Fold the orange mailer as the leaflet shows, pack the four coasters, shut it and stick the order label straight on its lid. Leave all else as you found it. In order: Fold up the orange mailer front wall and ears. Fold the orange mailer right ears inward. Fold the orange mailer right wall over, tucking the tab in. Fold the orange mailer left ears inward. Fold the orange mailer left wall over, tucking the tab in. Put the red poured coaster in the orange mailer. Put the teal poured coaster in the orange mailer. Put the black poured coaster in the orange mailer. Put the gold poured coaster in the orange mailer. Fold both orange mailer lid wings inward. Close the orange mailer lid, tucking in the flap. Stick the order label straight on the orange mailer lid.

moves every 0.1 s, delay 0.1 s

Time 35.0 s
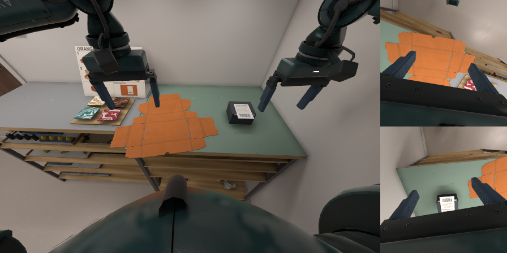C546 R563560320500600501400500491110e606487260 L461555316501600500400501491110e394513283

hold
B500501499
B501505497
B501511495
B502516492
B503521489
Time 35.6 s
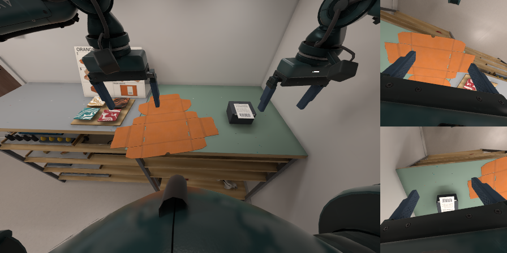C546 R563560320499600501400499491110e605487260 L461555316501600500400501491110e394513283

B503525487
B504529485
B504531483
B505534482
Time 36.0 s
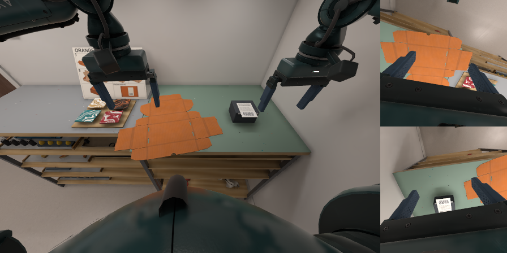C546 R563560320499600501400500491110e606487260 L461555316501600500400501491110e394513283

B505536481
B505536481
B505536481
B505535482
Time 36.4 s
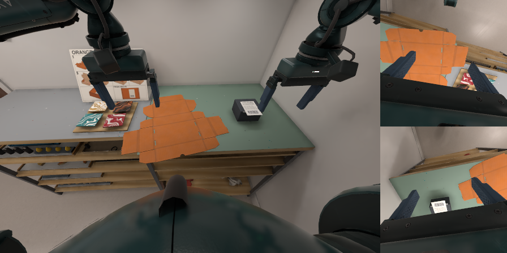C546 R563560320500600501400500491110e606487260 L461555316501600500400501491110e394513283

B504533482
B504531483
B504528485
B503525487
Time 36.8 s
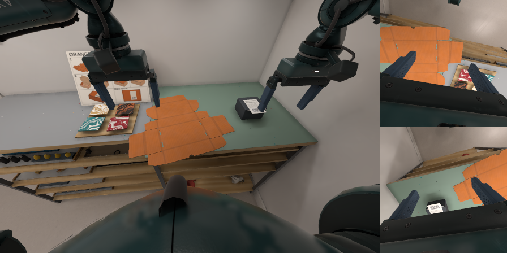C546 R563560320500600501400500491110e606487260 L461555316501600500400501491110e394513283

B503520490
B502515492
B501510495
hold
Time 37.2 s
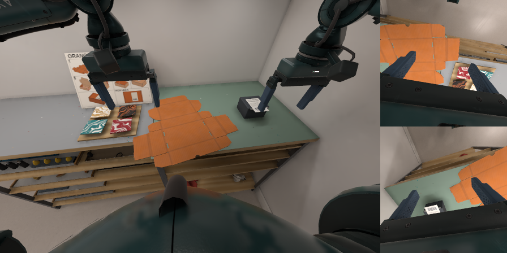C546 R563560320500600501400500491110e605487260 L461555316501600500400501491110e394513283

hold
hold
hold
hold
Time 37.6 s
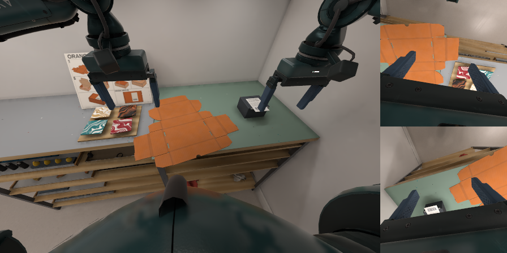C546 R563560320500600501400500491110e606487260 L461555316501600500400501491110e394513283

hold
hold
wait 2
L502500499500498498500
L506501499499496496500
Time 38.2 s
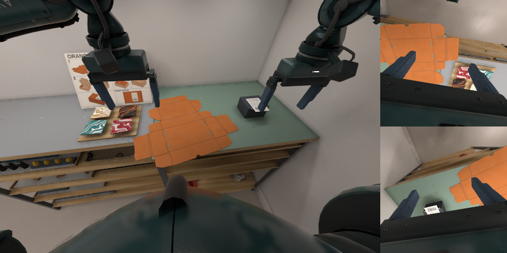C546 R563560320500600501400500491110e606487260 L461555316501600500400501491110e394513283

L510502498498494495500e500500500
L514502497497491493500e500498499
L517501497496488490500e498499498
L520500497495485488500e497500498
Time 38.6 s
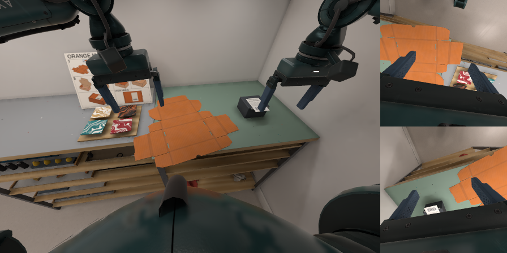C546 R563560320500600501400500491110e606487260 L464555315507600498402507484110e394513283

L523499496493482486500e497501498
L527497496491479484500e496501497
L529494497489476483500e496501497
L530491498486474482500e496501497
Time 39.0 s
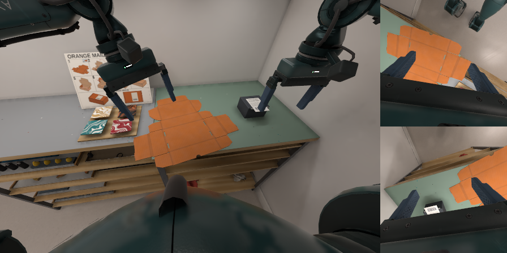C546 R563560320500600501400500491110e606487260 L475555313530595492414524455110e393513282

L531488500483471480500e496501497
L532483504480468479500e496501497
L531479508477467478500e496501497
L529475513473465477500e495502496
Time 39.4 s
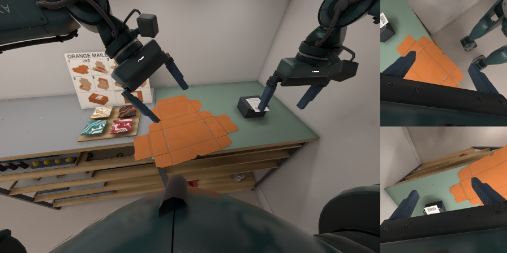C546 R563560320500600501400500491110e606487260 L487551313556582490444528422110e392513281

L525471519469464476500e495502496
L520468526466463474500e495502496
L514467532463462472500e494502496
L508468538460462471500e494502496
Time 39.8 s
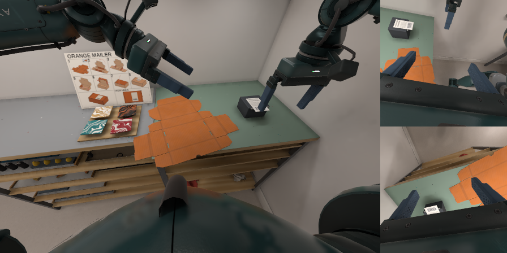C546 R563560320500600501400500491110e606487260 L500537322587550500506491401110e390513279

L501472542459464470500e496502497
L494477545459465469500
L487484546460466469500
L482494545462466470500
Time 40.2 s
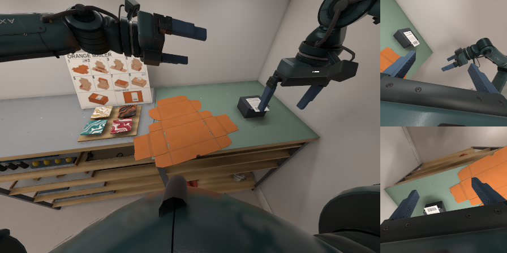C546 R563560320500600501400500491110e606487260 L500525339594517531533427440110e388514278

L479505543463467472500
L476518538464467475500e504500504
L472531532465467479500e504501505
L469542524465467482500
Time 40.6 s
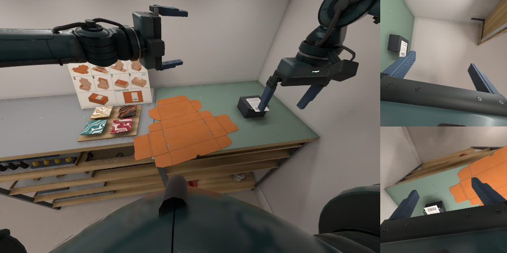C546 R563560320500600501400500491110e606487260 L491526358574509567509400504110e389514279

L467549516465467484500
L464552508466467486500
L462551501467467487500
L463547494468468487500
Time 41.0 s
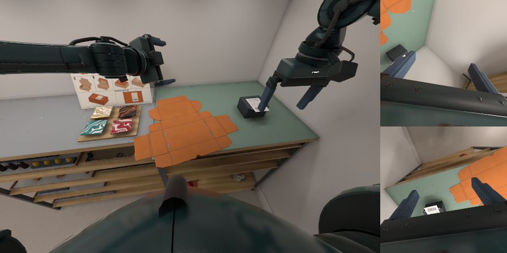C546 R563560320500600501400500491110e606487260 L477547366541536584471418549110e391515281

L463544489469467487500e503499502
L465538485472467487500e502499501
L468531483474467487500e501500501
L472526481477468487500
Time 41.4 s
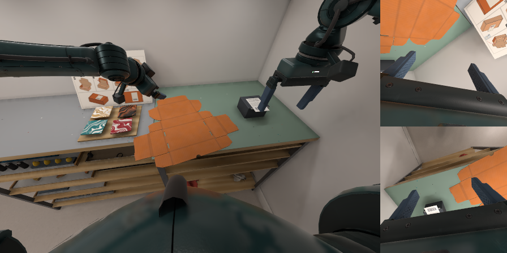C546 R563560320500600501400500491110e606487260 L461566361512568572430454555110e392515282

L477521480479470488500e500500500
L480518479481471489500e500498499
L484513481483474491500e500500500
L488510482485477492500
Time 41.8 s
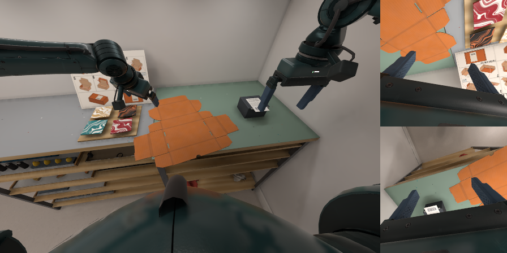C546 R563560320500600501400500491110e606487260 L450576353499587548405484526110e392515282

L491507483487479493500
L493505485489483495500e500498499
L495504488491486496500
L497502491493489497500
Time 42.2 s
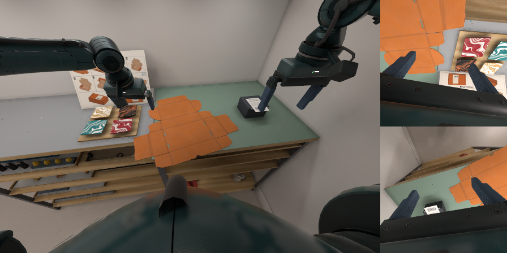C546 R563560320500600501400500491110e606487260 L446580345497596529400497497110e391516282

L498501493495493498500
L498501496497496499500
hold
hold
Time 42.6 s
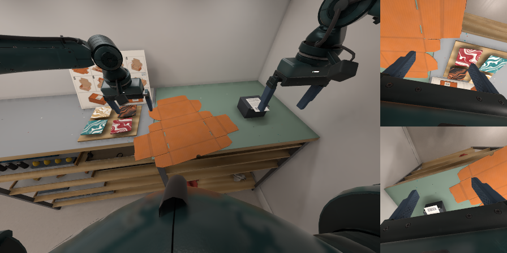C546 R563560320500600501400500491110e606487260 L445580342497598520401500485110e391516282

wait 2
R500500500500502501500
R499499500500505503500
R498499500500509506500
R498499499500512508500e506503492
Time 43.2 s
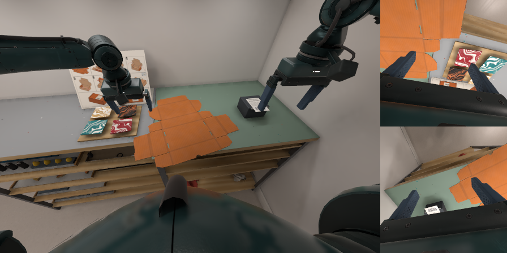C546 R563560320498600501400498494110e606488260 L445580342497598520401500484110e391516282

R497498500500516510500
R495496500499519512500e509505489
R495495501498523515500e511507488
R494493503498526518500e513509486
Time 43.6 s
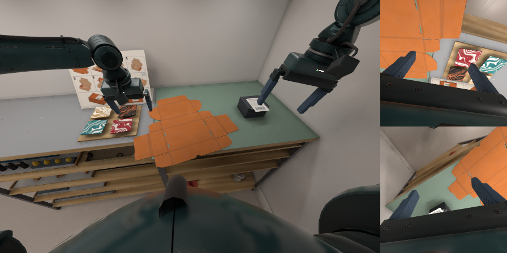C546 R561558320483598502403483517110e610490256 L445580342497598520401500484110e391516282

R493491504497528520500e514512485
R493489506494531523500e515514485
R493486508492533526500e515516485
R493483511490535528500
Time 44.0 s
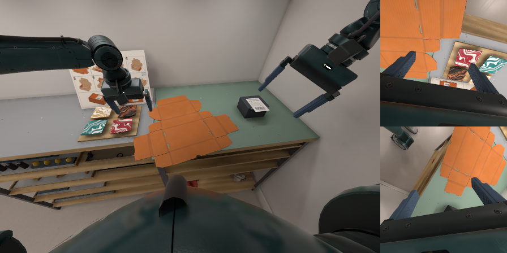C546 R559555321460591509423462551110e616495250 L445580342497598520401500484110e391516282

R495480513486536531500
R497478515483535535500
R499476518481534538500
R502475520477534541500
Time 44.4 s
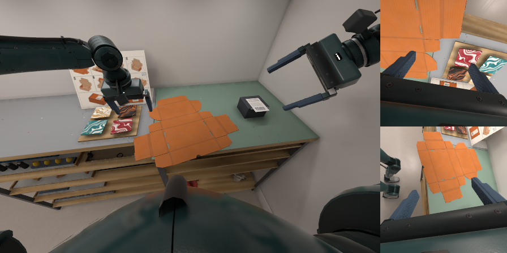C546 R557546327428565525491455589110e623504243 L445581342497598520401500484110e391516282

R506475523472532543500e513530492
R509476525469529546500e512533496
R512479526466526549500e511536499
R513484527464522551500e509535502
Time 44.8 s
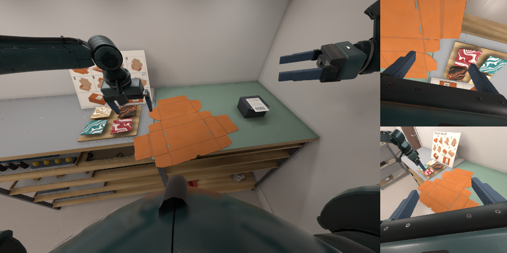C546 R559535337415526546549508587110e628517240 L445580342497598520401500484110e391516282

R513490528462517552500e507535506
R512497530460513553500e505534510
R508503531458509553500e503532515
R502509531456506553500e500530519
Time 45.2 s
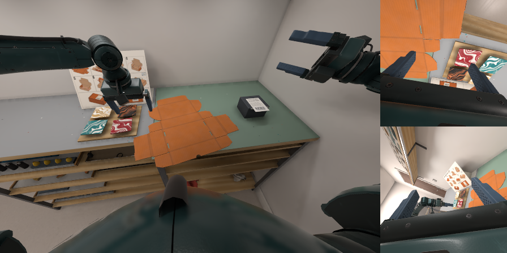C546 R565530349423493564529585544110e631532243 L445580342497598520401500484110e391516282

R495516530455503553500e498529522
R487522528454500551500e495525526
R478527526453497550500e493520529
R469529523453496547500e491515531
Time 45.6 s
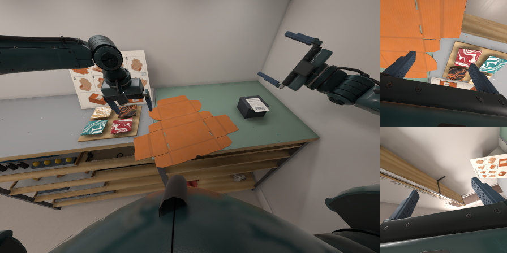C546 R563537362436485575454587479110e630545253 L445581342497598520401500484110e391516282

R461534520450496544500
R456539516448497538500
R455542512449498529500e484501536
R458543508452500518500e483495535
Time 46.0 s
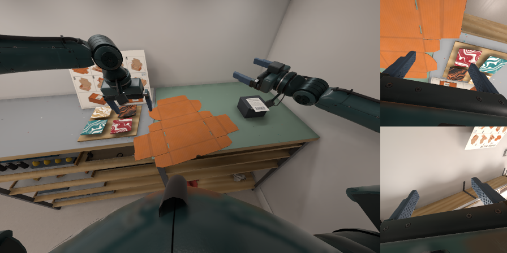C546 R547551371437501578422507437110e625550267 L445580342497598520401500484110e391516282

R464542501458500506500e482489533
R470539494464499497500e482485530
R479533490471499490500e483481526
R487528488475499485500e484481522
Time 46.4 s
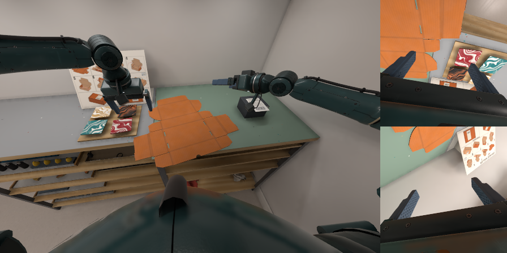C546 R530570372435540564425457450110e617546282 L445580342497598520401500484110e391516282

R495523487479500483500e483479520 Le500498500
R502519486481501482500e484478517
R508514487484502482500e485478514
R511509488486503482500e485476512
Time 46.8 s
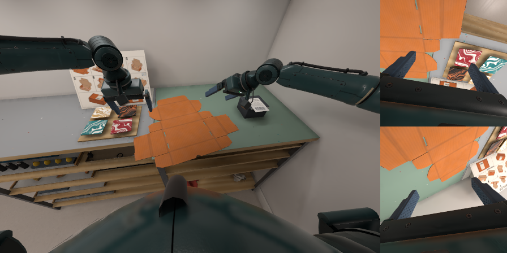C546 R527580368446569547416460462110e610538291 L445581342497598520401500484110e391516282

R513505489487504483500e486478510
R515501489489504484500e487480508
R516499490491504485500e488480506
R516497491492504486500e490483504
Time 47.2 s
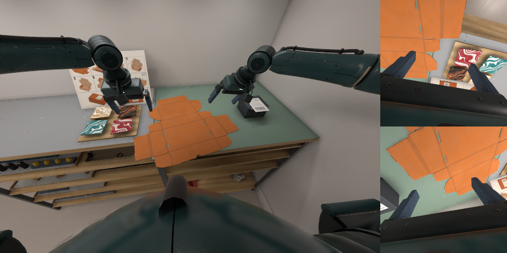C546 R532583362469589533406477474110e604528295 L445580342497598520401500484110e391516282

R515495493494504488500e491485503
R513495494495504490500e492486502
R510495495496503492500e493489502
R508496496497502494500e495492501
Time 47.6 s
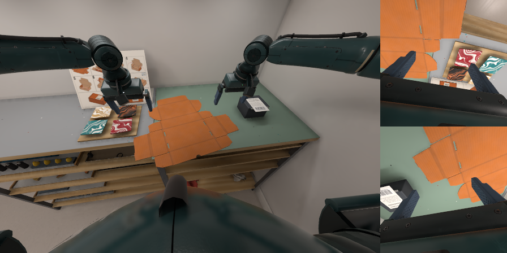C546 R539581358490597523402494482110e601521296 L445580342497598520401500484110e391516282

R505498498498501496500e497495500
R503499499499501498500
hold
hold
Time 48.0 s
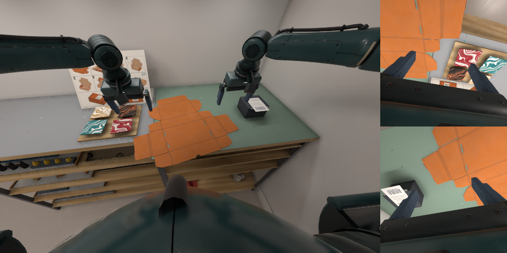C546 R541580357497598520401500484110e599519296 L445580342497598520401500484110e391516281

R495511522501496499460 L496514510500495502460
R489523543502492497460 L491529520500490504460
R486529552502491496460e460516528 L489538523500489505460
R487528550502491496500e458518525 L490537520500491505460
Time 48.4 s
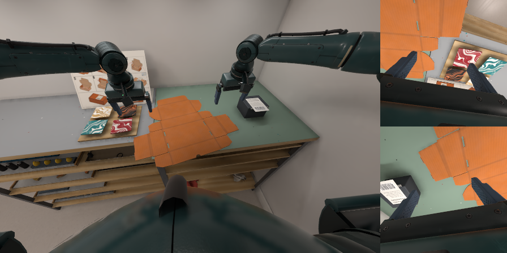C546 R539585366498598521402502479110e593522302 L443586347492598520403497477100e394518285

R488531546503491497500e458523522 L493537515501492504460
R490538541503492497460 L495539512501494503460
R494548527502495498460 L497541507500497501460e509519510
R497550512501498499460 L498538503500499500460e506518507
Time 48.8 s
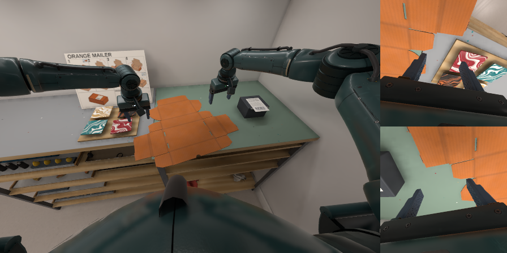C546 R534599386500597523406508467086e574532311 L440603354484597518407491465064e400526291

R499533503501499500460 L500524500501499500460e504510504
R500512501501500500460 L500508500501500500460
R500501500501500500460 L500499500500500500463
R500500500501500500460
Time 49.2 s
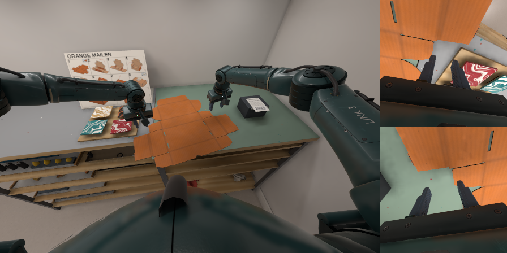C546 R533613389500597524406509466050e569540313 L439614354484597518407491464028e402531293

R500500500500500500460
hold
hold
hold
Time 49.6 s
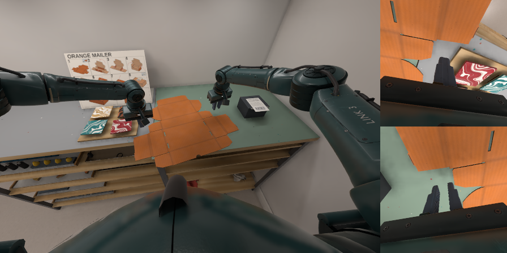C546 R533613389500597524407509466014e569540313 L439614354484597518407491464000e402531293

hold
hold
R500510501 L500511500
R499519502 L500520501
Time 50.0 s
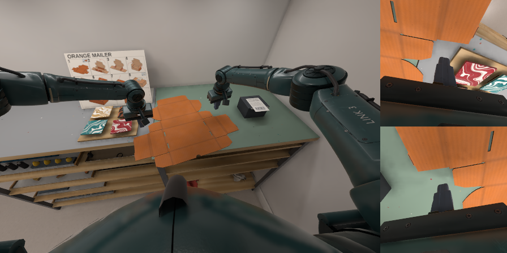C546 R533613389500597524407509466000e569540313 L439614354484597518407491464000e402531293

R499520502 L500520501
R500514502 L501514500
R500510501 L500511499
R500509500 L500509500
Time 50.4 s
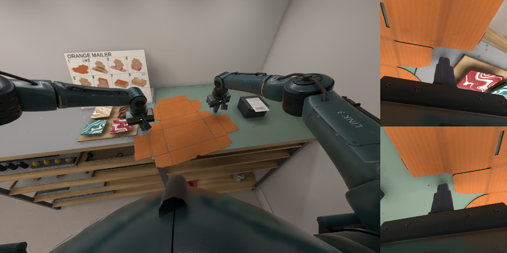C546 R533621390500597524406509466000e567545313 L440621355484597518407491464000e403535295

R500506500 L500506500
hold
hold
R499502493 L507502497
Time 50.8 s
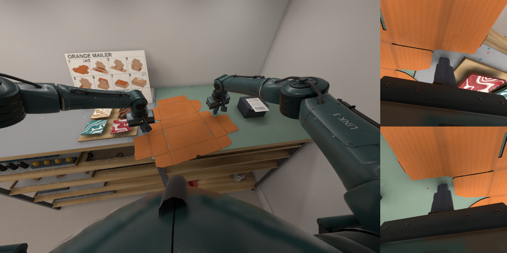C546 R533623390500597524406509466000e566547314 L439623355483597518407491464000e404536295

R500502485 L514501493500501500500
R505502475500503500500 L516501488500504500500
R511502467499506500500e530483493 L511501486499506499500
R513502463499507500500 L507501486499506499500
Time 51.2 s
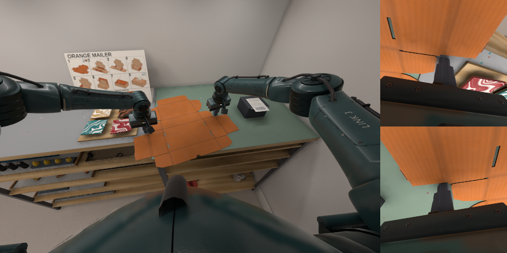C546 R534622384501597525406509467000e573544312 L443623352483597519407491466000e404536295

R513502463499507500500 L506501486500506500500
R513502464499507500500 L507501486500507500500
R514502464498506500500 L508501486499507500500e498494498
R513502463498506500500e521489489 L508501486499507500500
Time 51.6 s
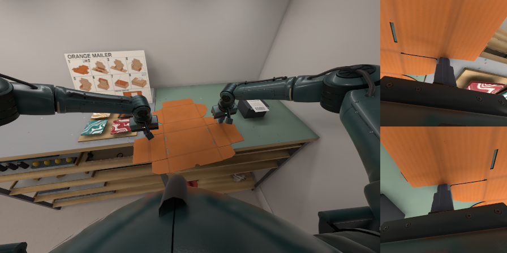C546 R539623369503597526403509477000e586538308 L446623347486597521404491475000e402535294

R512502466498506499500e517490490 L507501487500506500500
R507502479499504499500 L504501492500504500500
R503501493 L501500498
R502496502 L498495504
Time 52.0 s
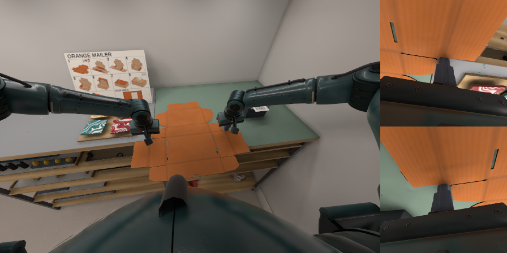C546 R543622357505597525402509485000e594534303 L449623342487597522402491483000e402533294

R502491507 L497490507
R501491507 L497491506
hold
hold
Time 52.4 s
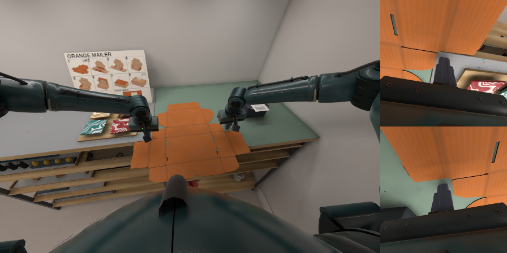C546 R544620358505597524402509485000e594533303 L448620343487597521402491484000e401531293

hold
hold
R499500501e505511498
Re508523497
Re510527495 Le500499500
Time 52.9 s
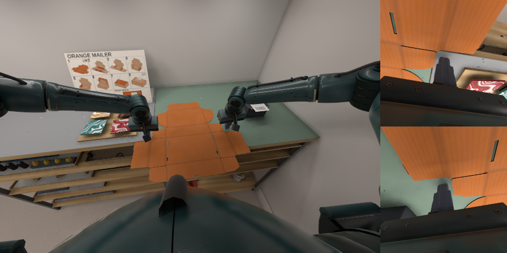C546 R544620358505597524402509485000e594535303 L448620343487597521402491484000e401531293

Re507526495
Re507525494
R500501500e505526494
R499501499e503528494
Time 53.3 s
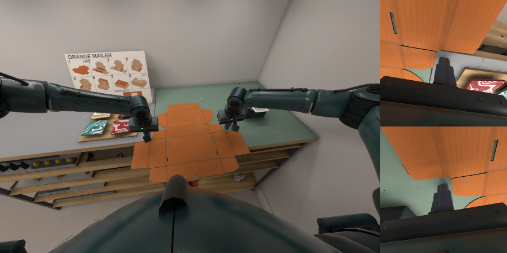C546 R544620359505597524401509485000e598547301 L448621344487597521402491484000e401532293

Re501526494
Re500526494
Re498526494
R499500500e496527494
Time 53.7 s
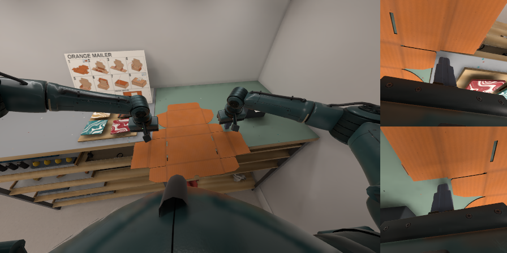C546 R544620358505597524401509485000e599558298 L448620343487597521402491484000e401531293

Re495526493
Re493527493
R499500501500500500500e492526493
Re490526493
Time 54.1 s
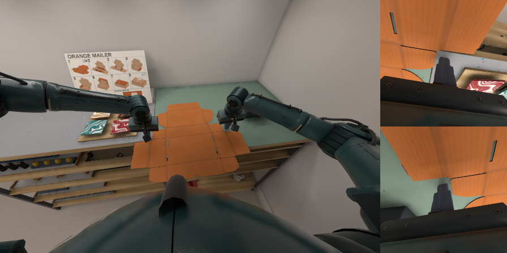C546 R544620358505597524401509485000e597569295 L448620343487597521402491484000e401531293

Re489525492
Re486526492
R500497498500500501540e487524492 L500497500500500500540
R498482490500501506540e499512491 L500479500500500500540
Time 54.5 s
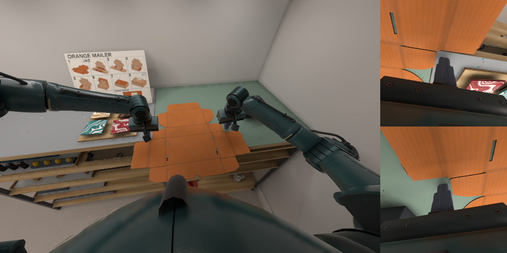C546 R544620358505597524401509485000e592581292 L448620343487597521402491484000e401531293

R496469479500502512540e514503487 L500459500500500499540
R495477460501503521540 L501451499500503496540
R493495445500504528540 L501454498500506493540
R493503439500504531540 L502460497500510488540
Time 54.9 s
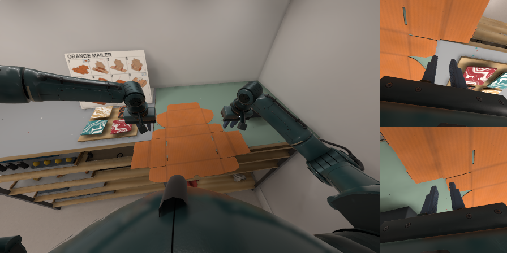C546 R543611349488596525401490488029e597585284 L448606343490597522401494485030e398524289

R493503440500505531532e551489429 L503467496501514484540
R493501449499504526500e546475439 L502477496501514485532
R494499459499503522500e530477449 L502484498501512486500
R494500464499502520500 L502489498500511487500
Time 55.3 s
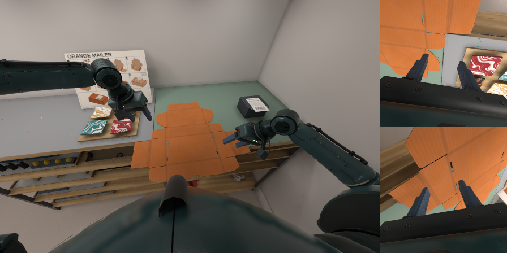C546 R540612327454585527411454493060e617583255 L449591342511597523401511501061e386523280

R495500465500502519500 L502490498500511487500
R496500466500502519500e505493449 L502491498501511487500
R496501467500502518500e493507445 L502493498501511488500
R497501467499503518500e482515441 L502493499501511488500
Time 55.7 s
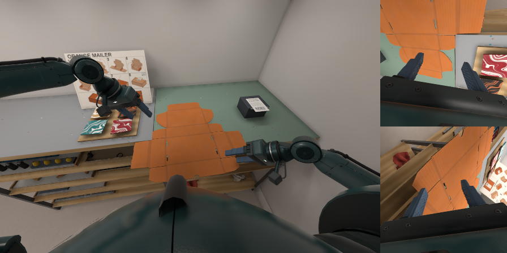C546 R538611311432567529429430496070e623577234 L450586341534592520407531518080e380528274

R497506469499504523500e469522438 L502496500500514484500
R496514474500505531500e454531439 L503500501500517480500
R497523484500505536500e443539456 L503505504501519478500
R498527494501505538500 L503511506502521477500
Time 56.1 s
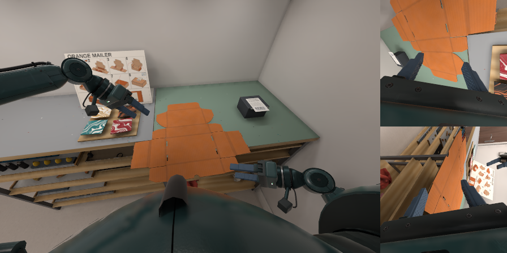C546 R537613297416542533455411499070e610586207 L450584341557582512421550536080e377536272

R497519500501504528500 L503510505502515483500
R497509500501502513500 L502505502501507492500
L501500500
R500500500
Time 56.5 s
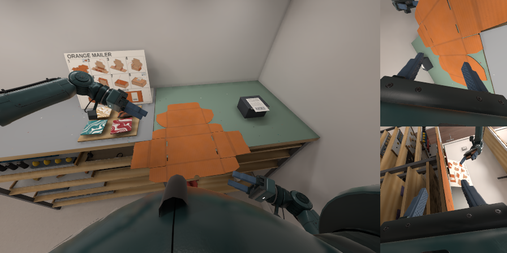C546 R537623295408500539500400500070e591599201 L451587343578562497448567553080e380545275

hold
hold
hold
R499501511499500500460
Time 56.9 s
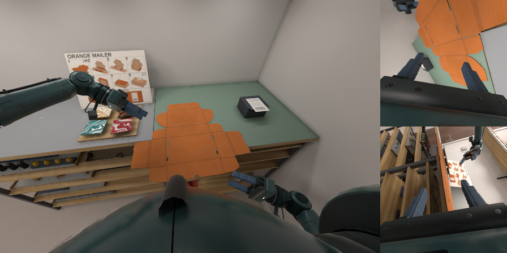C546 R536623295408500539500400499070e591599202 L451587343578562497449567554080e380546275

R498501522499500500460
R497502526500500500460
R498501524500500500460
R499501515500500500460
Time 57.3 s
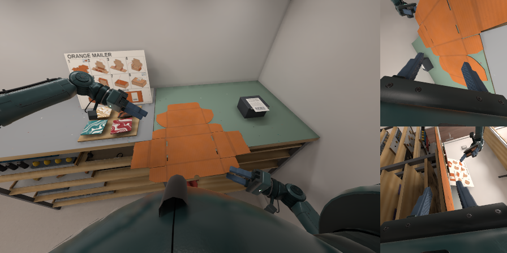C546 R535623302408500539500400500046e592602208 L451587343578562497449567554080e380545275

R500500505500500499463
hold
hold
hold
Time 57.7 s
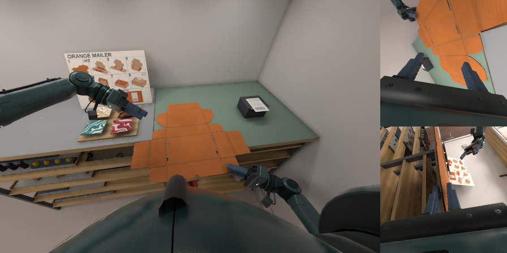C546 R535623306408500539500400500010e592604212 L451587343578562497449567554080e380545275

hold
R500503499504500501500
R500507499508500502500
R499511500513500502500
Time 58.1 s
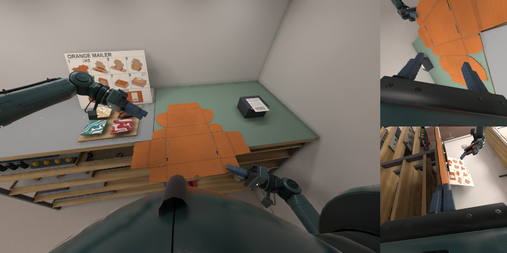C546 R535624306408499539500400498002e591604212 L451587343578562497449567554080e380545275

R499514500517500502500
R499516502521500503500
R499518503522500503500 L501501501
R499518506523501503500
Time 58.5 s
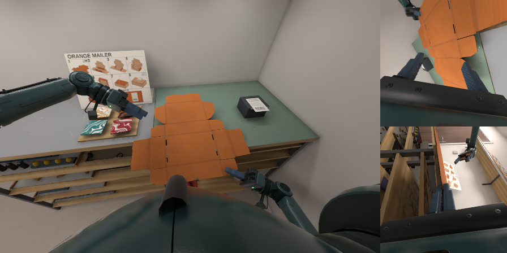C546 R535629306408484536505404472002e582610216 L451587343578562497449567554080e380545275

R499518507523501503500
R499515508520501502500
R499512508517501502500 L501500500499500500500
R499507506510500501500
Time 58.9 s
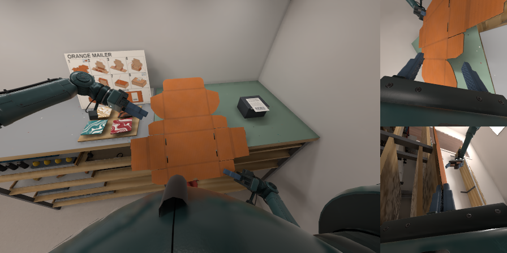C546 R535636308410468528510420441002e575615229 L452587343578562497449567554080e380546276

hold
hold
hold
hold
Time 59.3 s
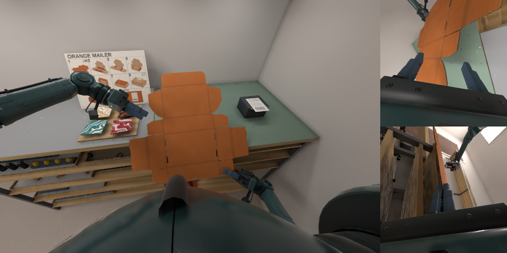C546 R534638310410464525511426434002e573616234 L452587343578562496449567553080e380546276

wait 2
L509508500498500500500
L519516501496500499500
L525520500
L524519499e509506509
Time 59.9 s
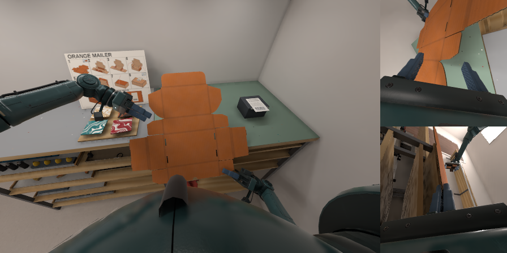C546 R534638310410465525511426434002e573616234 L456591343579562495449569551080e383547278

L514512499
L505504500
R500500500500501500500 L500500500
hold
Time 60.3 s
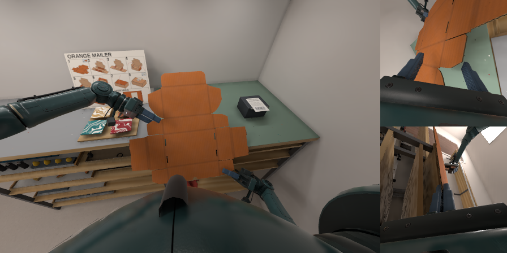C546 R534638310410465525511426434002e573616234 L462596343579561494449570551080e385549281

L500500500500500500460
L502502500499500500460
L505504500499500500460
L506504499500500500460
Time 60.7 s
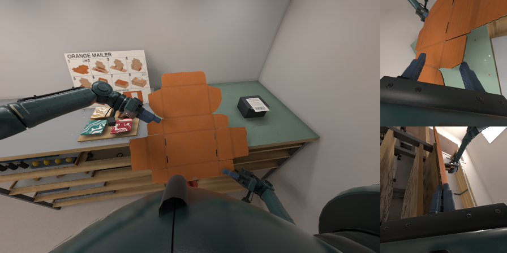C546 R534638310410465525511426434002e573616234 L463596343579561494449570550067e385549281

L505504499500500500460
L503503500500500500460
L501501500500500500460
hold
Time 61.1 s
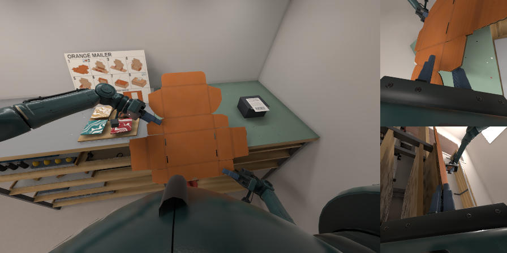C546 R534638310410465525511426434002e573616234 L465598343579561494449570550035e386550281

hold
hold
hold
hold
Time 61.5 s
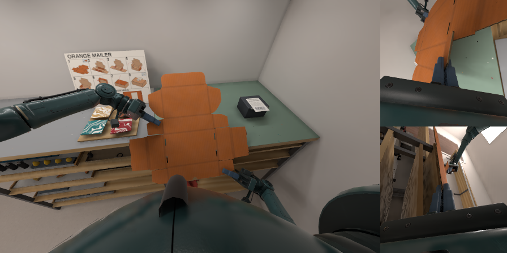C546 R534638310410465525511426434002e573616234 L465598342579561494450570550003e386550281

hold
R501493497491500499500 L499499501505499501500
R501485493484500497500e513493467 L499497501511499502500
R501483492484501497500 L500495500513500502500
R500487494486500499500 L500496500513500502500
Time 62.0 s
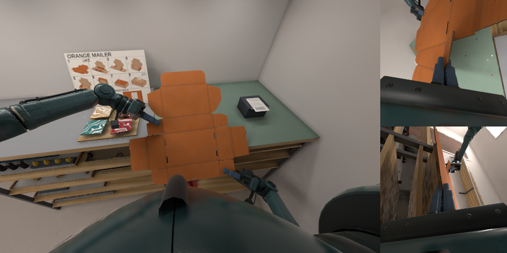C546 R535635308409470529508418444002e576614227 L465597342578562499448566555002e384549279

R500489497486500499500 L501497501513500502500
R500489497486500498500 L500497500513501502500
R501487497484499497500 L500498499515503502500
R501485497482499497500 L500500499518504501500e492499490
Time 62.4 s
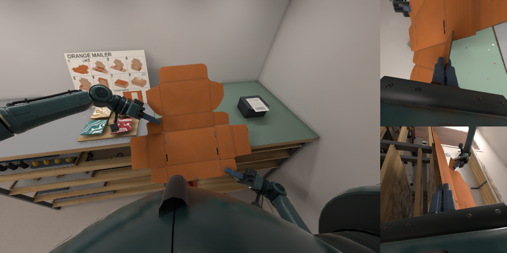C546 R535629306409480536506408462002e580611217 L465596342577564510447553566002e381549276

R500484497482499497500 L500501499520505501500
R500484498482500498500 L501500498520505501500
R500484498481500498500 L501501498519505501500
R500485499481500497500 L501502497519506501500
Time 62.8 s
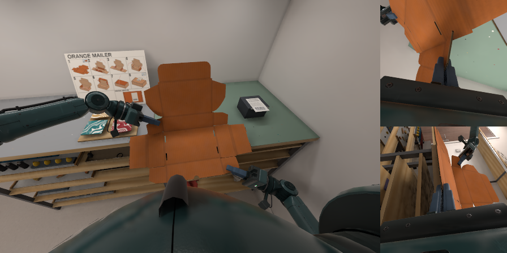C546 R535624306408492538502401484002e588606212 L465596342577561521450535580002e377550271

R500488500483500498500e526484501 L501504497520508501500
R500491501485500498500 L501507498521511502500
R500491502485500498500 L501509498520513503500
R500491503485500498500 L500510497520513503500
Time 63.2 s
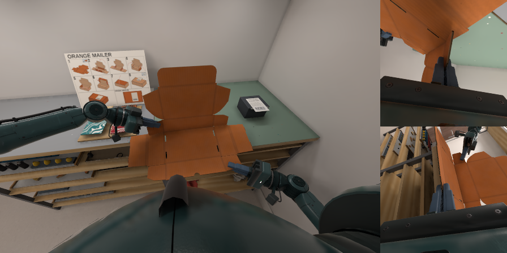C546 R535617305408507539498401512002e599599211 L465598341578555530461505592002e375554267

R500491503485500498500 L500511497520513504500
R499493503485500498500 L500511497520513505500e500509496
R499499504490500498500 L500512499518514506500
R500505506494500499500 L500512501517515507500
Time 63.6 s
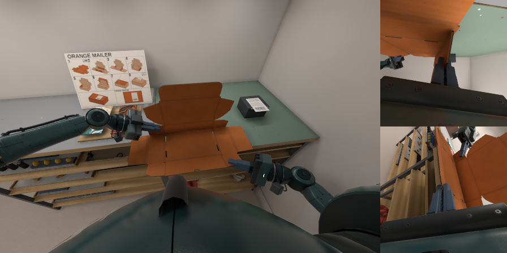C546 R535613307408518536495406533002e608592216 L465602340581551530480476595002e376560265

R500508506496500499500 L500514501517516508500
R499508506496500499500 L500514501516515510500
R499508506496500499500 L500514501516515511500
R500508506496500499500 L501514501516514511500
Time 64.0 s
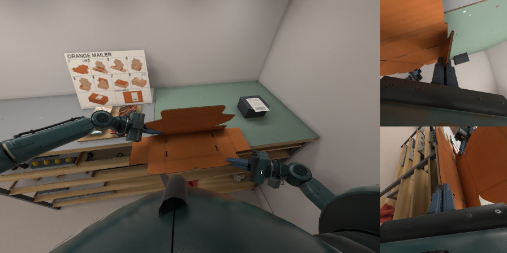C546 R534616309408521534494408539002e610592220 L465608340580555525505453588002e378563267

R500506504498501500500 L501510500513511509500
L500504499509507506500
R500502500 L500502498507505506500
R500502501500500500500 L500502498507505506500
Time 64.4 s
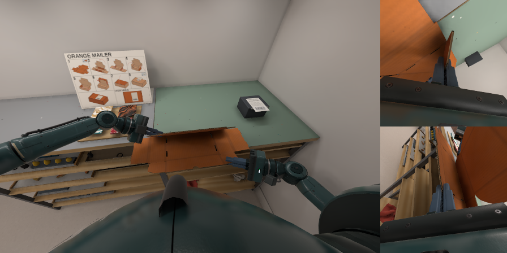C546 R534618311409521534494409541002e609594222 L465612340576561523526439575002e379564269

L500503499508505506500
L501503499508505506500
R500501500500500500500 L501502499507504506500
L501502499508504507500e499493502
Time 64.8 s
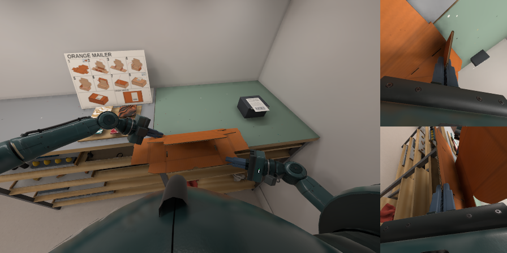C546 R534618311409521534494409540002e609594222 L466614339572565524537434566002e379563269

R499500501500500500500 L500503499508503507500
L500504499508503507500
R499501501501500500500 L501505499508504507500
L501505498509504508500
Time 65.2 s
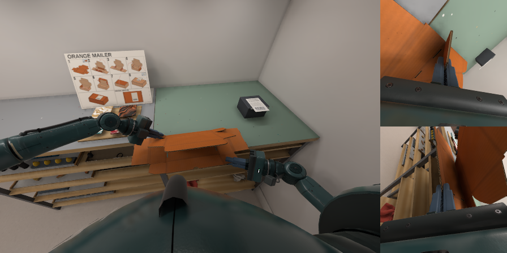C546 R534619311408521534494408539002e608594222 L466614339568568527546432557003e379561270

R499501501 L501507498509504508500
L501508498508504508500
R499501501500501500500 L501508497507503508500
R499501502501501500500 L501509497507503508500
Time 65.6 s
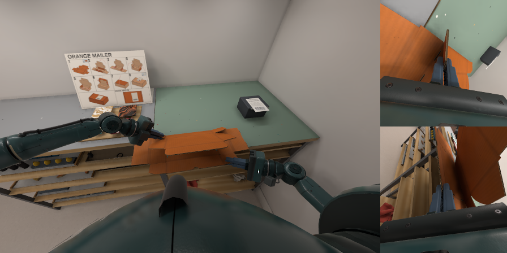C546 R534619312408520534494408538002e608595222 L466614339563571532555431546005e379560270

L501509497
L501509497501501503500
hold
L501508498500501502500
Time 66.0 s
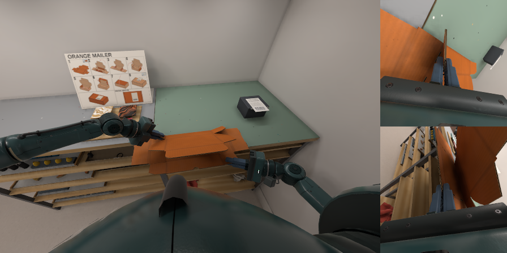C546 R534619312408520535494407537002e607595222 L466615339559572536560431541005e379559270

hold
hold
L501508498
hold
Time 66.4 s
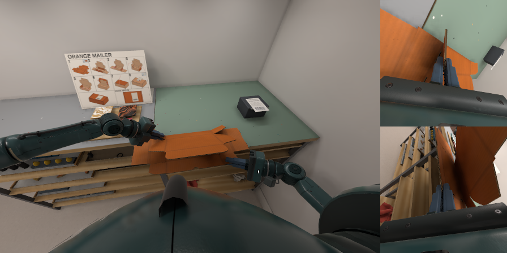C546 R534619312408520535494407537002e607595222 L466615339558573536560431540005e379559271

hold
L501508498
hold
hold
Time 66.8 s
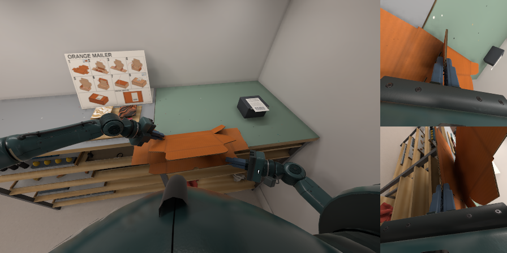C546 R534619312408520535494407537002e607595222 L466615339558573537560431540005e379559271

hold
hold
hold
R499497501493501499500 L500503498491497492500
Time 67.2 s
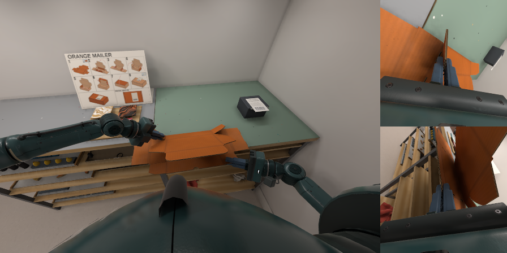C546 R534619312408520535494407537002e607595222 L466615339558573537561431540005e379559271

R499493500486501498500 L500499498482493483500
R500492499484500497500 L500494498479491479500
R501491498484499497500 L500491499479489479500
R502491499484500497500 L500489500480487480500
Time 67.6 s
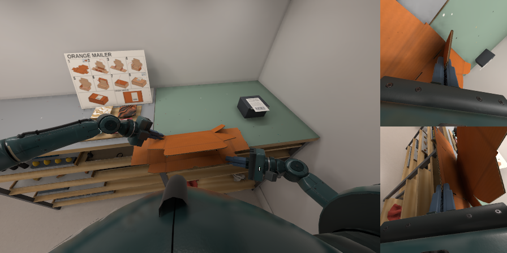C546 R534616311409527532492414550002e613590225 L466614338568567529542432560003e378561268

R501491499483500497500 L500490500481485482500e497504493
R500492501479500497500 L500492501482484483500e496502493
R500493503475500496500 L500494501484483485500
R501494505473500495500 L500496500484482486500
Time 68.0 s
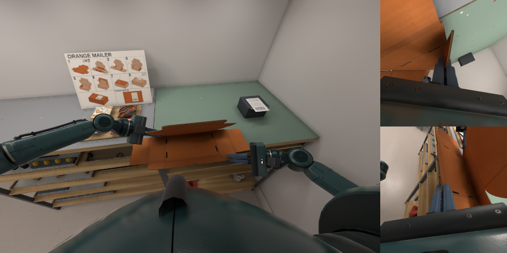C546 R534612311410537523489430570002e621581234 L465610339578555528508446584002e377563266

R501495505473501495500 L500496500485481487500
R500496505473501494500 L500497501484480489500
R500497506473501494500 L500497502484480490500
R500498506475501495500 L499497502485481493500e497479505
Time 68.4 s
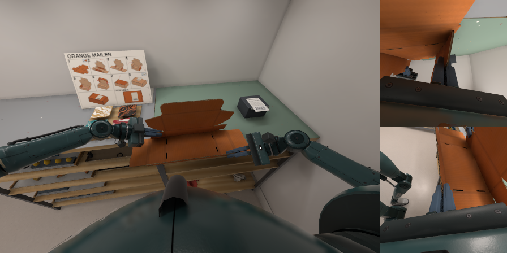C546 R534609313413548505485463592002e623576247 L465609339579549538474470592002e375562263

R500499505478501495500 L499497501486483495500e499467512
R500501505477504495500 L499499502489485496500e503465516
R499504507473510493500 L499502502493489498500
R499507508470515491500 L500503500496494499500
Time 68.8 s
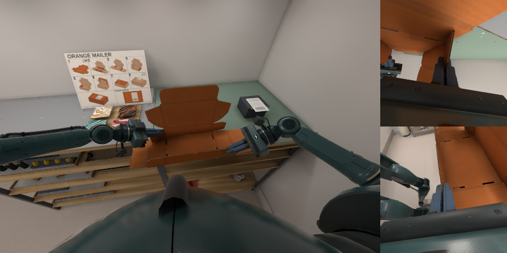C546 R533609316415552489486498599002e619578257 L466608339572551548449492586002e375550267

R499508508471516490500 L501505499497495499500
R499508508472515489500 L500505501497493499500
R498508509472514487500 L499504502497493499500
R498508507476512487500 L499503502498495499500
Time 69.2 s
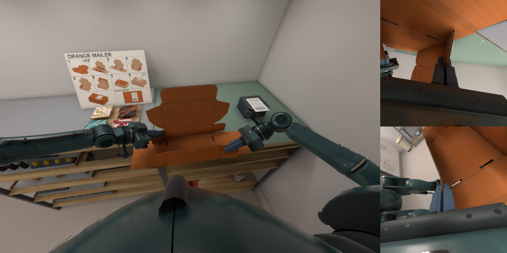C546 R533611319418555485507536593002e616579264 L466610339569552550442497581002e375553267

R499506504484508490500
R500503502490505493500 L499500500501499500500
R500502502492504494500
R500502502492504494500
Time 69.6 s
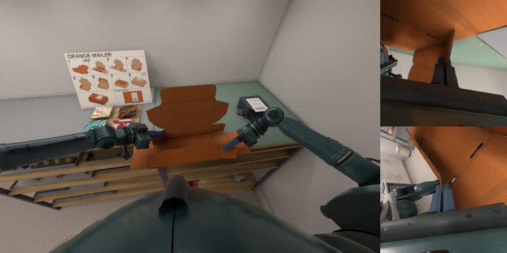C546 R532614322424562479528560575002e613579269 L466611340566553553437500578002e375557265

R500503502492504494500
R500503502492504493500 L499500501
R500503502492504493500
R500504502492504493500
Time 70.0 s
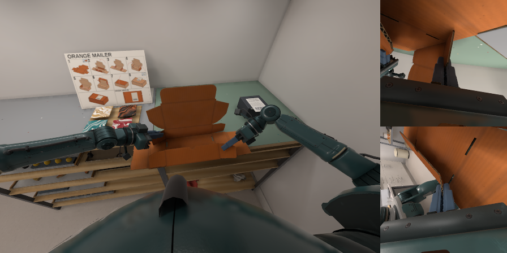C546 R532614323428565476538565566002e612579272 L466611340566553553437500578002e375557265

R500504501491504493500
R499504501491503493500e499487514 L500501501
R499505502492502493500e504469520
R499506502492503493500e505458524
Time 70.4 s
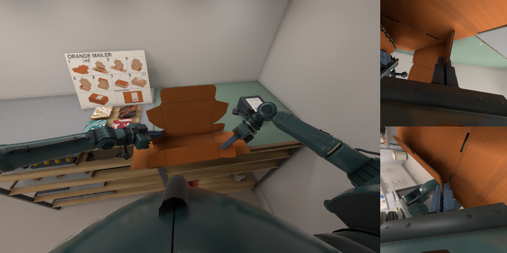C546 R531615323432568473546568556003e611576276 L465611340566553554437499578002e375558265

R500507502492503493500e501456525
R500508502491503492500e496459524
R500509502491504491500e491462524
R500509502492504491500e488468522 L501501500
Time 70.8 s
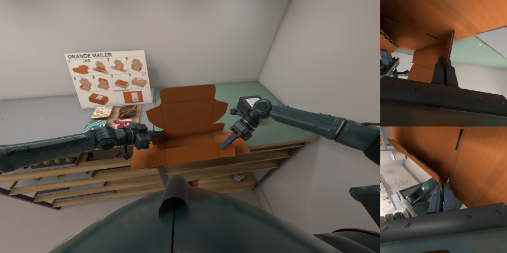C546 R531615324436570468553570547004e612558286 L465611340566553554437499578002e375558265

R501509502495502493500e491483513
Re495494506
hold
hold
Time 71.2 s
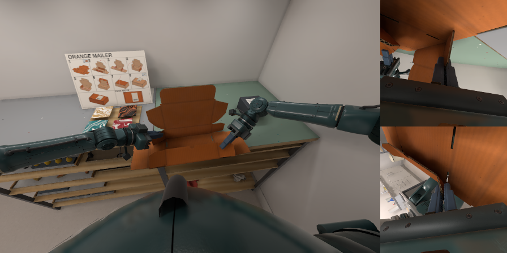C546 R531616325439571464558570541005e610550291 L465611340566553554437499578002e375558265

hold
R501508502500501497500
hold
hold
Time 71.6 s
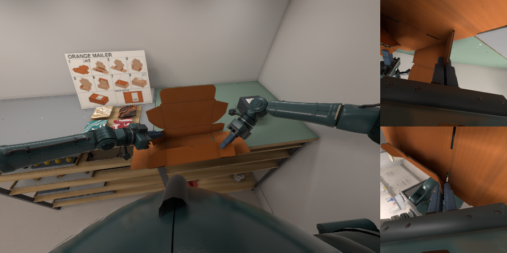C546 R531616325440572464559570541005e609549291 L465611340566553554437499578002e375558265

hold
R501508501
hold
R501507500504500501500 L501501501499500500500
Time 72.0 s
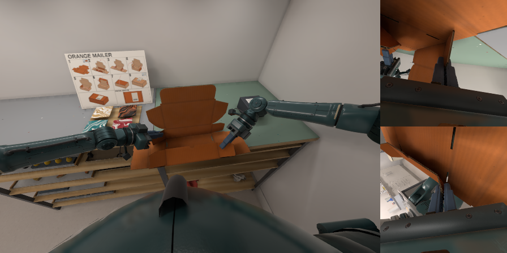C546 R531616325441572464559569541004e609549291 L465611340566553554437499578002e375558265

R502503498514495511500
R503500495523491521500 L501500500498500500500
R504497492528488524500 L500500500
R503495492530485523500 L498499501498499500500
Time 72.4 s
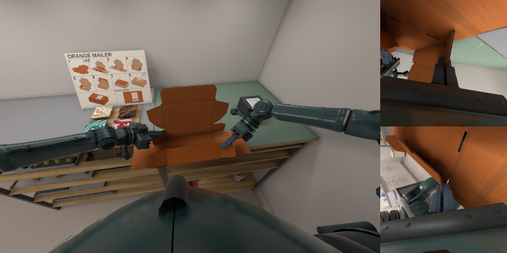C546 R532615323432568471543568559002e614551285 L466611340566553553437500578002e375557265

R502495492529482521500 L498499501498499500500
R502495492527482518500 L498499501498501500500
R502496494521488512500 L498500501498504500500
R501497495515493508500 L497501503499505500500e502484508
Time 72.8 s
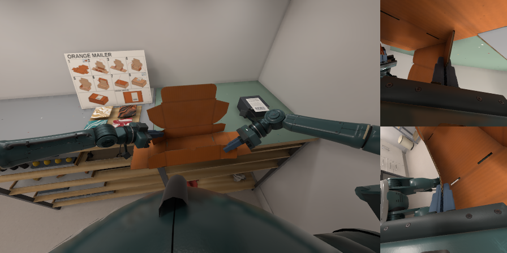C546 R533613320421557478506543590002e620555276 L466611340567555551438503579002e375555267

R500498496512494507500 L496501504499506500500
R501499495515493506500 L496502504499508500500
R501498494518492506500 L496502503498510499500
R502499493519491506500 L497502503498511499500
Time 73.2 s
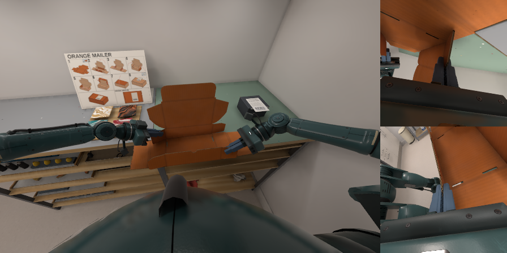C546 R533613318418555482493521597002e622556272 L466611341572555541447505585002e376553269

R502500493519490506500 L497502503499511499500
R501500495512493504500 L497501502500507500500
L498501502
R500500499501499502500 L498501502
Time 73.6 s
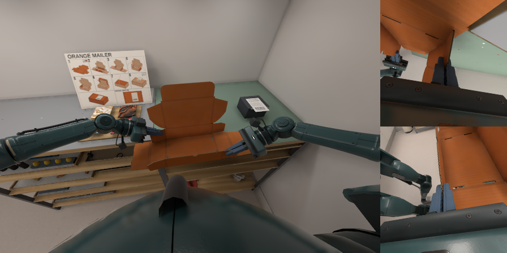C546 R533612315417554487482496598002e624555268 L465611341579555528461509592002e378560269

hold
hold
L498501501500499500540
L498501501500499500540
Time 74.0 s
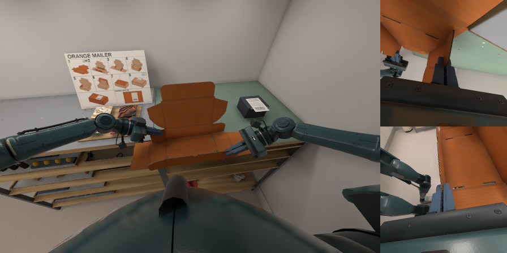C546 R533612315417554487481494598002e624555268 L466611342579555528461508592002e378560269

R500500500 L499501501500500500540
L500501500500500500540
L500500500500500500535
hold
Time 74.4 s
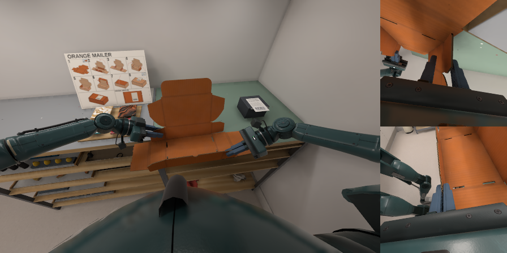C546 R534612315416553487481495598002e624556268 L465611342579555528461509592030e378560269

hold
hold
L499499500500500501500
L492490497499503507500
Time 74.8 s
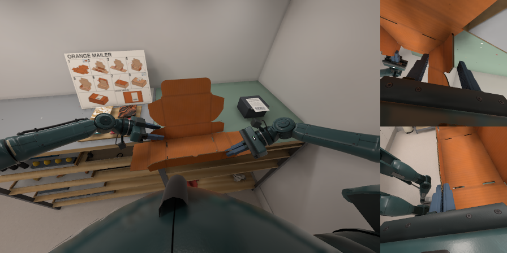C546 R534612315416553487481495598002e624556268 L465611342579555528461509592060e378560269

L483479493498507514500e494468503
Re500497502 L482475486498509518500
L486475479497510521500
L501482467497510522500
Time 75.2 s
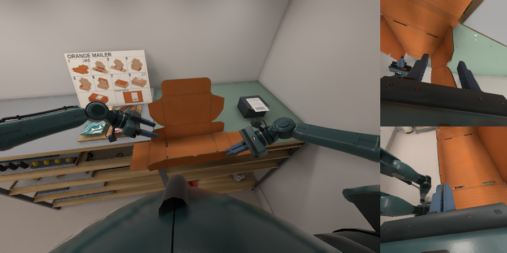C546 R534612315416553487481495598002e624555268 L460604338570568521468504595060e376550269

R500500500499500500500 L517490457497509521500
L530498454498507516500e512480516
L537503458498505510500e515484520
L540505460498504507500e520490524
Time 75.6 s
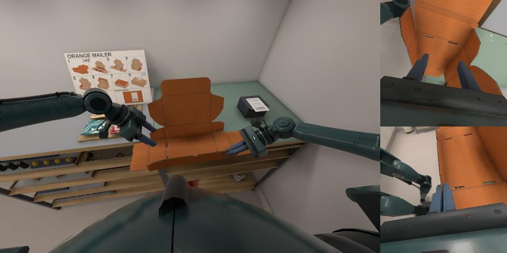C546 R534612315416553486481495598002e624554269 L465599322550586511479500598060e378538273

L538504463499503507500
L526503475
L509500491
L500500498
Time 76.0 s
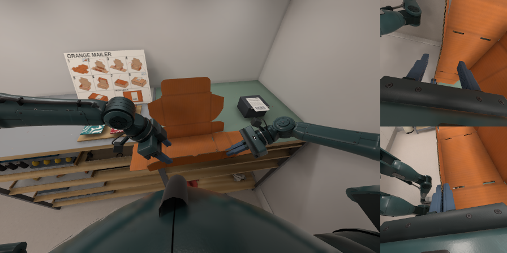C546 R533612315416553486481495598002e623554269 L480600307541591507484499599060e387535283

hold
hold
hold
hold
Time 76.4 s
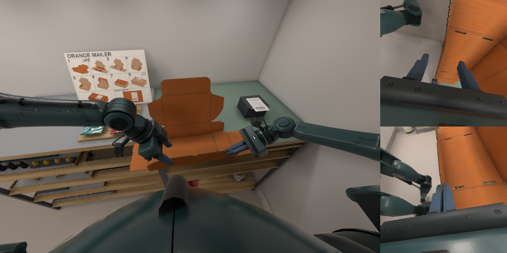C546 R534612315416553486481495598002e624554269 L481600306542591507484500599060e387535283

L508516500500501500460
L516531500500501500460
L519538501500500500460
L516536503500500500460
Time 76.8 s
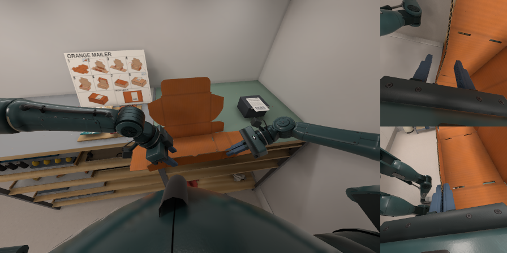C546 R534612315417553486481495598002e624554269 L484607306542591506485500599046e390538286

L510523502500500500463e513511509
hold
hold
L499500500
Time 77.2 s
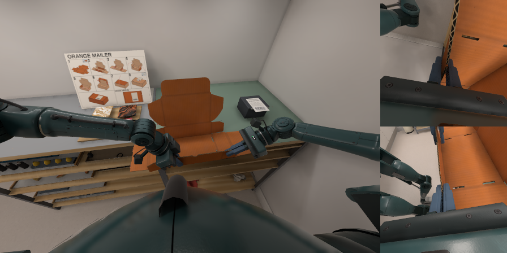C546 R534612315416553486481495598002e624555269 L489617307542591506484500599006e396544290

hold
hold
R500500500501500500523
hold
hold
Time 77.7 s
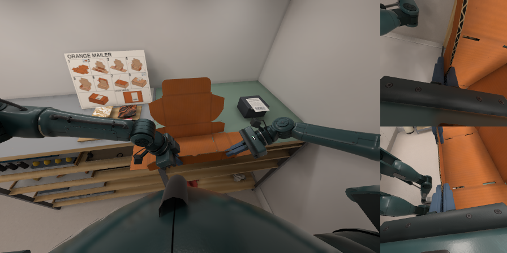C546 R533612315416553486481496598002e623555269 L489617307542591507484499599003e396544290

hold
hold
hold
R500491500501500500500
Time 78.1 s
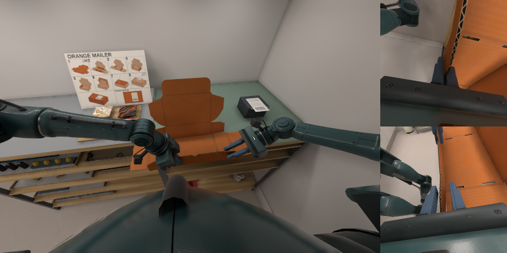C546 R533612315416553486481495598025e624555269 L489617307542590507484500599003e396544290

R501475500502499500500
R502471498508494498500
R504481493518486495500
R506493489526480493500 L500500501
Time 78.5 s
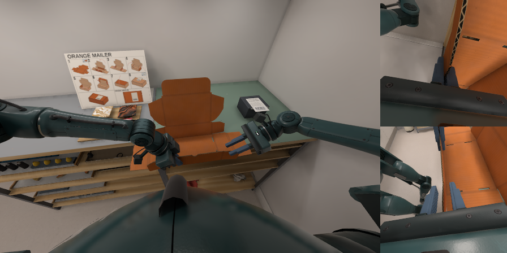C546 R534604315418555486477490597025e625552267 L489617307542591507484500599003e396544290

R507500488529477492500 L500500502
R507504489530477492500 L500500502
R507506490530477492500
R507506490530477492500
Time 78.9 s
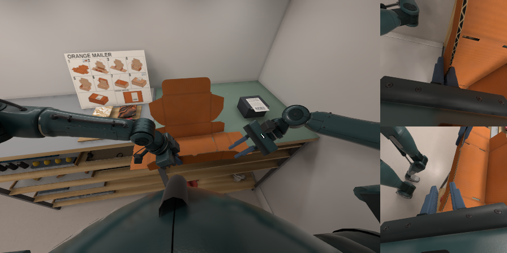C546 R537603310429570488446458573025e627549263 L489617308542591507484500599003e396544290

R507506490531476492500
R505504492523482493500
R502502496511492497500
hold
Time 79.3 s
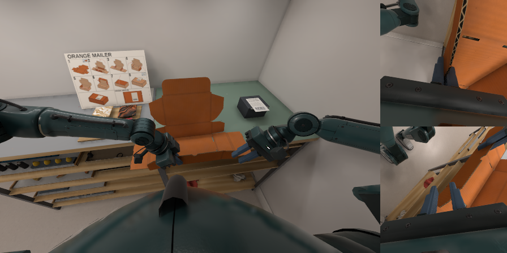C546 R540606306441581500423444529025e629547259 L489617308542591507484500599003e396544290

R500500500
hold
hold
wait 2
R500512501507490498475
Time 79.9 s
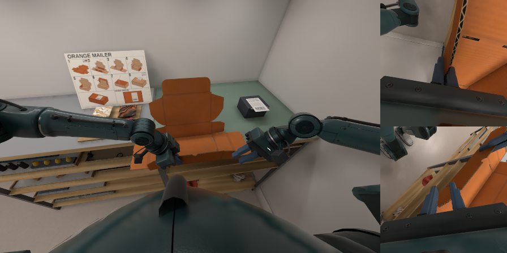C546 R540606306441581501422443527025e629546258 L489617308542591507484500599003e396544290

R500524502514480497500
R500528505516477497500
R501525509514479498500
R504516517508486498500
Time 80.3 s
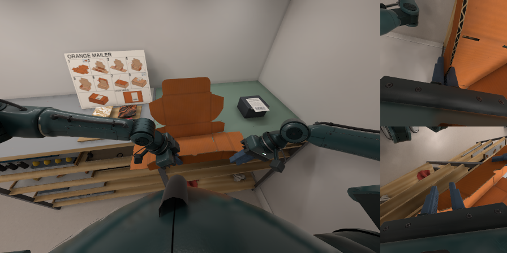C546 R540614307444583501417444499024e628549261 L489617308542591507484500599003e396544290

R505506525501494497500e492504519
R499501529498498497500e489503525
R492500528496499497500
R486500524495499495500
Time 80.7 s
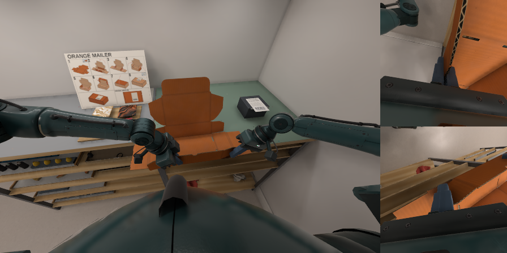C546 R540618318447585496417447485000e624552270 L489617308542591507484500599003e396544290

R481500521494499493500
R477501515492498490500
R474502508491497488500
R473503500494498485500
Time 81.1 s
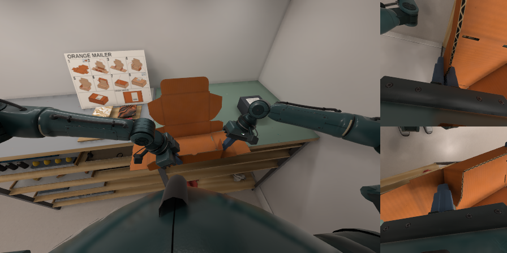C546 R531618325458589485411456488000e614555285 L488617308542591507483500599003e396544290

R475503493497498483500
R478503487499498484500
R481504484501499486500
R486504482502499489500
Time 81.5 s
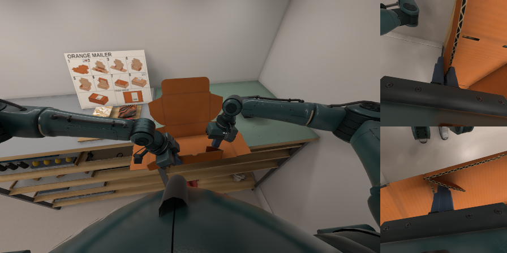C546 R521619322480596480403477487000e599555298 L489617308542591507484500599003e396544290

R491503483502499493500e489496508
R496501489502500497500
R500500498500500500500
R508498511498500506500
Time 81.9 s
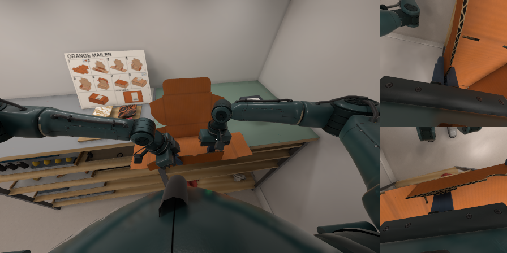C546 R517620316489598483402487486000e593554303 L489617307542591506486500599003e396544290

R516496523497501513500
R524496522498502518500
R530496516502503521500
R533495510508503521500
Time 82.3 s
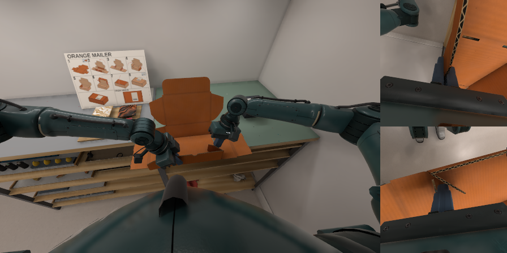C546 R525619324469593481406467488000e602555296 L489617308542590507485500599003e396544290

R533494510511504518500
R530491523511504513500
R526489538510503509500
R521490545506501505500
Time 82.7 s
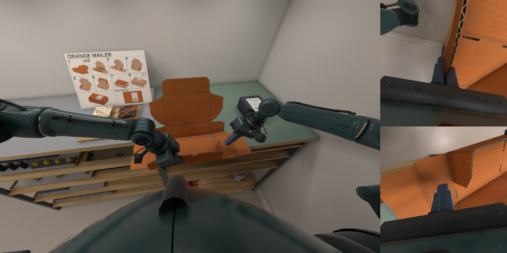C546 R539615333447585497416447486000e617555280 L489617308542591507484500599003e396544290

R516493545e487500518
R508497546500500501500e480501525
R500501544499500502500
R493504541499500505500
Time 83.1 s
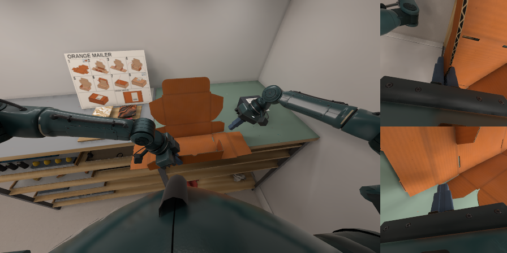C546 R545613353443582499419444485000e613555286 L489617308542591507484500599003e396544290

R487506536499500508500
R480510520498500513500
R475511502498500516500
R483508486500501514500
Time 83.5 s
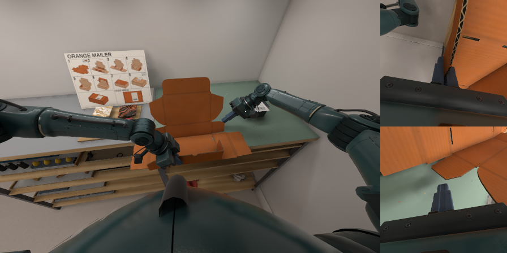C546 R538616364431572497429431486000e600561296 L489617308542590507485500599003e396544290

R495503476503502509500
R500500471506503504500e531499472
R498500468508503500500e531493471
R493503468509504494500
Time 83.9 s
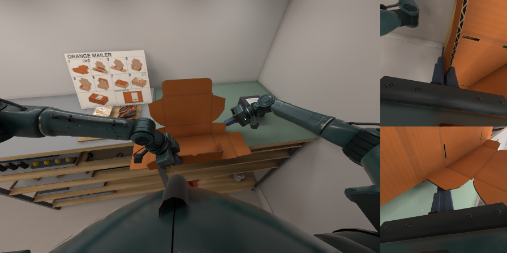C546 R536615355423564504437424483000e607565288 L488617308541591507484500599003e396544290

R486503470510505488500
R480501476511505483500
R477500481511505480500
R475503487511505480500e490487518
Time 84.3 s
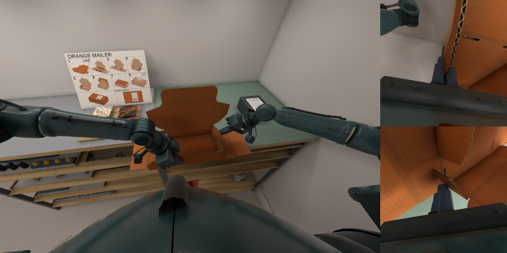C546 R530616344438576521421442478000e616559280 L488617308542591506484500599003e396544290

R474506493509505481500
R473508500508505482500
R475508508508505483500
R479507512507504486500
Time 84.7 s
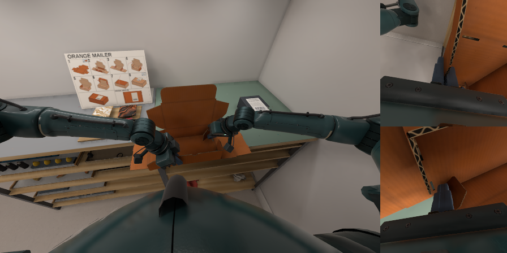C546 R518619342463586536407469479000e608557290 L489617308542591507484500599003e396544290

R483506513504503490500
R491503509502501495500
R498501504
R500500501500500500500
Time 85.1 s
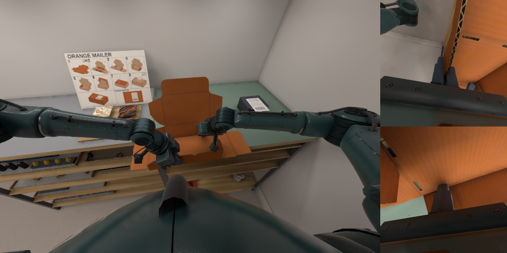C546 R513621346476588542404482480000e596560299 L489617308542590507484500599003e396544290

hold
hold
R500501500500500500540
R500501500500500500540
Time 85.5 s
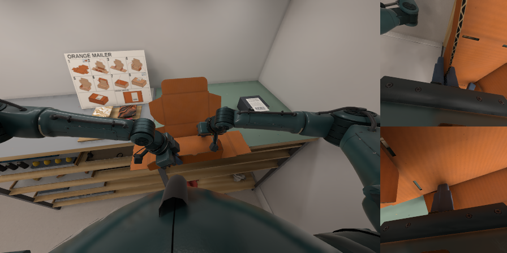C546 R513621346476588541404482481000e596560299 L489617308542590507484500599003e396544290

R500500500500500500540
R500500501500500500540
R500501501500500500533
hold
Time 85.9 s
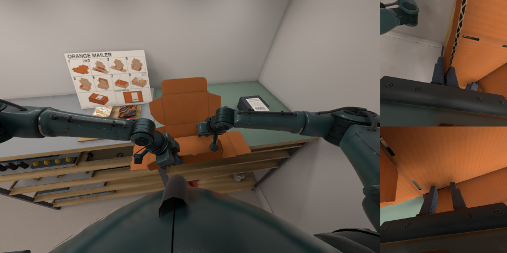C546 R512620346475588542404482480031e596560299 L489617308542590507484500599003e396544290

hold
hold
hold
hold
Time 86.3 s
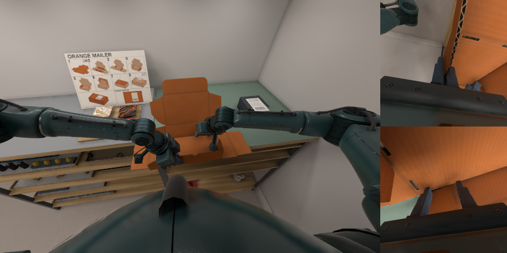C546 R512620346475587542404482480050e596560300 L489617308542590507484499599003e396544290

R504501500500501498500
R506498498499501496500
R506494496499501494500
R506489496499501493500
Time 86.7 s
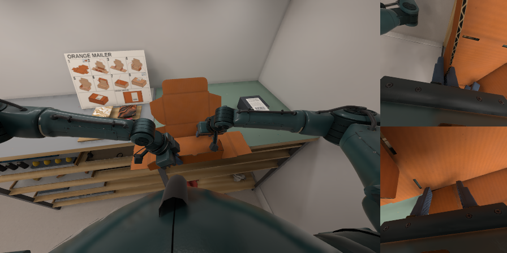C546 R513619345479589541403485481051e596559300 L489617308542590507484500599003e396544290

R510487498499501493500
R517487501499501493500e504485501
R522487503500501494500
R523487503499501494500
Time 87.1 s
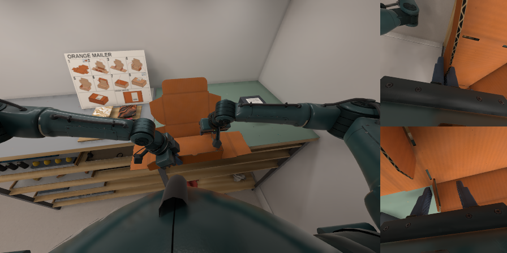C546 R519614345489591541402495483051e596554301 L489617308542591507484500599003e396544290

R518490502499500495500
hold
hold
hold
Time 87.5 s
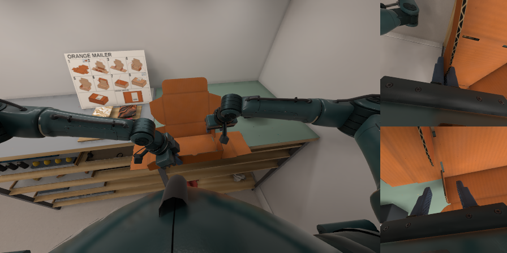C546 R525611345494591540401500483051e599551299 L489617308542591507484500599003e396544290

R500504503497501500460
R500507505494501499460
R500509506492501499460
R500508505493501499460
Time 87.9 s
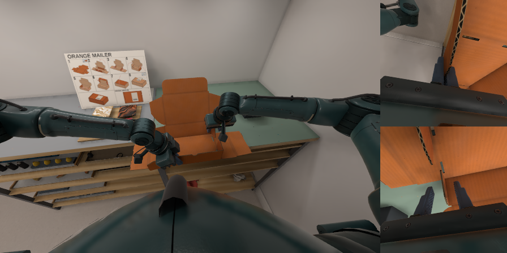C546 R525612347494593536401500484042e598551300 L489617308542591507484500599003e396544290

R500505503496500500467
hold
R500500500500500500500
R500500500501500500500
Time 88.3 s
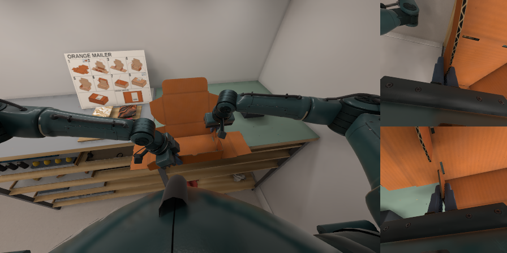C546 R525614348495595529401499484003e596552301 L489617308542590507484500599003e396544290

R501501498507500501500
R501501496514500502500
R502502495517500502500
R501502496517500502500
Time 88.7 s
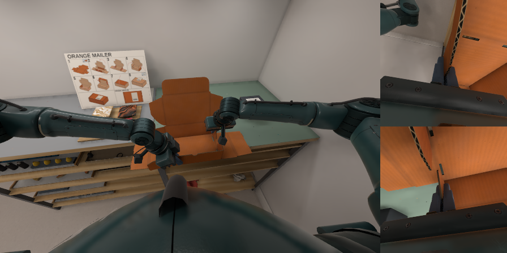C546 R525615347493590543401499484002e598553299 L489617308542590507484500599003e396544290

R501503496516500502500
R501503496516500502500e507509492
R501503496517500502500e507510492
R501503496515500502500e504513492
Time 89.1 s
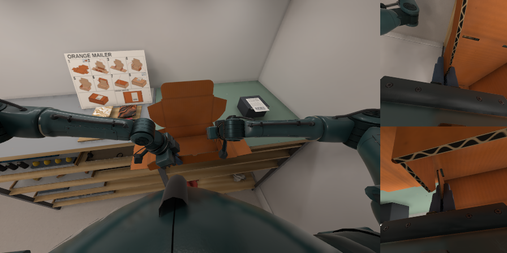C546 R525616345490576564401499485002e603557295 L489617308542590507484500599003e396544290

R500502497509500501500e501508496
R500501499
hold
hold
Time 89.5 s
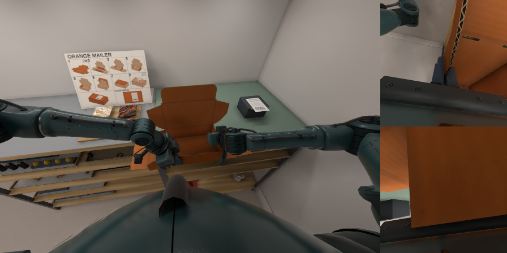C546 R525617344488568572401499485002e604561293 L489617308542591507484500599003e396544290

R500500500500500500520
hold
hold
hold
hold
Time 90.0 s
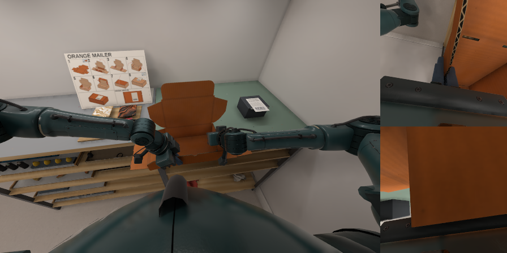C546 R525617344488568572401499485015e604561293 L489617308542591507484500599003e396544290

hold
R501494496
R502484489499500503500
R503477484497501505500
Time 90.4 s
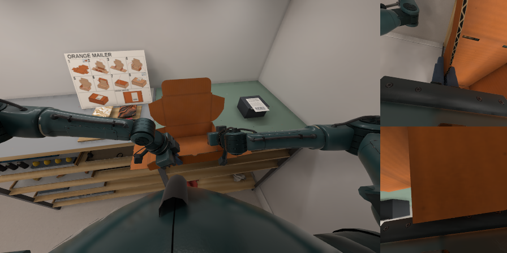C546 R525616344488568572401499485022e604560293 L489617308542591507484500599003e396544290

R504475483497501505500
R512479482496501507500
R527488480493502512500
R539498479491502516500
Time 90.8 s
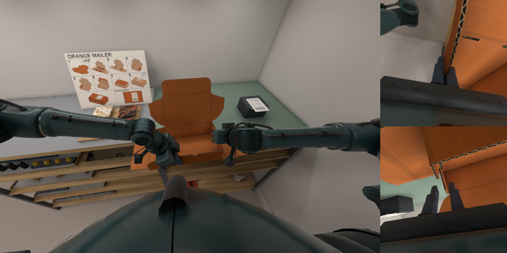C546 R527606337484570570401492486022e611556287 L489617308542591507484500599003e396544290

R544506479490502518500
R543513478490503518500
R539522476491503517500
R536530475491502517500
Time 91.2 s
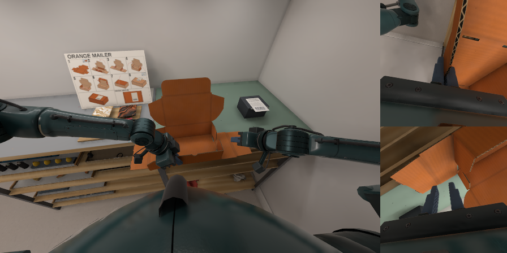C546 R546608326467573560407464493022e628547259 L489617308542591507484500599003e396544290

R533533474491502516500
R525525481493502512500
R513512491497501506500
hold
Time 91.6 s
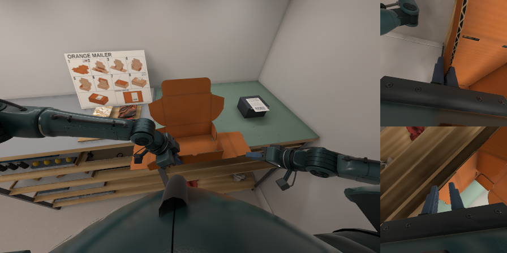C546 R561620316453571552417444502022e632541243 L489617308542591507484500599003e396544290

hold
R499500500
hold
hold
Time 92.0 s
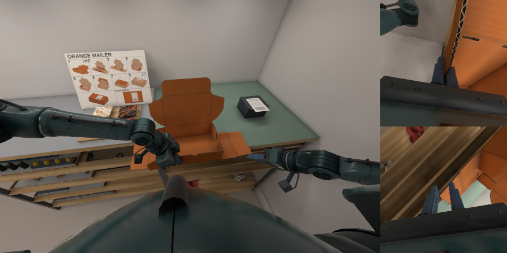C546 R561621316452571552418443502022e632541242 L489617308542591507484500599003e396544290

R501516504500500500478
R502530509
R499527517
R495513522
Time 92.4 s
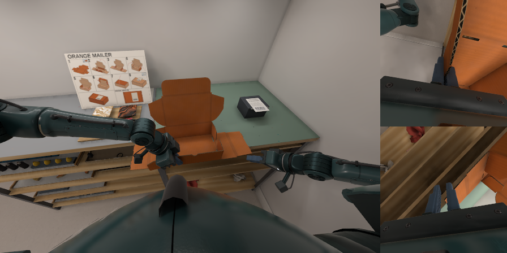C546 R562627318452571552418443502008e631544247 L489617308542591507484500599003e396544290

R494496518
R496482510500500500500
R498475504
R499475504
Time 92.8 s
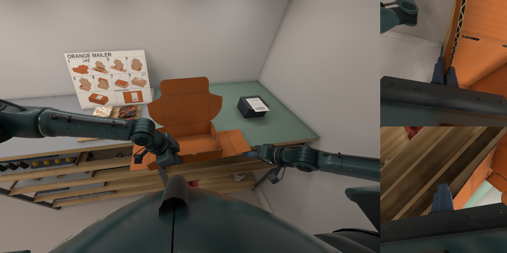C546 R560627325452571552418443502000e630546252 L488617308542590508482500598003e395544290

R497481514
R495487526
R494494534e495504526
R494497537
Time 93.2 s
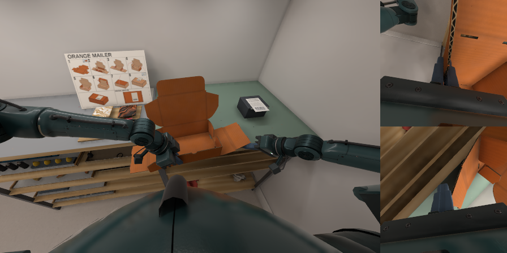C546 R558619331452571552418443502000e630545253 L489617309542590508482499598004e395544290

R491494537
R489491530500500499500
R484482518500499498500
R480474507500498498500
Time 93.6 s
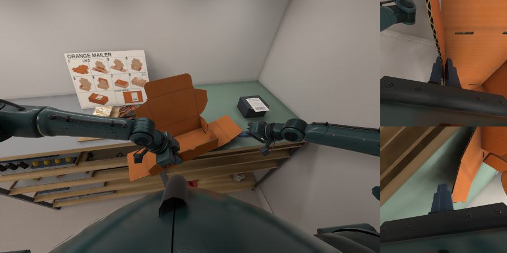C546 R554616345452571551418443501000e626547265 L489616309542590510481498598009e395544290

R477472500499495498500
R474474497499494498500
R471478496500493497500
R469482496501493495500
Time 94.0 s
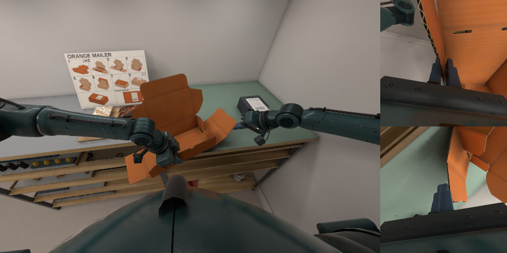C546 R545605346451573548416446497000e624545270 L488616309540591511481497598010e396543290

R467485495502493493500
R466490495503494490500
R465497494502496488500e478495534
R464503494502498486500
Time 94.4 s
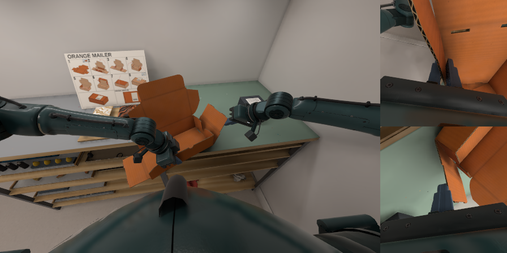C546 R535598344454576546412454488000e620544278 L487617310538592511480497598011e396543291

R469509496502499483500
R475513497502500482500
R479520496501500482500
R482526496500499483500
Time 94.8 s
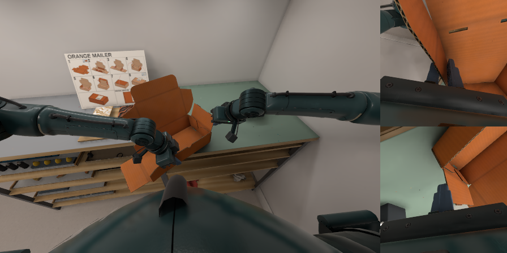C546 R522597343474582550404478485000e607541294 L486617310537592511479496598016e396543291

R487525497498499489500
hold
hold
hold
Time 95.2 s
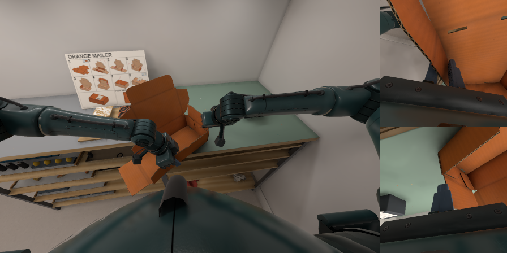C546 R518599342488584553401496485000e598541301 L486618310536593511478497598020e396543291

R498509499495499508500
R503502500494499515500
R510498500494499518500e531502474
R515495500495499519500
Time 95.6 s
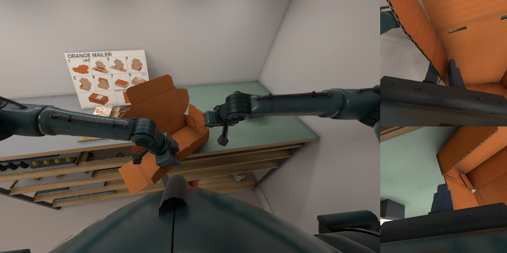C546 R520599342479584550402485485000e603542297 L487617309536593510479497598020e397543291

R521496503496500518500
R527500505497501516500
R530503505497503514500
R531507504497505512500
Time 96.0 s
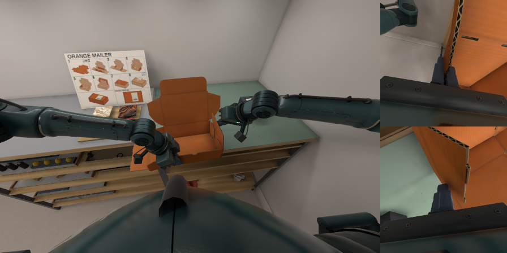C546 R529598343458579545409460486000e617543283 L488617308541591508483499599003e396544290

R531510505498506509500
R531512505498506507500
R531512505499507505500
R530512504500508502500
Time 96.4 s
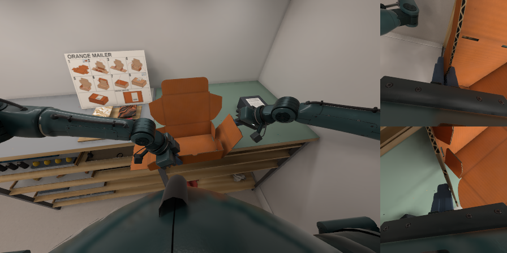C546 R540601345451574546415448493000e624545271 L489617308541591507484500599003e396544290

R518508502500506501500
R504502501500502500500
R487495499500496499500
R474490496500493498500
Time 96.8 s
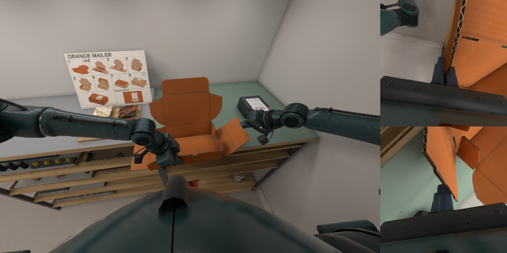C546 R550605347452572550417444501000e626545266 L489617308541591507484500599003e396544290

R469488495500492496500e491496520
R468489495501492494500
R469490495503494492500
R469492494503495490500
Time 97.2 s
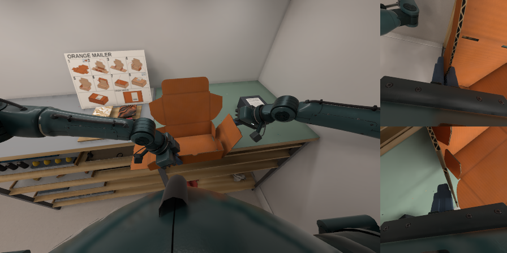C546 R540601345451574546415448493000e622544274 L489617308541591507484500599003e396544290

R470496495502497487500
R470500496502499485500
R474504496503499484500
R478507495503499484500e467493533
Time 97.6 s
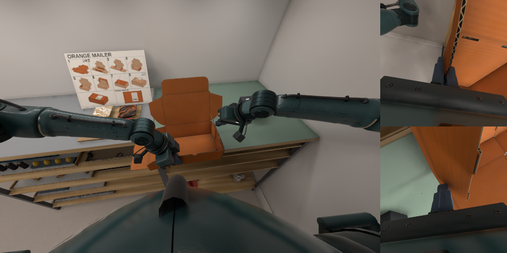C546 R525598343465581546407467486000e613543288 L488617308542590507484500599003e395544290

R482511496502499484500e466496530
R487515497502499485500e467500525
R492512497501500491500
R495510497
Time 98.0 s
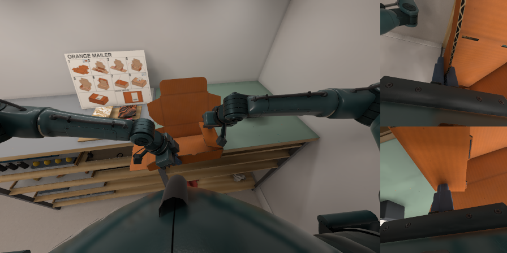C546 R518601342485585551401492485000e599541301 L488617308541591508482499598003e395544290

hold
hold
R497506498498499501500
R499502499499499501500
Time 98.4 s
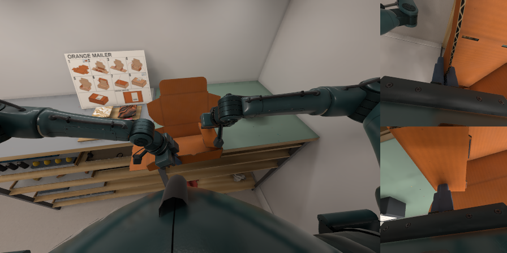C546 R518601342488585552401495486000e597541302 L488618308541591508482499598003e395544290

R499499500499500501500
R500498500500500501500
R500499500
hold
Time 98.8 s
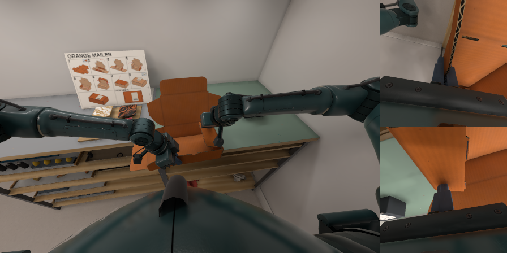C546 R518600342489584552401496486000e597541301 L488617308541591507483500598003e396544290

hold
hold
R500501500
hold
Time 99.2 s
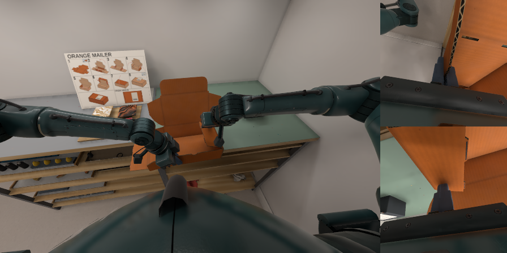C546 R518600342488584553401495486000e598541301 L488617308541591507483500598003e396544290

hold
hold
hold
L501500499500502500540
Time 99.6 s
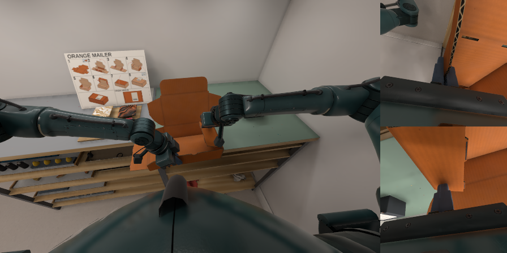C546 R518600342488584552401495486000e598541301 L488617308541591507483500598003e396544290

L501500499500502500540
L501500500500502500540
L500500500500501500536
L500500500
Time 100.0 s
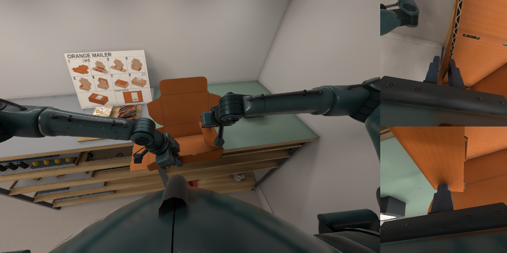C546 R518600342488584552401495485000e598541301 L488617308541591507484500599023e396544290

hold
hold
hold
L498495499
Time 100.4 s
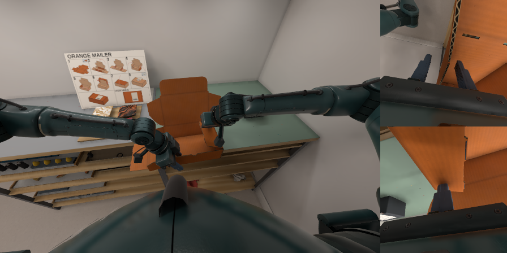C546 R518600342488584552401495485000e598541301 L488617308541591507485500599050e396544290

L490479498
L481465501499499499500
L473465510498498496500
L468474520497497493500
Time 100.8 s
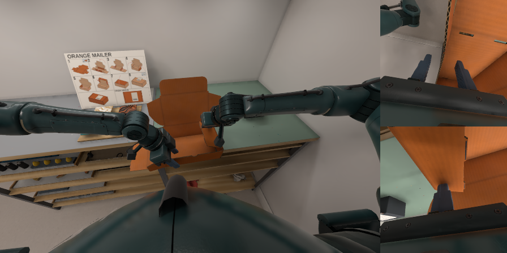C546 R518600342488584552401495485000e598541301 L484609308542591506484500599050e391540286

L462484531495495490500
L460492537494494488500
L460496540494494486500
L464498539494494485500
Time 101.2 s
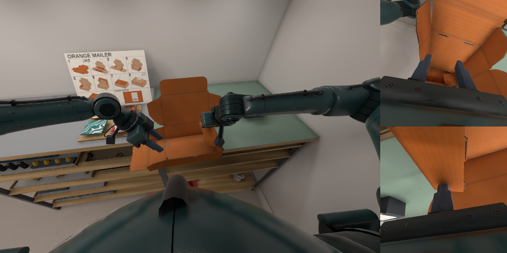C546 R518600342488584552401495485000e598541301 L468600320554584504478510597050e379541274

L472504537492492482500e498519495
L482510535491490480500e504522502
L489514532491490479500e508526505
L492514528493491481500
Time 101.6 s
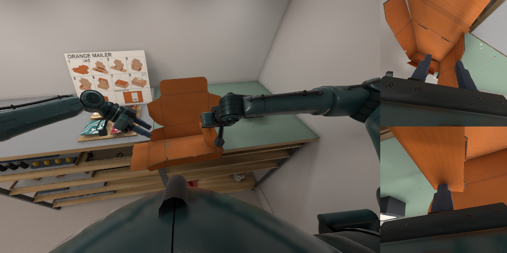C546 R518600342488584552401495485000e598541301 L456602336574567503472528592050e378550272

L495508516496494489500
hold
hold
hold
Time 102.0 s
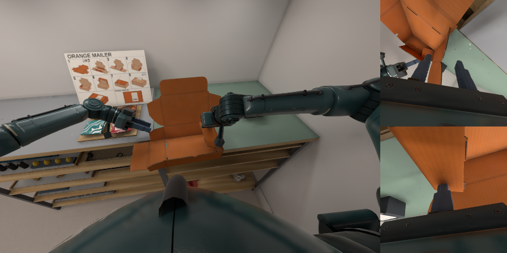C546 R518600342488584552401495485000e598541301 L453605344585553505470539587050e381557273

hold
hold
hold
L507504501500500500460
L515508502500500501460
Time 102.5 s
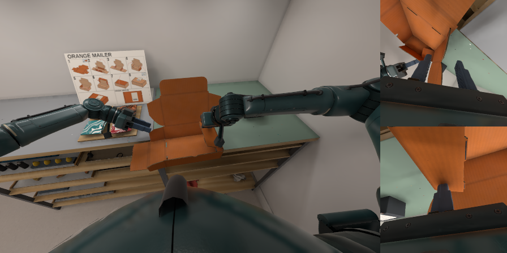C546 R518600342488584552401495485000e598541301 L453605344585553506470539587049e380557273

L518510502501500501460
L517510501501500500465
L517510501501499500500
L516510502
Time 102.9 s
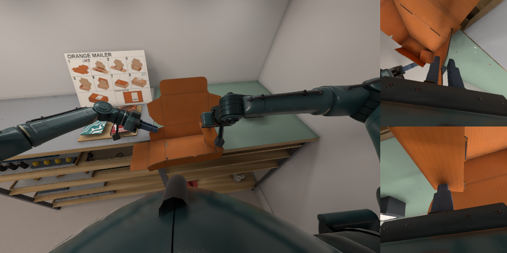C546 R518600342488584552401495485000e598541301 L461610345584554506469538587013e383559276

L510506501
hold
hold
hold
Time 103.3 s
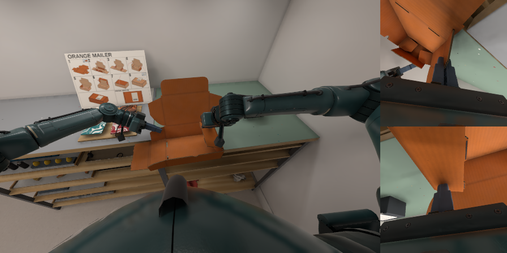C546 R518600342488584552401495486000e598541301 L464611345584554507469538587002e385561277

hold
L502503497505500501500
L503502495511500502500
L503502494513500503500e490497489
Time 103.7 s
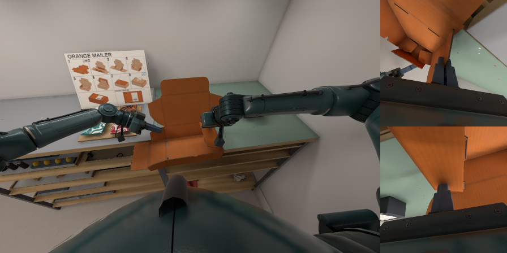C546 R518600342488584552401495485000e598541301 L464611345583554510468532589002e384561276

L503502494513501502500e491497490
L503502494513501502500
L503503494513501502500
L503503494513500502500
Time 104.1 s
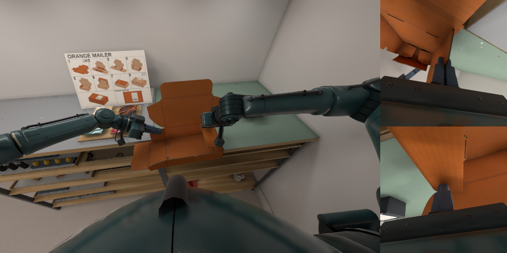C546 R518600342488584552401495485000e598541301 L465610342581554521467513594002e380559272

L503503494512500502500
L502503496508501501500
hold
hold
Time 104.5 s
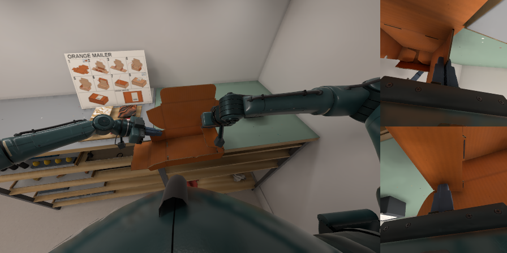C546 R518600342488584552401495485000e598541301 L465610341580552529467498594002e377560268

hold
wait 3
R503502502499499498540
R506502503499498497540
R508503503499498497540
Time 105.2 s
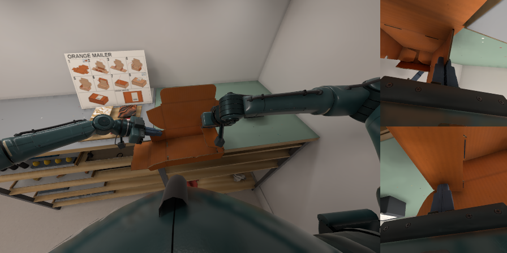C546 R519601342489585552401496485003e598541301 L465610341580552529467498594002e377560268

R507503503499498497540
R505502502
R501503501
R499510500501500499500
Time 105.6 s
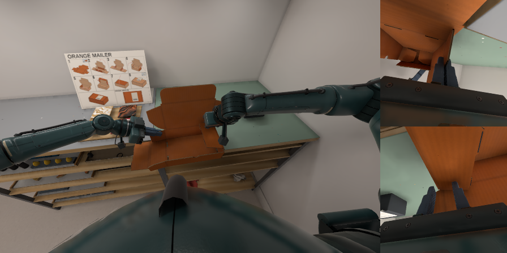C546 R522601343491586550402500482039e599540300 L465610341580552529467498594002e377560268

R499518500501500497500
R501521501501500494500
R503521501501500493500
R502515501
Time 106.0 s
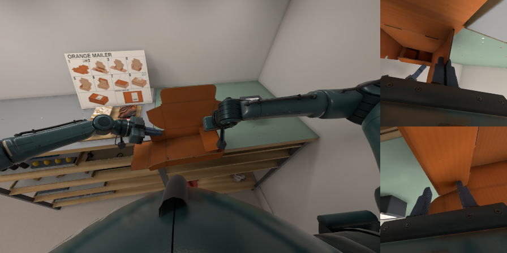C546 R522607343494585552402504482052e597543302 L465610341580552529467498594002e377560268

R501507500
L501503500
R501502500499500499500
hold
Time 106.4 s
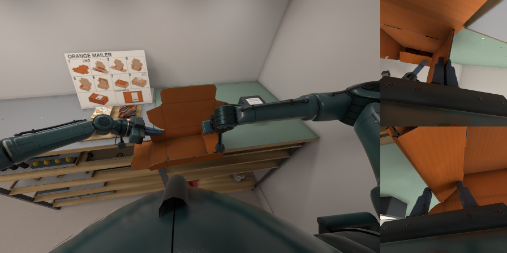C546 R522610343497585553402508482052e595544303 L465610341580552529467498594002e377560268

hold
hold
R501501501
R502502501
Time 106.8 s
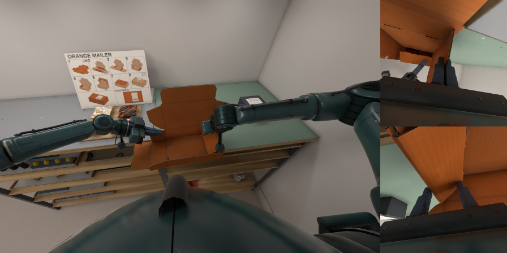C546 R522610343498585552402508482052e595544303 L465610341580552529467498595002e377560268

R504508502501500497500
R507515502501500494500e493501504
R510518502501501493500
R511519502500501494500
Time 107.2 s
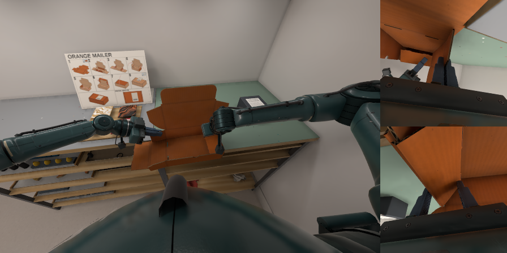C546 R523613344501585553402513482053e594545304 L465611341580552529467498594002e377560268

R511518502
hold
R509511501499501497500
hold
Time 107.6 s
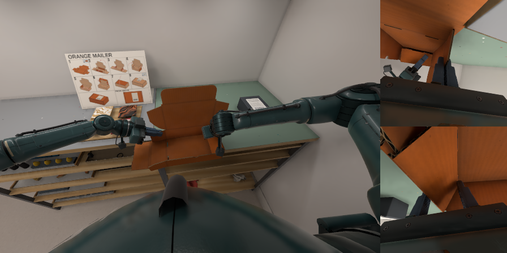C546 R524616344503584554403515482053e593546304 L465611341580552529467498594002e378560268

hold
hold
hold
hold
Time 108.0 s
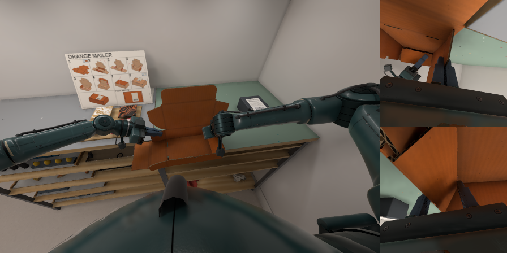C546 R525616344503584554403515482053e594546304 L465611341580552529467498595002e378560268

R501506500498501503460
R497504499497501508460
R496502499497501509460
R496500499498501508460
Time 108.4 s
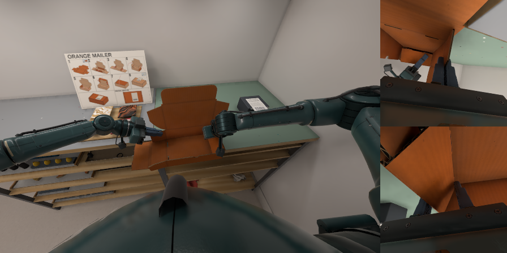C546 R523617343496585552402506482039e595547302 L466611341581552529468498595002e377560268

R496500499499500505490
R497501500500499501490
R498501500500499499490
R497501500500499500490
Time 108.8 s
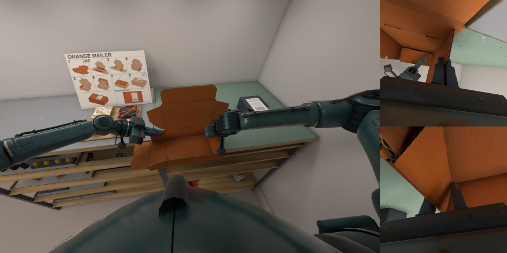C546 R523617343491586551401499483028e598548301 L465611341580552529467498594002e377560268

R497501500500499500490
R496501500500499500490
R496501499500499500490
R496501499500499500490
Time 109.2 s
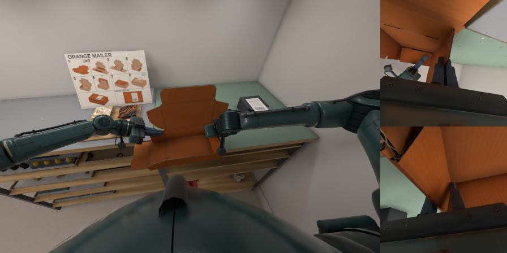C546 R523617344491586551401499483023e598548300 L465611341580552529467498594002e377560268

R496501500500499500490
hold
hold
hold
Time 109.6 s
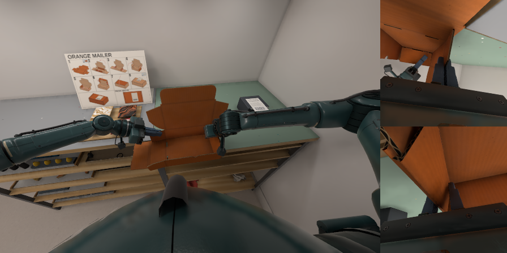C546 R523617344491586551401500484021e598548300 L465611341580552529467498594002e377560268

R495501499500499500490
hold
R495501499499499500490
R495501500499498500491
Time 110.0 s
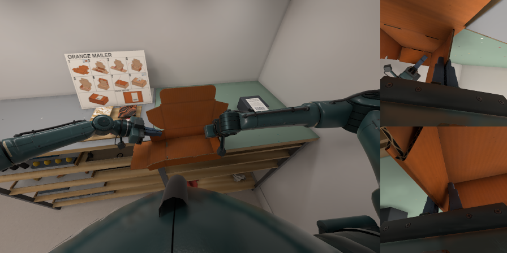C546 R523617344492585551401500484017e598548301 L464611341580552529467498594002e377560268

R495501500500498500491
R495501499500499500491
R494501499499499500492
R494501499499498501493
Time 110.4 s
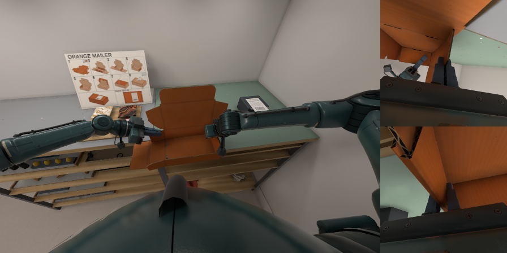C546 R524617344492585551401500484012e598548300 L464611341580552529467498594002e377560267

R493501499500498501494
R493501499500498500495
R494501499500498500495
R496500499500499498500
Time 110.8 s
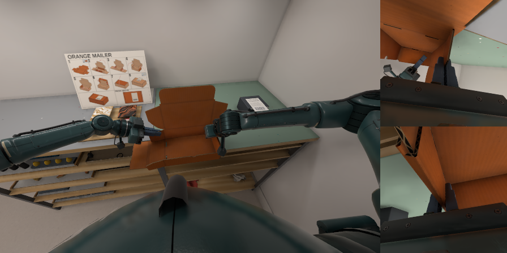C546 R524617344492586551401500484009e598548300 L464611341580552530466498594002e377560267

R499500500500499496500
R502500500501499494500
R504500500501500493500
hold
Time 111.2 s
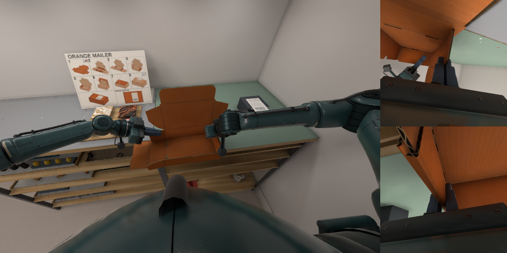C546 R525617343495585552401504484009e598548301 L464611341580552530467498594002e377560267

R502501501500500495500
hold
hold
hold
L503503499499501501540
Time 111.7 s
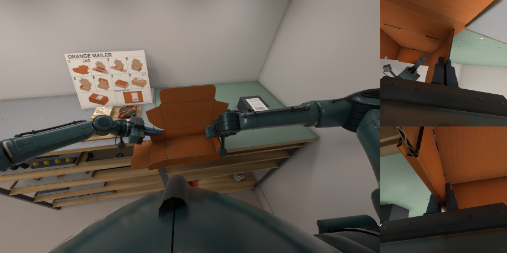C546 R525616343496585552402505483009e598548301 L465611341580552530467498594002e377560267

L503503499499501501540
R501501501 L502503499499501501540
L499500500500500500533
hold
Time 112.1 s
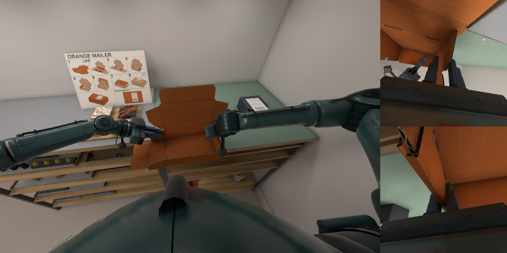C546 R525616343496585552402505483009e597547301 L465611341580553528467499595025e378560268

hold
hold
hold
L497497500499501503500
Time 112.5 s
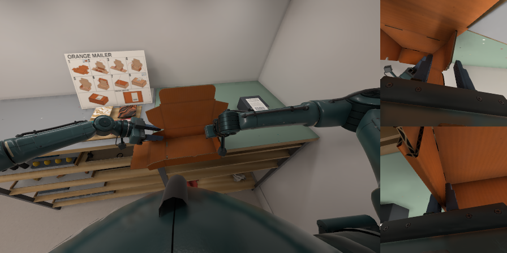C546 R525616343496585552402505483009e597547301 L465611340580552529467499595045e377561268

L488487497498503509500
L481478491496505515500
L482475483494506520500
L490477475494507522500e498461504
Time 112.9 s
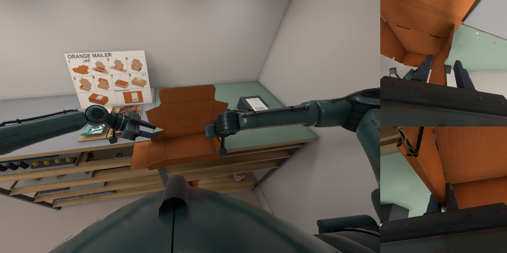C546 R525616343496585552402505483009e598547301 L460605337572565522473498596045e376553268

Re494497504 L506484463494507522500e504465507
L522493455494506519500e510473514
L534500455496505514500
L540504460497503510500
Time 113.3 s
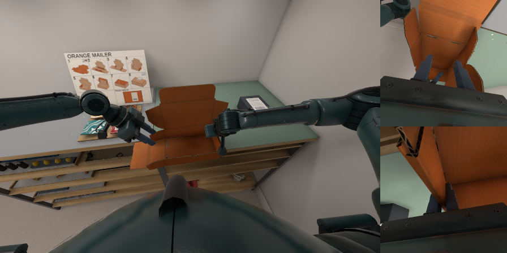C546 R525615343496585552402505483009e597546301 L465598321551585510482499598045e377537271

L542506464498502507500
L538512470498502505500
L527522485
L519531498
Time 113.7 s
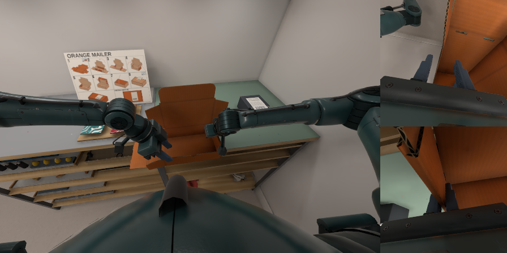C546 R524615343496585552402505483009e597546301 L481602307542590506486500599045e387533283

L516534503500500500500e520515517
L513529503
L508516502
L502505500
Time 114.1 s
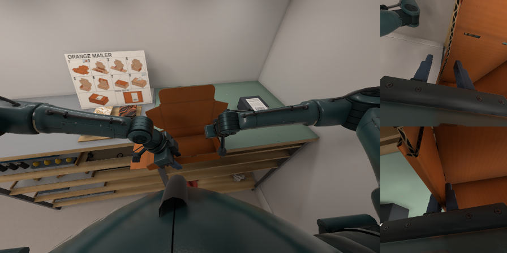C546 R524616343496585552402505483009e597547301 L488617308542591506486500599045e395541290

hold
hold
L499500501500500500460
L499500501500500500460
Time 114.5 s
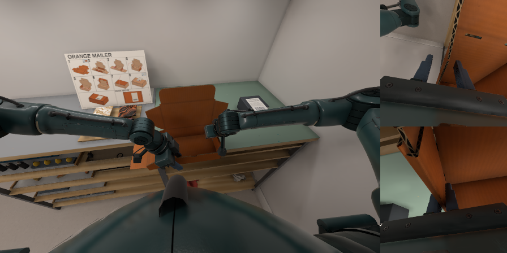C546 R525616343496585552402505483009e597547301 L488617308542590506485500599045e396542290

L500500500500500500460
L500500500
hold
hold
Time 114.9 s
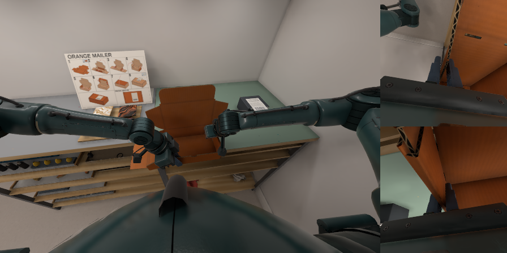C546 R525616343496585552402505483009e597547301 L488617308542590506486500599009e396542290

hold
hold
L501502501
L500502503
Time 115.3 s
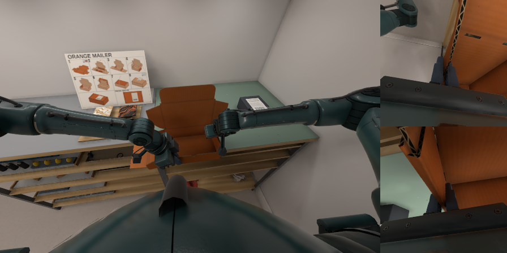C546 R525616343496586551402505483009e597547301 L488616308542591508485498599005e396541290

L500502505
L500502504
hold
hold
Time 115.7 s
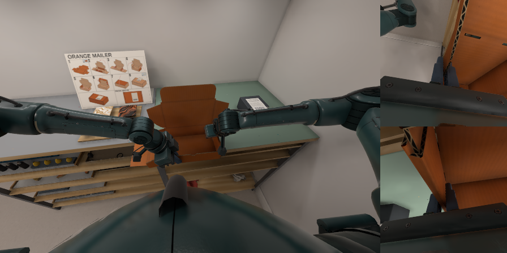C546 R525616344496586551401505484009e597547301 L488616309542590508486497599005e396541290

R500503500501500499507
R500505500500501502500
R500505500500501504500
R500506500500501504500
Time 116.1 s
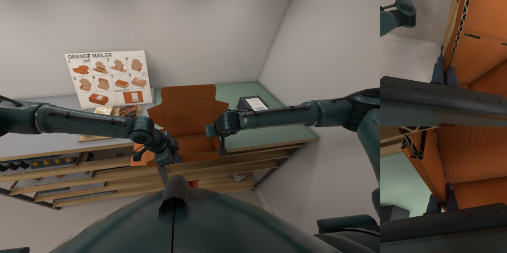C546 R525617344495586551401503485009e598547301 L488616310541591509486497599004e396541291

hold
R501505500499500501500
R501504500499499501507
hold
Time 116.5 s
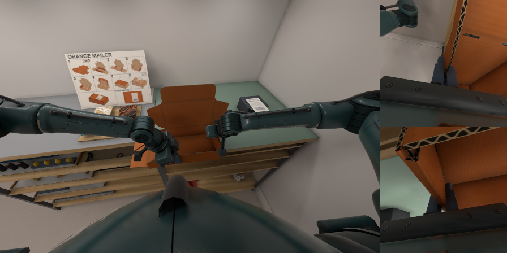C546 R525617344493585552401500486009e599548300 L488617310542591506486499599003e396542291

R501504500499500500500
hold
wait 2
R501508500501499500500
R501512500503499501500
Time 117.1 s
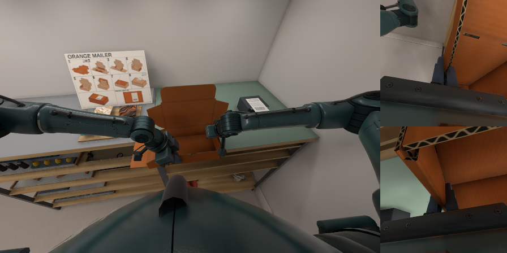C546 R525618344493585552401500486009e599548300 L488617310542591506486500599003e396542291

R501514499503500501500
R501515499503500501500
R501516498503499501500
R502518498503500500500
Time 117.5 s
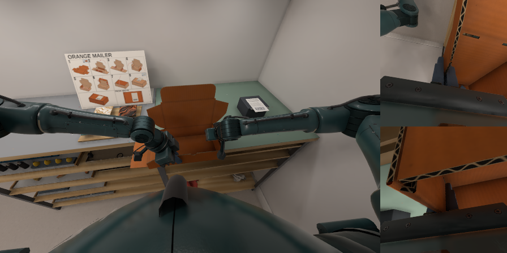C546 R525620344492583556401499487009e599551300 L488617310542591506486500599003e396542291

R502517497503499500500
hold
hold
R502516498502499500500
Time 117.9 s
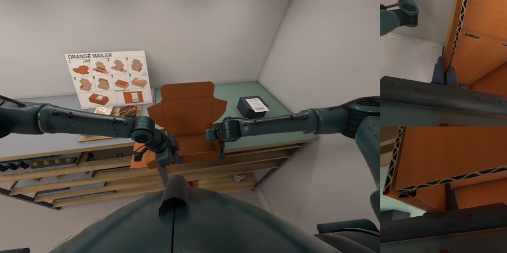C546 R525621344492582556401499487009e599552300 L488617310542591506486500599003e396542291

R502510498498500499500
R503505498495500499500e498495502
R502503499
hold
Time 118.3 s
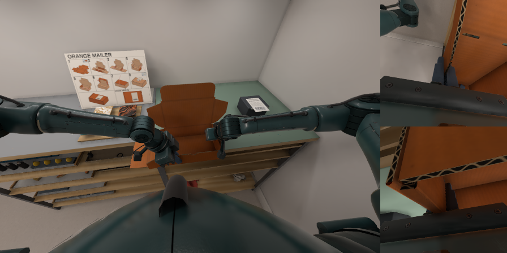C546 R525621343492585552401499487009e599550300 L488617309542591506486500599003e396542290

R502501501500500500500
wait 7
L500500500500500500517
hold
hold
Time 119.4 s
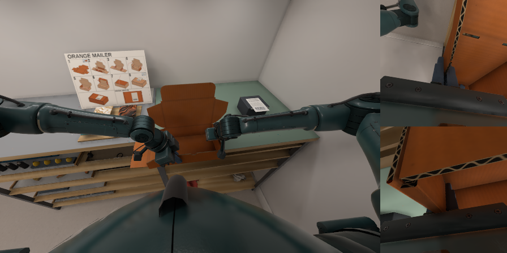C546 R525621343492585551401499487009e599550300 L488617309542591506486500599003e396542290

hold
hold
hold
hold
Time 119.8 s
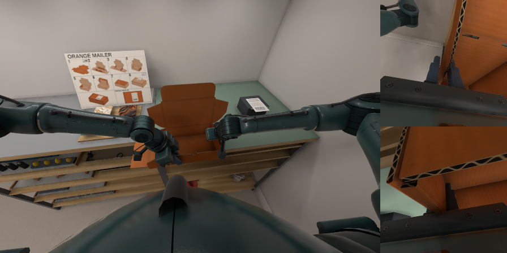C546 R525621343492585551401499487009e599550300 L488617309542591506486500599020e396542290

hold
L499498500
L492483500
L483466499499499500500
L476466502495491498500
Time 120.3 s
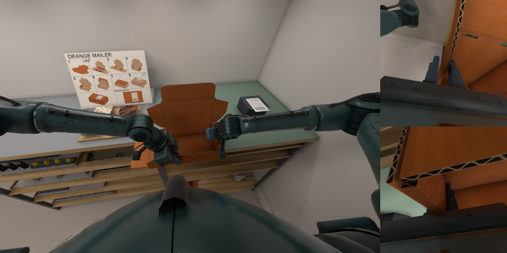C546 R525621343492585551401499487009e599549300 L486614309542591506486500599020e394540289

L472477507490482496500
L469489512486475494500
L470499515484470493500e479505477
L470503517482468492500e481504478
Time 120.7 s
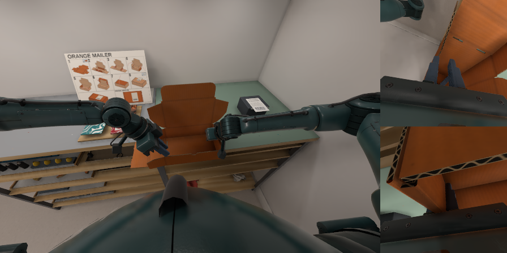C546 R525621343492585551401499487009e599549300 L476603311545589505468511594020e383537279

L469503518482468492500
L469504518482468493500
L470505519482468493500
L473506524483468493500
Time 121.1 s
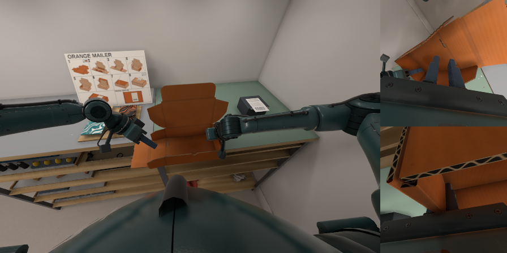C546 R525621343492586551401499487009e599550300 L461604320554584505429542557020e376539270

L476507531483468493500
L480508539484471493500e506503510
L484509546486475494500
L490507546492485497500
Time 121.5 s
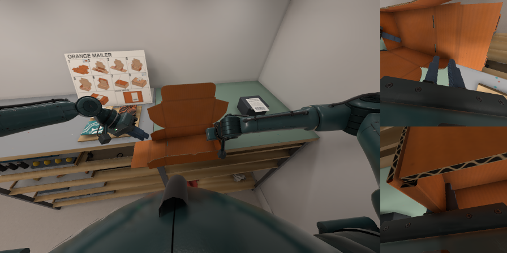C546 R525621343492586551401499487009e599550300 L451606330559580510419558513020e375542269

L495504540
L499501526500499500500
hold
hold
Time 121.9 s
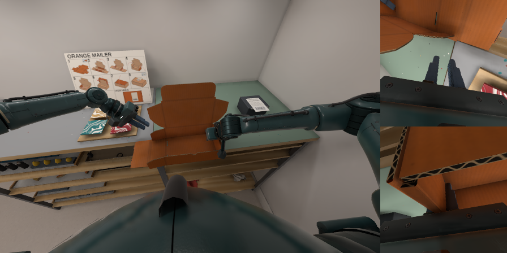C546 R525621343492586551401499487009e599549300 L447608349561578512422562491020e382544278

hold
hold
hold
hold
R500501500501500500490 L511510501503500493480
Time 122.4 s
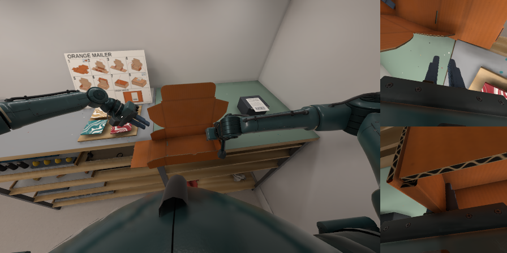C546 R525621343492586551401499487009e599549300 L448608349561578513422562492020e382545278

L523519500505500486500
L525518494506499486500
L521509487506498489500
L515505479507497495500e488503484
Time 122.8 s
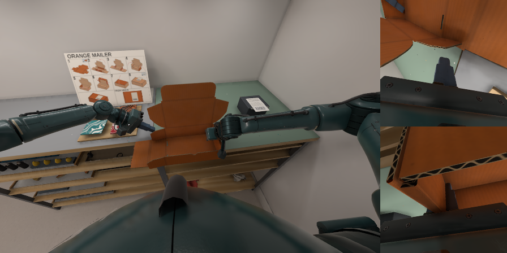C546 R525621343492585551401499487009e599549300 L456614348573566518433574496000e382553276

L511505475508496501500e487492485
L512503478508496507500e492480494
L514502482507496510500e501468507
R500502501500500500500e499500501 L514501485505496511500e511457518
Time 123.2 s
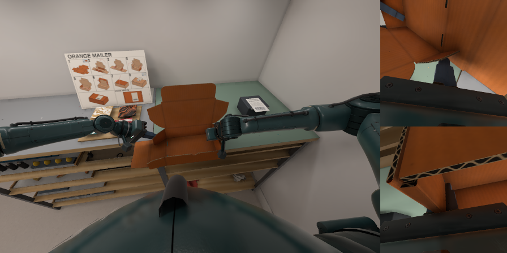C546 R525621343492585551401499486009e599550300 L461616339568567530430571500000e378550271

Re499502501 L512501490503497511500e517458523
L510501493502498510500
L510501495502498509500e511492511
L510502496502497510500e507503508
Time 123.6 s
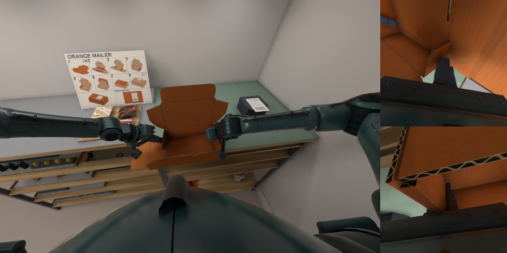C546 R525621343492586551401499485009e599549300 L467617334556574537420560501000e383535279

L514502499502496512500
L521504503502495516500
L525507507503495519500
L525507513504495520500
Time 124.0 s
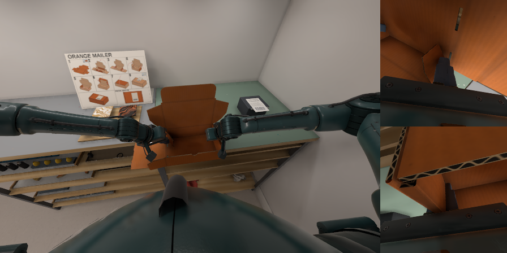C546 R525621343492586551401500486009e599550300 L474618334537583542409542497000e390537286

L521505518503495517500e549496529
L516504519502496513500e541495521
L510502516501498508500e527497512
L504501509
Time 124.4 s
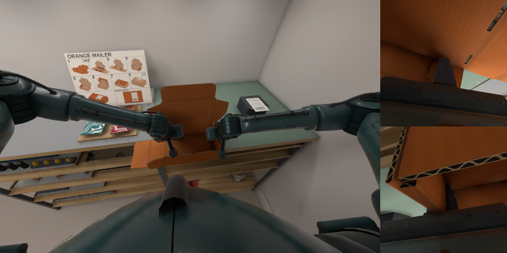C546 R525621343493586551401499487009e599549300 L482620341514587546402520492000e409536298

L496500498500501497500
L487497485499502490500
L479495477498504483500
L473493481497506479500
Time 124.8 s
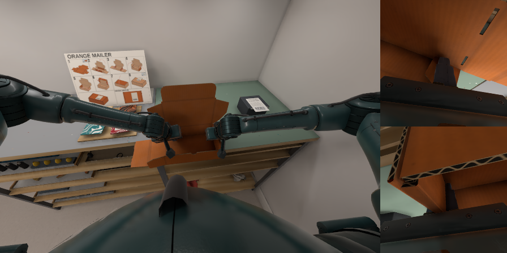C546 R525621343493586551401499487009e599549300 L479620337523586545404528494000e406537296

L474493488496506480500
L479495493495505484500
R500501499 L484498497495504487500e481496481
L485499498495504489500e485498484
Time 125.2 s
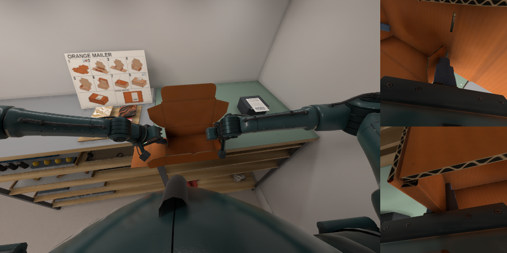C546 R525621343492586551401499486009e599549300 L469617333548579538415553499000e386537282

L483498495494503492500e487498485
L479495480488503500500e485501481
L478495462483504507500e483500478
L480497453487504507500
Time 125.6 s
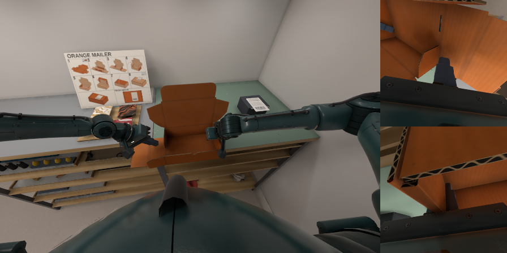C546 R525620343492586551401499486009e599549300 L462615329555578528419559496000e379536274

L484500454494502503500e480503469
L492503456e482511469
L501503459499500499500e487508475
L513503467500500498500
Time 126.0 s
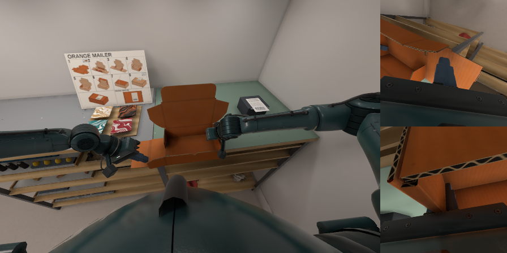C546 R525621343492586551401499486009e599549300 L455616307552584516416553492000e371538261

L521503479500500498500
L521503498499501499500
L517503516498501500500
L512503530497501501500
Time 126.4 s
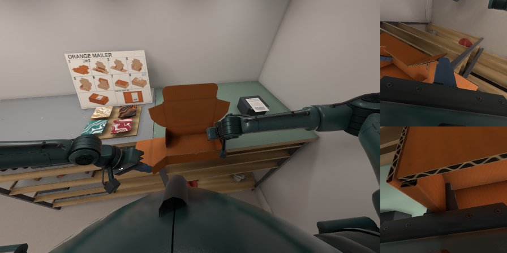C546 R526621344493585552401500487009e599549300 L462616301553583515417555492000e371540261

L506503531495501502500
L507501529494501503500
L512501526492502504500
L518501521490503506500
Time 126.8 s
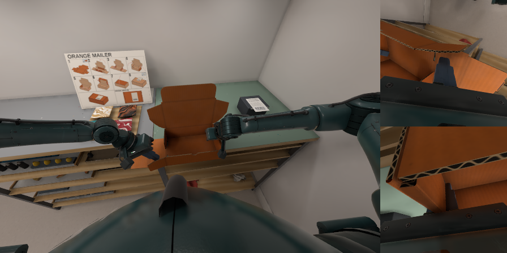C546 R525621343492586551401500486009e599549300 L465617312551586508415552490000e378539273

L522502515488503509500e539494538
L526502508489502513500
L526502502492502516500
L525503495495502516500
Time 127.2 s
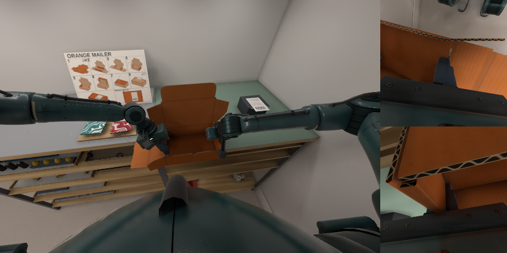C546 R525620343492586551401500486009e599549300 L476617319536593490407535486000e394536289

L522504490497501514500
L518503487499501511500
L513502487501500508500
L506502492
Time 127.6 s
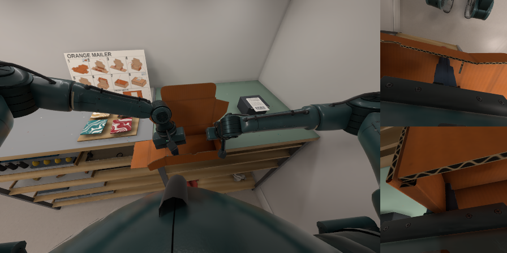C546 R525620343492586551401499486009e599549300 L485619315519597485402517487000e412533298

hold
L500500500
hold
hold
L498500502500500499500
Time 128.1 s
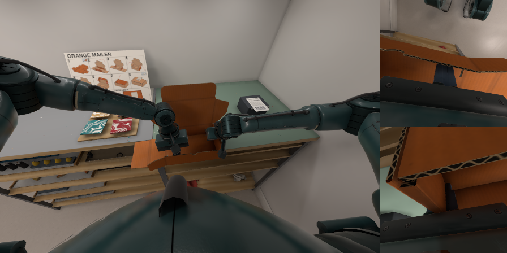C546 R525620343492586551401499486009e599549300 L486619313516598486402514486000e414531299

L490498510500500495500
L481496517500500489500
L474496515502499484500e456509479
L471497508506498482500
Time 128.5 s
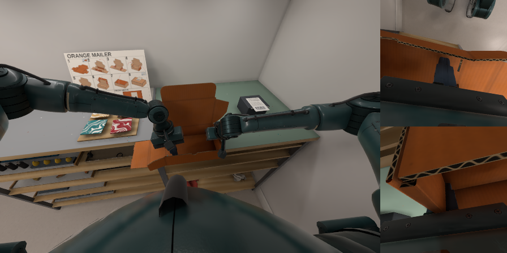C546 R525620343492586551401499486009e599549300 L482618317524596486403522486000e407534296

L470498499510497483500
L470497493513495485500
L467495491515490488500
L465494491515484489500
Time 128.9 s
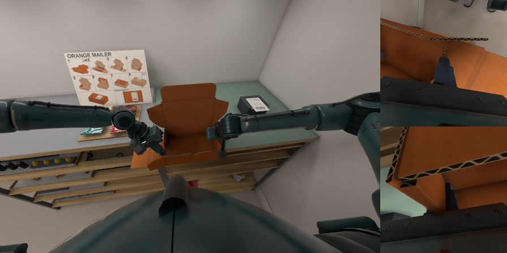C546 R525620343492586551401499486009e599549300 L469617317547588501413547487000e385538281

L464499483514481490500
L464505473512481490500
L466509466511483491500
L469511465510486493500
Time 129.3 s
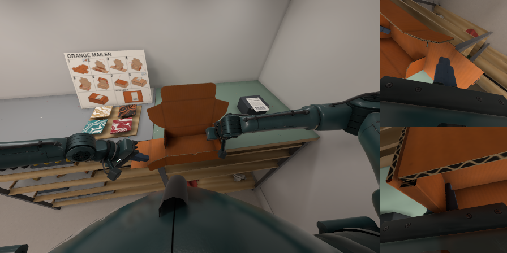C546 R525620343492586551401499486009e599549300 L455616312555578529424561479000e367542253

L481507478506492497500
L493502493
hold
L500501501
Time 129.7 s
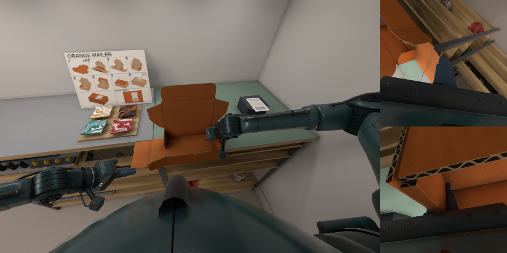C546 R525620343492586551401499486009e599549300 L444619300555569547434570474000e363545233

hold
hold
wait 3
L514496491495509504500
L528492482490519508500
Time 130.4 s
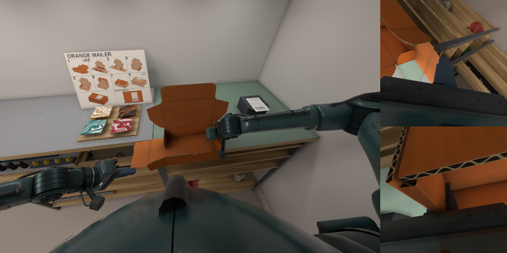C546 R525620343492586551401499486009e599549300 L444619300554569547433570474000e363545233

L534491484490522509500
L533494491493520509500
L530497503496514506500
L524500514498507503500
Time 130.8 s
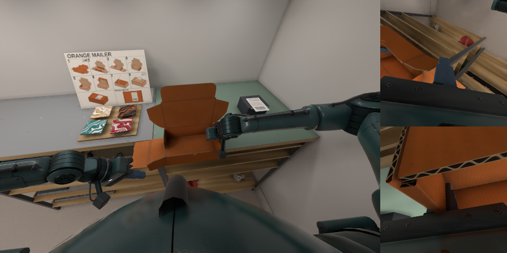C546 R525620343492586551401499486009e599549300 L456616294555580524421559485000e366543250

L513501522498503502500
L503501527497502502500
L499501530496501502500
L501501530496501501500
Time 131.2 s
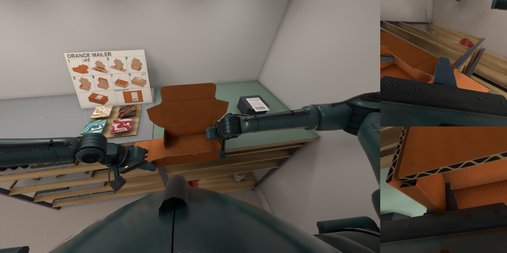C546 R525620343492586551401499486009e599549300 L464616301553584515416554492000e373541265

L506501529494501502500
L511502526492502504500
L517502521490503507500
L522502515489503509500
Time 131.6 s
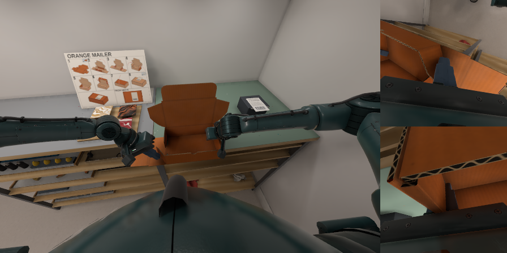C546 R526620343493586551401499488009e599549300 L467617314550587504414550489000e380541276

L525502508490502512500
L526502502492501515500
L525503495495501516500
L523504490498501514500e540487522
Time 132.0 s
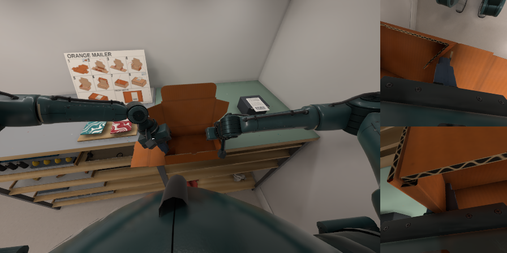C546 R525620343493586551401500487009e599549300 L477617318534593488406532485000e397539291

L519504487499501511500
L514503487500501508500
L508502491
L503500496500500501500
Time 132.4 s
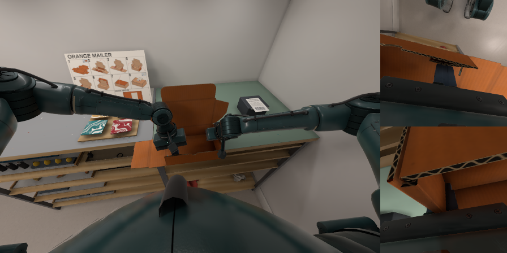C546 R525621343492586551401499486009e599549300 L485619314518597485402516486000e412535299

L500500499
hold
hold
L490498509500500494500
L480496517500499488500
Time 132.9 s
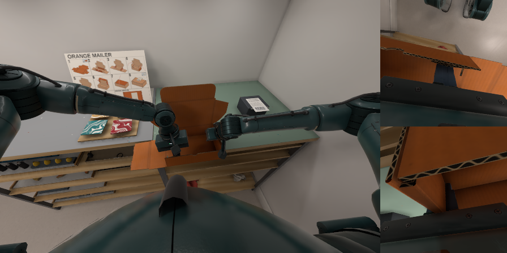C546 R525621343492586551401499485009e599549300 L486620312516598486402514486000e413535299

L473496515503499484500
L471497508506498482500
L471498500509497484500
L469497494513496486500e453505458
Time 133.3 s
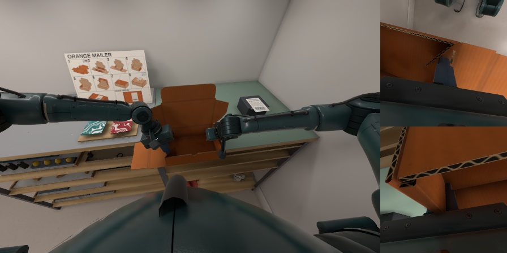C546 R525621343492586551401499486009e599549300 L476618318537592491408536486000e394540289

L467495491515490488500e454500450
L464494491516483488500
L463499483514481489500
L463505472512481491500
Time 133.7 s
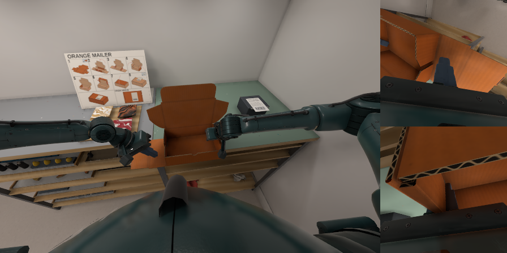C546 R525621343492586551401499486009e599549300 L461616315553583518419556483000e374541267

L466509466511483492500
L470510465510486493500
L482507478506492496500
L494503493
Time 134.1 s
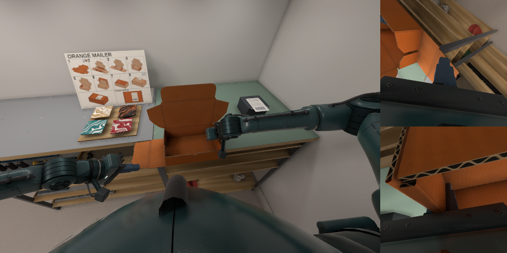C546 R525621343492586551401499486009e599549300 L446619301555570545433569474000e363546236

L499501501
hold
hold
L495516501
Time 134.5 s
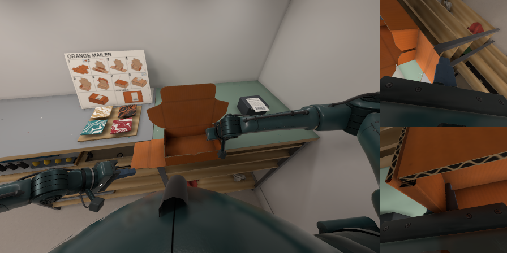C546 R525621343492586551401499486009e599549300 L444620299555569547434570474000e363546232

L491530504500499500500
L496527512
L503515520
L506497519
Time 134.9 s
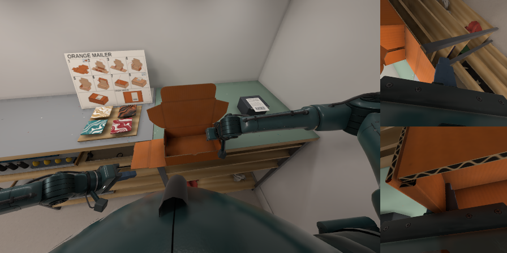C546 R525621343492586551401499486009e599549300 L442628301554569548434570473000e364549237

L504483512
L502476506500500501500
L501476505e499487499
L500480514
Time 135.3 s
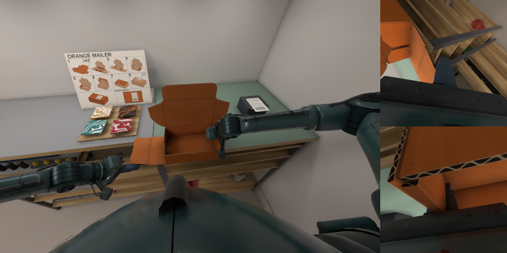C546 R526621343494586551401500488009e599549300 L444624308554569548434570473000e364547240

L498486525
L497492533501500501500e504496520
L498495536502499502500e506500523
L503493527504498507500e506508517
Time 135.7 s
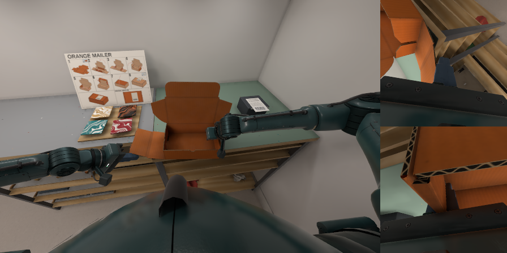C546 R526621344495586551400500490011e598549300 L443617317553570548433570473000e365544245

L509488516506496512500
L512484509508495514500
L515480509509496514500
L520477508506499510500
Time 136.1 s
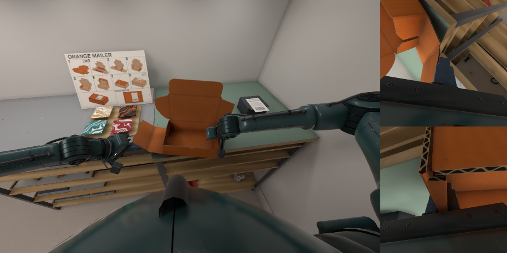C546 R527621344498586551400502492012e598549301 L445613324540573556425561474000e367547251

L526475506503504504500
L530478506500507503500
L532482506500507505500
L533486507500507507500
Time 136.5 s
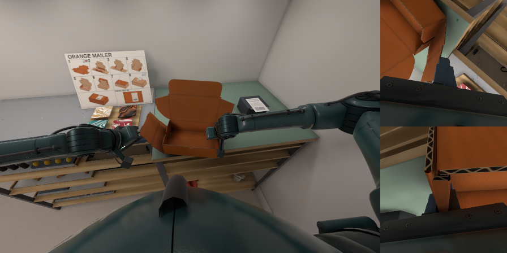C546 R527621344499586550400504493013e597549301 L454603326533574559418553480000e370545260

L534489507500506509500e527489542
L533495507499504512500e534488546
R492501498 L534500506498502514500e544488548
L531505506498501516500
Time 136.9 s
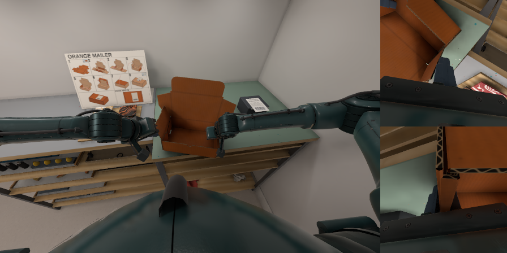C546 R528621344499587550400504493015e598549301 L465597328528577557411543486000e381541277

L526506505498501517500
L520511504498500517500
L514515503498500517500
L508512501498500512500
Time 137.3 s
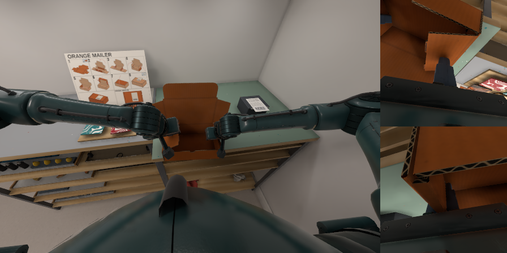C546 R525621343494586551401500488009e598549300 L478600330507585553402517487000e402537294

L503505501499500505500
hold
hold
L496500501500500501540
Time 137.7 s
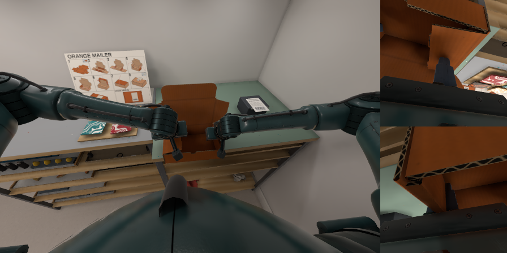C546 R525621343493586551401500488009e598549300 L481603330498586551401506487000e409537298

L492498501500501502540
L491497501500501503540
L491498501500500503540
L493502501500500503500e498495499
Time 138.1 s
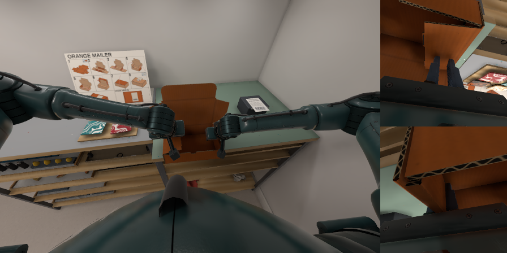C546 R525621343493586551401500488009e598549300 L478602330497586551401504488016e408536297

L494507501500500504500
L497514500499500505500
L498520500499500506500
L496523500499500508500
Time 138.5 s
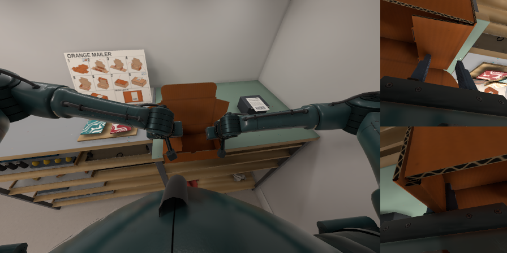C546 R525620343493586551401500487009e599549300 L475604330492586551401498488052e408535297

L493522500499500509500
L490522499499500508500
L490521498499500506500
L493513499
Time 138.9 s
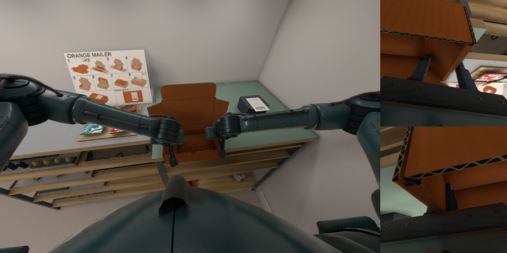C546 R525620343493586551401500487009e599549300 L473613330482585550402486488052e413540299

L497505500
hold
hold
hold
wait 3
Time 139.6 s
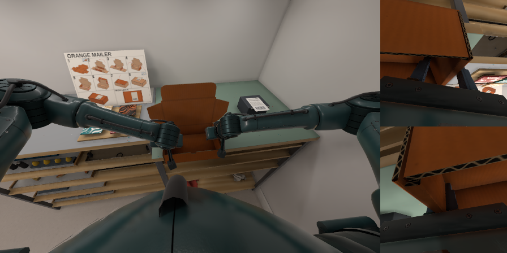C546 R525620343493586551401499487009e599549300 L471616329480585549402484488052e413541299

hold
R501502500501499500531 L499500500500500501460
L499500500500500501460e503495501
L499500500500500500460e503495501
R501502500 L499501501500500500461e500499500
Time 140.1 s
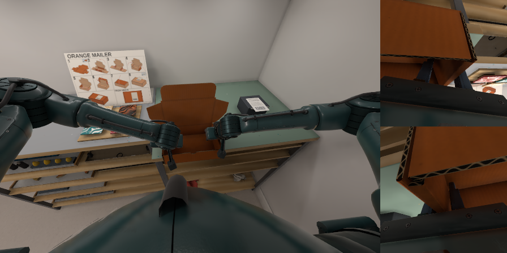C546 R525620343493586551401499487023e599549300 L471617329480585549402483488039e413541299

Le501501500
hold
hold
hold
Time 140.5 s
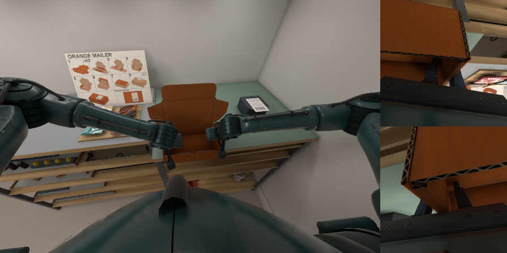C546 R525621343492586551401500486040e599549300 L471617330483585550402487489020e412541299

hold
hold
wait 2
R502479488 L501502501500500499507
R504457478 L501503502500500494500
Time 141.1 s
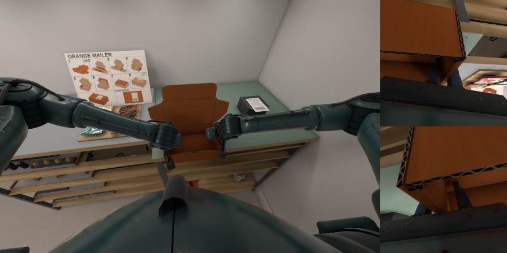C546 R525621343492586551401499486040e599549300 L471617330482585550402486489014e412541299

R509447483498500499500e516472490 L500502502501500491507
R516449494494500499500e516469486 L500501504501500490507
R525458514490500498500 L498501514500500494507
R531468530487499498500 L496501524500500498507
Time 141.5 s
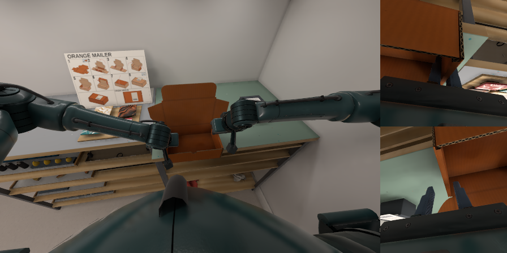C546 R529601336493588548401500486040e606539295 L471617331493586551401499489011e406542296

R533471537486499498500 L495501529500499500507
R531473535487499498500 L493501530
R519482522492500499500 L493501529
L494501529501499500500
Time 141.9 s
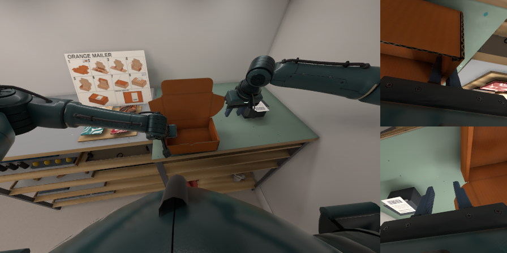C546 R543588350495595530401500485040e608533292 L469618342494586550401500488009e405543296

L494501530501498500500e508499504
L494502527
R500501501500500500500 L496505517502499501500
R500500501 L499509505504499501500
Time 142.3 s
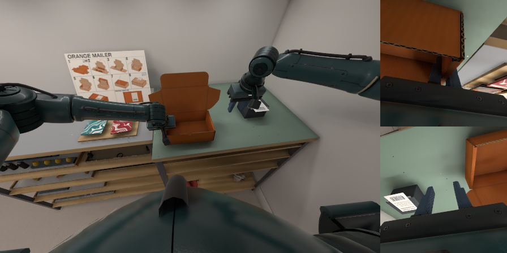C546 R545586352495596527401499485040e608532293 L467618353494586551401501487009e407542297

L500512500504500501500
L500514499504500501500
L500515499504500500500
L500515498503500500500
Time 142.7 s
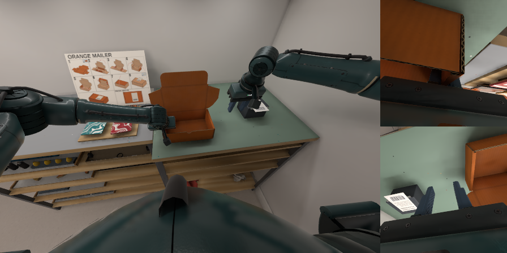C546 R545586352495596527401499485040e608532293 L466620357493583555401500486010e408545297

L499515498
L499514498502501501500
hold
hold
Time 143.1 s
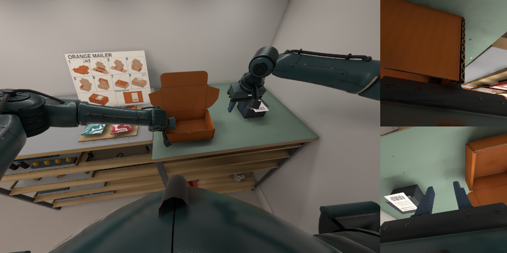C546 R545586352495596527401499485040e608532293 L466621357493582556401501486010e408546297

hold
hold
R500501502
R500501503
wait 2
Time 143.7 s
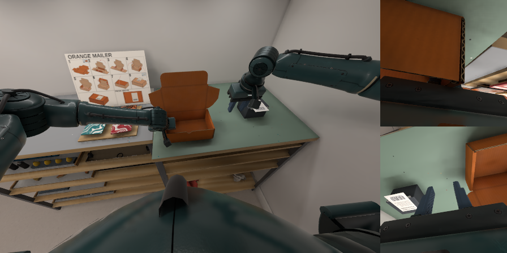C546 R545586353495596527401499485040e608532293 L466621357493582557401501486009e408546297

hold
L500514498502500501540
L500514498502500501540
L499513498502501501540
L499513498503501501540
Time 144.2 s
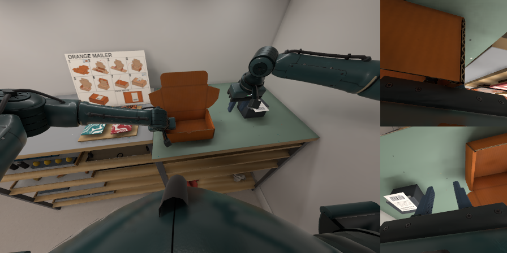C546 R545586353495596527401499485040e608532293 L466621357493582556401501486023e408546297

L499513498503500501540
L499513498503500501540
L499513498503500501540
L499513498503500501540
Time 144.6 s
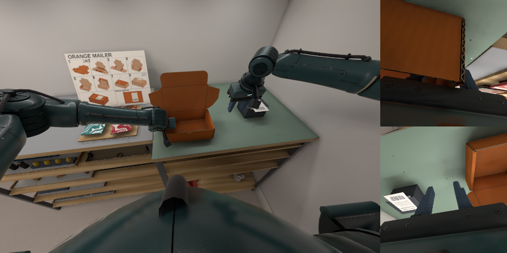C546 R545586353495596527401499485040e607532293 L466621357493583556401501486054e408546297

L499513498503500501540
L499513498503500501533
hold
hold
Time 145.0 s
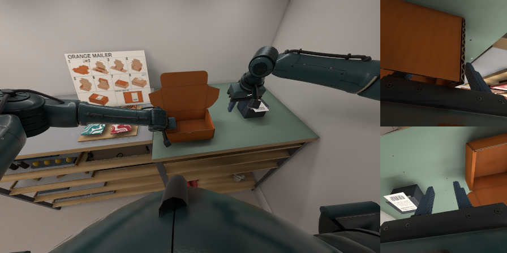C546 R545586353495596527401499485040e607532293 L466621357493582556401501486095e408546297

hold
hold
L498503497
L498485495e497490499
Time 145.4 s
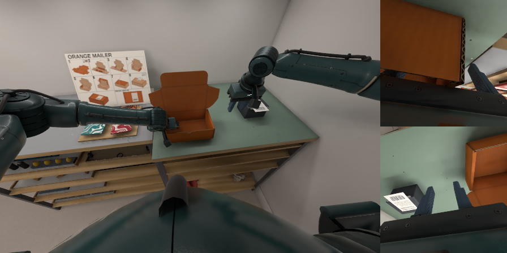C546 R545586353495596527401499485040e607532293 L466621357493582556401501486110e408546297

L500467494e494479499
L501455495e492474496
R500501500 L498456493500499500500e490477494
L492456491498499500500e487476491
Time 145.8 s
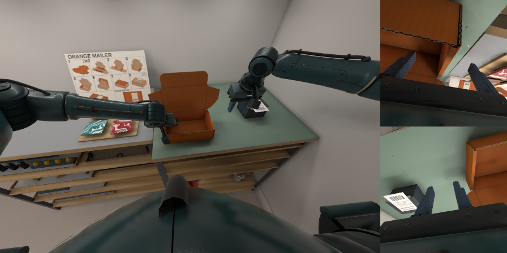C546 R545587353495596527401499485040e608533293 L466612354493581558401501487110e405539296

L476468486494498499500e477480484
L455484480489498498500e463487473
L440497485485497498500e459495468
L435501498484497497500e466499470
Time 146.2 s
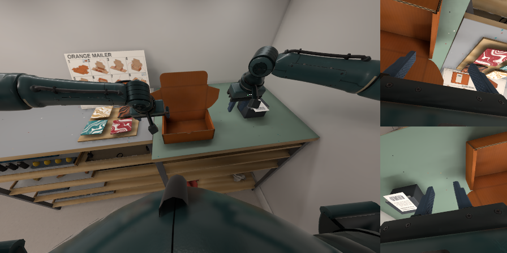C546 R545586353495596527401499485040e607532293 L456595348493586550401501484110e394530288

L437501512484497497500
L438501521485496498500
L443503524487497498500
L450508522488498498500
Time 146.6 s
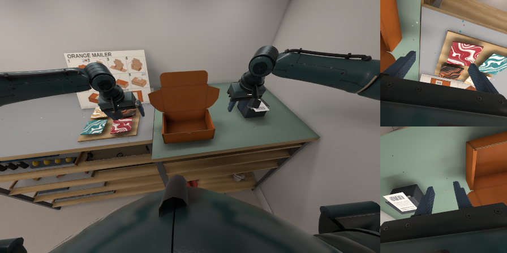C546 R545586353495596527401499485040e607532293 L428595351495596529402501479110e384530279

L465515516492498499500
L484522507496499500500
L496520502
L500510500
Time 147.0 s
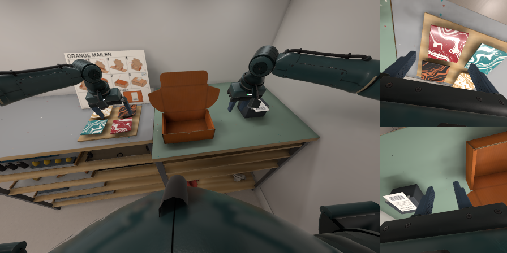C546 R545586353495596527401499485040e608532293 L413601358497599516403501477110e385535281

L500502500501500501500
hold
hold
L499512501500499500500e502501502
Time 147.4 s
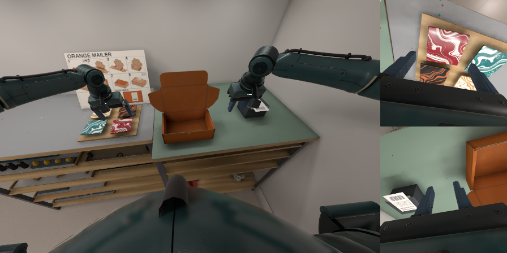C546 R545586353495596527401499485040e607532293 L413603358496599517403500477110e385536281

L498523501500498500500
L498527501500498500500
L498524501
L499519501
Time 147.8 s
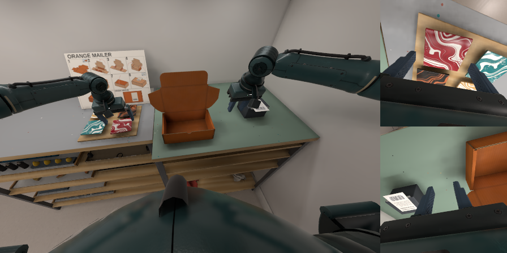C546 R545586353495596527401499485040e607532293 L412611359496599516403500475110e386539282

L499516500
L500509500
hold
hold
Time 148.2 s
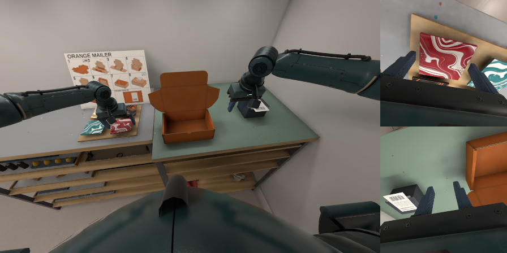C546 R545586353495596527401499485040e608532293 L412618359496599517403500475110e387542283

L500500500500499500460
L500500500500499500460
L500500500500500500460
L500500500500501500460
L500500500500500500490
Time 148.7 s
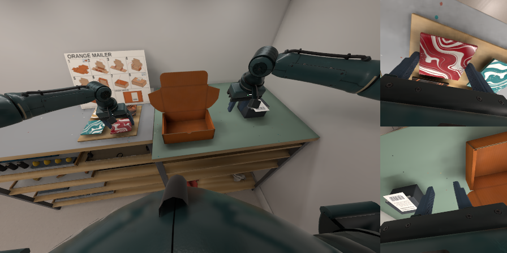C546 R545586353495596527401499485040e607532293 L412618359496599517403500474096e387542283

L500500500500500500490
L500500500500500500490
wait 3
L500497500
L500481500
L501464499
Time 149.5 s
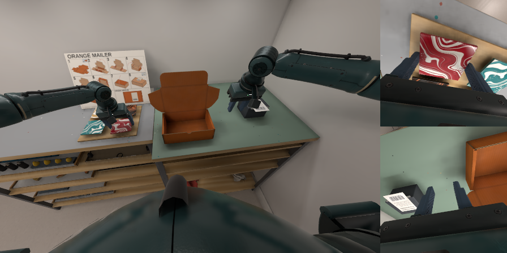C546 R545586353495596527401499485040e607532293 L412618359496599517403500474094e387542283

L508455496e496478495
L517456492500501500500e498476496
L536469482500502501500e501482499
L555484473500503500500e505488503
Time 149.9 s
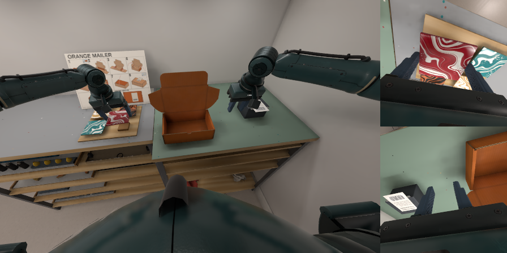C546 R545587353495596527401499485040e608532293 L415600357496598517403500475094e385534281

L565494472500504500500e512492510
L566498477500504500500e520494517
L565502489500503499500e530496524
L563504501500503499500
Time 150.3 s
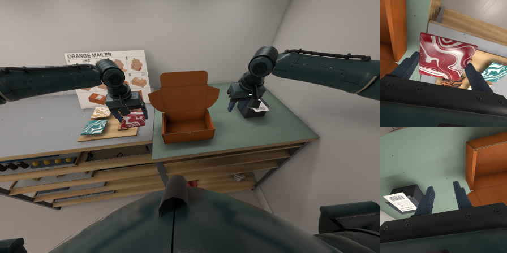C546 R545586353495596527401499485040e607532293 L438596347496598518402499479094e390529285

L560506511
L556506516500502500500
L554505518e550505522
L555505519501502500500e554506519
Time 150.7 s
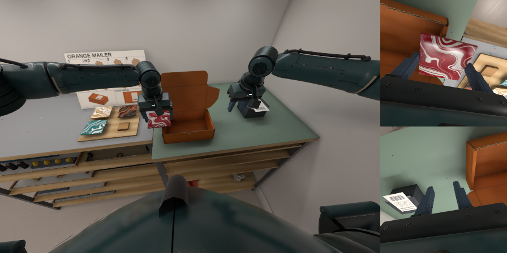C546 R545587353495596527401500485040e607532293 L467598349497598517401499483094e409531297

L554506520e554509514
L551506519501502499500e553510510
L532503512
hold
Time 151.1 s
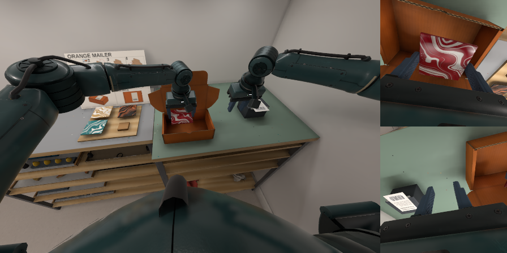C546 R545586353495596527401500485040e607532293 L491600357497598517401500486094e433534304

hold
L499500501500500500500
hold
hold
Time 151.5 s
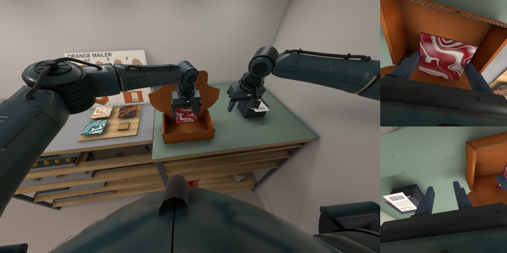C546 R545586353495596527401500485040e608532293 L494601358498598518401500486094e436535304

L499513500
L499527500
L500533500
L500531500
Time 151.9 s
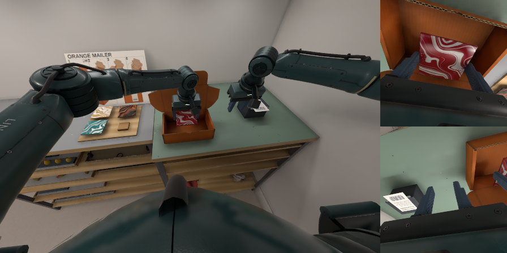C546 R545586353495596527401499485040e608532293 L494606358498598517401500486094e436538304

L500529499
L500525500
L500519500e505507500
L500512500
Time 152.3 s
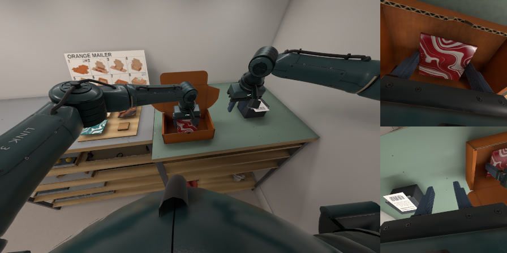C546 R545586353495596527401499485040e608532293 L494619358497598517401500486094e438546304

L500506500
hold
hold
L500501500500500500516
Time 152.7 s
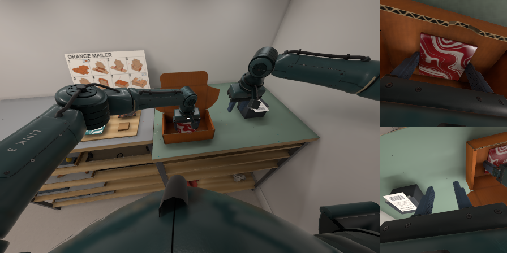C546 R545587353495596527401499485040e608532293 L494623358498598517401500486094e439547304

hold
hold
L500501500
L500490499
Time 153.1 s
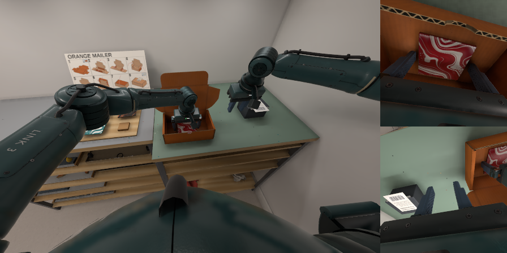C546 R545587353495596527401499485040e608532293 L494623358498598518401500486110e439547304

L500471496
L501456494
L501451494
L492456492e486472498
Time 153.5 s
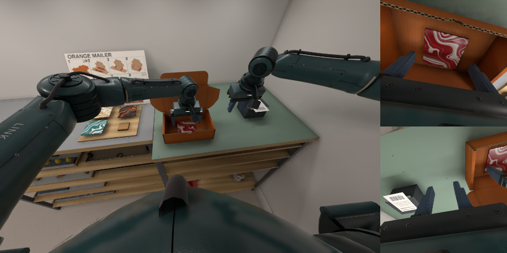C546 R545587353495596527401499485040e608532293 L494609356498598518401500486110e436541304

L476465489
L457476485
L441489483
L432498482e438494478
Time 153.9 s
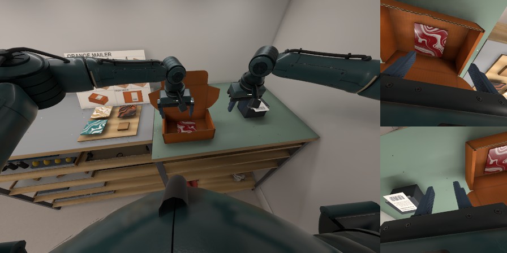C546 R545586353495596527401499485040e607532293 L481595351498598518401500486110e423530302

L429501482499501500500e438496471
L428501484e443499467
L428501490e450502465
L428501498e459503466
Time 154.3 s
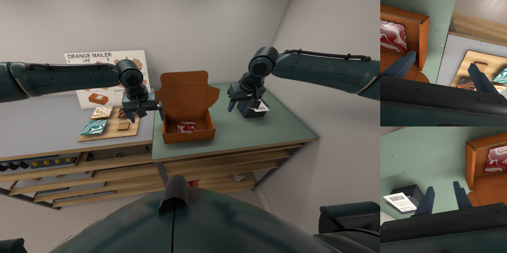C546 R545587353495596527401499485040e608532293 L454595345498598518401500487110e396529289

L428501505499501501500
L427500510
L428500513
L429500514499500500500e486505483
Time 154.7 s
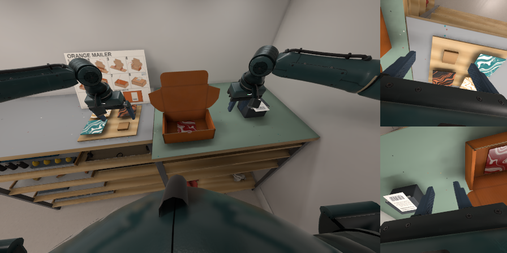C546 R545586353495596527401499485040e608532293 L419594347498598518401500488110e381531276

L429500514e491502488
L432502513500501501500
L438506512
L454513509
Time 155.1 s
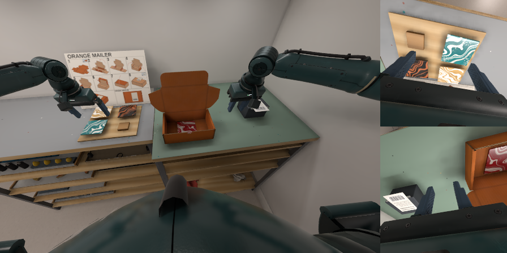C546 R545587353495596527401499485040e608532293 L389595353498598517401500489110e376533270

L478522505
L495521502
L501511501
L501502500
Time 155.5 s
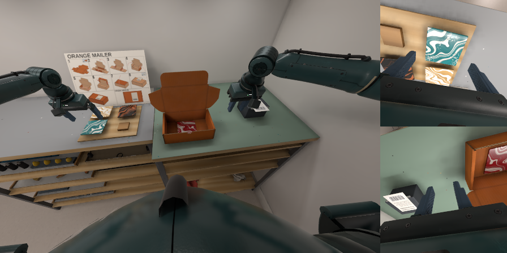C546 R545586353495596527401499485040e608532293 L379603355498598517401500489110e377538271

hold
hold
L500511502
L499523504
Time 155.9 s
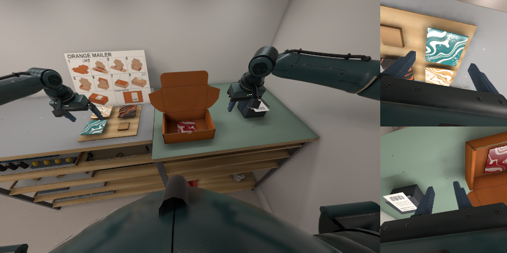C546 R545586353495596527401499485040e607532293 L380603355498598518401500489110e377538271

L499527504499499500500e506509509
L500524503e506507508
L500520501e503508503
Re500498500 L500516500e501507501
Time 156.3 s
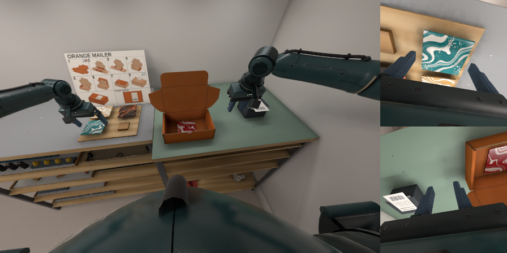C546 R545586353495596527401499485040e607532293 L379614356498599517401500488110e379541274

L500509500e501504500
Le501499501
L500501500
hold
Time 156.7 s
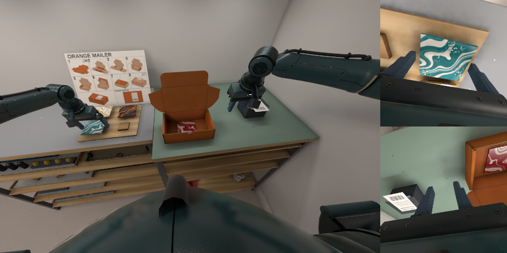C546 R545586353495596527401499485040e607532293 L379618356498599517401500488110e379543275

L500500500500500500460
L500500500500500500460
L500500500500500500460
L500500499500500500460
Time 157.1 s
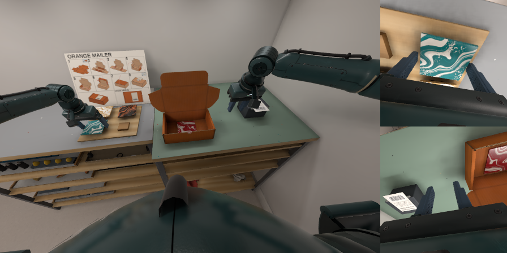C546 R545587353495596527401499485040e607532293 L379618356498599517401500488097e380543275

L500500499500500499490
L499500500500500499490
L500500500500500500490
hold
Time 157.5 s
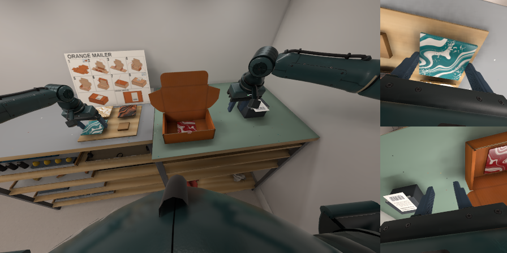C546 R545587353495596527401499485040e607532293 L379618356498599517401500488094e379543275

L500500500
hold
L500497500
L500482500
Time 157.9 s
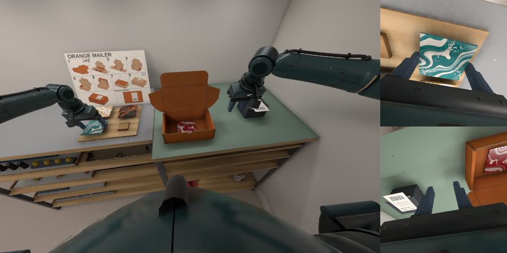C546 R545587353495596527401499485040e607532293 L379618356498599517401500488094e379543275

L501464500
L508454499
L518456497
L539470492e498482495
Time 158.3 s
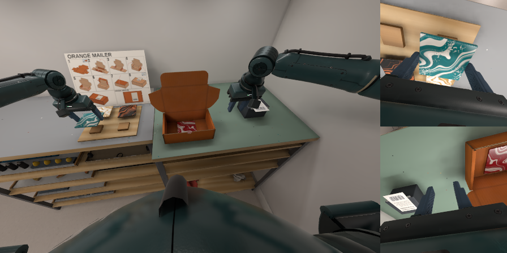C546 R545586353495596527401499485040e607532293 L381605356498598517401500488094e378538272

L560484487500499500500
L569494485
L572497485
L572498485e513492515
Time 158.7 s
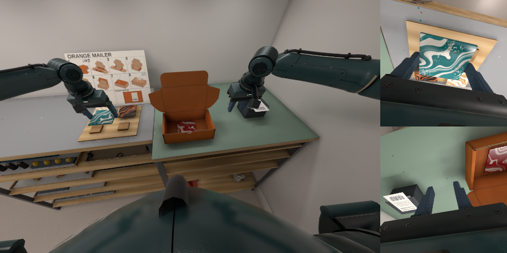C546 R545586353495596527401499485040e607532293 L407596350497598517401499487094e378533272

L572499485500500499500e518491520
L571500488e524493525
L568500493e530494528
L566502500500499500500
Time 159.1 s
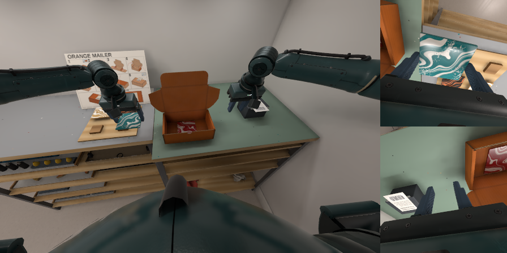C546 R545587353495596527401499485040e607532293 L434596345497598517401500487094e386530281

L561503508
L558505514
L555506518e547504525
L554506519501500499500e550504522
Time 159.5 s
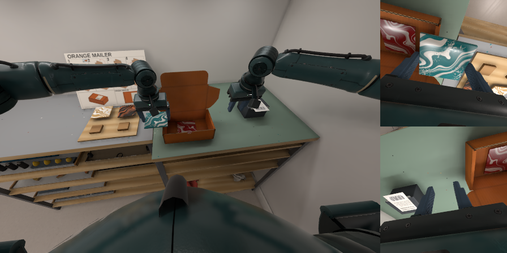C546 R545586353495596527401500485040e607532293 L465597348497599516401499486094e404530294

L554506519e553507519
L554505519
L550505518
L531503511
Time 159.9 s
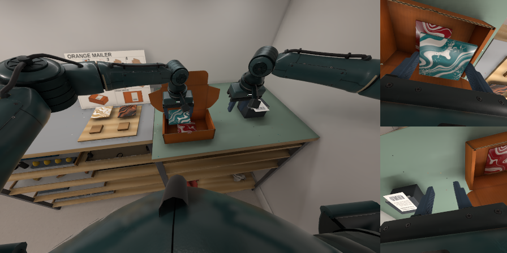C546 R545586353495596527401500485040e607532293 L488600356498599516401500486094e427533303

L510501504
hold
hold
hold
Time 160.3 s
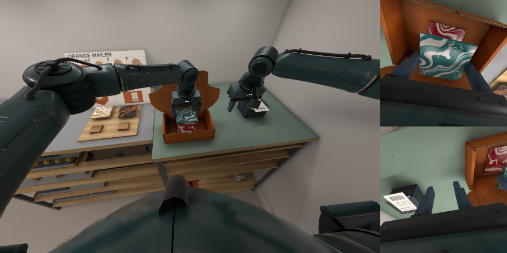C546 R545586353495596527401500485040e608532293 L494600358498599517401500486094e436535304

hold
L500513500
L500526501
L501532501
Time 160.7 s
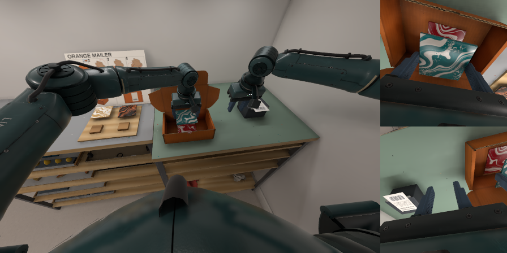C546 R545586353495596527401499485040e607532293 L494604358498599517401500486094e436536304

L500530500e505513501
L500526499
L500521500
L500516500
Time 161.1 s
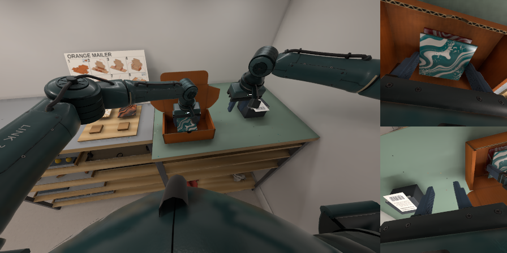C546 R545586353495596527401499485040e607532293 L494615358498599517401500486094e438542304

L500511500
L501506500
hold
L500501500
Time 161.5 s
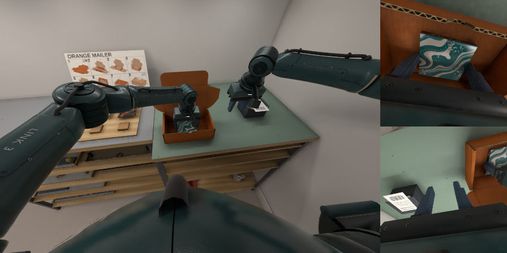C546 R545586353495596527401499485040e607532293 L494620358498599517401500486094e439546304

hold
L500501500500500500516
hold
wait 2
L500498500
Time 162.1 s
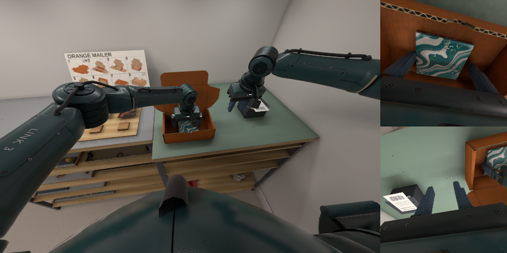C546 R545586353495596527401499485040e607532293 L494620358498599517401500486109e439546304

L500481498
L500462495
L501454494e492473500
L498456494500499500500e490473498
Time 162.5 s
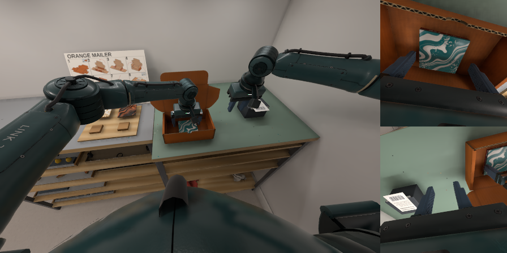C546 R545586353495596527401499485040e607532293 L494612357498599517401500486110e436541304

L483463491501499500500e476476496
L465473488502500501500e460479492
L448485486502499501500e448484487
L437496484503499501500e439489480
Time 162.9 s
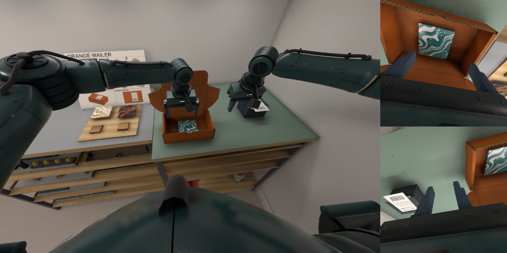C546 R545586353495596527401499485040e607532293 L487596353497598519401500486110e426530302

L431501483503499500500e436496474
L431501483503499500500e440498469
L432501484503499501500e445498464
L433501488503499501500
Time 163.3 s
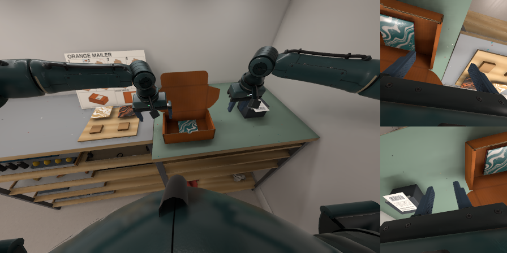C546 R545587353495596527401499485040e608532293 L458595346497597524401501484110e399528291

L435500503504499501500
L440500522506499502500
L452500542506498502500
L463499557507498502500e510504512
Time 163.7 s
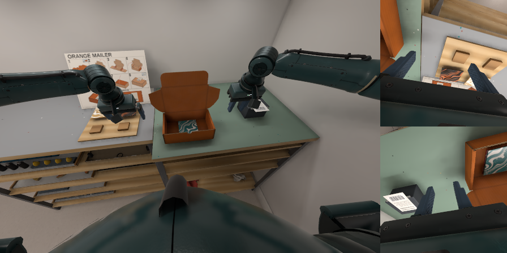C546 R545586353495596527401499485040e608532293 L430595348495595532402500483110e382530277

L469498564507499502500e519502520
L471498564507499502500
L474503559507498502500
L479509551507498501500
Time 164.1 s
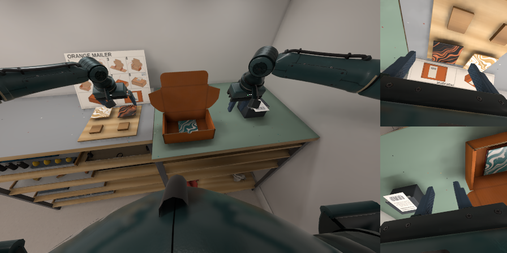C546 R545586353495596527401500485040e607532293 L415594373492591540402500480110e389532284

L489517531
L497522511502500501500
L501516502
hold
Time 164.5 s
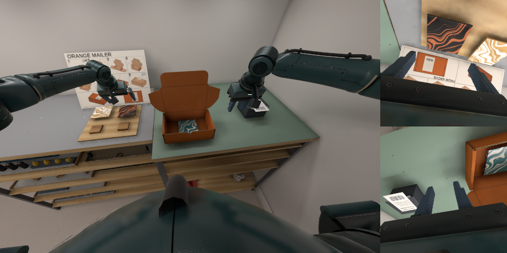C546 R545586353495596527401499485040e607532293 L409601387490589545402500479110e397539291

hold
hold
L500511501
L500523502
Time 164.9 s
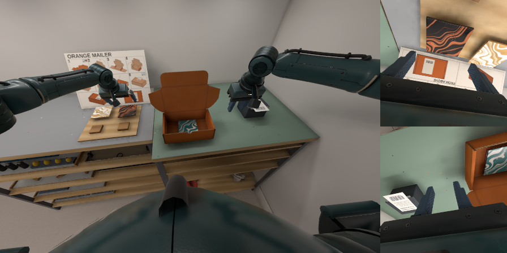C546 R545586353495596527401499485040e607532293 L409602387490588546402500479110e397540291

L501527501500499499500e506510504
L501524501
L500520500
L500517500
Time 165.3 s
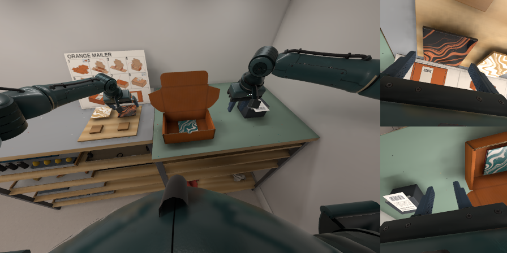C546 R545587353495596527401499485040e607532293 L409612388490588546403501478110e399544292

L500510500
hold
hold
L500499500501500500460
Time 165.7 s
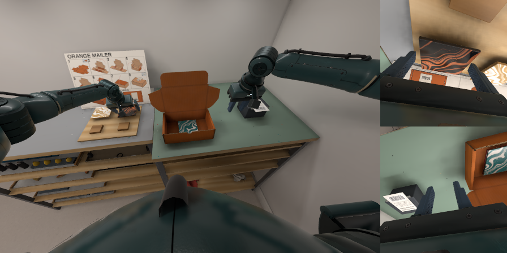C546 R545587353495596527401499485040e607532293 L409617388490588546403501478110e400547293

L500499501501500500460
L499500500500500500460
L500500500500500500460
L500500500500500500490
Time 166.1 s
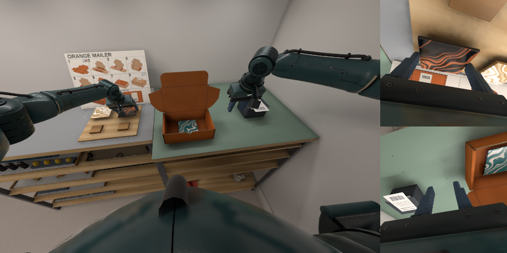C546 R545587353495596527401499485040e607532293 L409617388490588546402501478094e400547292

L500500500500500500490
L500500500500500500490
hold
L500497500
L500481500
L501464499
L503455493
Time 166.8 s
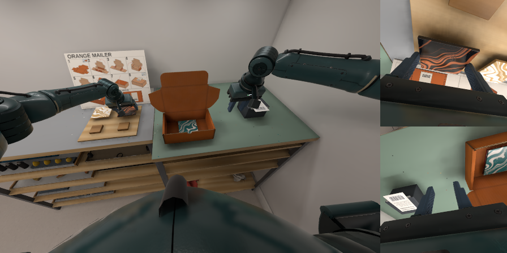C546 R545587353495596527401499485040e608532292 L409614388490588547403501478094e399545292

L507456484e484471489
L514471468499501500500
L520486453
L524495443500501500500
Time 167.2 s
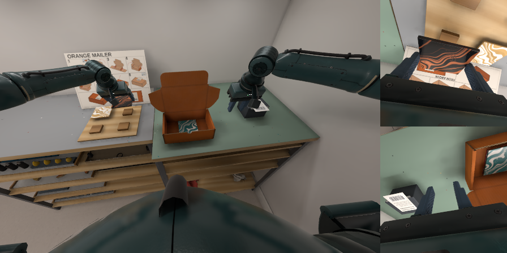C546 R545586353495596527401499485040e607532293 L413597381490588546402500479094e391534286

L528498436500502500500
L533500437499502499500e481492477
L539501441499502499500e490494487
L547502459499502500500e506494506
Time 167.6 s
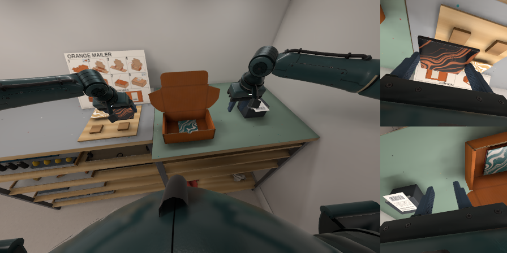C546 R545586353495596527401499485040e608532293 L425595355491588547402500481094e380531275

L554504482
L558505501499501500500
L557505511
L555504515500501500500e544501534
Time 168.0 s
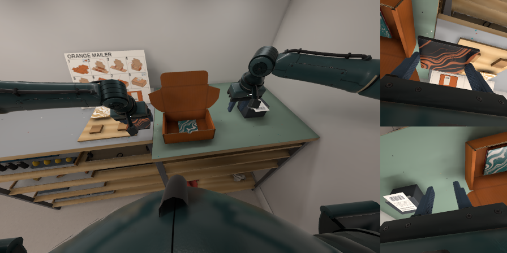C546 R545586353495596527401500485040e607532293 L444596344492588547402500483094e388529283

L556503517501502500500e548500531
L556503518e550502527
L555503517e549505522
L555504517500501499500e552508519
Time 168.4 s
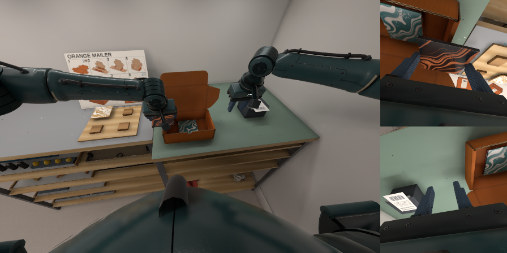C546 R545586353495596527401500485040e607532293 L468598351492588547401500484094e409530297

L555504517e551509514
L541502512
L519501506501501500500
hold
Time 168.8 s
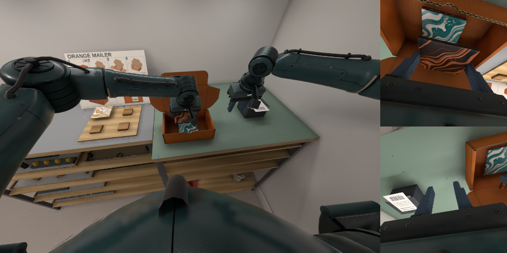C546 R545587353495596527401499485040e607532293 L493599358493589546401500485094e430533303

L498500500
hold
L500510500
L500525500
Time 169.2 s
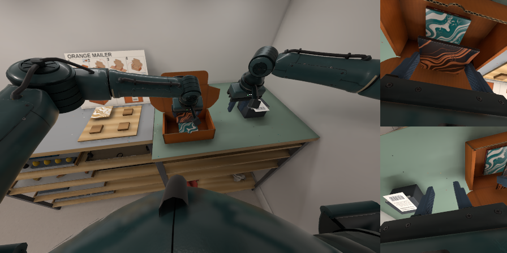C546 R545586353495596527401499485040e607532293 L494599359493588547401500486094e431534303

L500535500
L500535500500501500500
L501527499e503513500
L500519499e503507500
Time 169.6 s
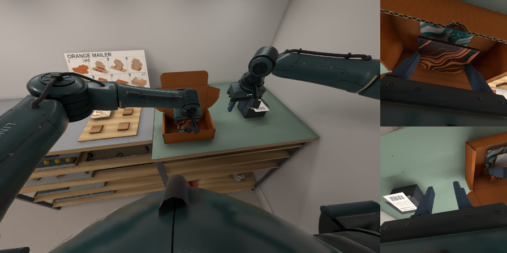C546 R545586353495596527401499485040e607532293 L494612359493588547401500486094e432541304

L500510500
hold
L500500500
hold
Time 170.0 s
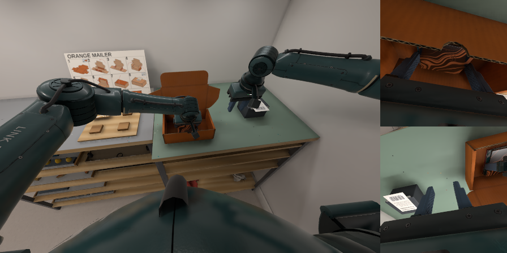C546 R545586353495596527401499485040e607532293 L494617359494588547401500486094e433544304

L500500500500500500516
hold
hold
hold
hold
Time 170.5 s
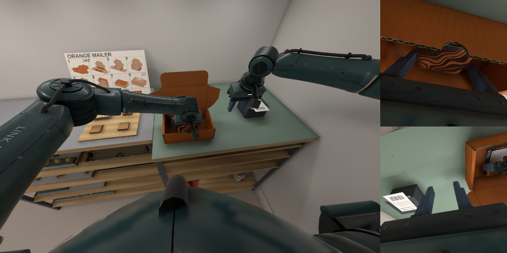C546 R545586353495596527401499485040e607532293 L494618359494588547401500486110e433544304

L500488498
L501469496
L500455495
L499452494e493472498
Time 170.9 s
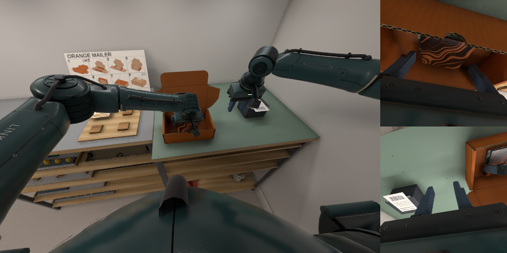C546 R545586353495596527401499485040e607532293 L494611358494588547401500486110e432540304

L483463490e480475495
L458478486500499500500e457482489
L439491483e442489482
L433498483e437494475
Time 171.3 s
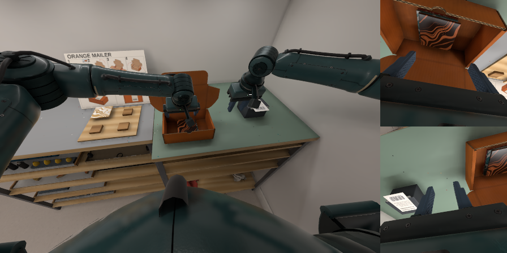C546 R545586353495596527401499485040e607532293 L485595353494588547401500486110e420530301

L431501482e438499469
L431501482500499500500e441500463
L431502484e446501458
L430502487e451503454
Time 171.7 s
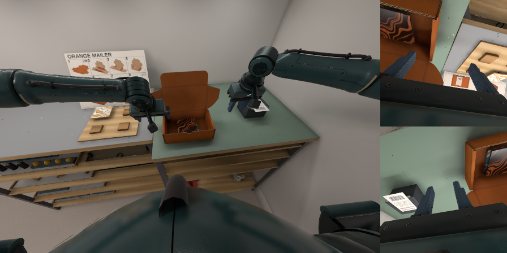C546 R545587353495596527401499485040e607532293 L456594346494588548401501485110e394529288

L432501498500499501500e461504457
L434500513
L436500528
L441500538500499500500
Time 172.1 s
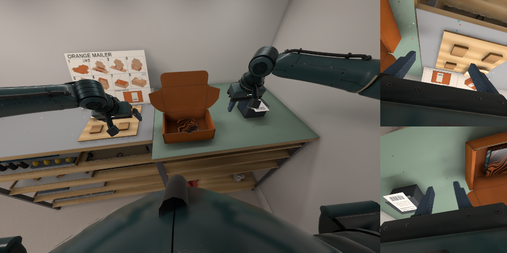C546 R545586353495596527401499485040e607532293 L426594346493587548401500485110e376530270

L444499543
L445499544e506503510
L446498544501499501500e510502515
L446498544e515505522
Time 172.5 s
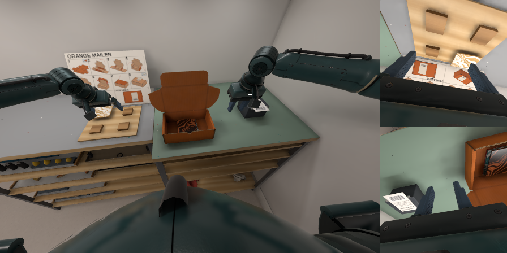C546 R545586353495596527401499485040e607532293 L404594361493587548401501484110e376533269

L451501541
L457505537
L468512528
L485520514
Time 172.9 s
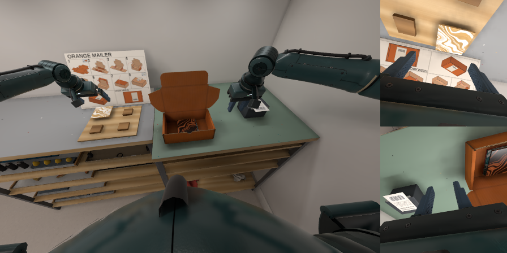C546 R545586353495596527401500485040e607532293 L379595381492587549401501483110e384537279

L497522505501499501500
L501513501
hold
L501500500
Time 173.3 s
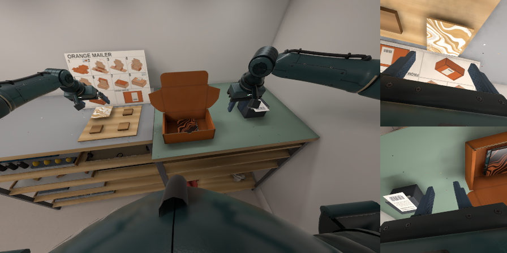C546 R545586353495596527401499485040e607532293 L375602384491586549402500482110e388542284

hold
hold
hold
L501500501
hold
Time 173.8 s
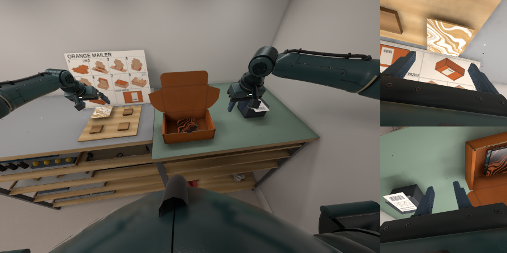C546 R545586353495596527401499485040e607532293 L375602384491586550402500482110e388542283

hold
L500500500
hold
L500501500
L499509501
L498520501
L499525501499499500500
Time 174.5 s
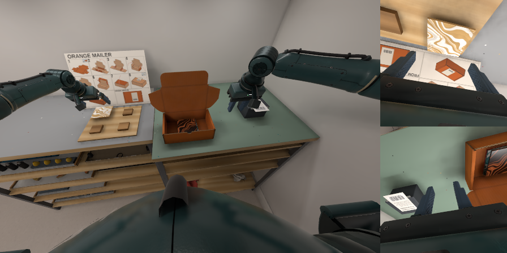C546 R545586353495596527401499485040e607532293 L375604385491586550402500482110e388543284

L499524502
L500520501
L499517500
L500510500
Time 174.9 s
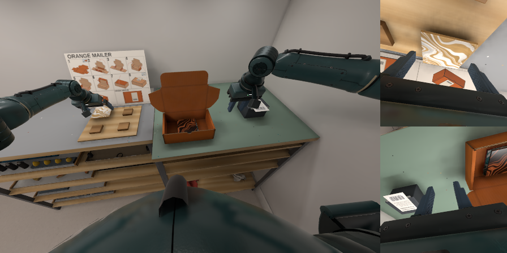C546 R545586353495596527401499485040e607532293 L374614385491587549402500481110e392549286

L500505500
hold
hold
L500500500500500500460
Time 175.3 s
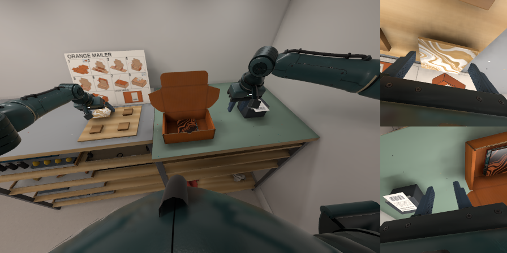C546 R545586353495596527401499485040e607532293 L374617385491587549402500481110e392551287

L500499500500500500460
L500499500500500500460
L500500500500500500460
L500500500500500500490
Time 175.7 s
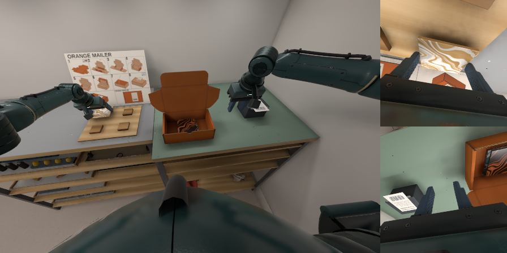C546 R545586353495596527401499485040e607532293 L374617385491587549402500481095e392551287

L500500500500500500490
L500500500500500500490
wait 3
L500499500
L500486500
L500469500e492479495
L503457497
L508456493
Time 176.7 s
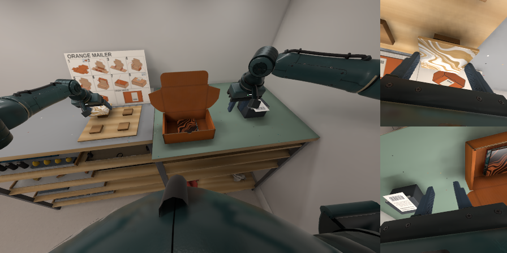C546 R545587353495596527401499485040e608532292 L374613385491587549402500481094e391547286

L519467484
L532483474
L542492466e479481474
L549496460500501500500
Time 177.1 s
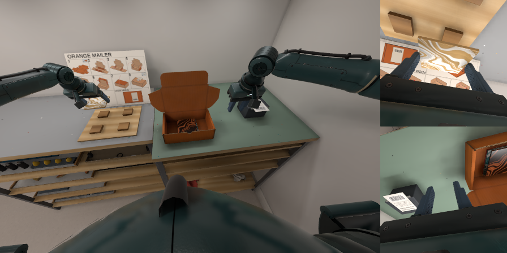C546 R545587353495596527401499485040e607532293 L383596379490587549402500481094e382537278

L553499457
L554500456500501499500
L555500456
L555500457e499494497
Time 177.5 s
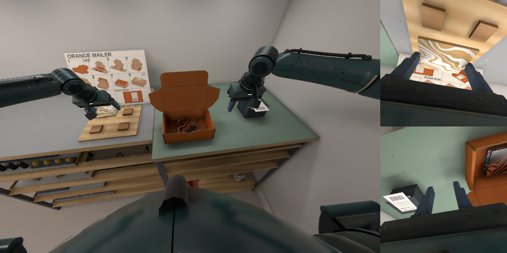C546 R545586353495596527401499485040e607532293 L402595363490586549402499482094e375532268

L556500462499501500500e504494506
L559501471499502500500e513494518
L559503484e522495529
L557504499500501499500e532497537
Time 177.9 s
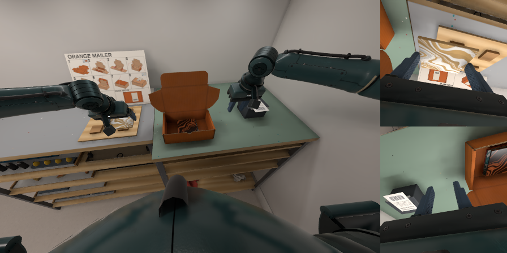C546 R545587353495596527401499485040e607532293 L429595344491587549401500484094e378529271

L555504508e537498538
L554504513
L553503516500501500500
L552503516
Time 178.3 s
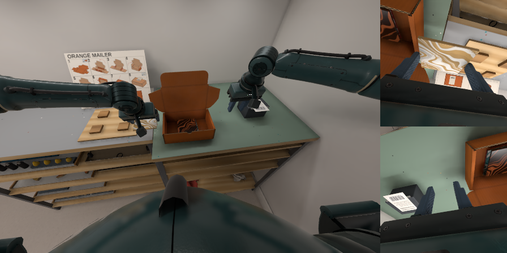C546 R545586353495596527401500485040e607532293 L450596345492587549401500484094e393529287

L552503516e547503526
L552503516501501500500e548503522
L553504516e550507519
L552504516e548508514
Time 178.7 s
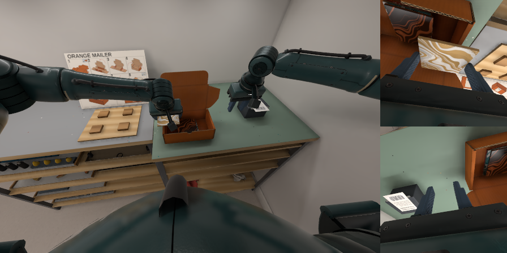C546 R545586353495596527401500485040e607532293 L476598353492587549401500485094e414530299

L544502514e542505509
L524501507e522505504
Le505502501
hold
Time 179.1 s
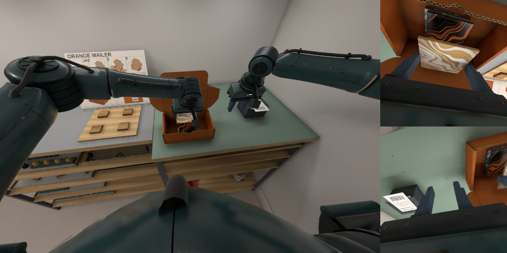C546 R545586353495596527401499485040e607532293 L494599358492587549401499485094e431533303

hold
hold
hold
hold
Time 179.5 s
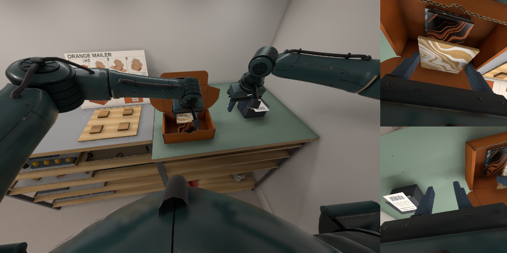C546 R545587353495596527401499485040e607532293 L494599358493587549401500486094e431533303

L499499501
hold
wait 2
L500515500
L500530500
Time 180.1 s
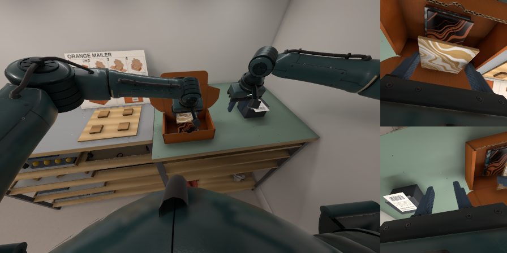C546 R545587353495596527401499485040e607532293 L493599359493587549401500486094e430533303

L500533500
L500528500e504513501
L500521499
L500513499
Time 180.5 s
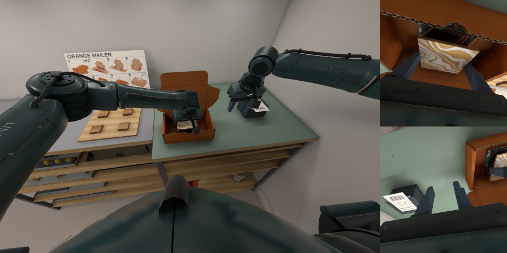C546 R545587353495596527401499485040e607532293 L493610359493587549401500485094e432540304

L500507500
hold
hold
hold
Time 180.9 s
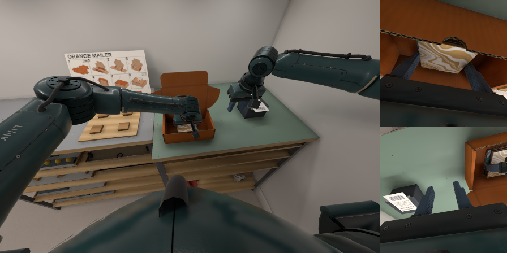C546 R545587353495596527401499485040e607532293 L493615359493587549401500485094e433542304

R492489506504486501520 L500501500500500500511
R484478511508472503500 L500498499
R482474513509467504500 L501482497
R482474512509467503500 L501464494
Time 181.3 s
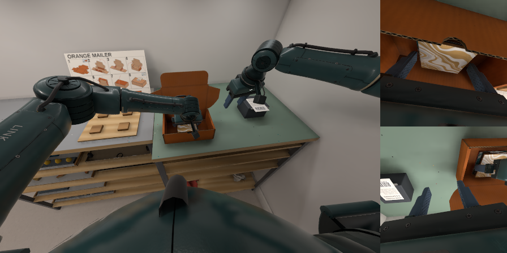C546 R540580355485594532409499459059e608531292 L493615358492587549401500485105e433542304

R482474512509467503500 L497457490500503500500e486473497
R481474512509467503500 L491458489500507500500e477472494
R480474511509466504500 L477464486500515499500e457476488
R481474510509466504500 L465470482500524499500e438481479
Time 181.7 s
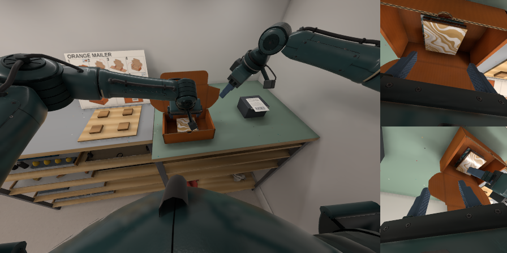C546 R532569361464588531440504420060e607531293 L491596354497586550400500494105e426532302

R481474510510466504500 L457475479500528499500e431486470
R481475510509467503500 L456478479500529499500
R482475511509467503500 L456477481500531499500
R481478513509469503500e473497519 L457478484500532499500
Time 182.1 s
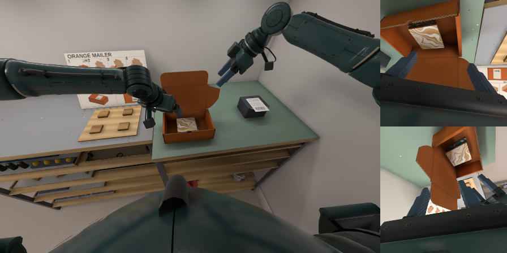C546 R524557365446582520485514402060e602532298 L473585345519586548406501535105e398526290

R480491521507477503500e469497519 L461480494500532500500
R481502528504487502500 L467483505500531500500
R489506520502495500500 L474485518500532499500
R496503508 L478487527500532499500
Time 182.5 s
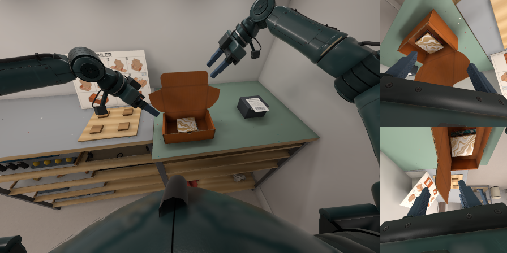C546 R516555374439579509514522403060e588531306 L457576344540585534433502574105e381528275

L481487533500532500500
L484490535501531500500
R501501500500500500500 L491499537501523499500
L498508537501512499500
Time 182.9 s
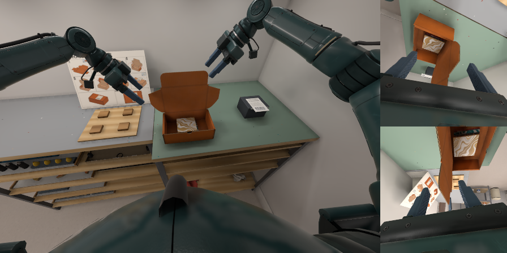C546 R516555375440579510514523404060e586531307 L449571359553584513473502596105e387532282

L501509525501504500500
R500499500 L500505510501501501500
hold
hold
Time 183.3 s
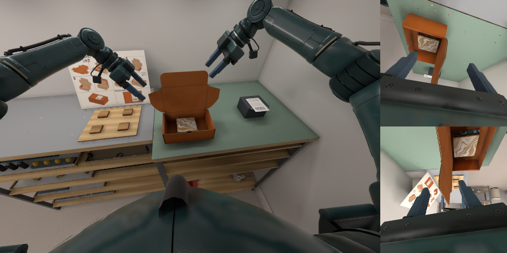C546 R516555375440579510514523404060e586531307 L449574367554584510480502598105e397535291

hold
hold
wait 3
R500500499
R500500498
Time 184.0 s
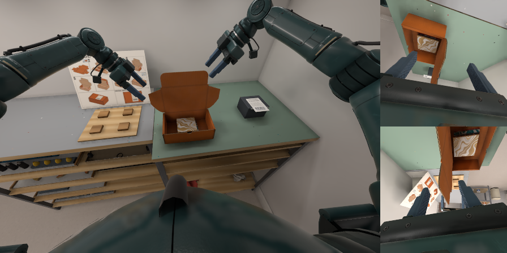C546 R516555375440579510514523404060e586531307 L449574367554584510479501598105e396535290

hold
hold
R493509502500500500460 L505507501500501500460
R486518503500500501460 L510513502500502500460e506502504
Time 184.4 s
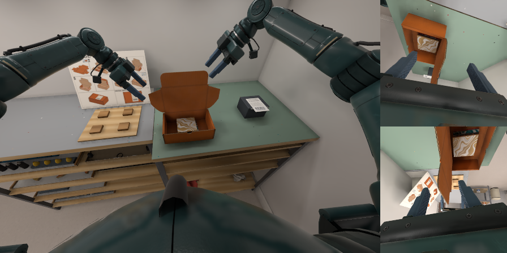C546 R516555374440579510514523404060e586531307 L449574367554584510479501598105e396535290

R483523503501500501460 L512517503499502500460
R484521503501500500460 L511516503500502500460
R488514502500500500463 L510516502500502500460
R493508501 L509514502500502500460
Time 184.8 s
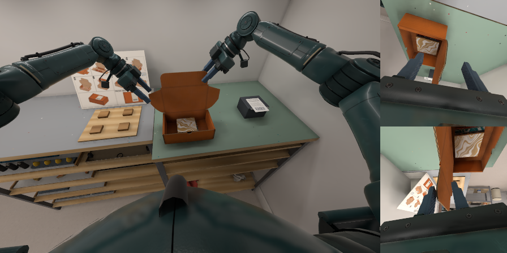C546 R509564376439579511514524404028e583536308 L454581368554584508482502598075e400537293

R497504500 L507509502500501500460
L503502501500500500460
R500500501501500500500 L500500500500500500460
R500500501 L499500500500500500460
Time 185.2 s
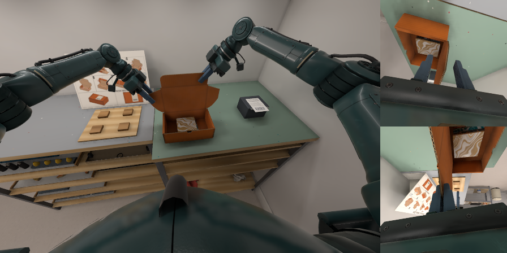C546 R507566376439578510514523404002e582537309 L457585369554584507484502599039e402539294

hold
hold
hold
hold
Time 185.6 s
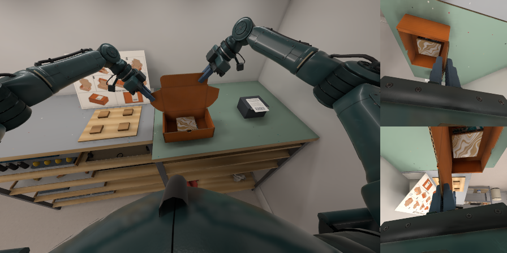C546 R507566376439578510514523404002e582537309 L457585369554584507484502599008e402539294

hold
hold
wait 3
L501500498
hold
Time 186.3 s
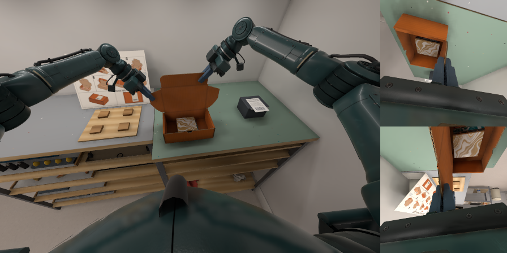C546 R507566376439578510514523404002e582537309 L457585369554584508484501599002e402539294

hold
hold
R501502496513501502500 L500500498501501501500
R502503491525501503500 L501500497502501501500
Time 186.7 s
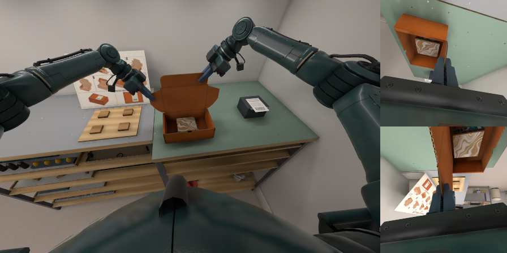C546 R507566376439578510515523404002e582537309 L457585369554584508484501599002e401539294

R502504489530501504500 L501500496503500501500
R502505491530500504500e538509475 L501500497502500500500
R501506492530500504500 L500500497502500500500
R501506492530500504500 L500500497502500500500
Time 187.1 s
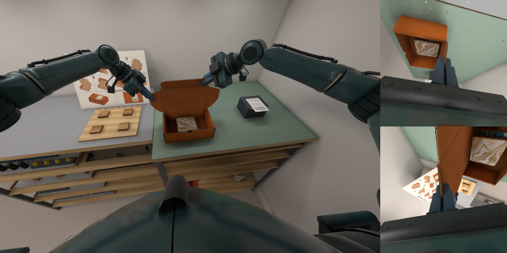C546 R508566372434561544511565425002e599541300 L457584368553584513484495599002e398539292

R500507492529500504500 L500500497502500500500
R499507492528499504500e515535482 L500500497503500500500
R499507493528499504500e508549482 L500500497503500500500
R499506494527499504500 L501500498502500500500
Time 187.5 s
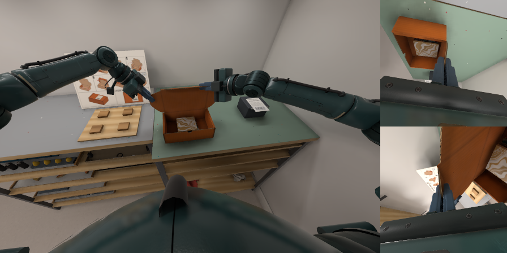C546 R509568369432537563506589455002e608550292 L457584367552584517484491598002e395539290

R499505496519499503500 L501500499501501500500
L501500499
R498501499
hold
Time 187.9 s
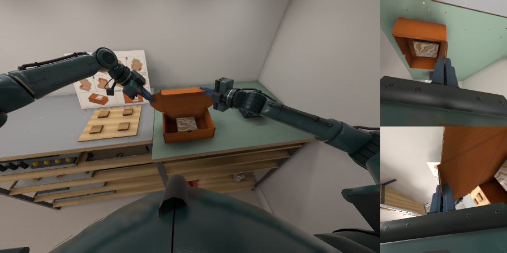C546 R509570367431516571502598481002e609566286 L457585366552583519484488598002e394539289

R498501499500499500540
R499499500493499499540
R501497501482500497540
R504494501475500496537 L500500500
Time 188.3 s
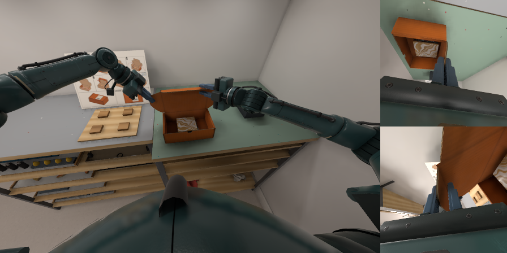C546 R509569367430522568504596473022e609563287 L457584366552583519485488598002e394539289

R506493499473500496500
R509490496474500496500
R515484488481500497500
R523481483487500498500
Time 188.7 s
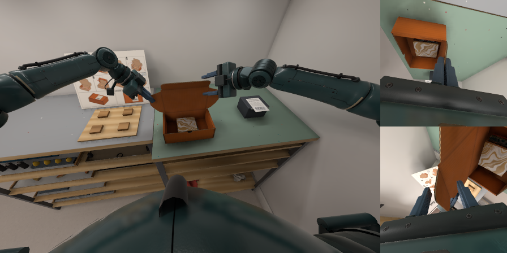C546 R512565366433549555509579440055e610543291 L457584366552583518484488598002e394539289

R531491490484501497500
R534502500477501496500
R533512508471501495500
R530517512469501494500
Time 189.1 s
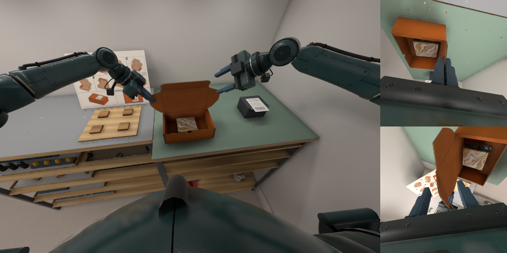C546 R526563363436566540511559420055e613538288 L457584366552583518484488598002e394539289

R527519514469502493500
R524519517471502494500
R511519523480501496500
R497518527489501497500
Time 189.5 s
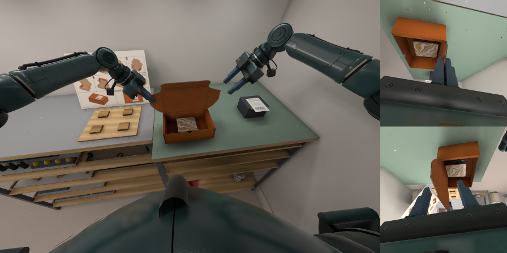C546 R536571370443581508513518403055e603537297 L457584366552583518484488598002e394539289

R494512518
R498506507
hold
hold
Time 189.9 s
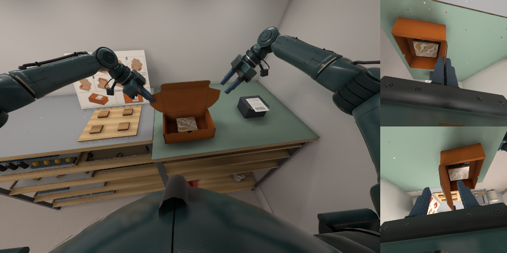C546 R535575376444583503513512402055e592538305 L457584366552583518484488598002e394539289

R495506501500500500460
R490513502500500500460
R488516503501500500460
R489515503501500500460
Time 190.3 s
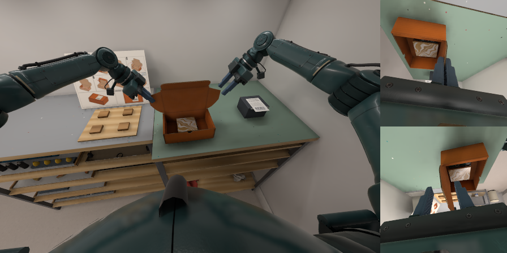C546 R532578377444583503513512402040e591540305 L457584366552583518484488598002e394539289

R489515502501500500464e495503503
R490514502
R494509501
hold
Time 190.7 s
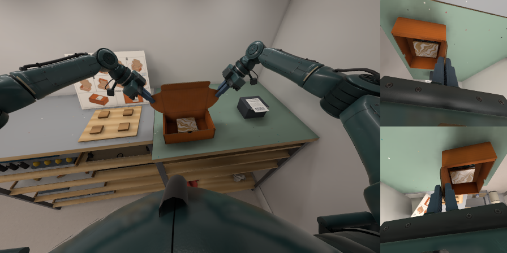C546 R528585378444583504513513402004e588542306 L457585366552583518484488598002e394539289

hold
R500502496500512501500 L501501496501487498500
R500503492500524503500 L503502491502474497500e478490481
R499503489500528503500e533497480 L504503489502470496500e482486484
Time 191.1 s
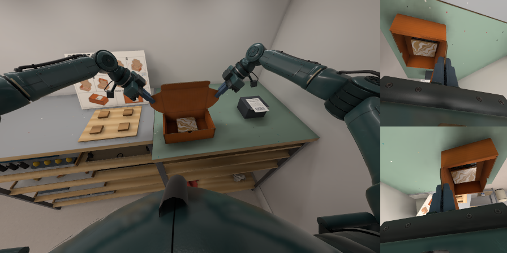C546 R528585376444582511501513401002e591543305 L457585365550583526471487595002e392539287

R498503490499528503500e525491484 L505502491501471496500
R497503491499528503500 L506502492500472496500
R496503491499528503500 L507502492500472496500
R495503491498528503500 L507502494500472496500
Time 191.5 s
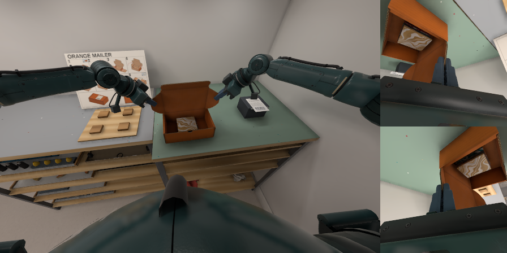C546 R527585372448579534459512410002e603540297 L459585361538579548433488573002e386532282

R495503492498528503500 L508501495500472496500
R494502492499528503500 L509501495500471496500
R494502493498527503500 L510501496500472497500
R493502494499527504500 L510500498500472497500
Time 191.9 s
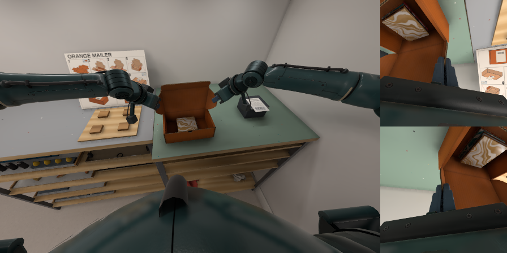C546 R524586369463576553424508435002e605537295 L463586358519577561408493538002e389529284

R492502495499528504500 L510500499501472496500e526499519
R491502496499528503500 L510500500501472496500e528500519
R491502497500526503500 L509500501501473496500e532501519
R493505495504521504500 L509502498506478497500
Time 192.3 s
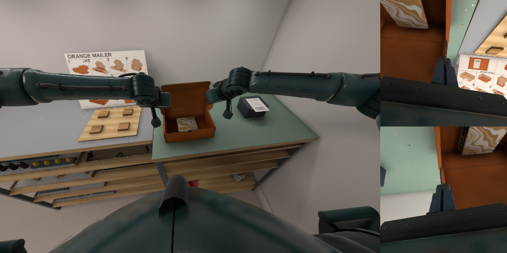C546 R521586367483575564404502472002e600537300 L467586357496576565400498496002e400529292

R496508492510515505500e491509506 L507505494512485499500
R499510490513508504500 L505507492514492501500
R501510490514503502500 L503508491514497502500
R501511491514500502500 L502508492514500503500
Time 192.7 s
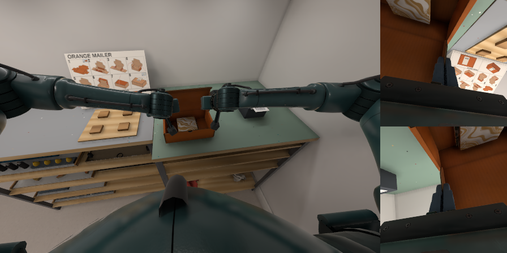C546 R519589363491562578401498490002e596541302 L470589355483563576403502477002e408532297

R501511492514500502500 L502508492515500503500
R501511492514500502500 L502509492515500503500e510512505
R501512493514500502500 L502510493515500503500e513512506
R501513493514500502500 L502510494515500503500
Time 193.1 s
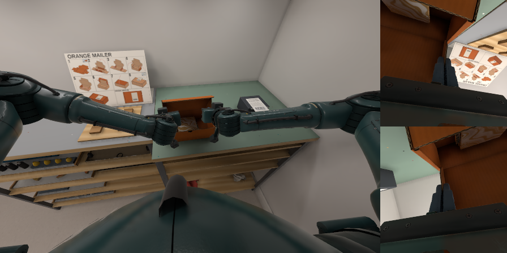C546 R520593360489543590401496490002e598549300 L470593351481544588403504477002e411538299

R501512494514500501500 L502510494515501503500
R501513494514499501500 L502511495515501503500
R500513495514499501500e496520498 L502510496514500502500
R500509497508500501500e496511501 L501506497509500502500e511510502
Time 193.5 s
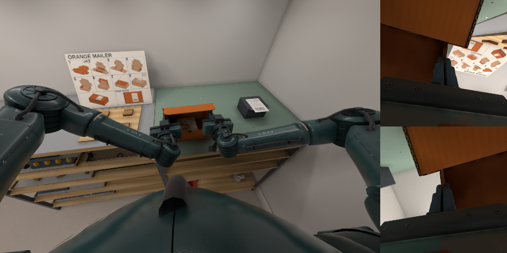C546 R520598358488522597401495488002e598559299 L470598349480523595403505478002e417546300

hold
L501499500
hold
hold
hold
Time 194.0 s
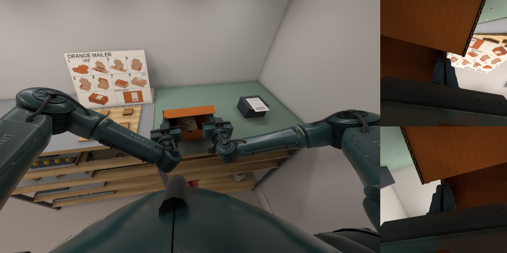C546 R520598357487517598401494488002e597561299 L470599348479518596403505478002e419547301

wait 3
R500502500500500499540
R500502500500500499540
R500501501500500499540
R500500501499500499540 L500500501500500500500
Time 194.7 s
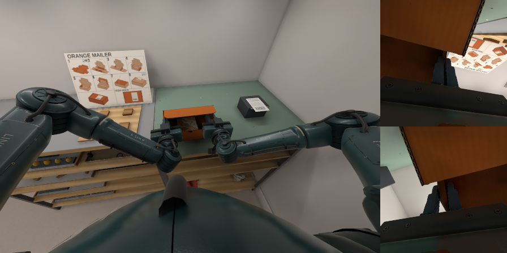C546 R520599357487517598401495488021e597561299 L471599348480518596402505479002e419547301

R500500500499500500534
R501500500500500500500
hold
hold
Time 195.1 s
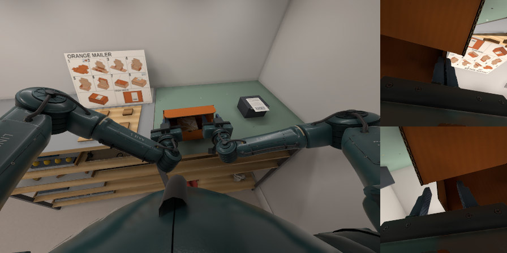C546 R520599357487517598401495488057e597561299 L471599348480518596402505479002e419547301

hold
R499500500e503511494
Re506524486
Re507529482
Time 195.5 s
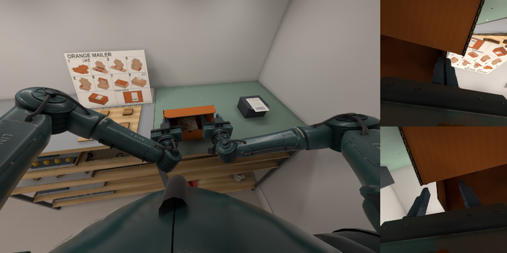C546 R520599357487517598401495488060e597562298 L471599348480519596402505479002e419547301

Re506528481
Re504529480
R499500500e502528480
Re499527480
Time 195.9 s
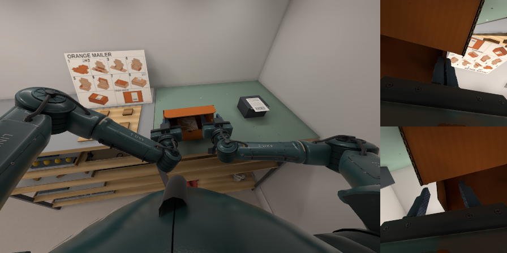C546 R520599357488518598401495488060e600575289 L471599348480519596402505479002e419547301

Re498528478
R499500499e496528477
Re493527477
Re491526477
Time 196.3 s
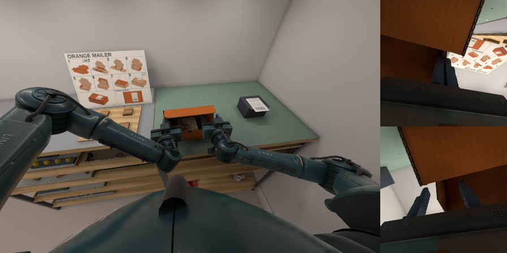C546 R520599357488518598401495488060e599587280 L471599348480519596402505479002e419547301

Re489527475
R499499500e486527475
Re483526474
Re481525473
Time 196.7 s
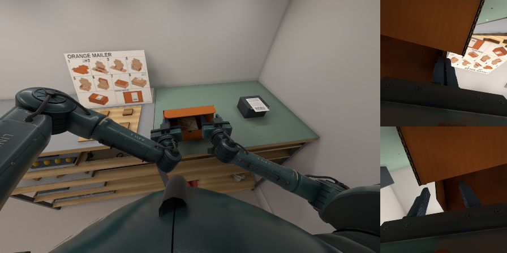C546 R520599357488518598401495488060e594599270 L471599348480518596402505479002e419547301

Re478524473
Re475522473
R499499500e472520473
Re469518474
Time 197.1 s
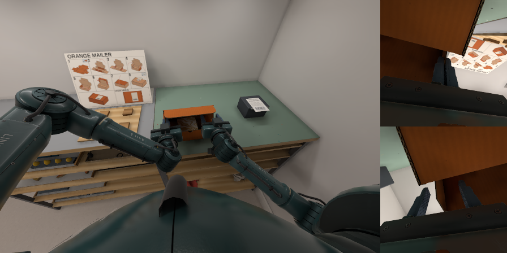C546 R520599357488518598401495488060e584609258 L471599348480519596402505479002e419547301

Re467516474
Re465514475
Re463511477
R500499500e463508479
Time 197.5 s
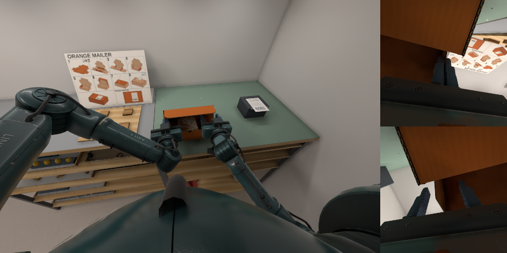C546 R520599357488518598401495488060e570616247 L471599348480518596402505479002e419547301

R500499499501499501500e468504481
R502497485501491501500e508500483
R507495471500483500500e555492486
R521494476499482497500
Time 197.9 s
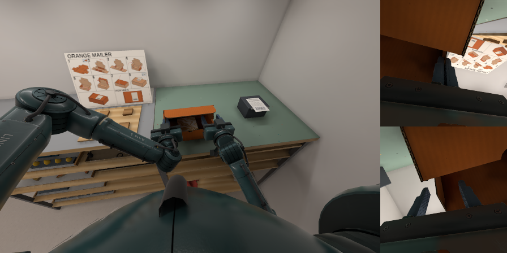C546 R521598353479517596402495479060e562618239 L471599348480518596402505479002e420547301

R533494491498485495500
R537492508496485491500
R534489519495484487500
R523486526494482484500e564431550
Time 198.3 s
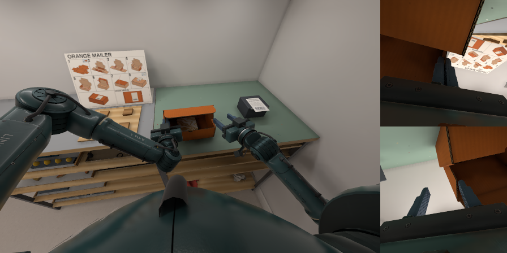C546 R534594351459524588410504457060e597605243 L471599348480518596402505479002e419547301

R512484528493480482500e538438551
R504479525493479481500e517453548
R497471515493477478500e503463546
R490466503492475476500e492469547
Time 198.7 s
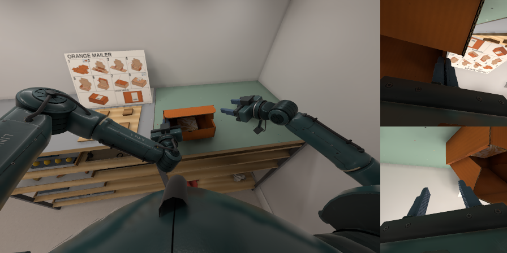C546 R538586362445545570430521432060e615579264 L471599348480518596402505479002e419547301

R485461495492473475500
R477464489492473476500
R465471485492474477500
R454483481493477479500
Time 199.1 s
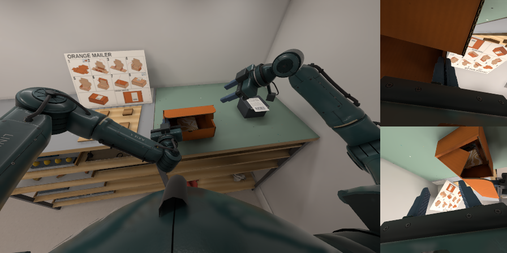C546 R530571359444573540473530409060e609567286 L471599348480518596402505479002e419547301

R447494478494479483500
R446503478494482486500
R450509480494485488500
R461515484496488491500
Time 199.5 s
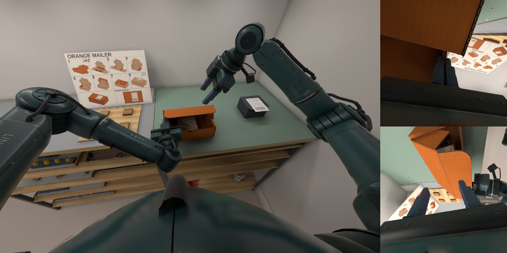C546 R507569350456588517508523403060e589559304 L471599348480518596402505479002e419547301

R480522492498494496500
R495522498
R500512500500500500500
hold
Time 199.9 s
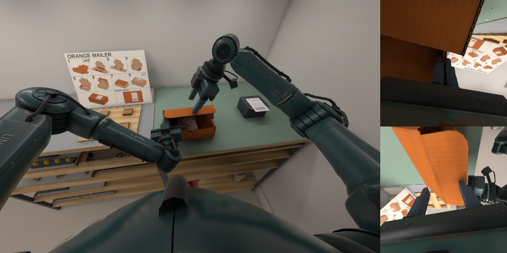C546 R500577347460591511517519403060e580561307 L471599348480518596402505479002e419547301

hold
L500499500501500500540
L500499500501500500540
L500500500501500500540
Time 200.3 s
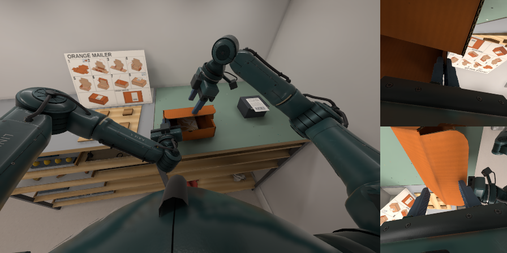C546 R500577347460591511518519403060e580561307 L471599348480518596402505478009e419547301

L501500500500500500540
L500500500500500500540
L500500500500500500538
hold
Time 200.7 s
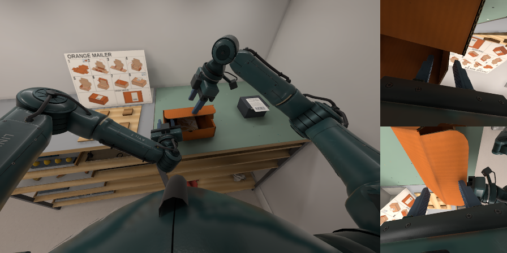C546 R500577347460591511518519403060e580561307 L471599348480518596402505479045e419548301

hold
hold
hold
L500500499500501500500
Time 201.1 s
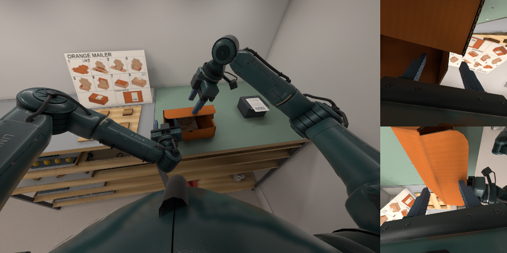C546 R500577347460591511518519403060e580561307 L471599348480518596402505478070e419548301

L503498486500508500500
L505495471499516500500e476499492
L492493469498517502500e456501483
L474493477497514505500e440499472
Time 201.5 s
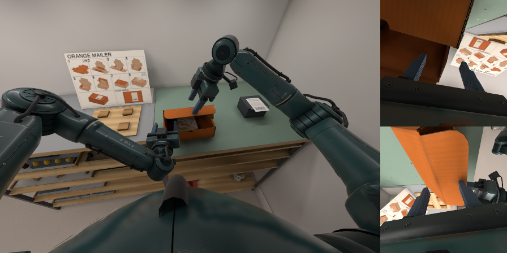C546 R500577347460591511517519403060e580561307 L472597340495519598400504494070e414547300

L463492491495513509500e432491460
L461490502492514513500e433485449
Re500501500 L468487515489517518500e444476448
L477485527487520522500e462468457
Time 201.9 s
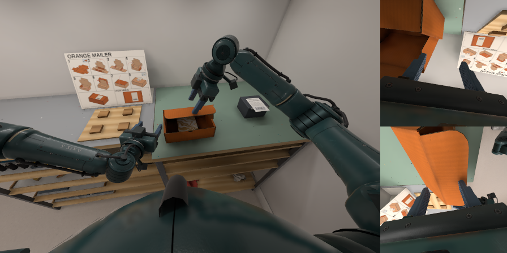C546 R500577347460591511518519403060e580561307 L456593338511529595402488515070e387543283

L485487531485523524500e482466473
R500501500 L490491528484524525500e498458489
L494494523485524524500e517444505
L497498519486523523500e537430515
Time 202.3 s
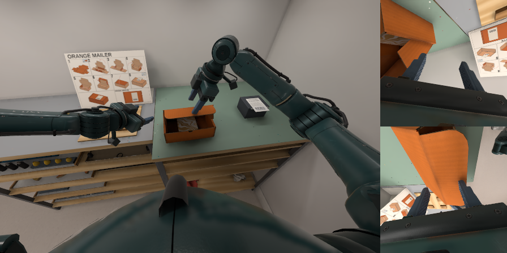C546 R500577347460591511517519403060e580561307 L450588350526555579422464551070e378528270

L495497518488519521500e547433516
L494496515491514517500e537458511
L496497511492511513500e523482508
L497499509493511512500e513496508
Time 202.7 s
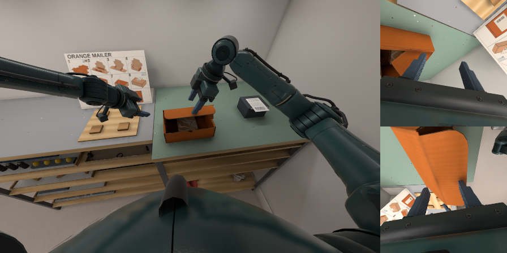C546 R499578347460591511517519403060e579561307 L448587357527573563448456573070e393504276

L499500509493512512500e504507509
L501501512492516515500e497523513
L502501516491523519500e499534520
L505502518492528521500e508534524
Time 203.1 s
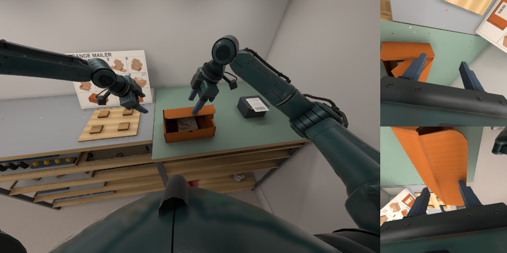C546 R500577347460591511517519403060e580561307 L448586363522585547478457588070e396507281

L510504519494533520500
L516507518497536518500
L522508517500538515500
L525509516501538513500
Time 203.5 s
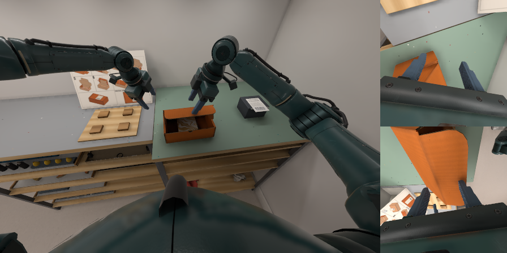C546 R499578347460591511517519403060e580561307 L454589370516594531535465587070e403519291

L525510515502538511500e530515517
L527511514502538510500e533516516
L530513514501538509500e538520515
L533519511499533507500
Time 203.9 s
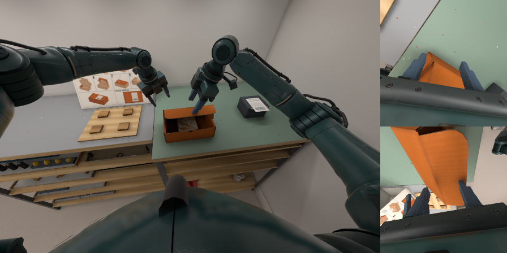C546 R500577347460591511517519403060e580561307 L465593377516596524581473552070e417526299

L538525507497527504500
L537529502496520502500
L526531496498512501500
L513528493499505500500
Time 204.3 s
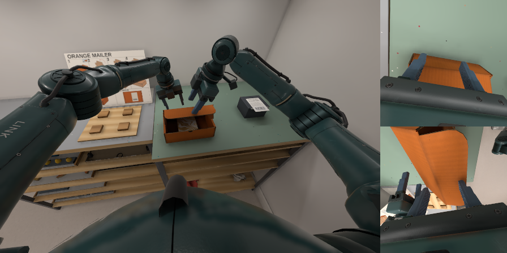C546 R499577347460591511517519403060e580561307 L479603379518597514595479522070e438539304

L503516496
hold
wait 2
L500500500
hold
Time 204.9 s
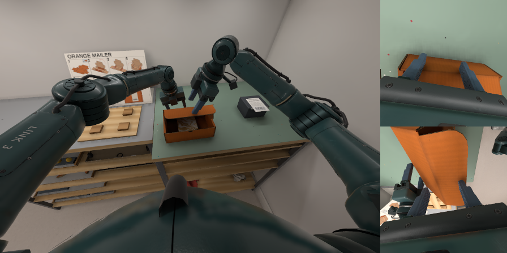C546 R500577347460591511517519403060e580561307 L482610377519597512596479518070e440544304

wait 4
R501507500
R501514500
R501516501500499500500
R501514503
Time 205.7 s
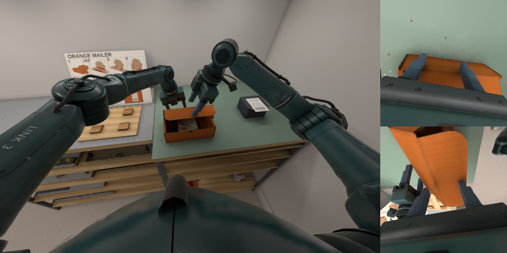C546 R500580347460591511517519403060e580562307 L483610377519597512596479518070e440543304

R501513505
R499512506
R499511507
R499511508
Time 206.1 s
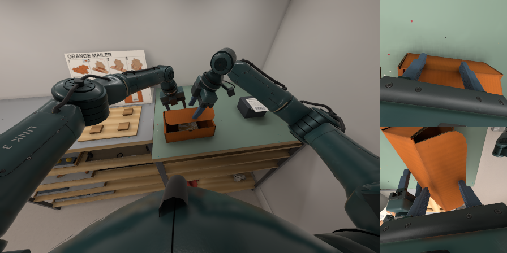C546 R500585348460591510518519404060e580565306 L482610377519597512596479518070e440544304

R498511510
R498510510
R498509510
R499510509
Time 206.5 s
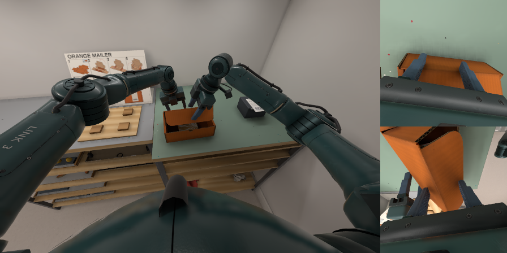C546 R499589351460591510519518403060e579566306 L482610377519597512596479518069e440543304

R499512503504501501500
R500515498507501501500
R501515496510500502500
R501516496512500502497
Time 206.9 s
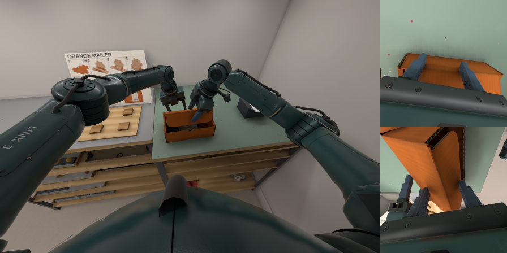C546 R499594352459590514518523404061e580569304 L482610377519597512596479518069e440543304

R501515496512500502508
R501514495509500502490
R500509496
R500504498500500500504
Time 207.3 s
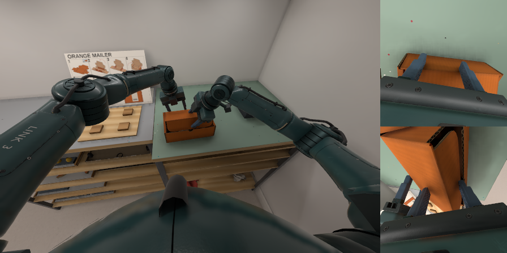C546 R499599351456585530516540410056e586574299 L483610377519597512596479518070e440543304

hold
R500501500500500500500
hold
R500501501500500500497
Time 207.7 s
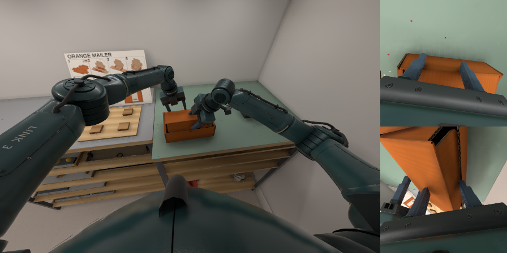C546 R499600350456585530517541410060e587574299 L482610377519597512596479518070e440544304

hold
R500501502500500500509
hold
R500502501499500500524
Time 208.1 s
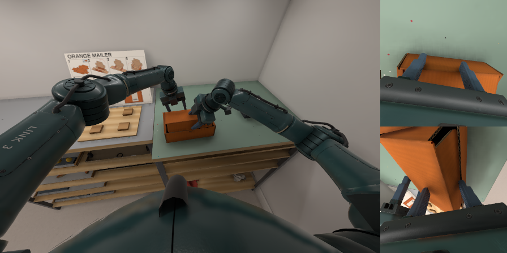C546 R499600350456585530517540410060e587574299 L482610377519597512596479518070e440544304

R501506496493500499500
R501510490487500498500
R502511490485500497500
R501513492485500496500
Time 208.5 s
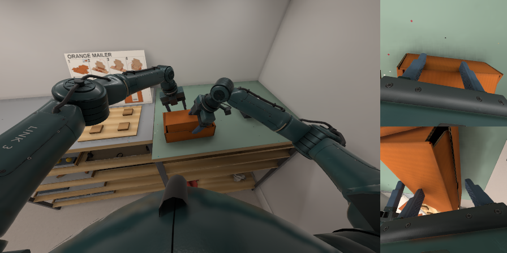C546 R500602348457588522517532407085e586574299 L482610377519597512596479518070e440544304

R501512494485500496500
R501511495486500497500
R501507496491500498500
R501505497496500499500
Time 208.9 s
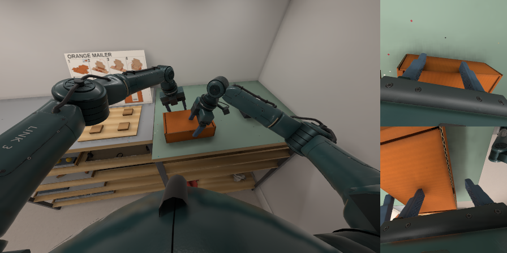C546 R500606346461592503518511402085e581574302 L483610377519597512596479518070e440543304

hold
hold
R509487499498500499460e506490502 L499496501500500500460
R519471501500501499460 L497492501
R534467505510503500460 L497489500
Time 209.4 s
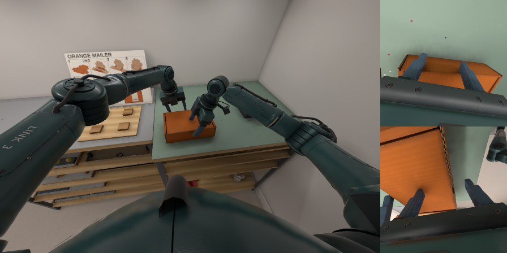C546 R502605345462593501518508402080e582572302 L482610377519597512596479518067e440543304

R546478504520504499464 L497490500
R555488504527506499500 L497490501
R560493504531507499500 L497490501
R561494504532507498500 L497490501
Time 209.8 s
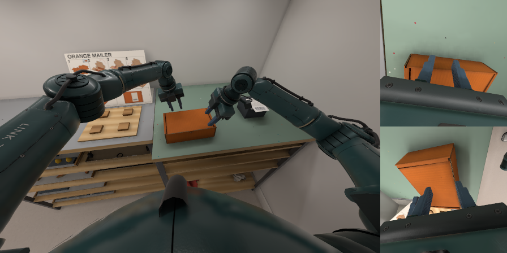C546 R517595347463590522514529405048e600568293 L481606377519597512596479518036e438541304

R560493503532507498500 L497489500
R559493503532507499500 L498488500501500501500e497490500
R557493503531507499500 L498487500e498488500
R551496504526506498500 L500486499501500502500
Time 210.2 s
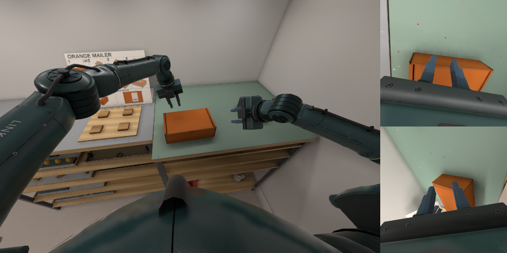C546 R547591349472565570504574433035e623561266 L480601378518598513596480517030e437538304

R543500507521504499500 L501486498
R540505513519504499500 L505487497502499503500
R538510518516503499500 L515487492504499506500
R538515522514503499500 L525487488505499508500
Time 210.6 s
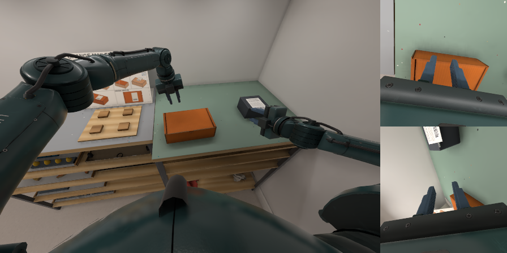C546 R565591351478541588502591458035e630550251 L480595377516598514597482517030e436533304

R535518524513503499500 L528488487505499509500
R533520525512502499500e494533498 L528489487505499509500e522482496
R533519526511502500500 L528488487506499509500
R528517520509502500500 L524490489505499508500
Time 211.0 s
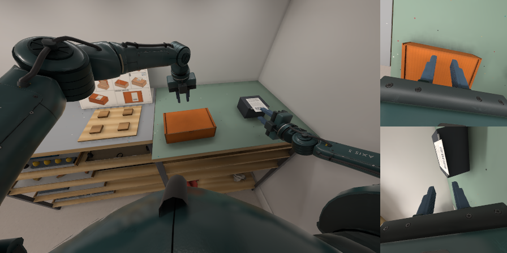C546 R582599362482520596502598480035e629559250 L492589371502597522598494518030e443525302

R514509510 L513495494
R504502503 L503499499501500501500
L499500500
R500499500
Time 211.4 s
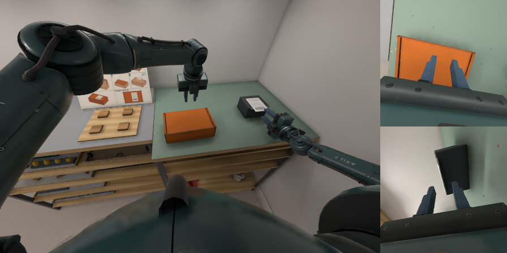C546 R590604368484512598502599488035e626568249 L499586368495596527598500519030e449522301

hold
hold
hold
hold
R499501510500501500500
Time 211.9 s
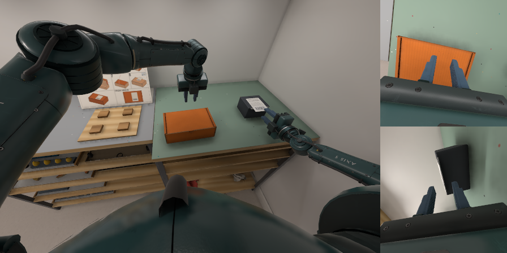C546 R590603368484512598502599488035e626568249 L498586368495596527598500519030e448521301

R499502519
R498502522500501500500
R498502520
R499501512
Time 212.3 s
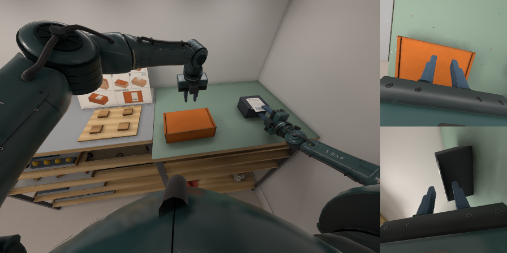C546 R590604375485512598502599488035e623573253 L498586368495596527598500519030e448521301

R500501504
hold
hold
R500500500500500500465
hold
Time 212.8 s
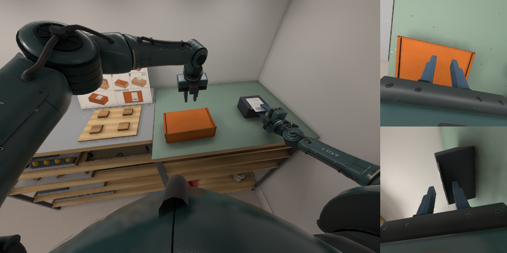C546 R589604377485512598502599488035e621575256 L498586368495596527598500519030e448521301

hold
hold
hold
hold
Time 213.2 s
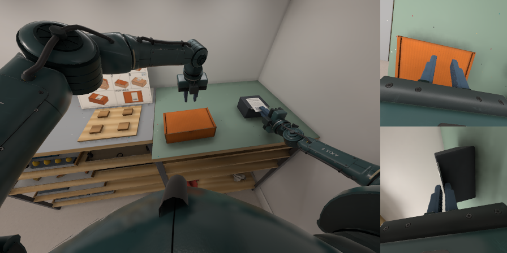C546 R589604377485512598502599488003e621575256 L498586368495596527598500519030e448521301

hold
hold
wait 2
R500500500
R500494500
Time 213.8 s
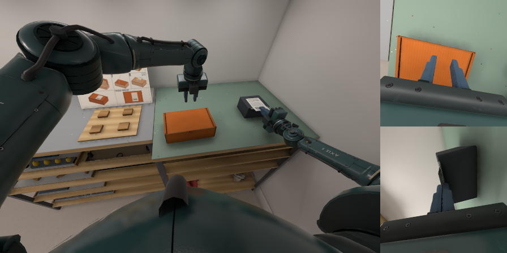C546 R589603378485511598502599489000e621575256 L498586368495596527598500519030e448522301

R500484500500500499500
R500473499
R491472497
R477479493
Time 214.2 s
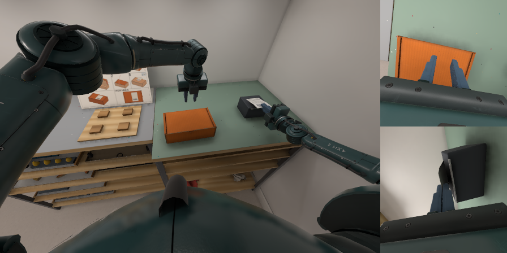C546 R589599377486512598502599488000e624569256 L498586368495596527598500519030e448521301

R465489490
R459496488500499500500
R456500487
R454501486
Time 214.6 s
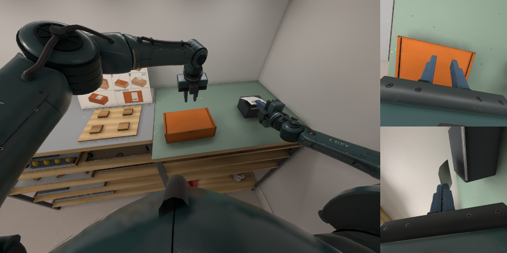C546 R578591374485512598502599488000e624566258 L498586368495596527598500519030e448521301

R454501486500499500500e489514512
R454501486
R455501486500499500500
R454502486
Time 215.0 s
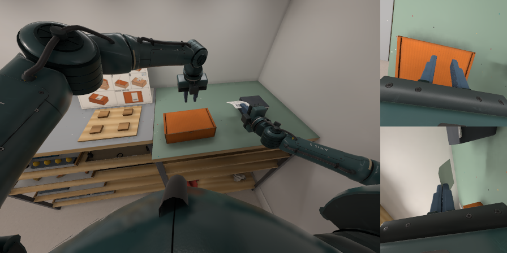C546 R556592367484512598503599488000e620573263 L498587368495596527598500519030e448522301

R455501487501499500500
R454501486
R455502486500499501500e475522515
R454501486
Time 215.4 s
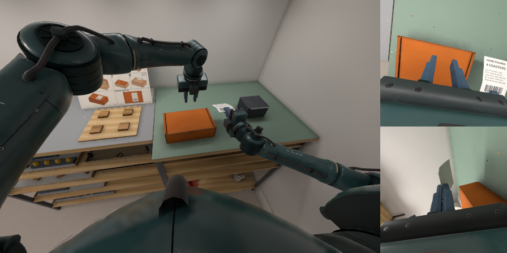C546 R536593361483512598503599489000e610584269 L498587368495596527598500519030e448522301

R455501486500499500500
R454501486
R455502486500499500500
R455502486500498500500
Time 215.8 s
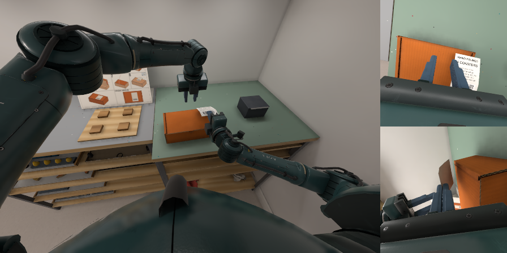C546 R516593355482512598502599488000e596594275 L498586368495596527598500519030e448522301

R465501489
R484500495
hold
hold
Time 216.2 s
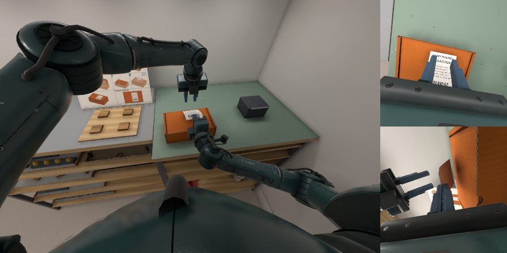C546 R502594351481512597503599488000e584600277 L498586368495596527598500519030e448522301

hold
hold
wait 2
R500507500 L500511500
R500515500500501500500e500502498 L501522499
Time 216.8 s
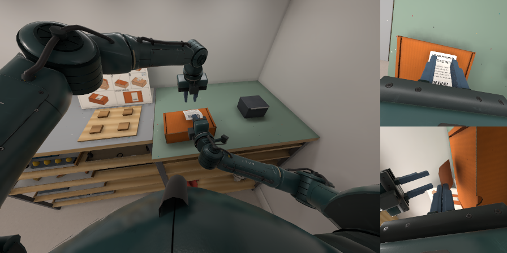C546 R502594351480512597503599488000e584600277 L498586368495596527598500519030e448522301

R500517500 L502528498
R501514499 L502527499500499500500
R500509498 L501526499e505512502
R500504499 L500525500e504510501
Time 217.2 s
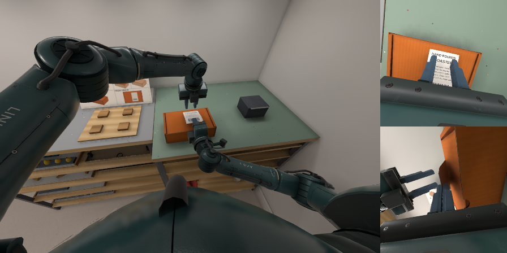C546 R502600350481512598502599488000e584601275 L499597368495596527598500519030e449527302

L500521500
L500515500
L500508500
hold
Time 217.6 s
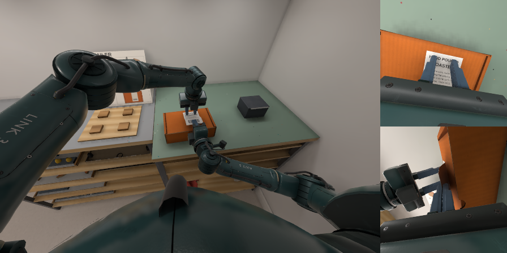C546 R502601350481512597502599488000e584601275 L499605368495596527598500520029e450531303

hold
R500497500500500500515
R500495499
R502495491
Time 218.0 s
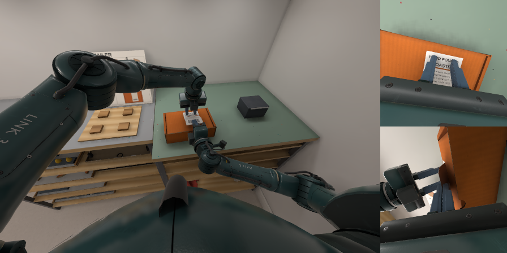C546 R502601351481512597502599488000e584601275 L499606368495596527598499520029e450531303

R504497483 L500504499
R505498478 L501497492
R505497475 L503491485
R506497469 L504490479
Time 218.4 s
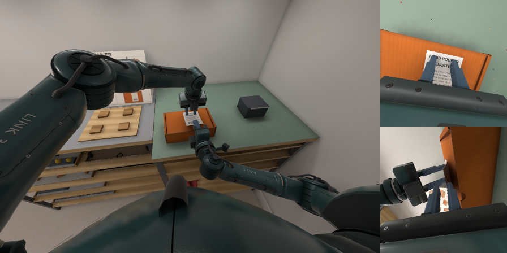C546 R504599344481512597502599488015e587602272 L499605366495596527598500520030e449530303

R507497465 L504498476
R507497463e509503484 L503508484
R506497465e508502485 L501514494
R504499479 L500511499
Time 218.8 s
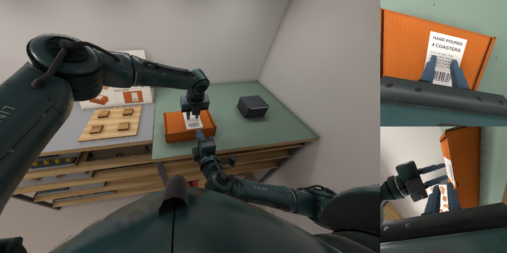C546 R506598329481512597502599488015e590603265 L501604358494596527598500520030e446526303

L500504499
L501497494
L503490486e499485497
R500499500 L504489479
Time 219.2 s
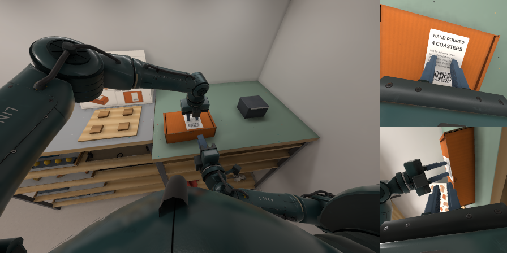C546 R508598323481512597503599488015e592604262 L501606358495596527598500520030e446526303

L505497475
L503508484
L501514494
L500511499
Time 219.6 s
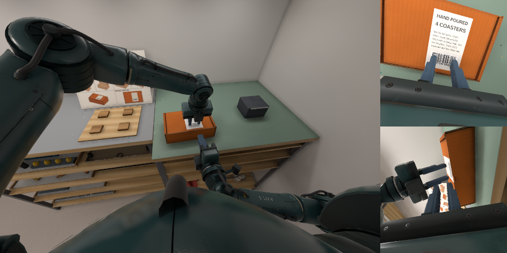C546 R508598323481512597502599488015e592604263 L503604348495596527598500520030e445521302

hold
hold
hold
hold
R500500500500500500535 L500486500499500500530
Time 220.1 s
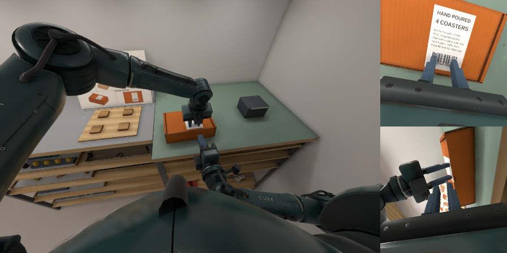C546 R508598324481512597502599488015e592604263 L503606348495596527598500520029e445522302

L497468499e494481495
R500500500 L486461496e483472492
L472465490e470472490
L458474485e458475488
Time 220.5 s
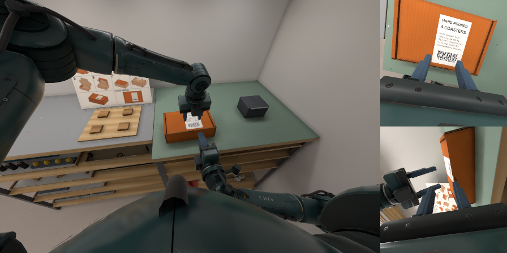C546 R507598323481512597502599488037e591604262 L500595347495596527598500520051e441515300

L450483482e451480485
L446487480e449483481
L449488481e452486479
L468493488
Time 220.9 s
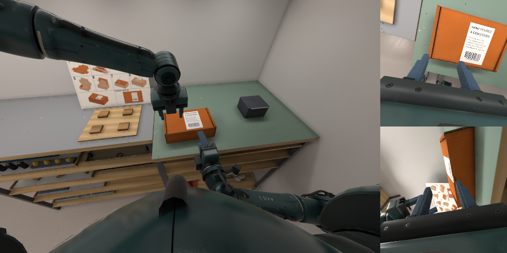C546 R508598324481512597502599488050e592603262 L477586339495596527598500520059e421505293

L489498496
L499501500
hold
hold
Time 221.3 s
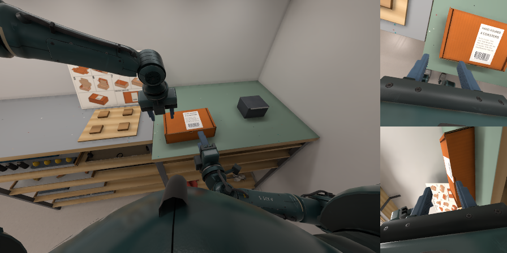C546 R508598324481512597502599488050e592604262 L472585337495596527598500520059e413504289

hold
hold
L499501501
hold
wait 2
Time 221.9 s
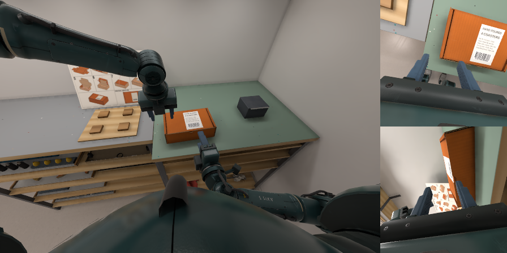C546 R508598324481512597502599488050e592604262 L472585337495596527598500520059e413504290

hold
hold
hold
hold
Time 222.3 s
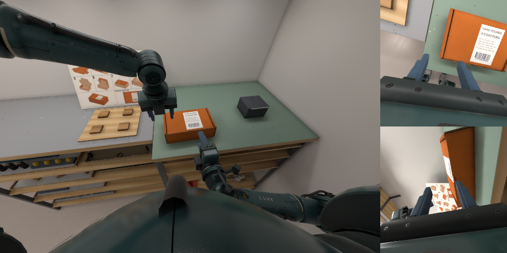C546 R508598324481512597502599488050e592604262 L472585337495596527598500520059e413504290

hold
hold
hold
hold
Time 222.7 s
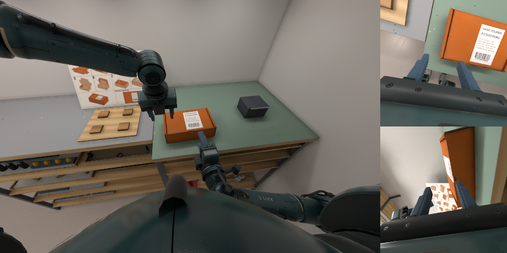C546 R508598324481512597502599488050e592604262 L472585337495596527598500520059e413504290

done
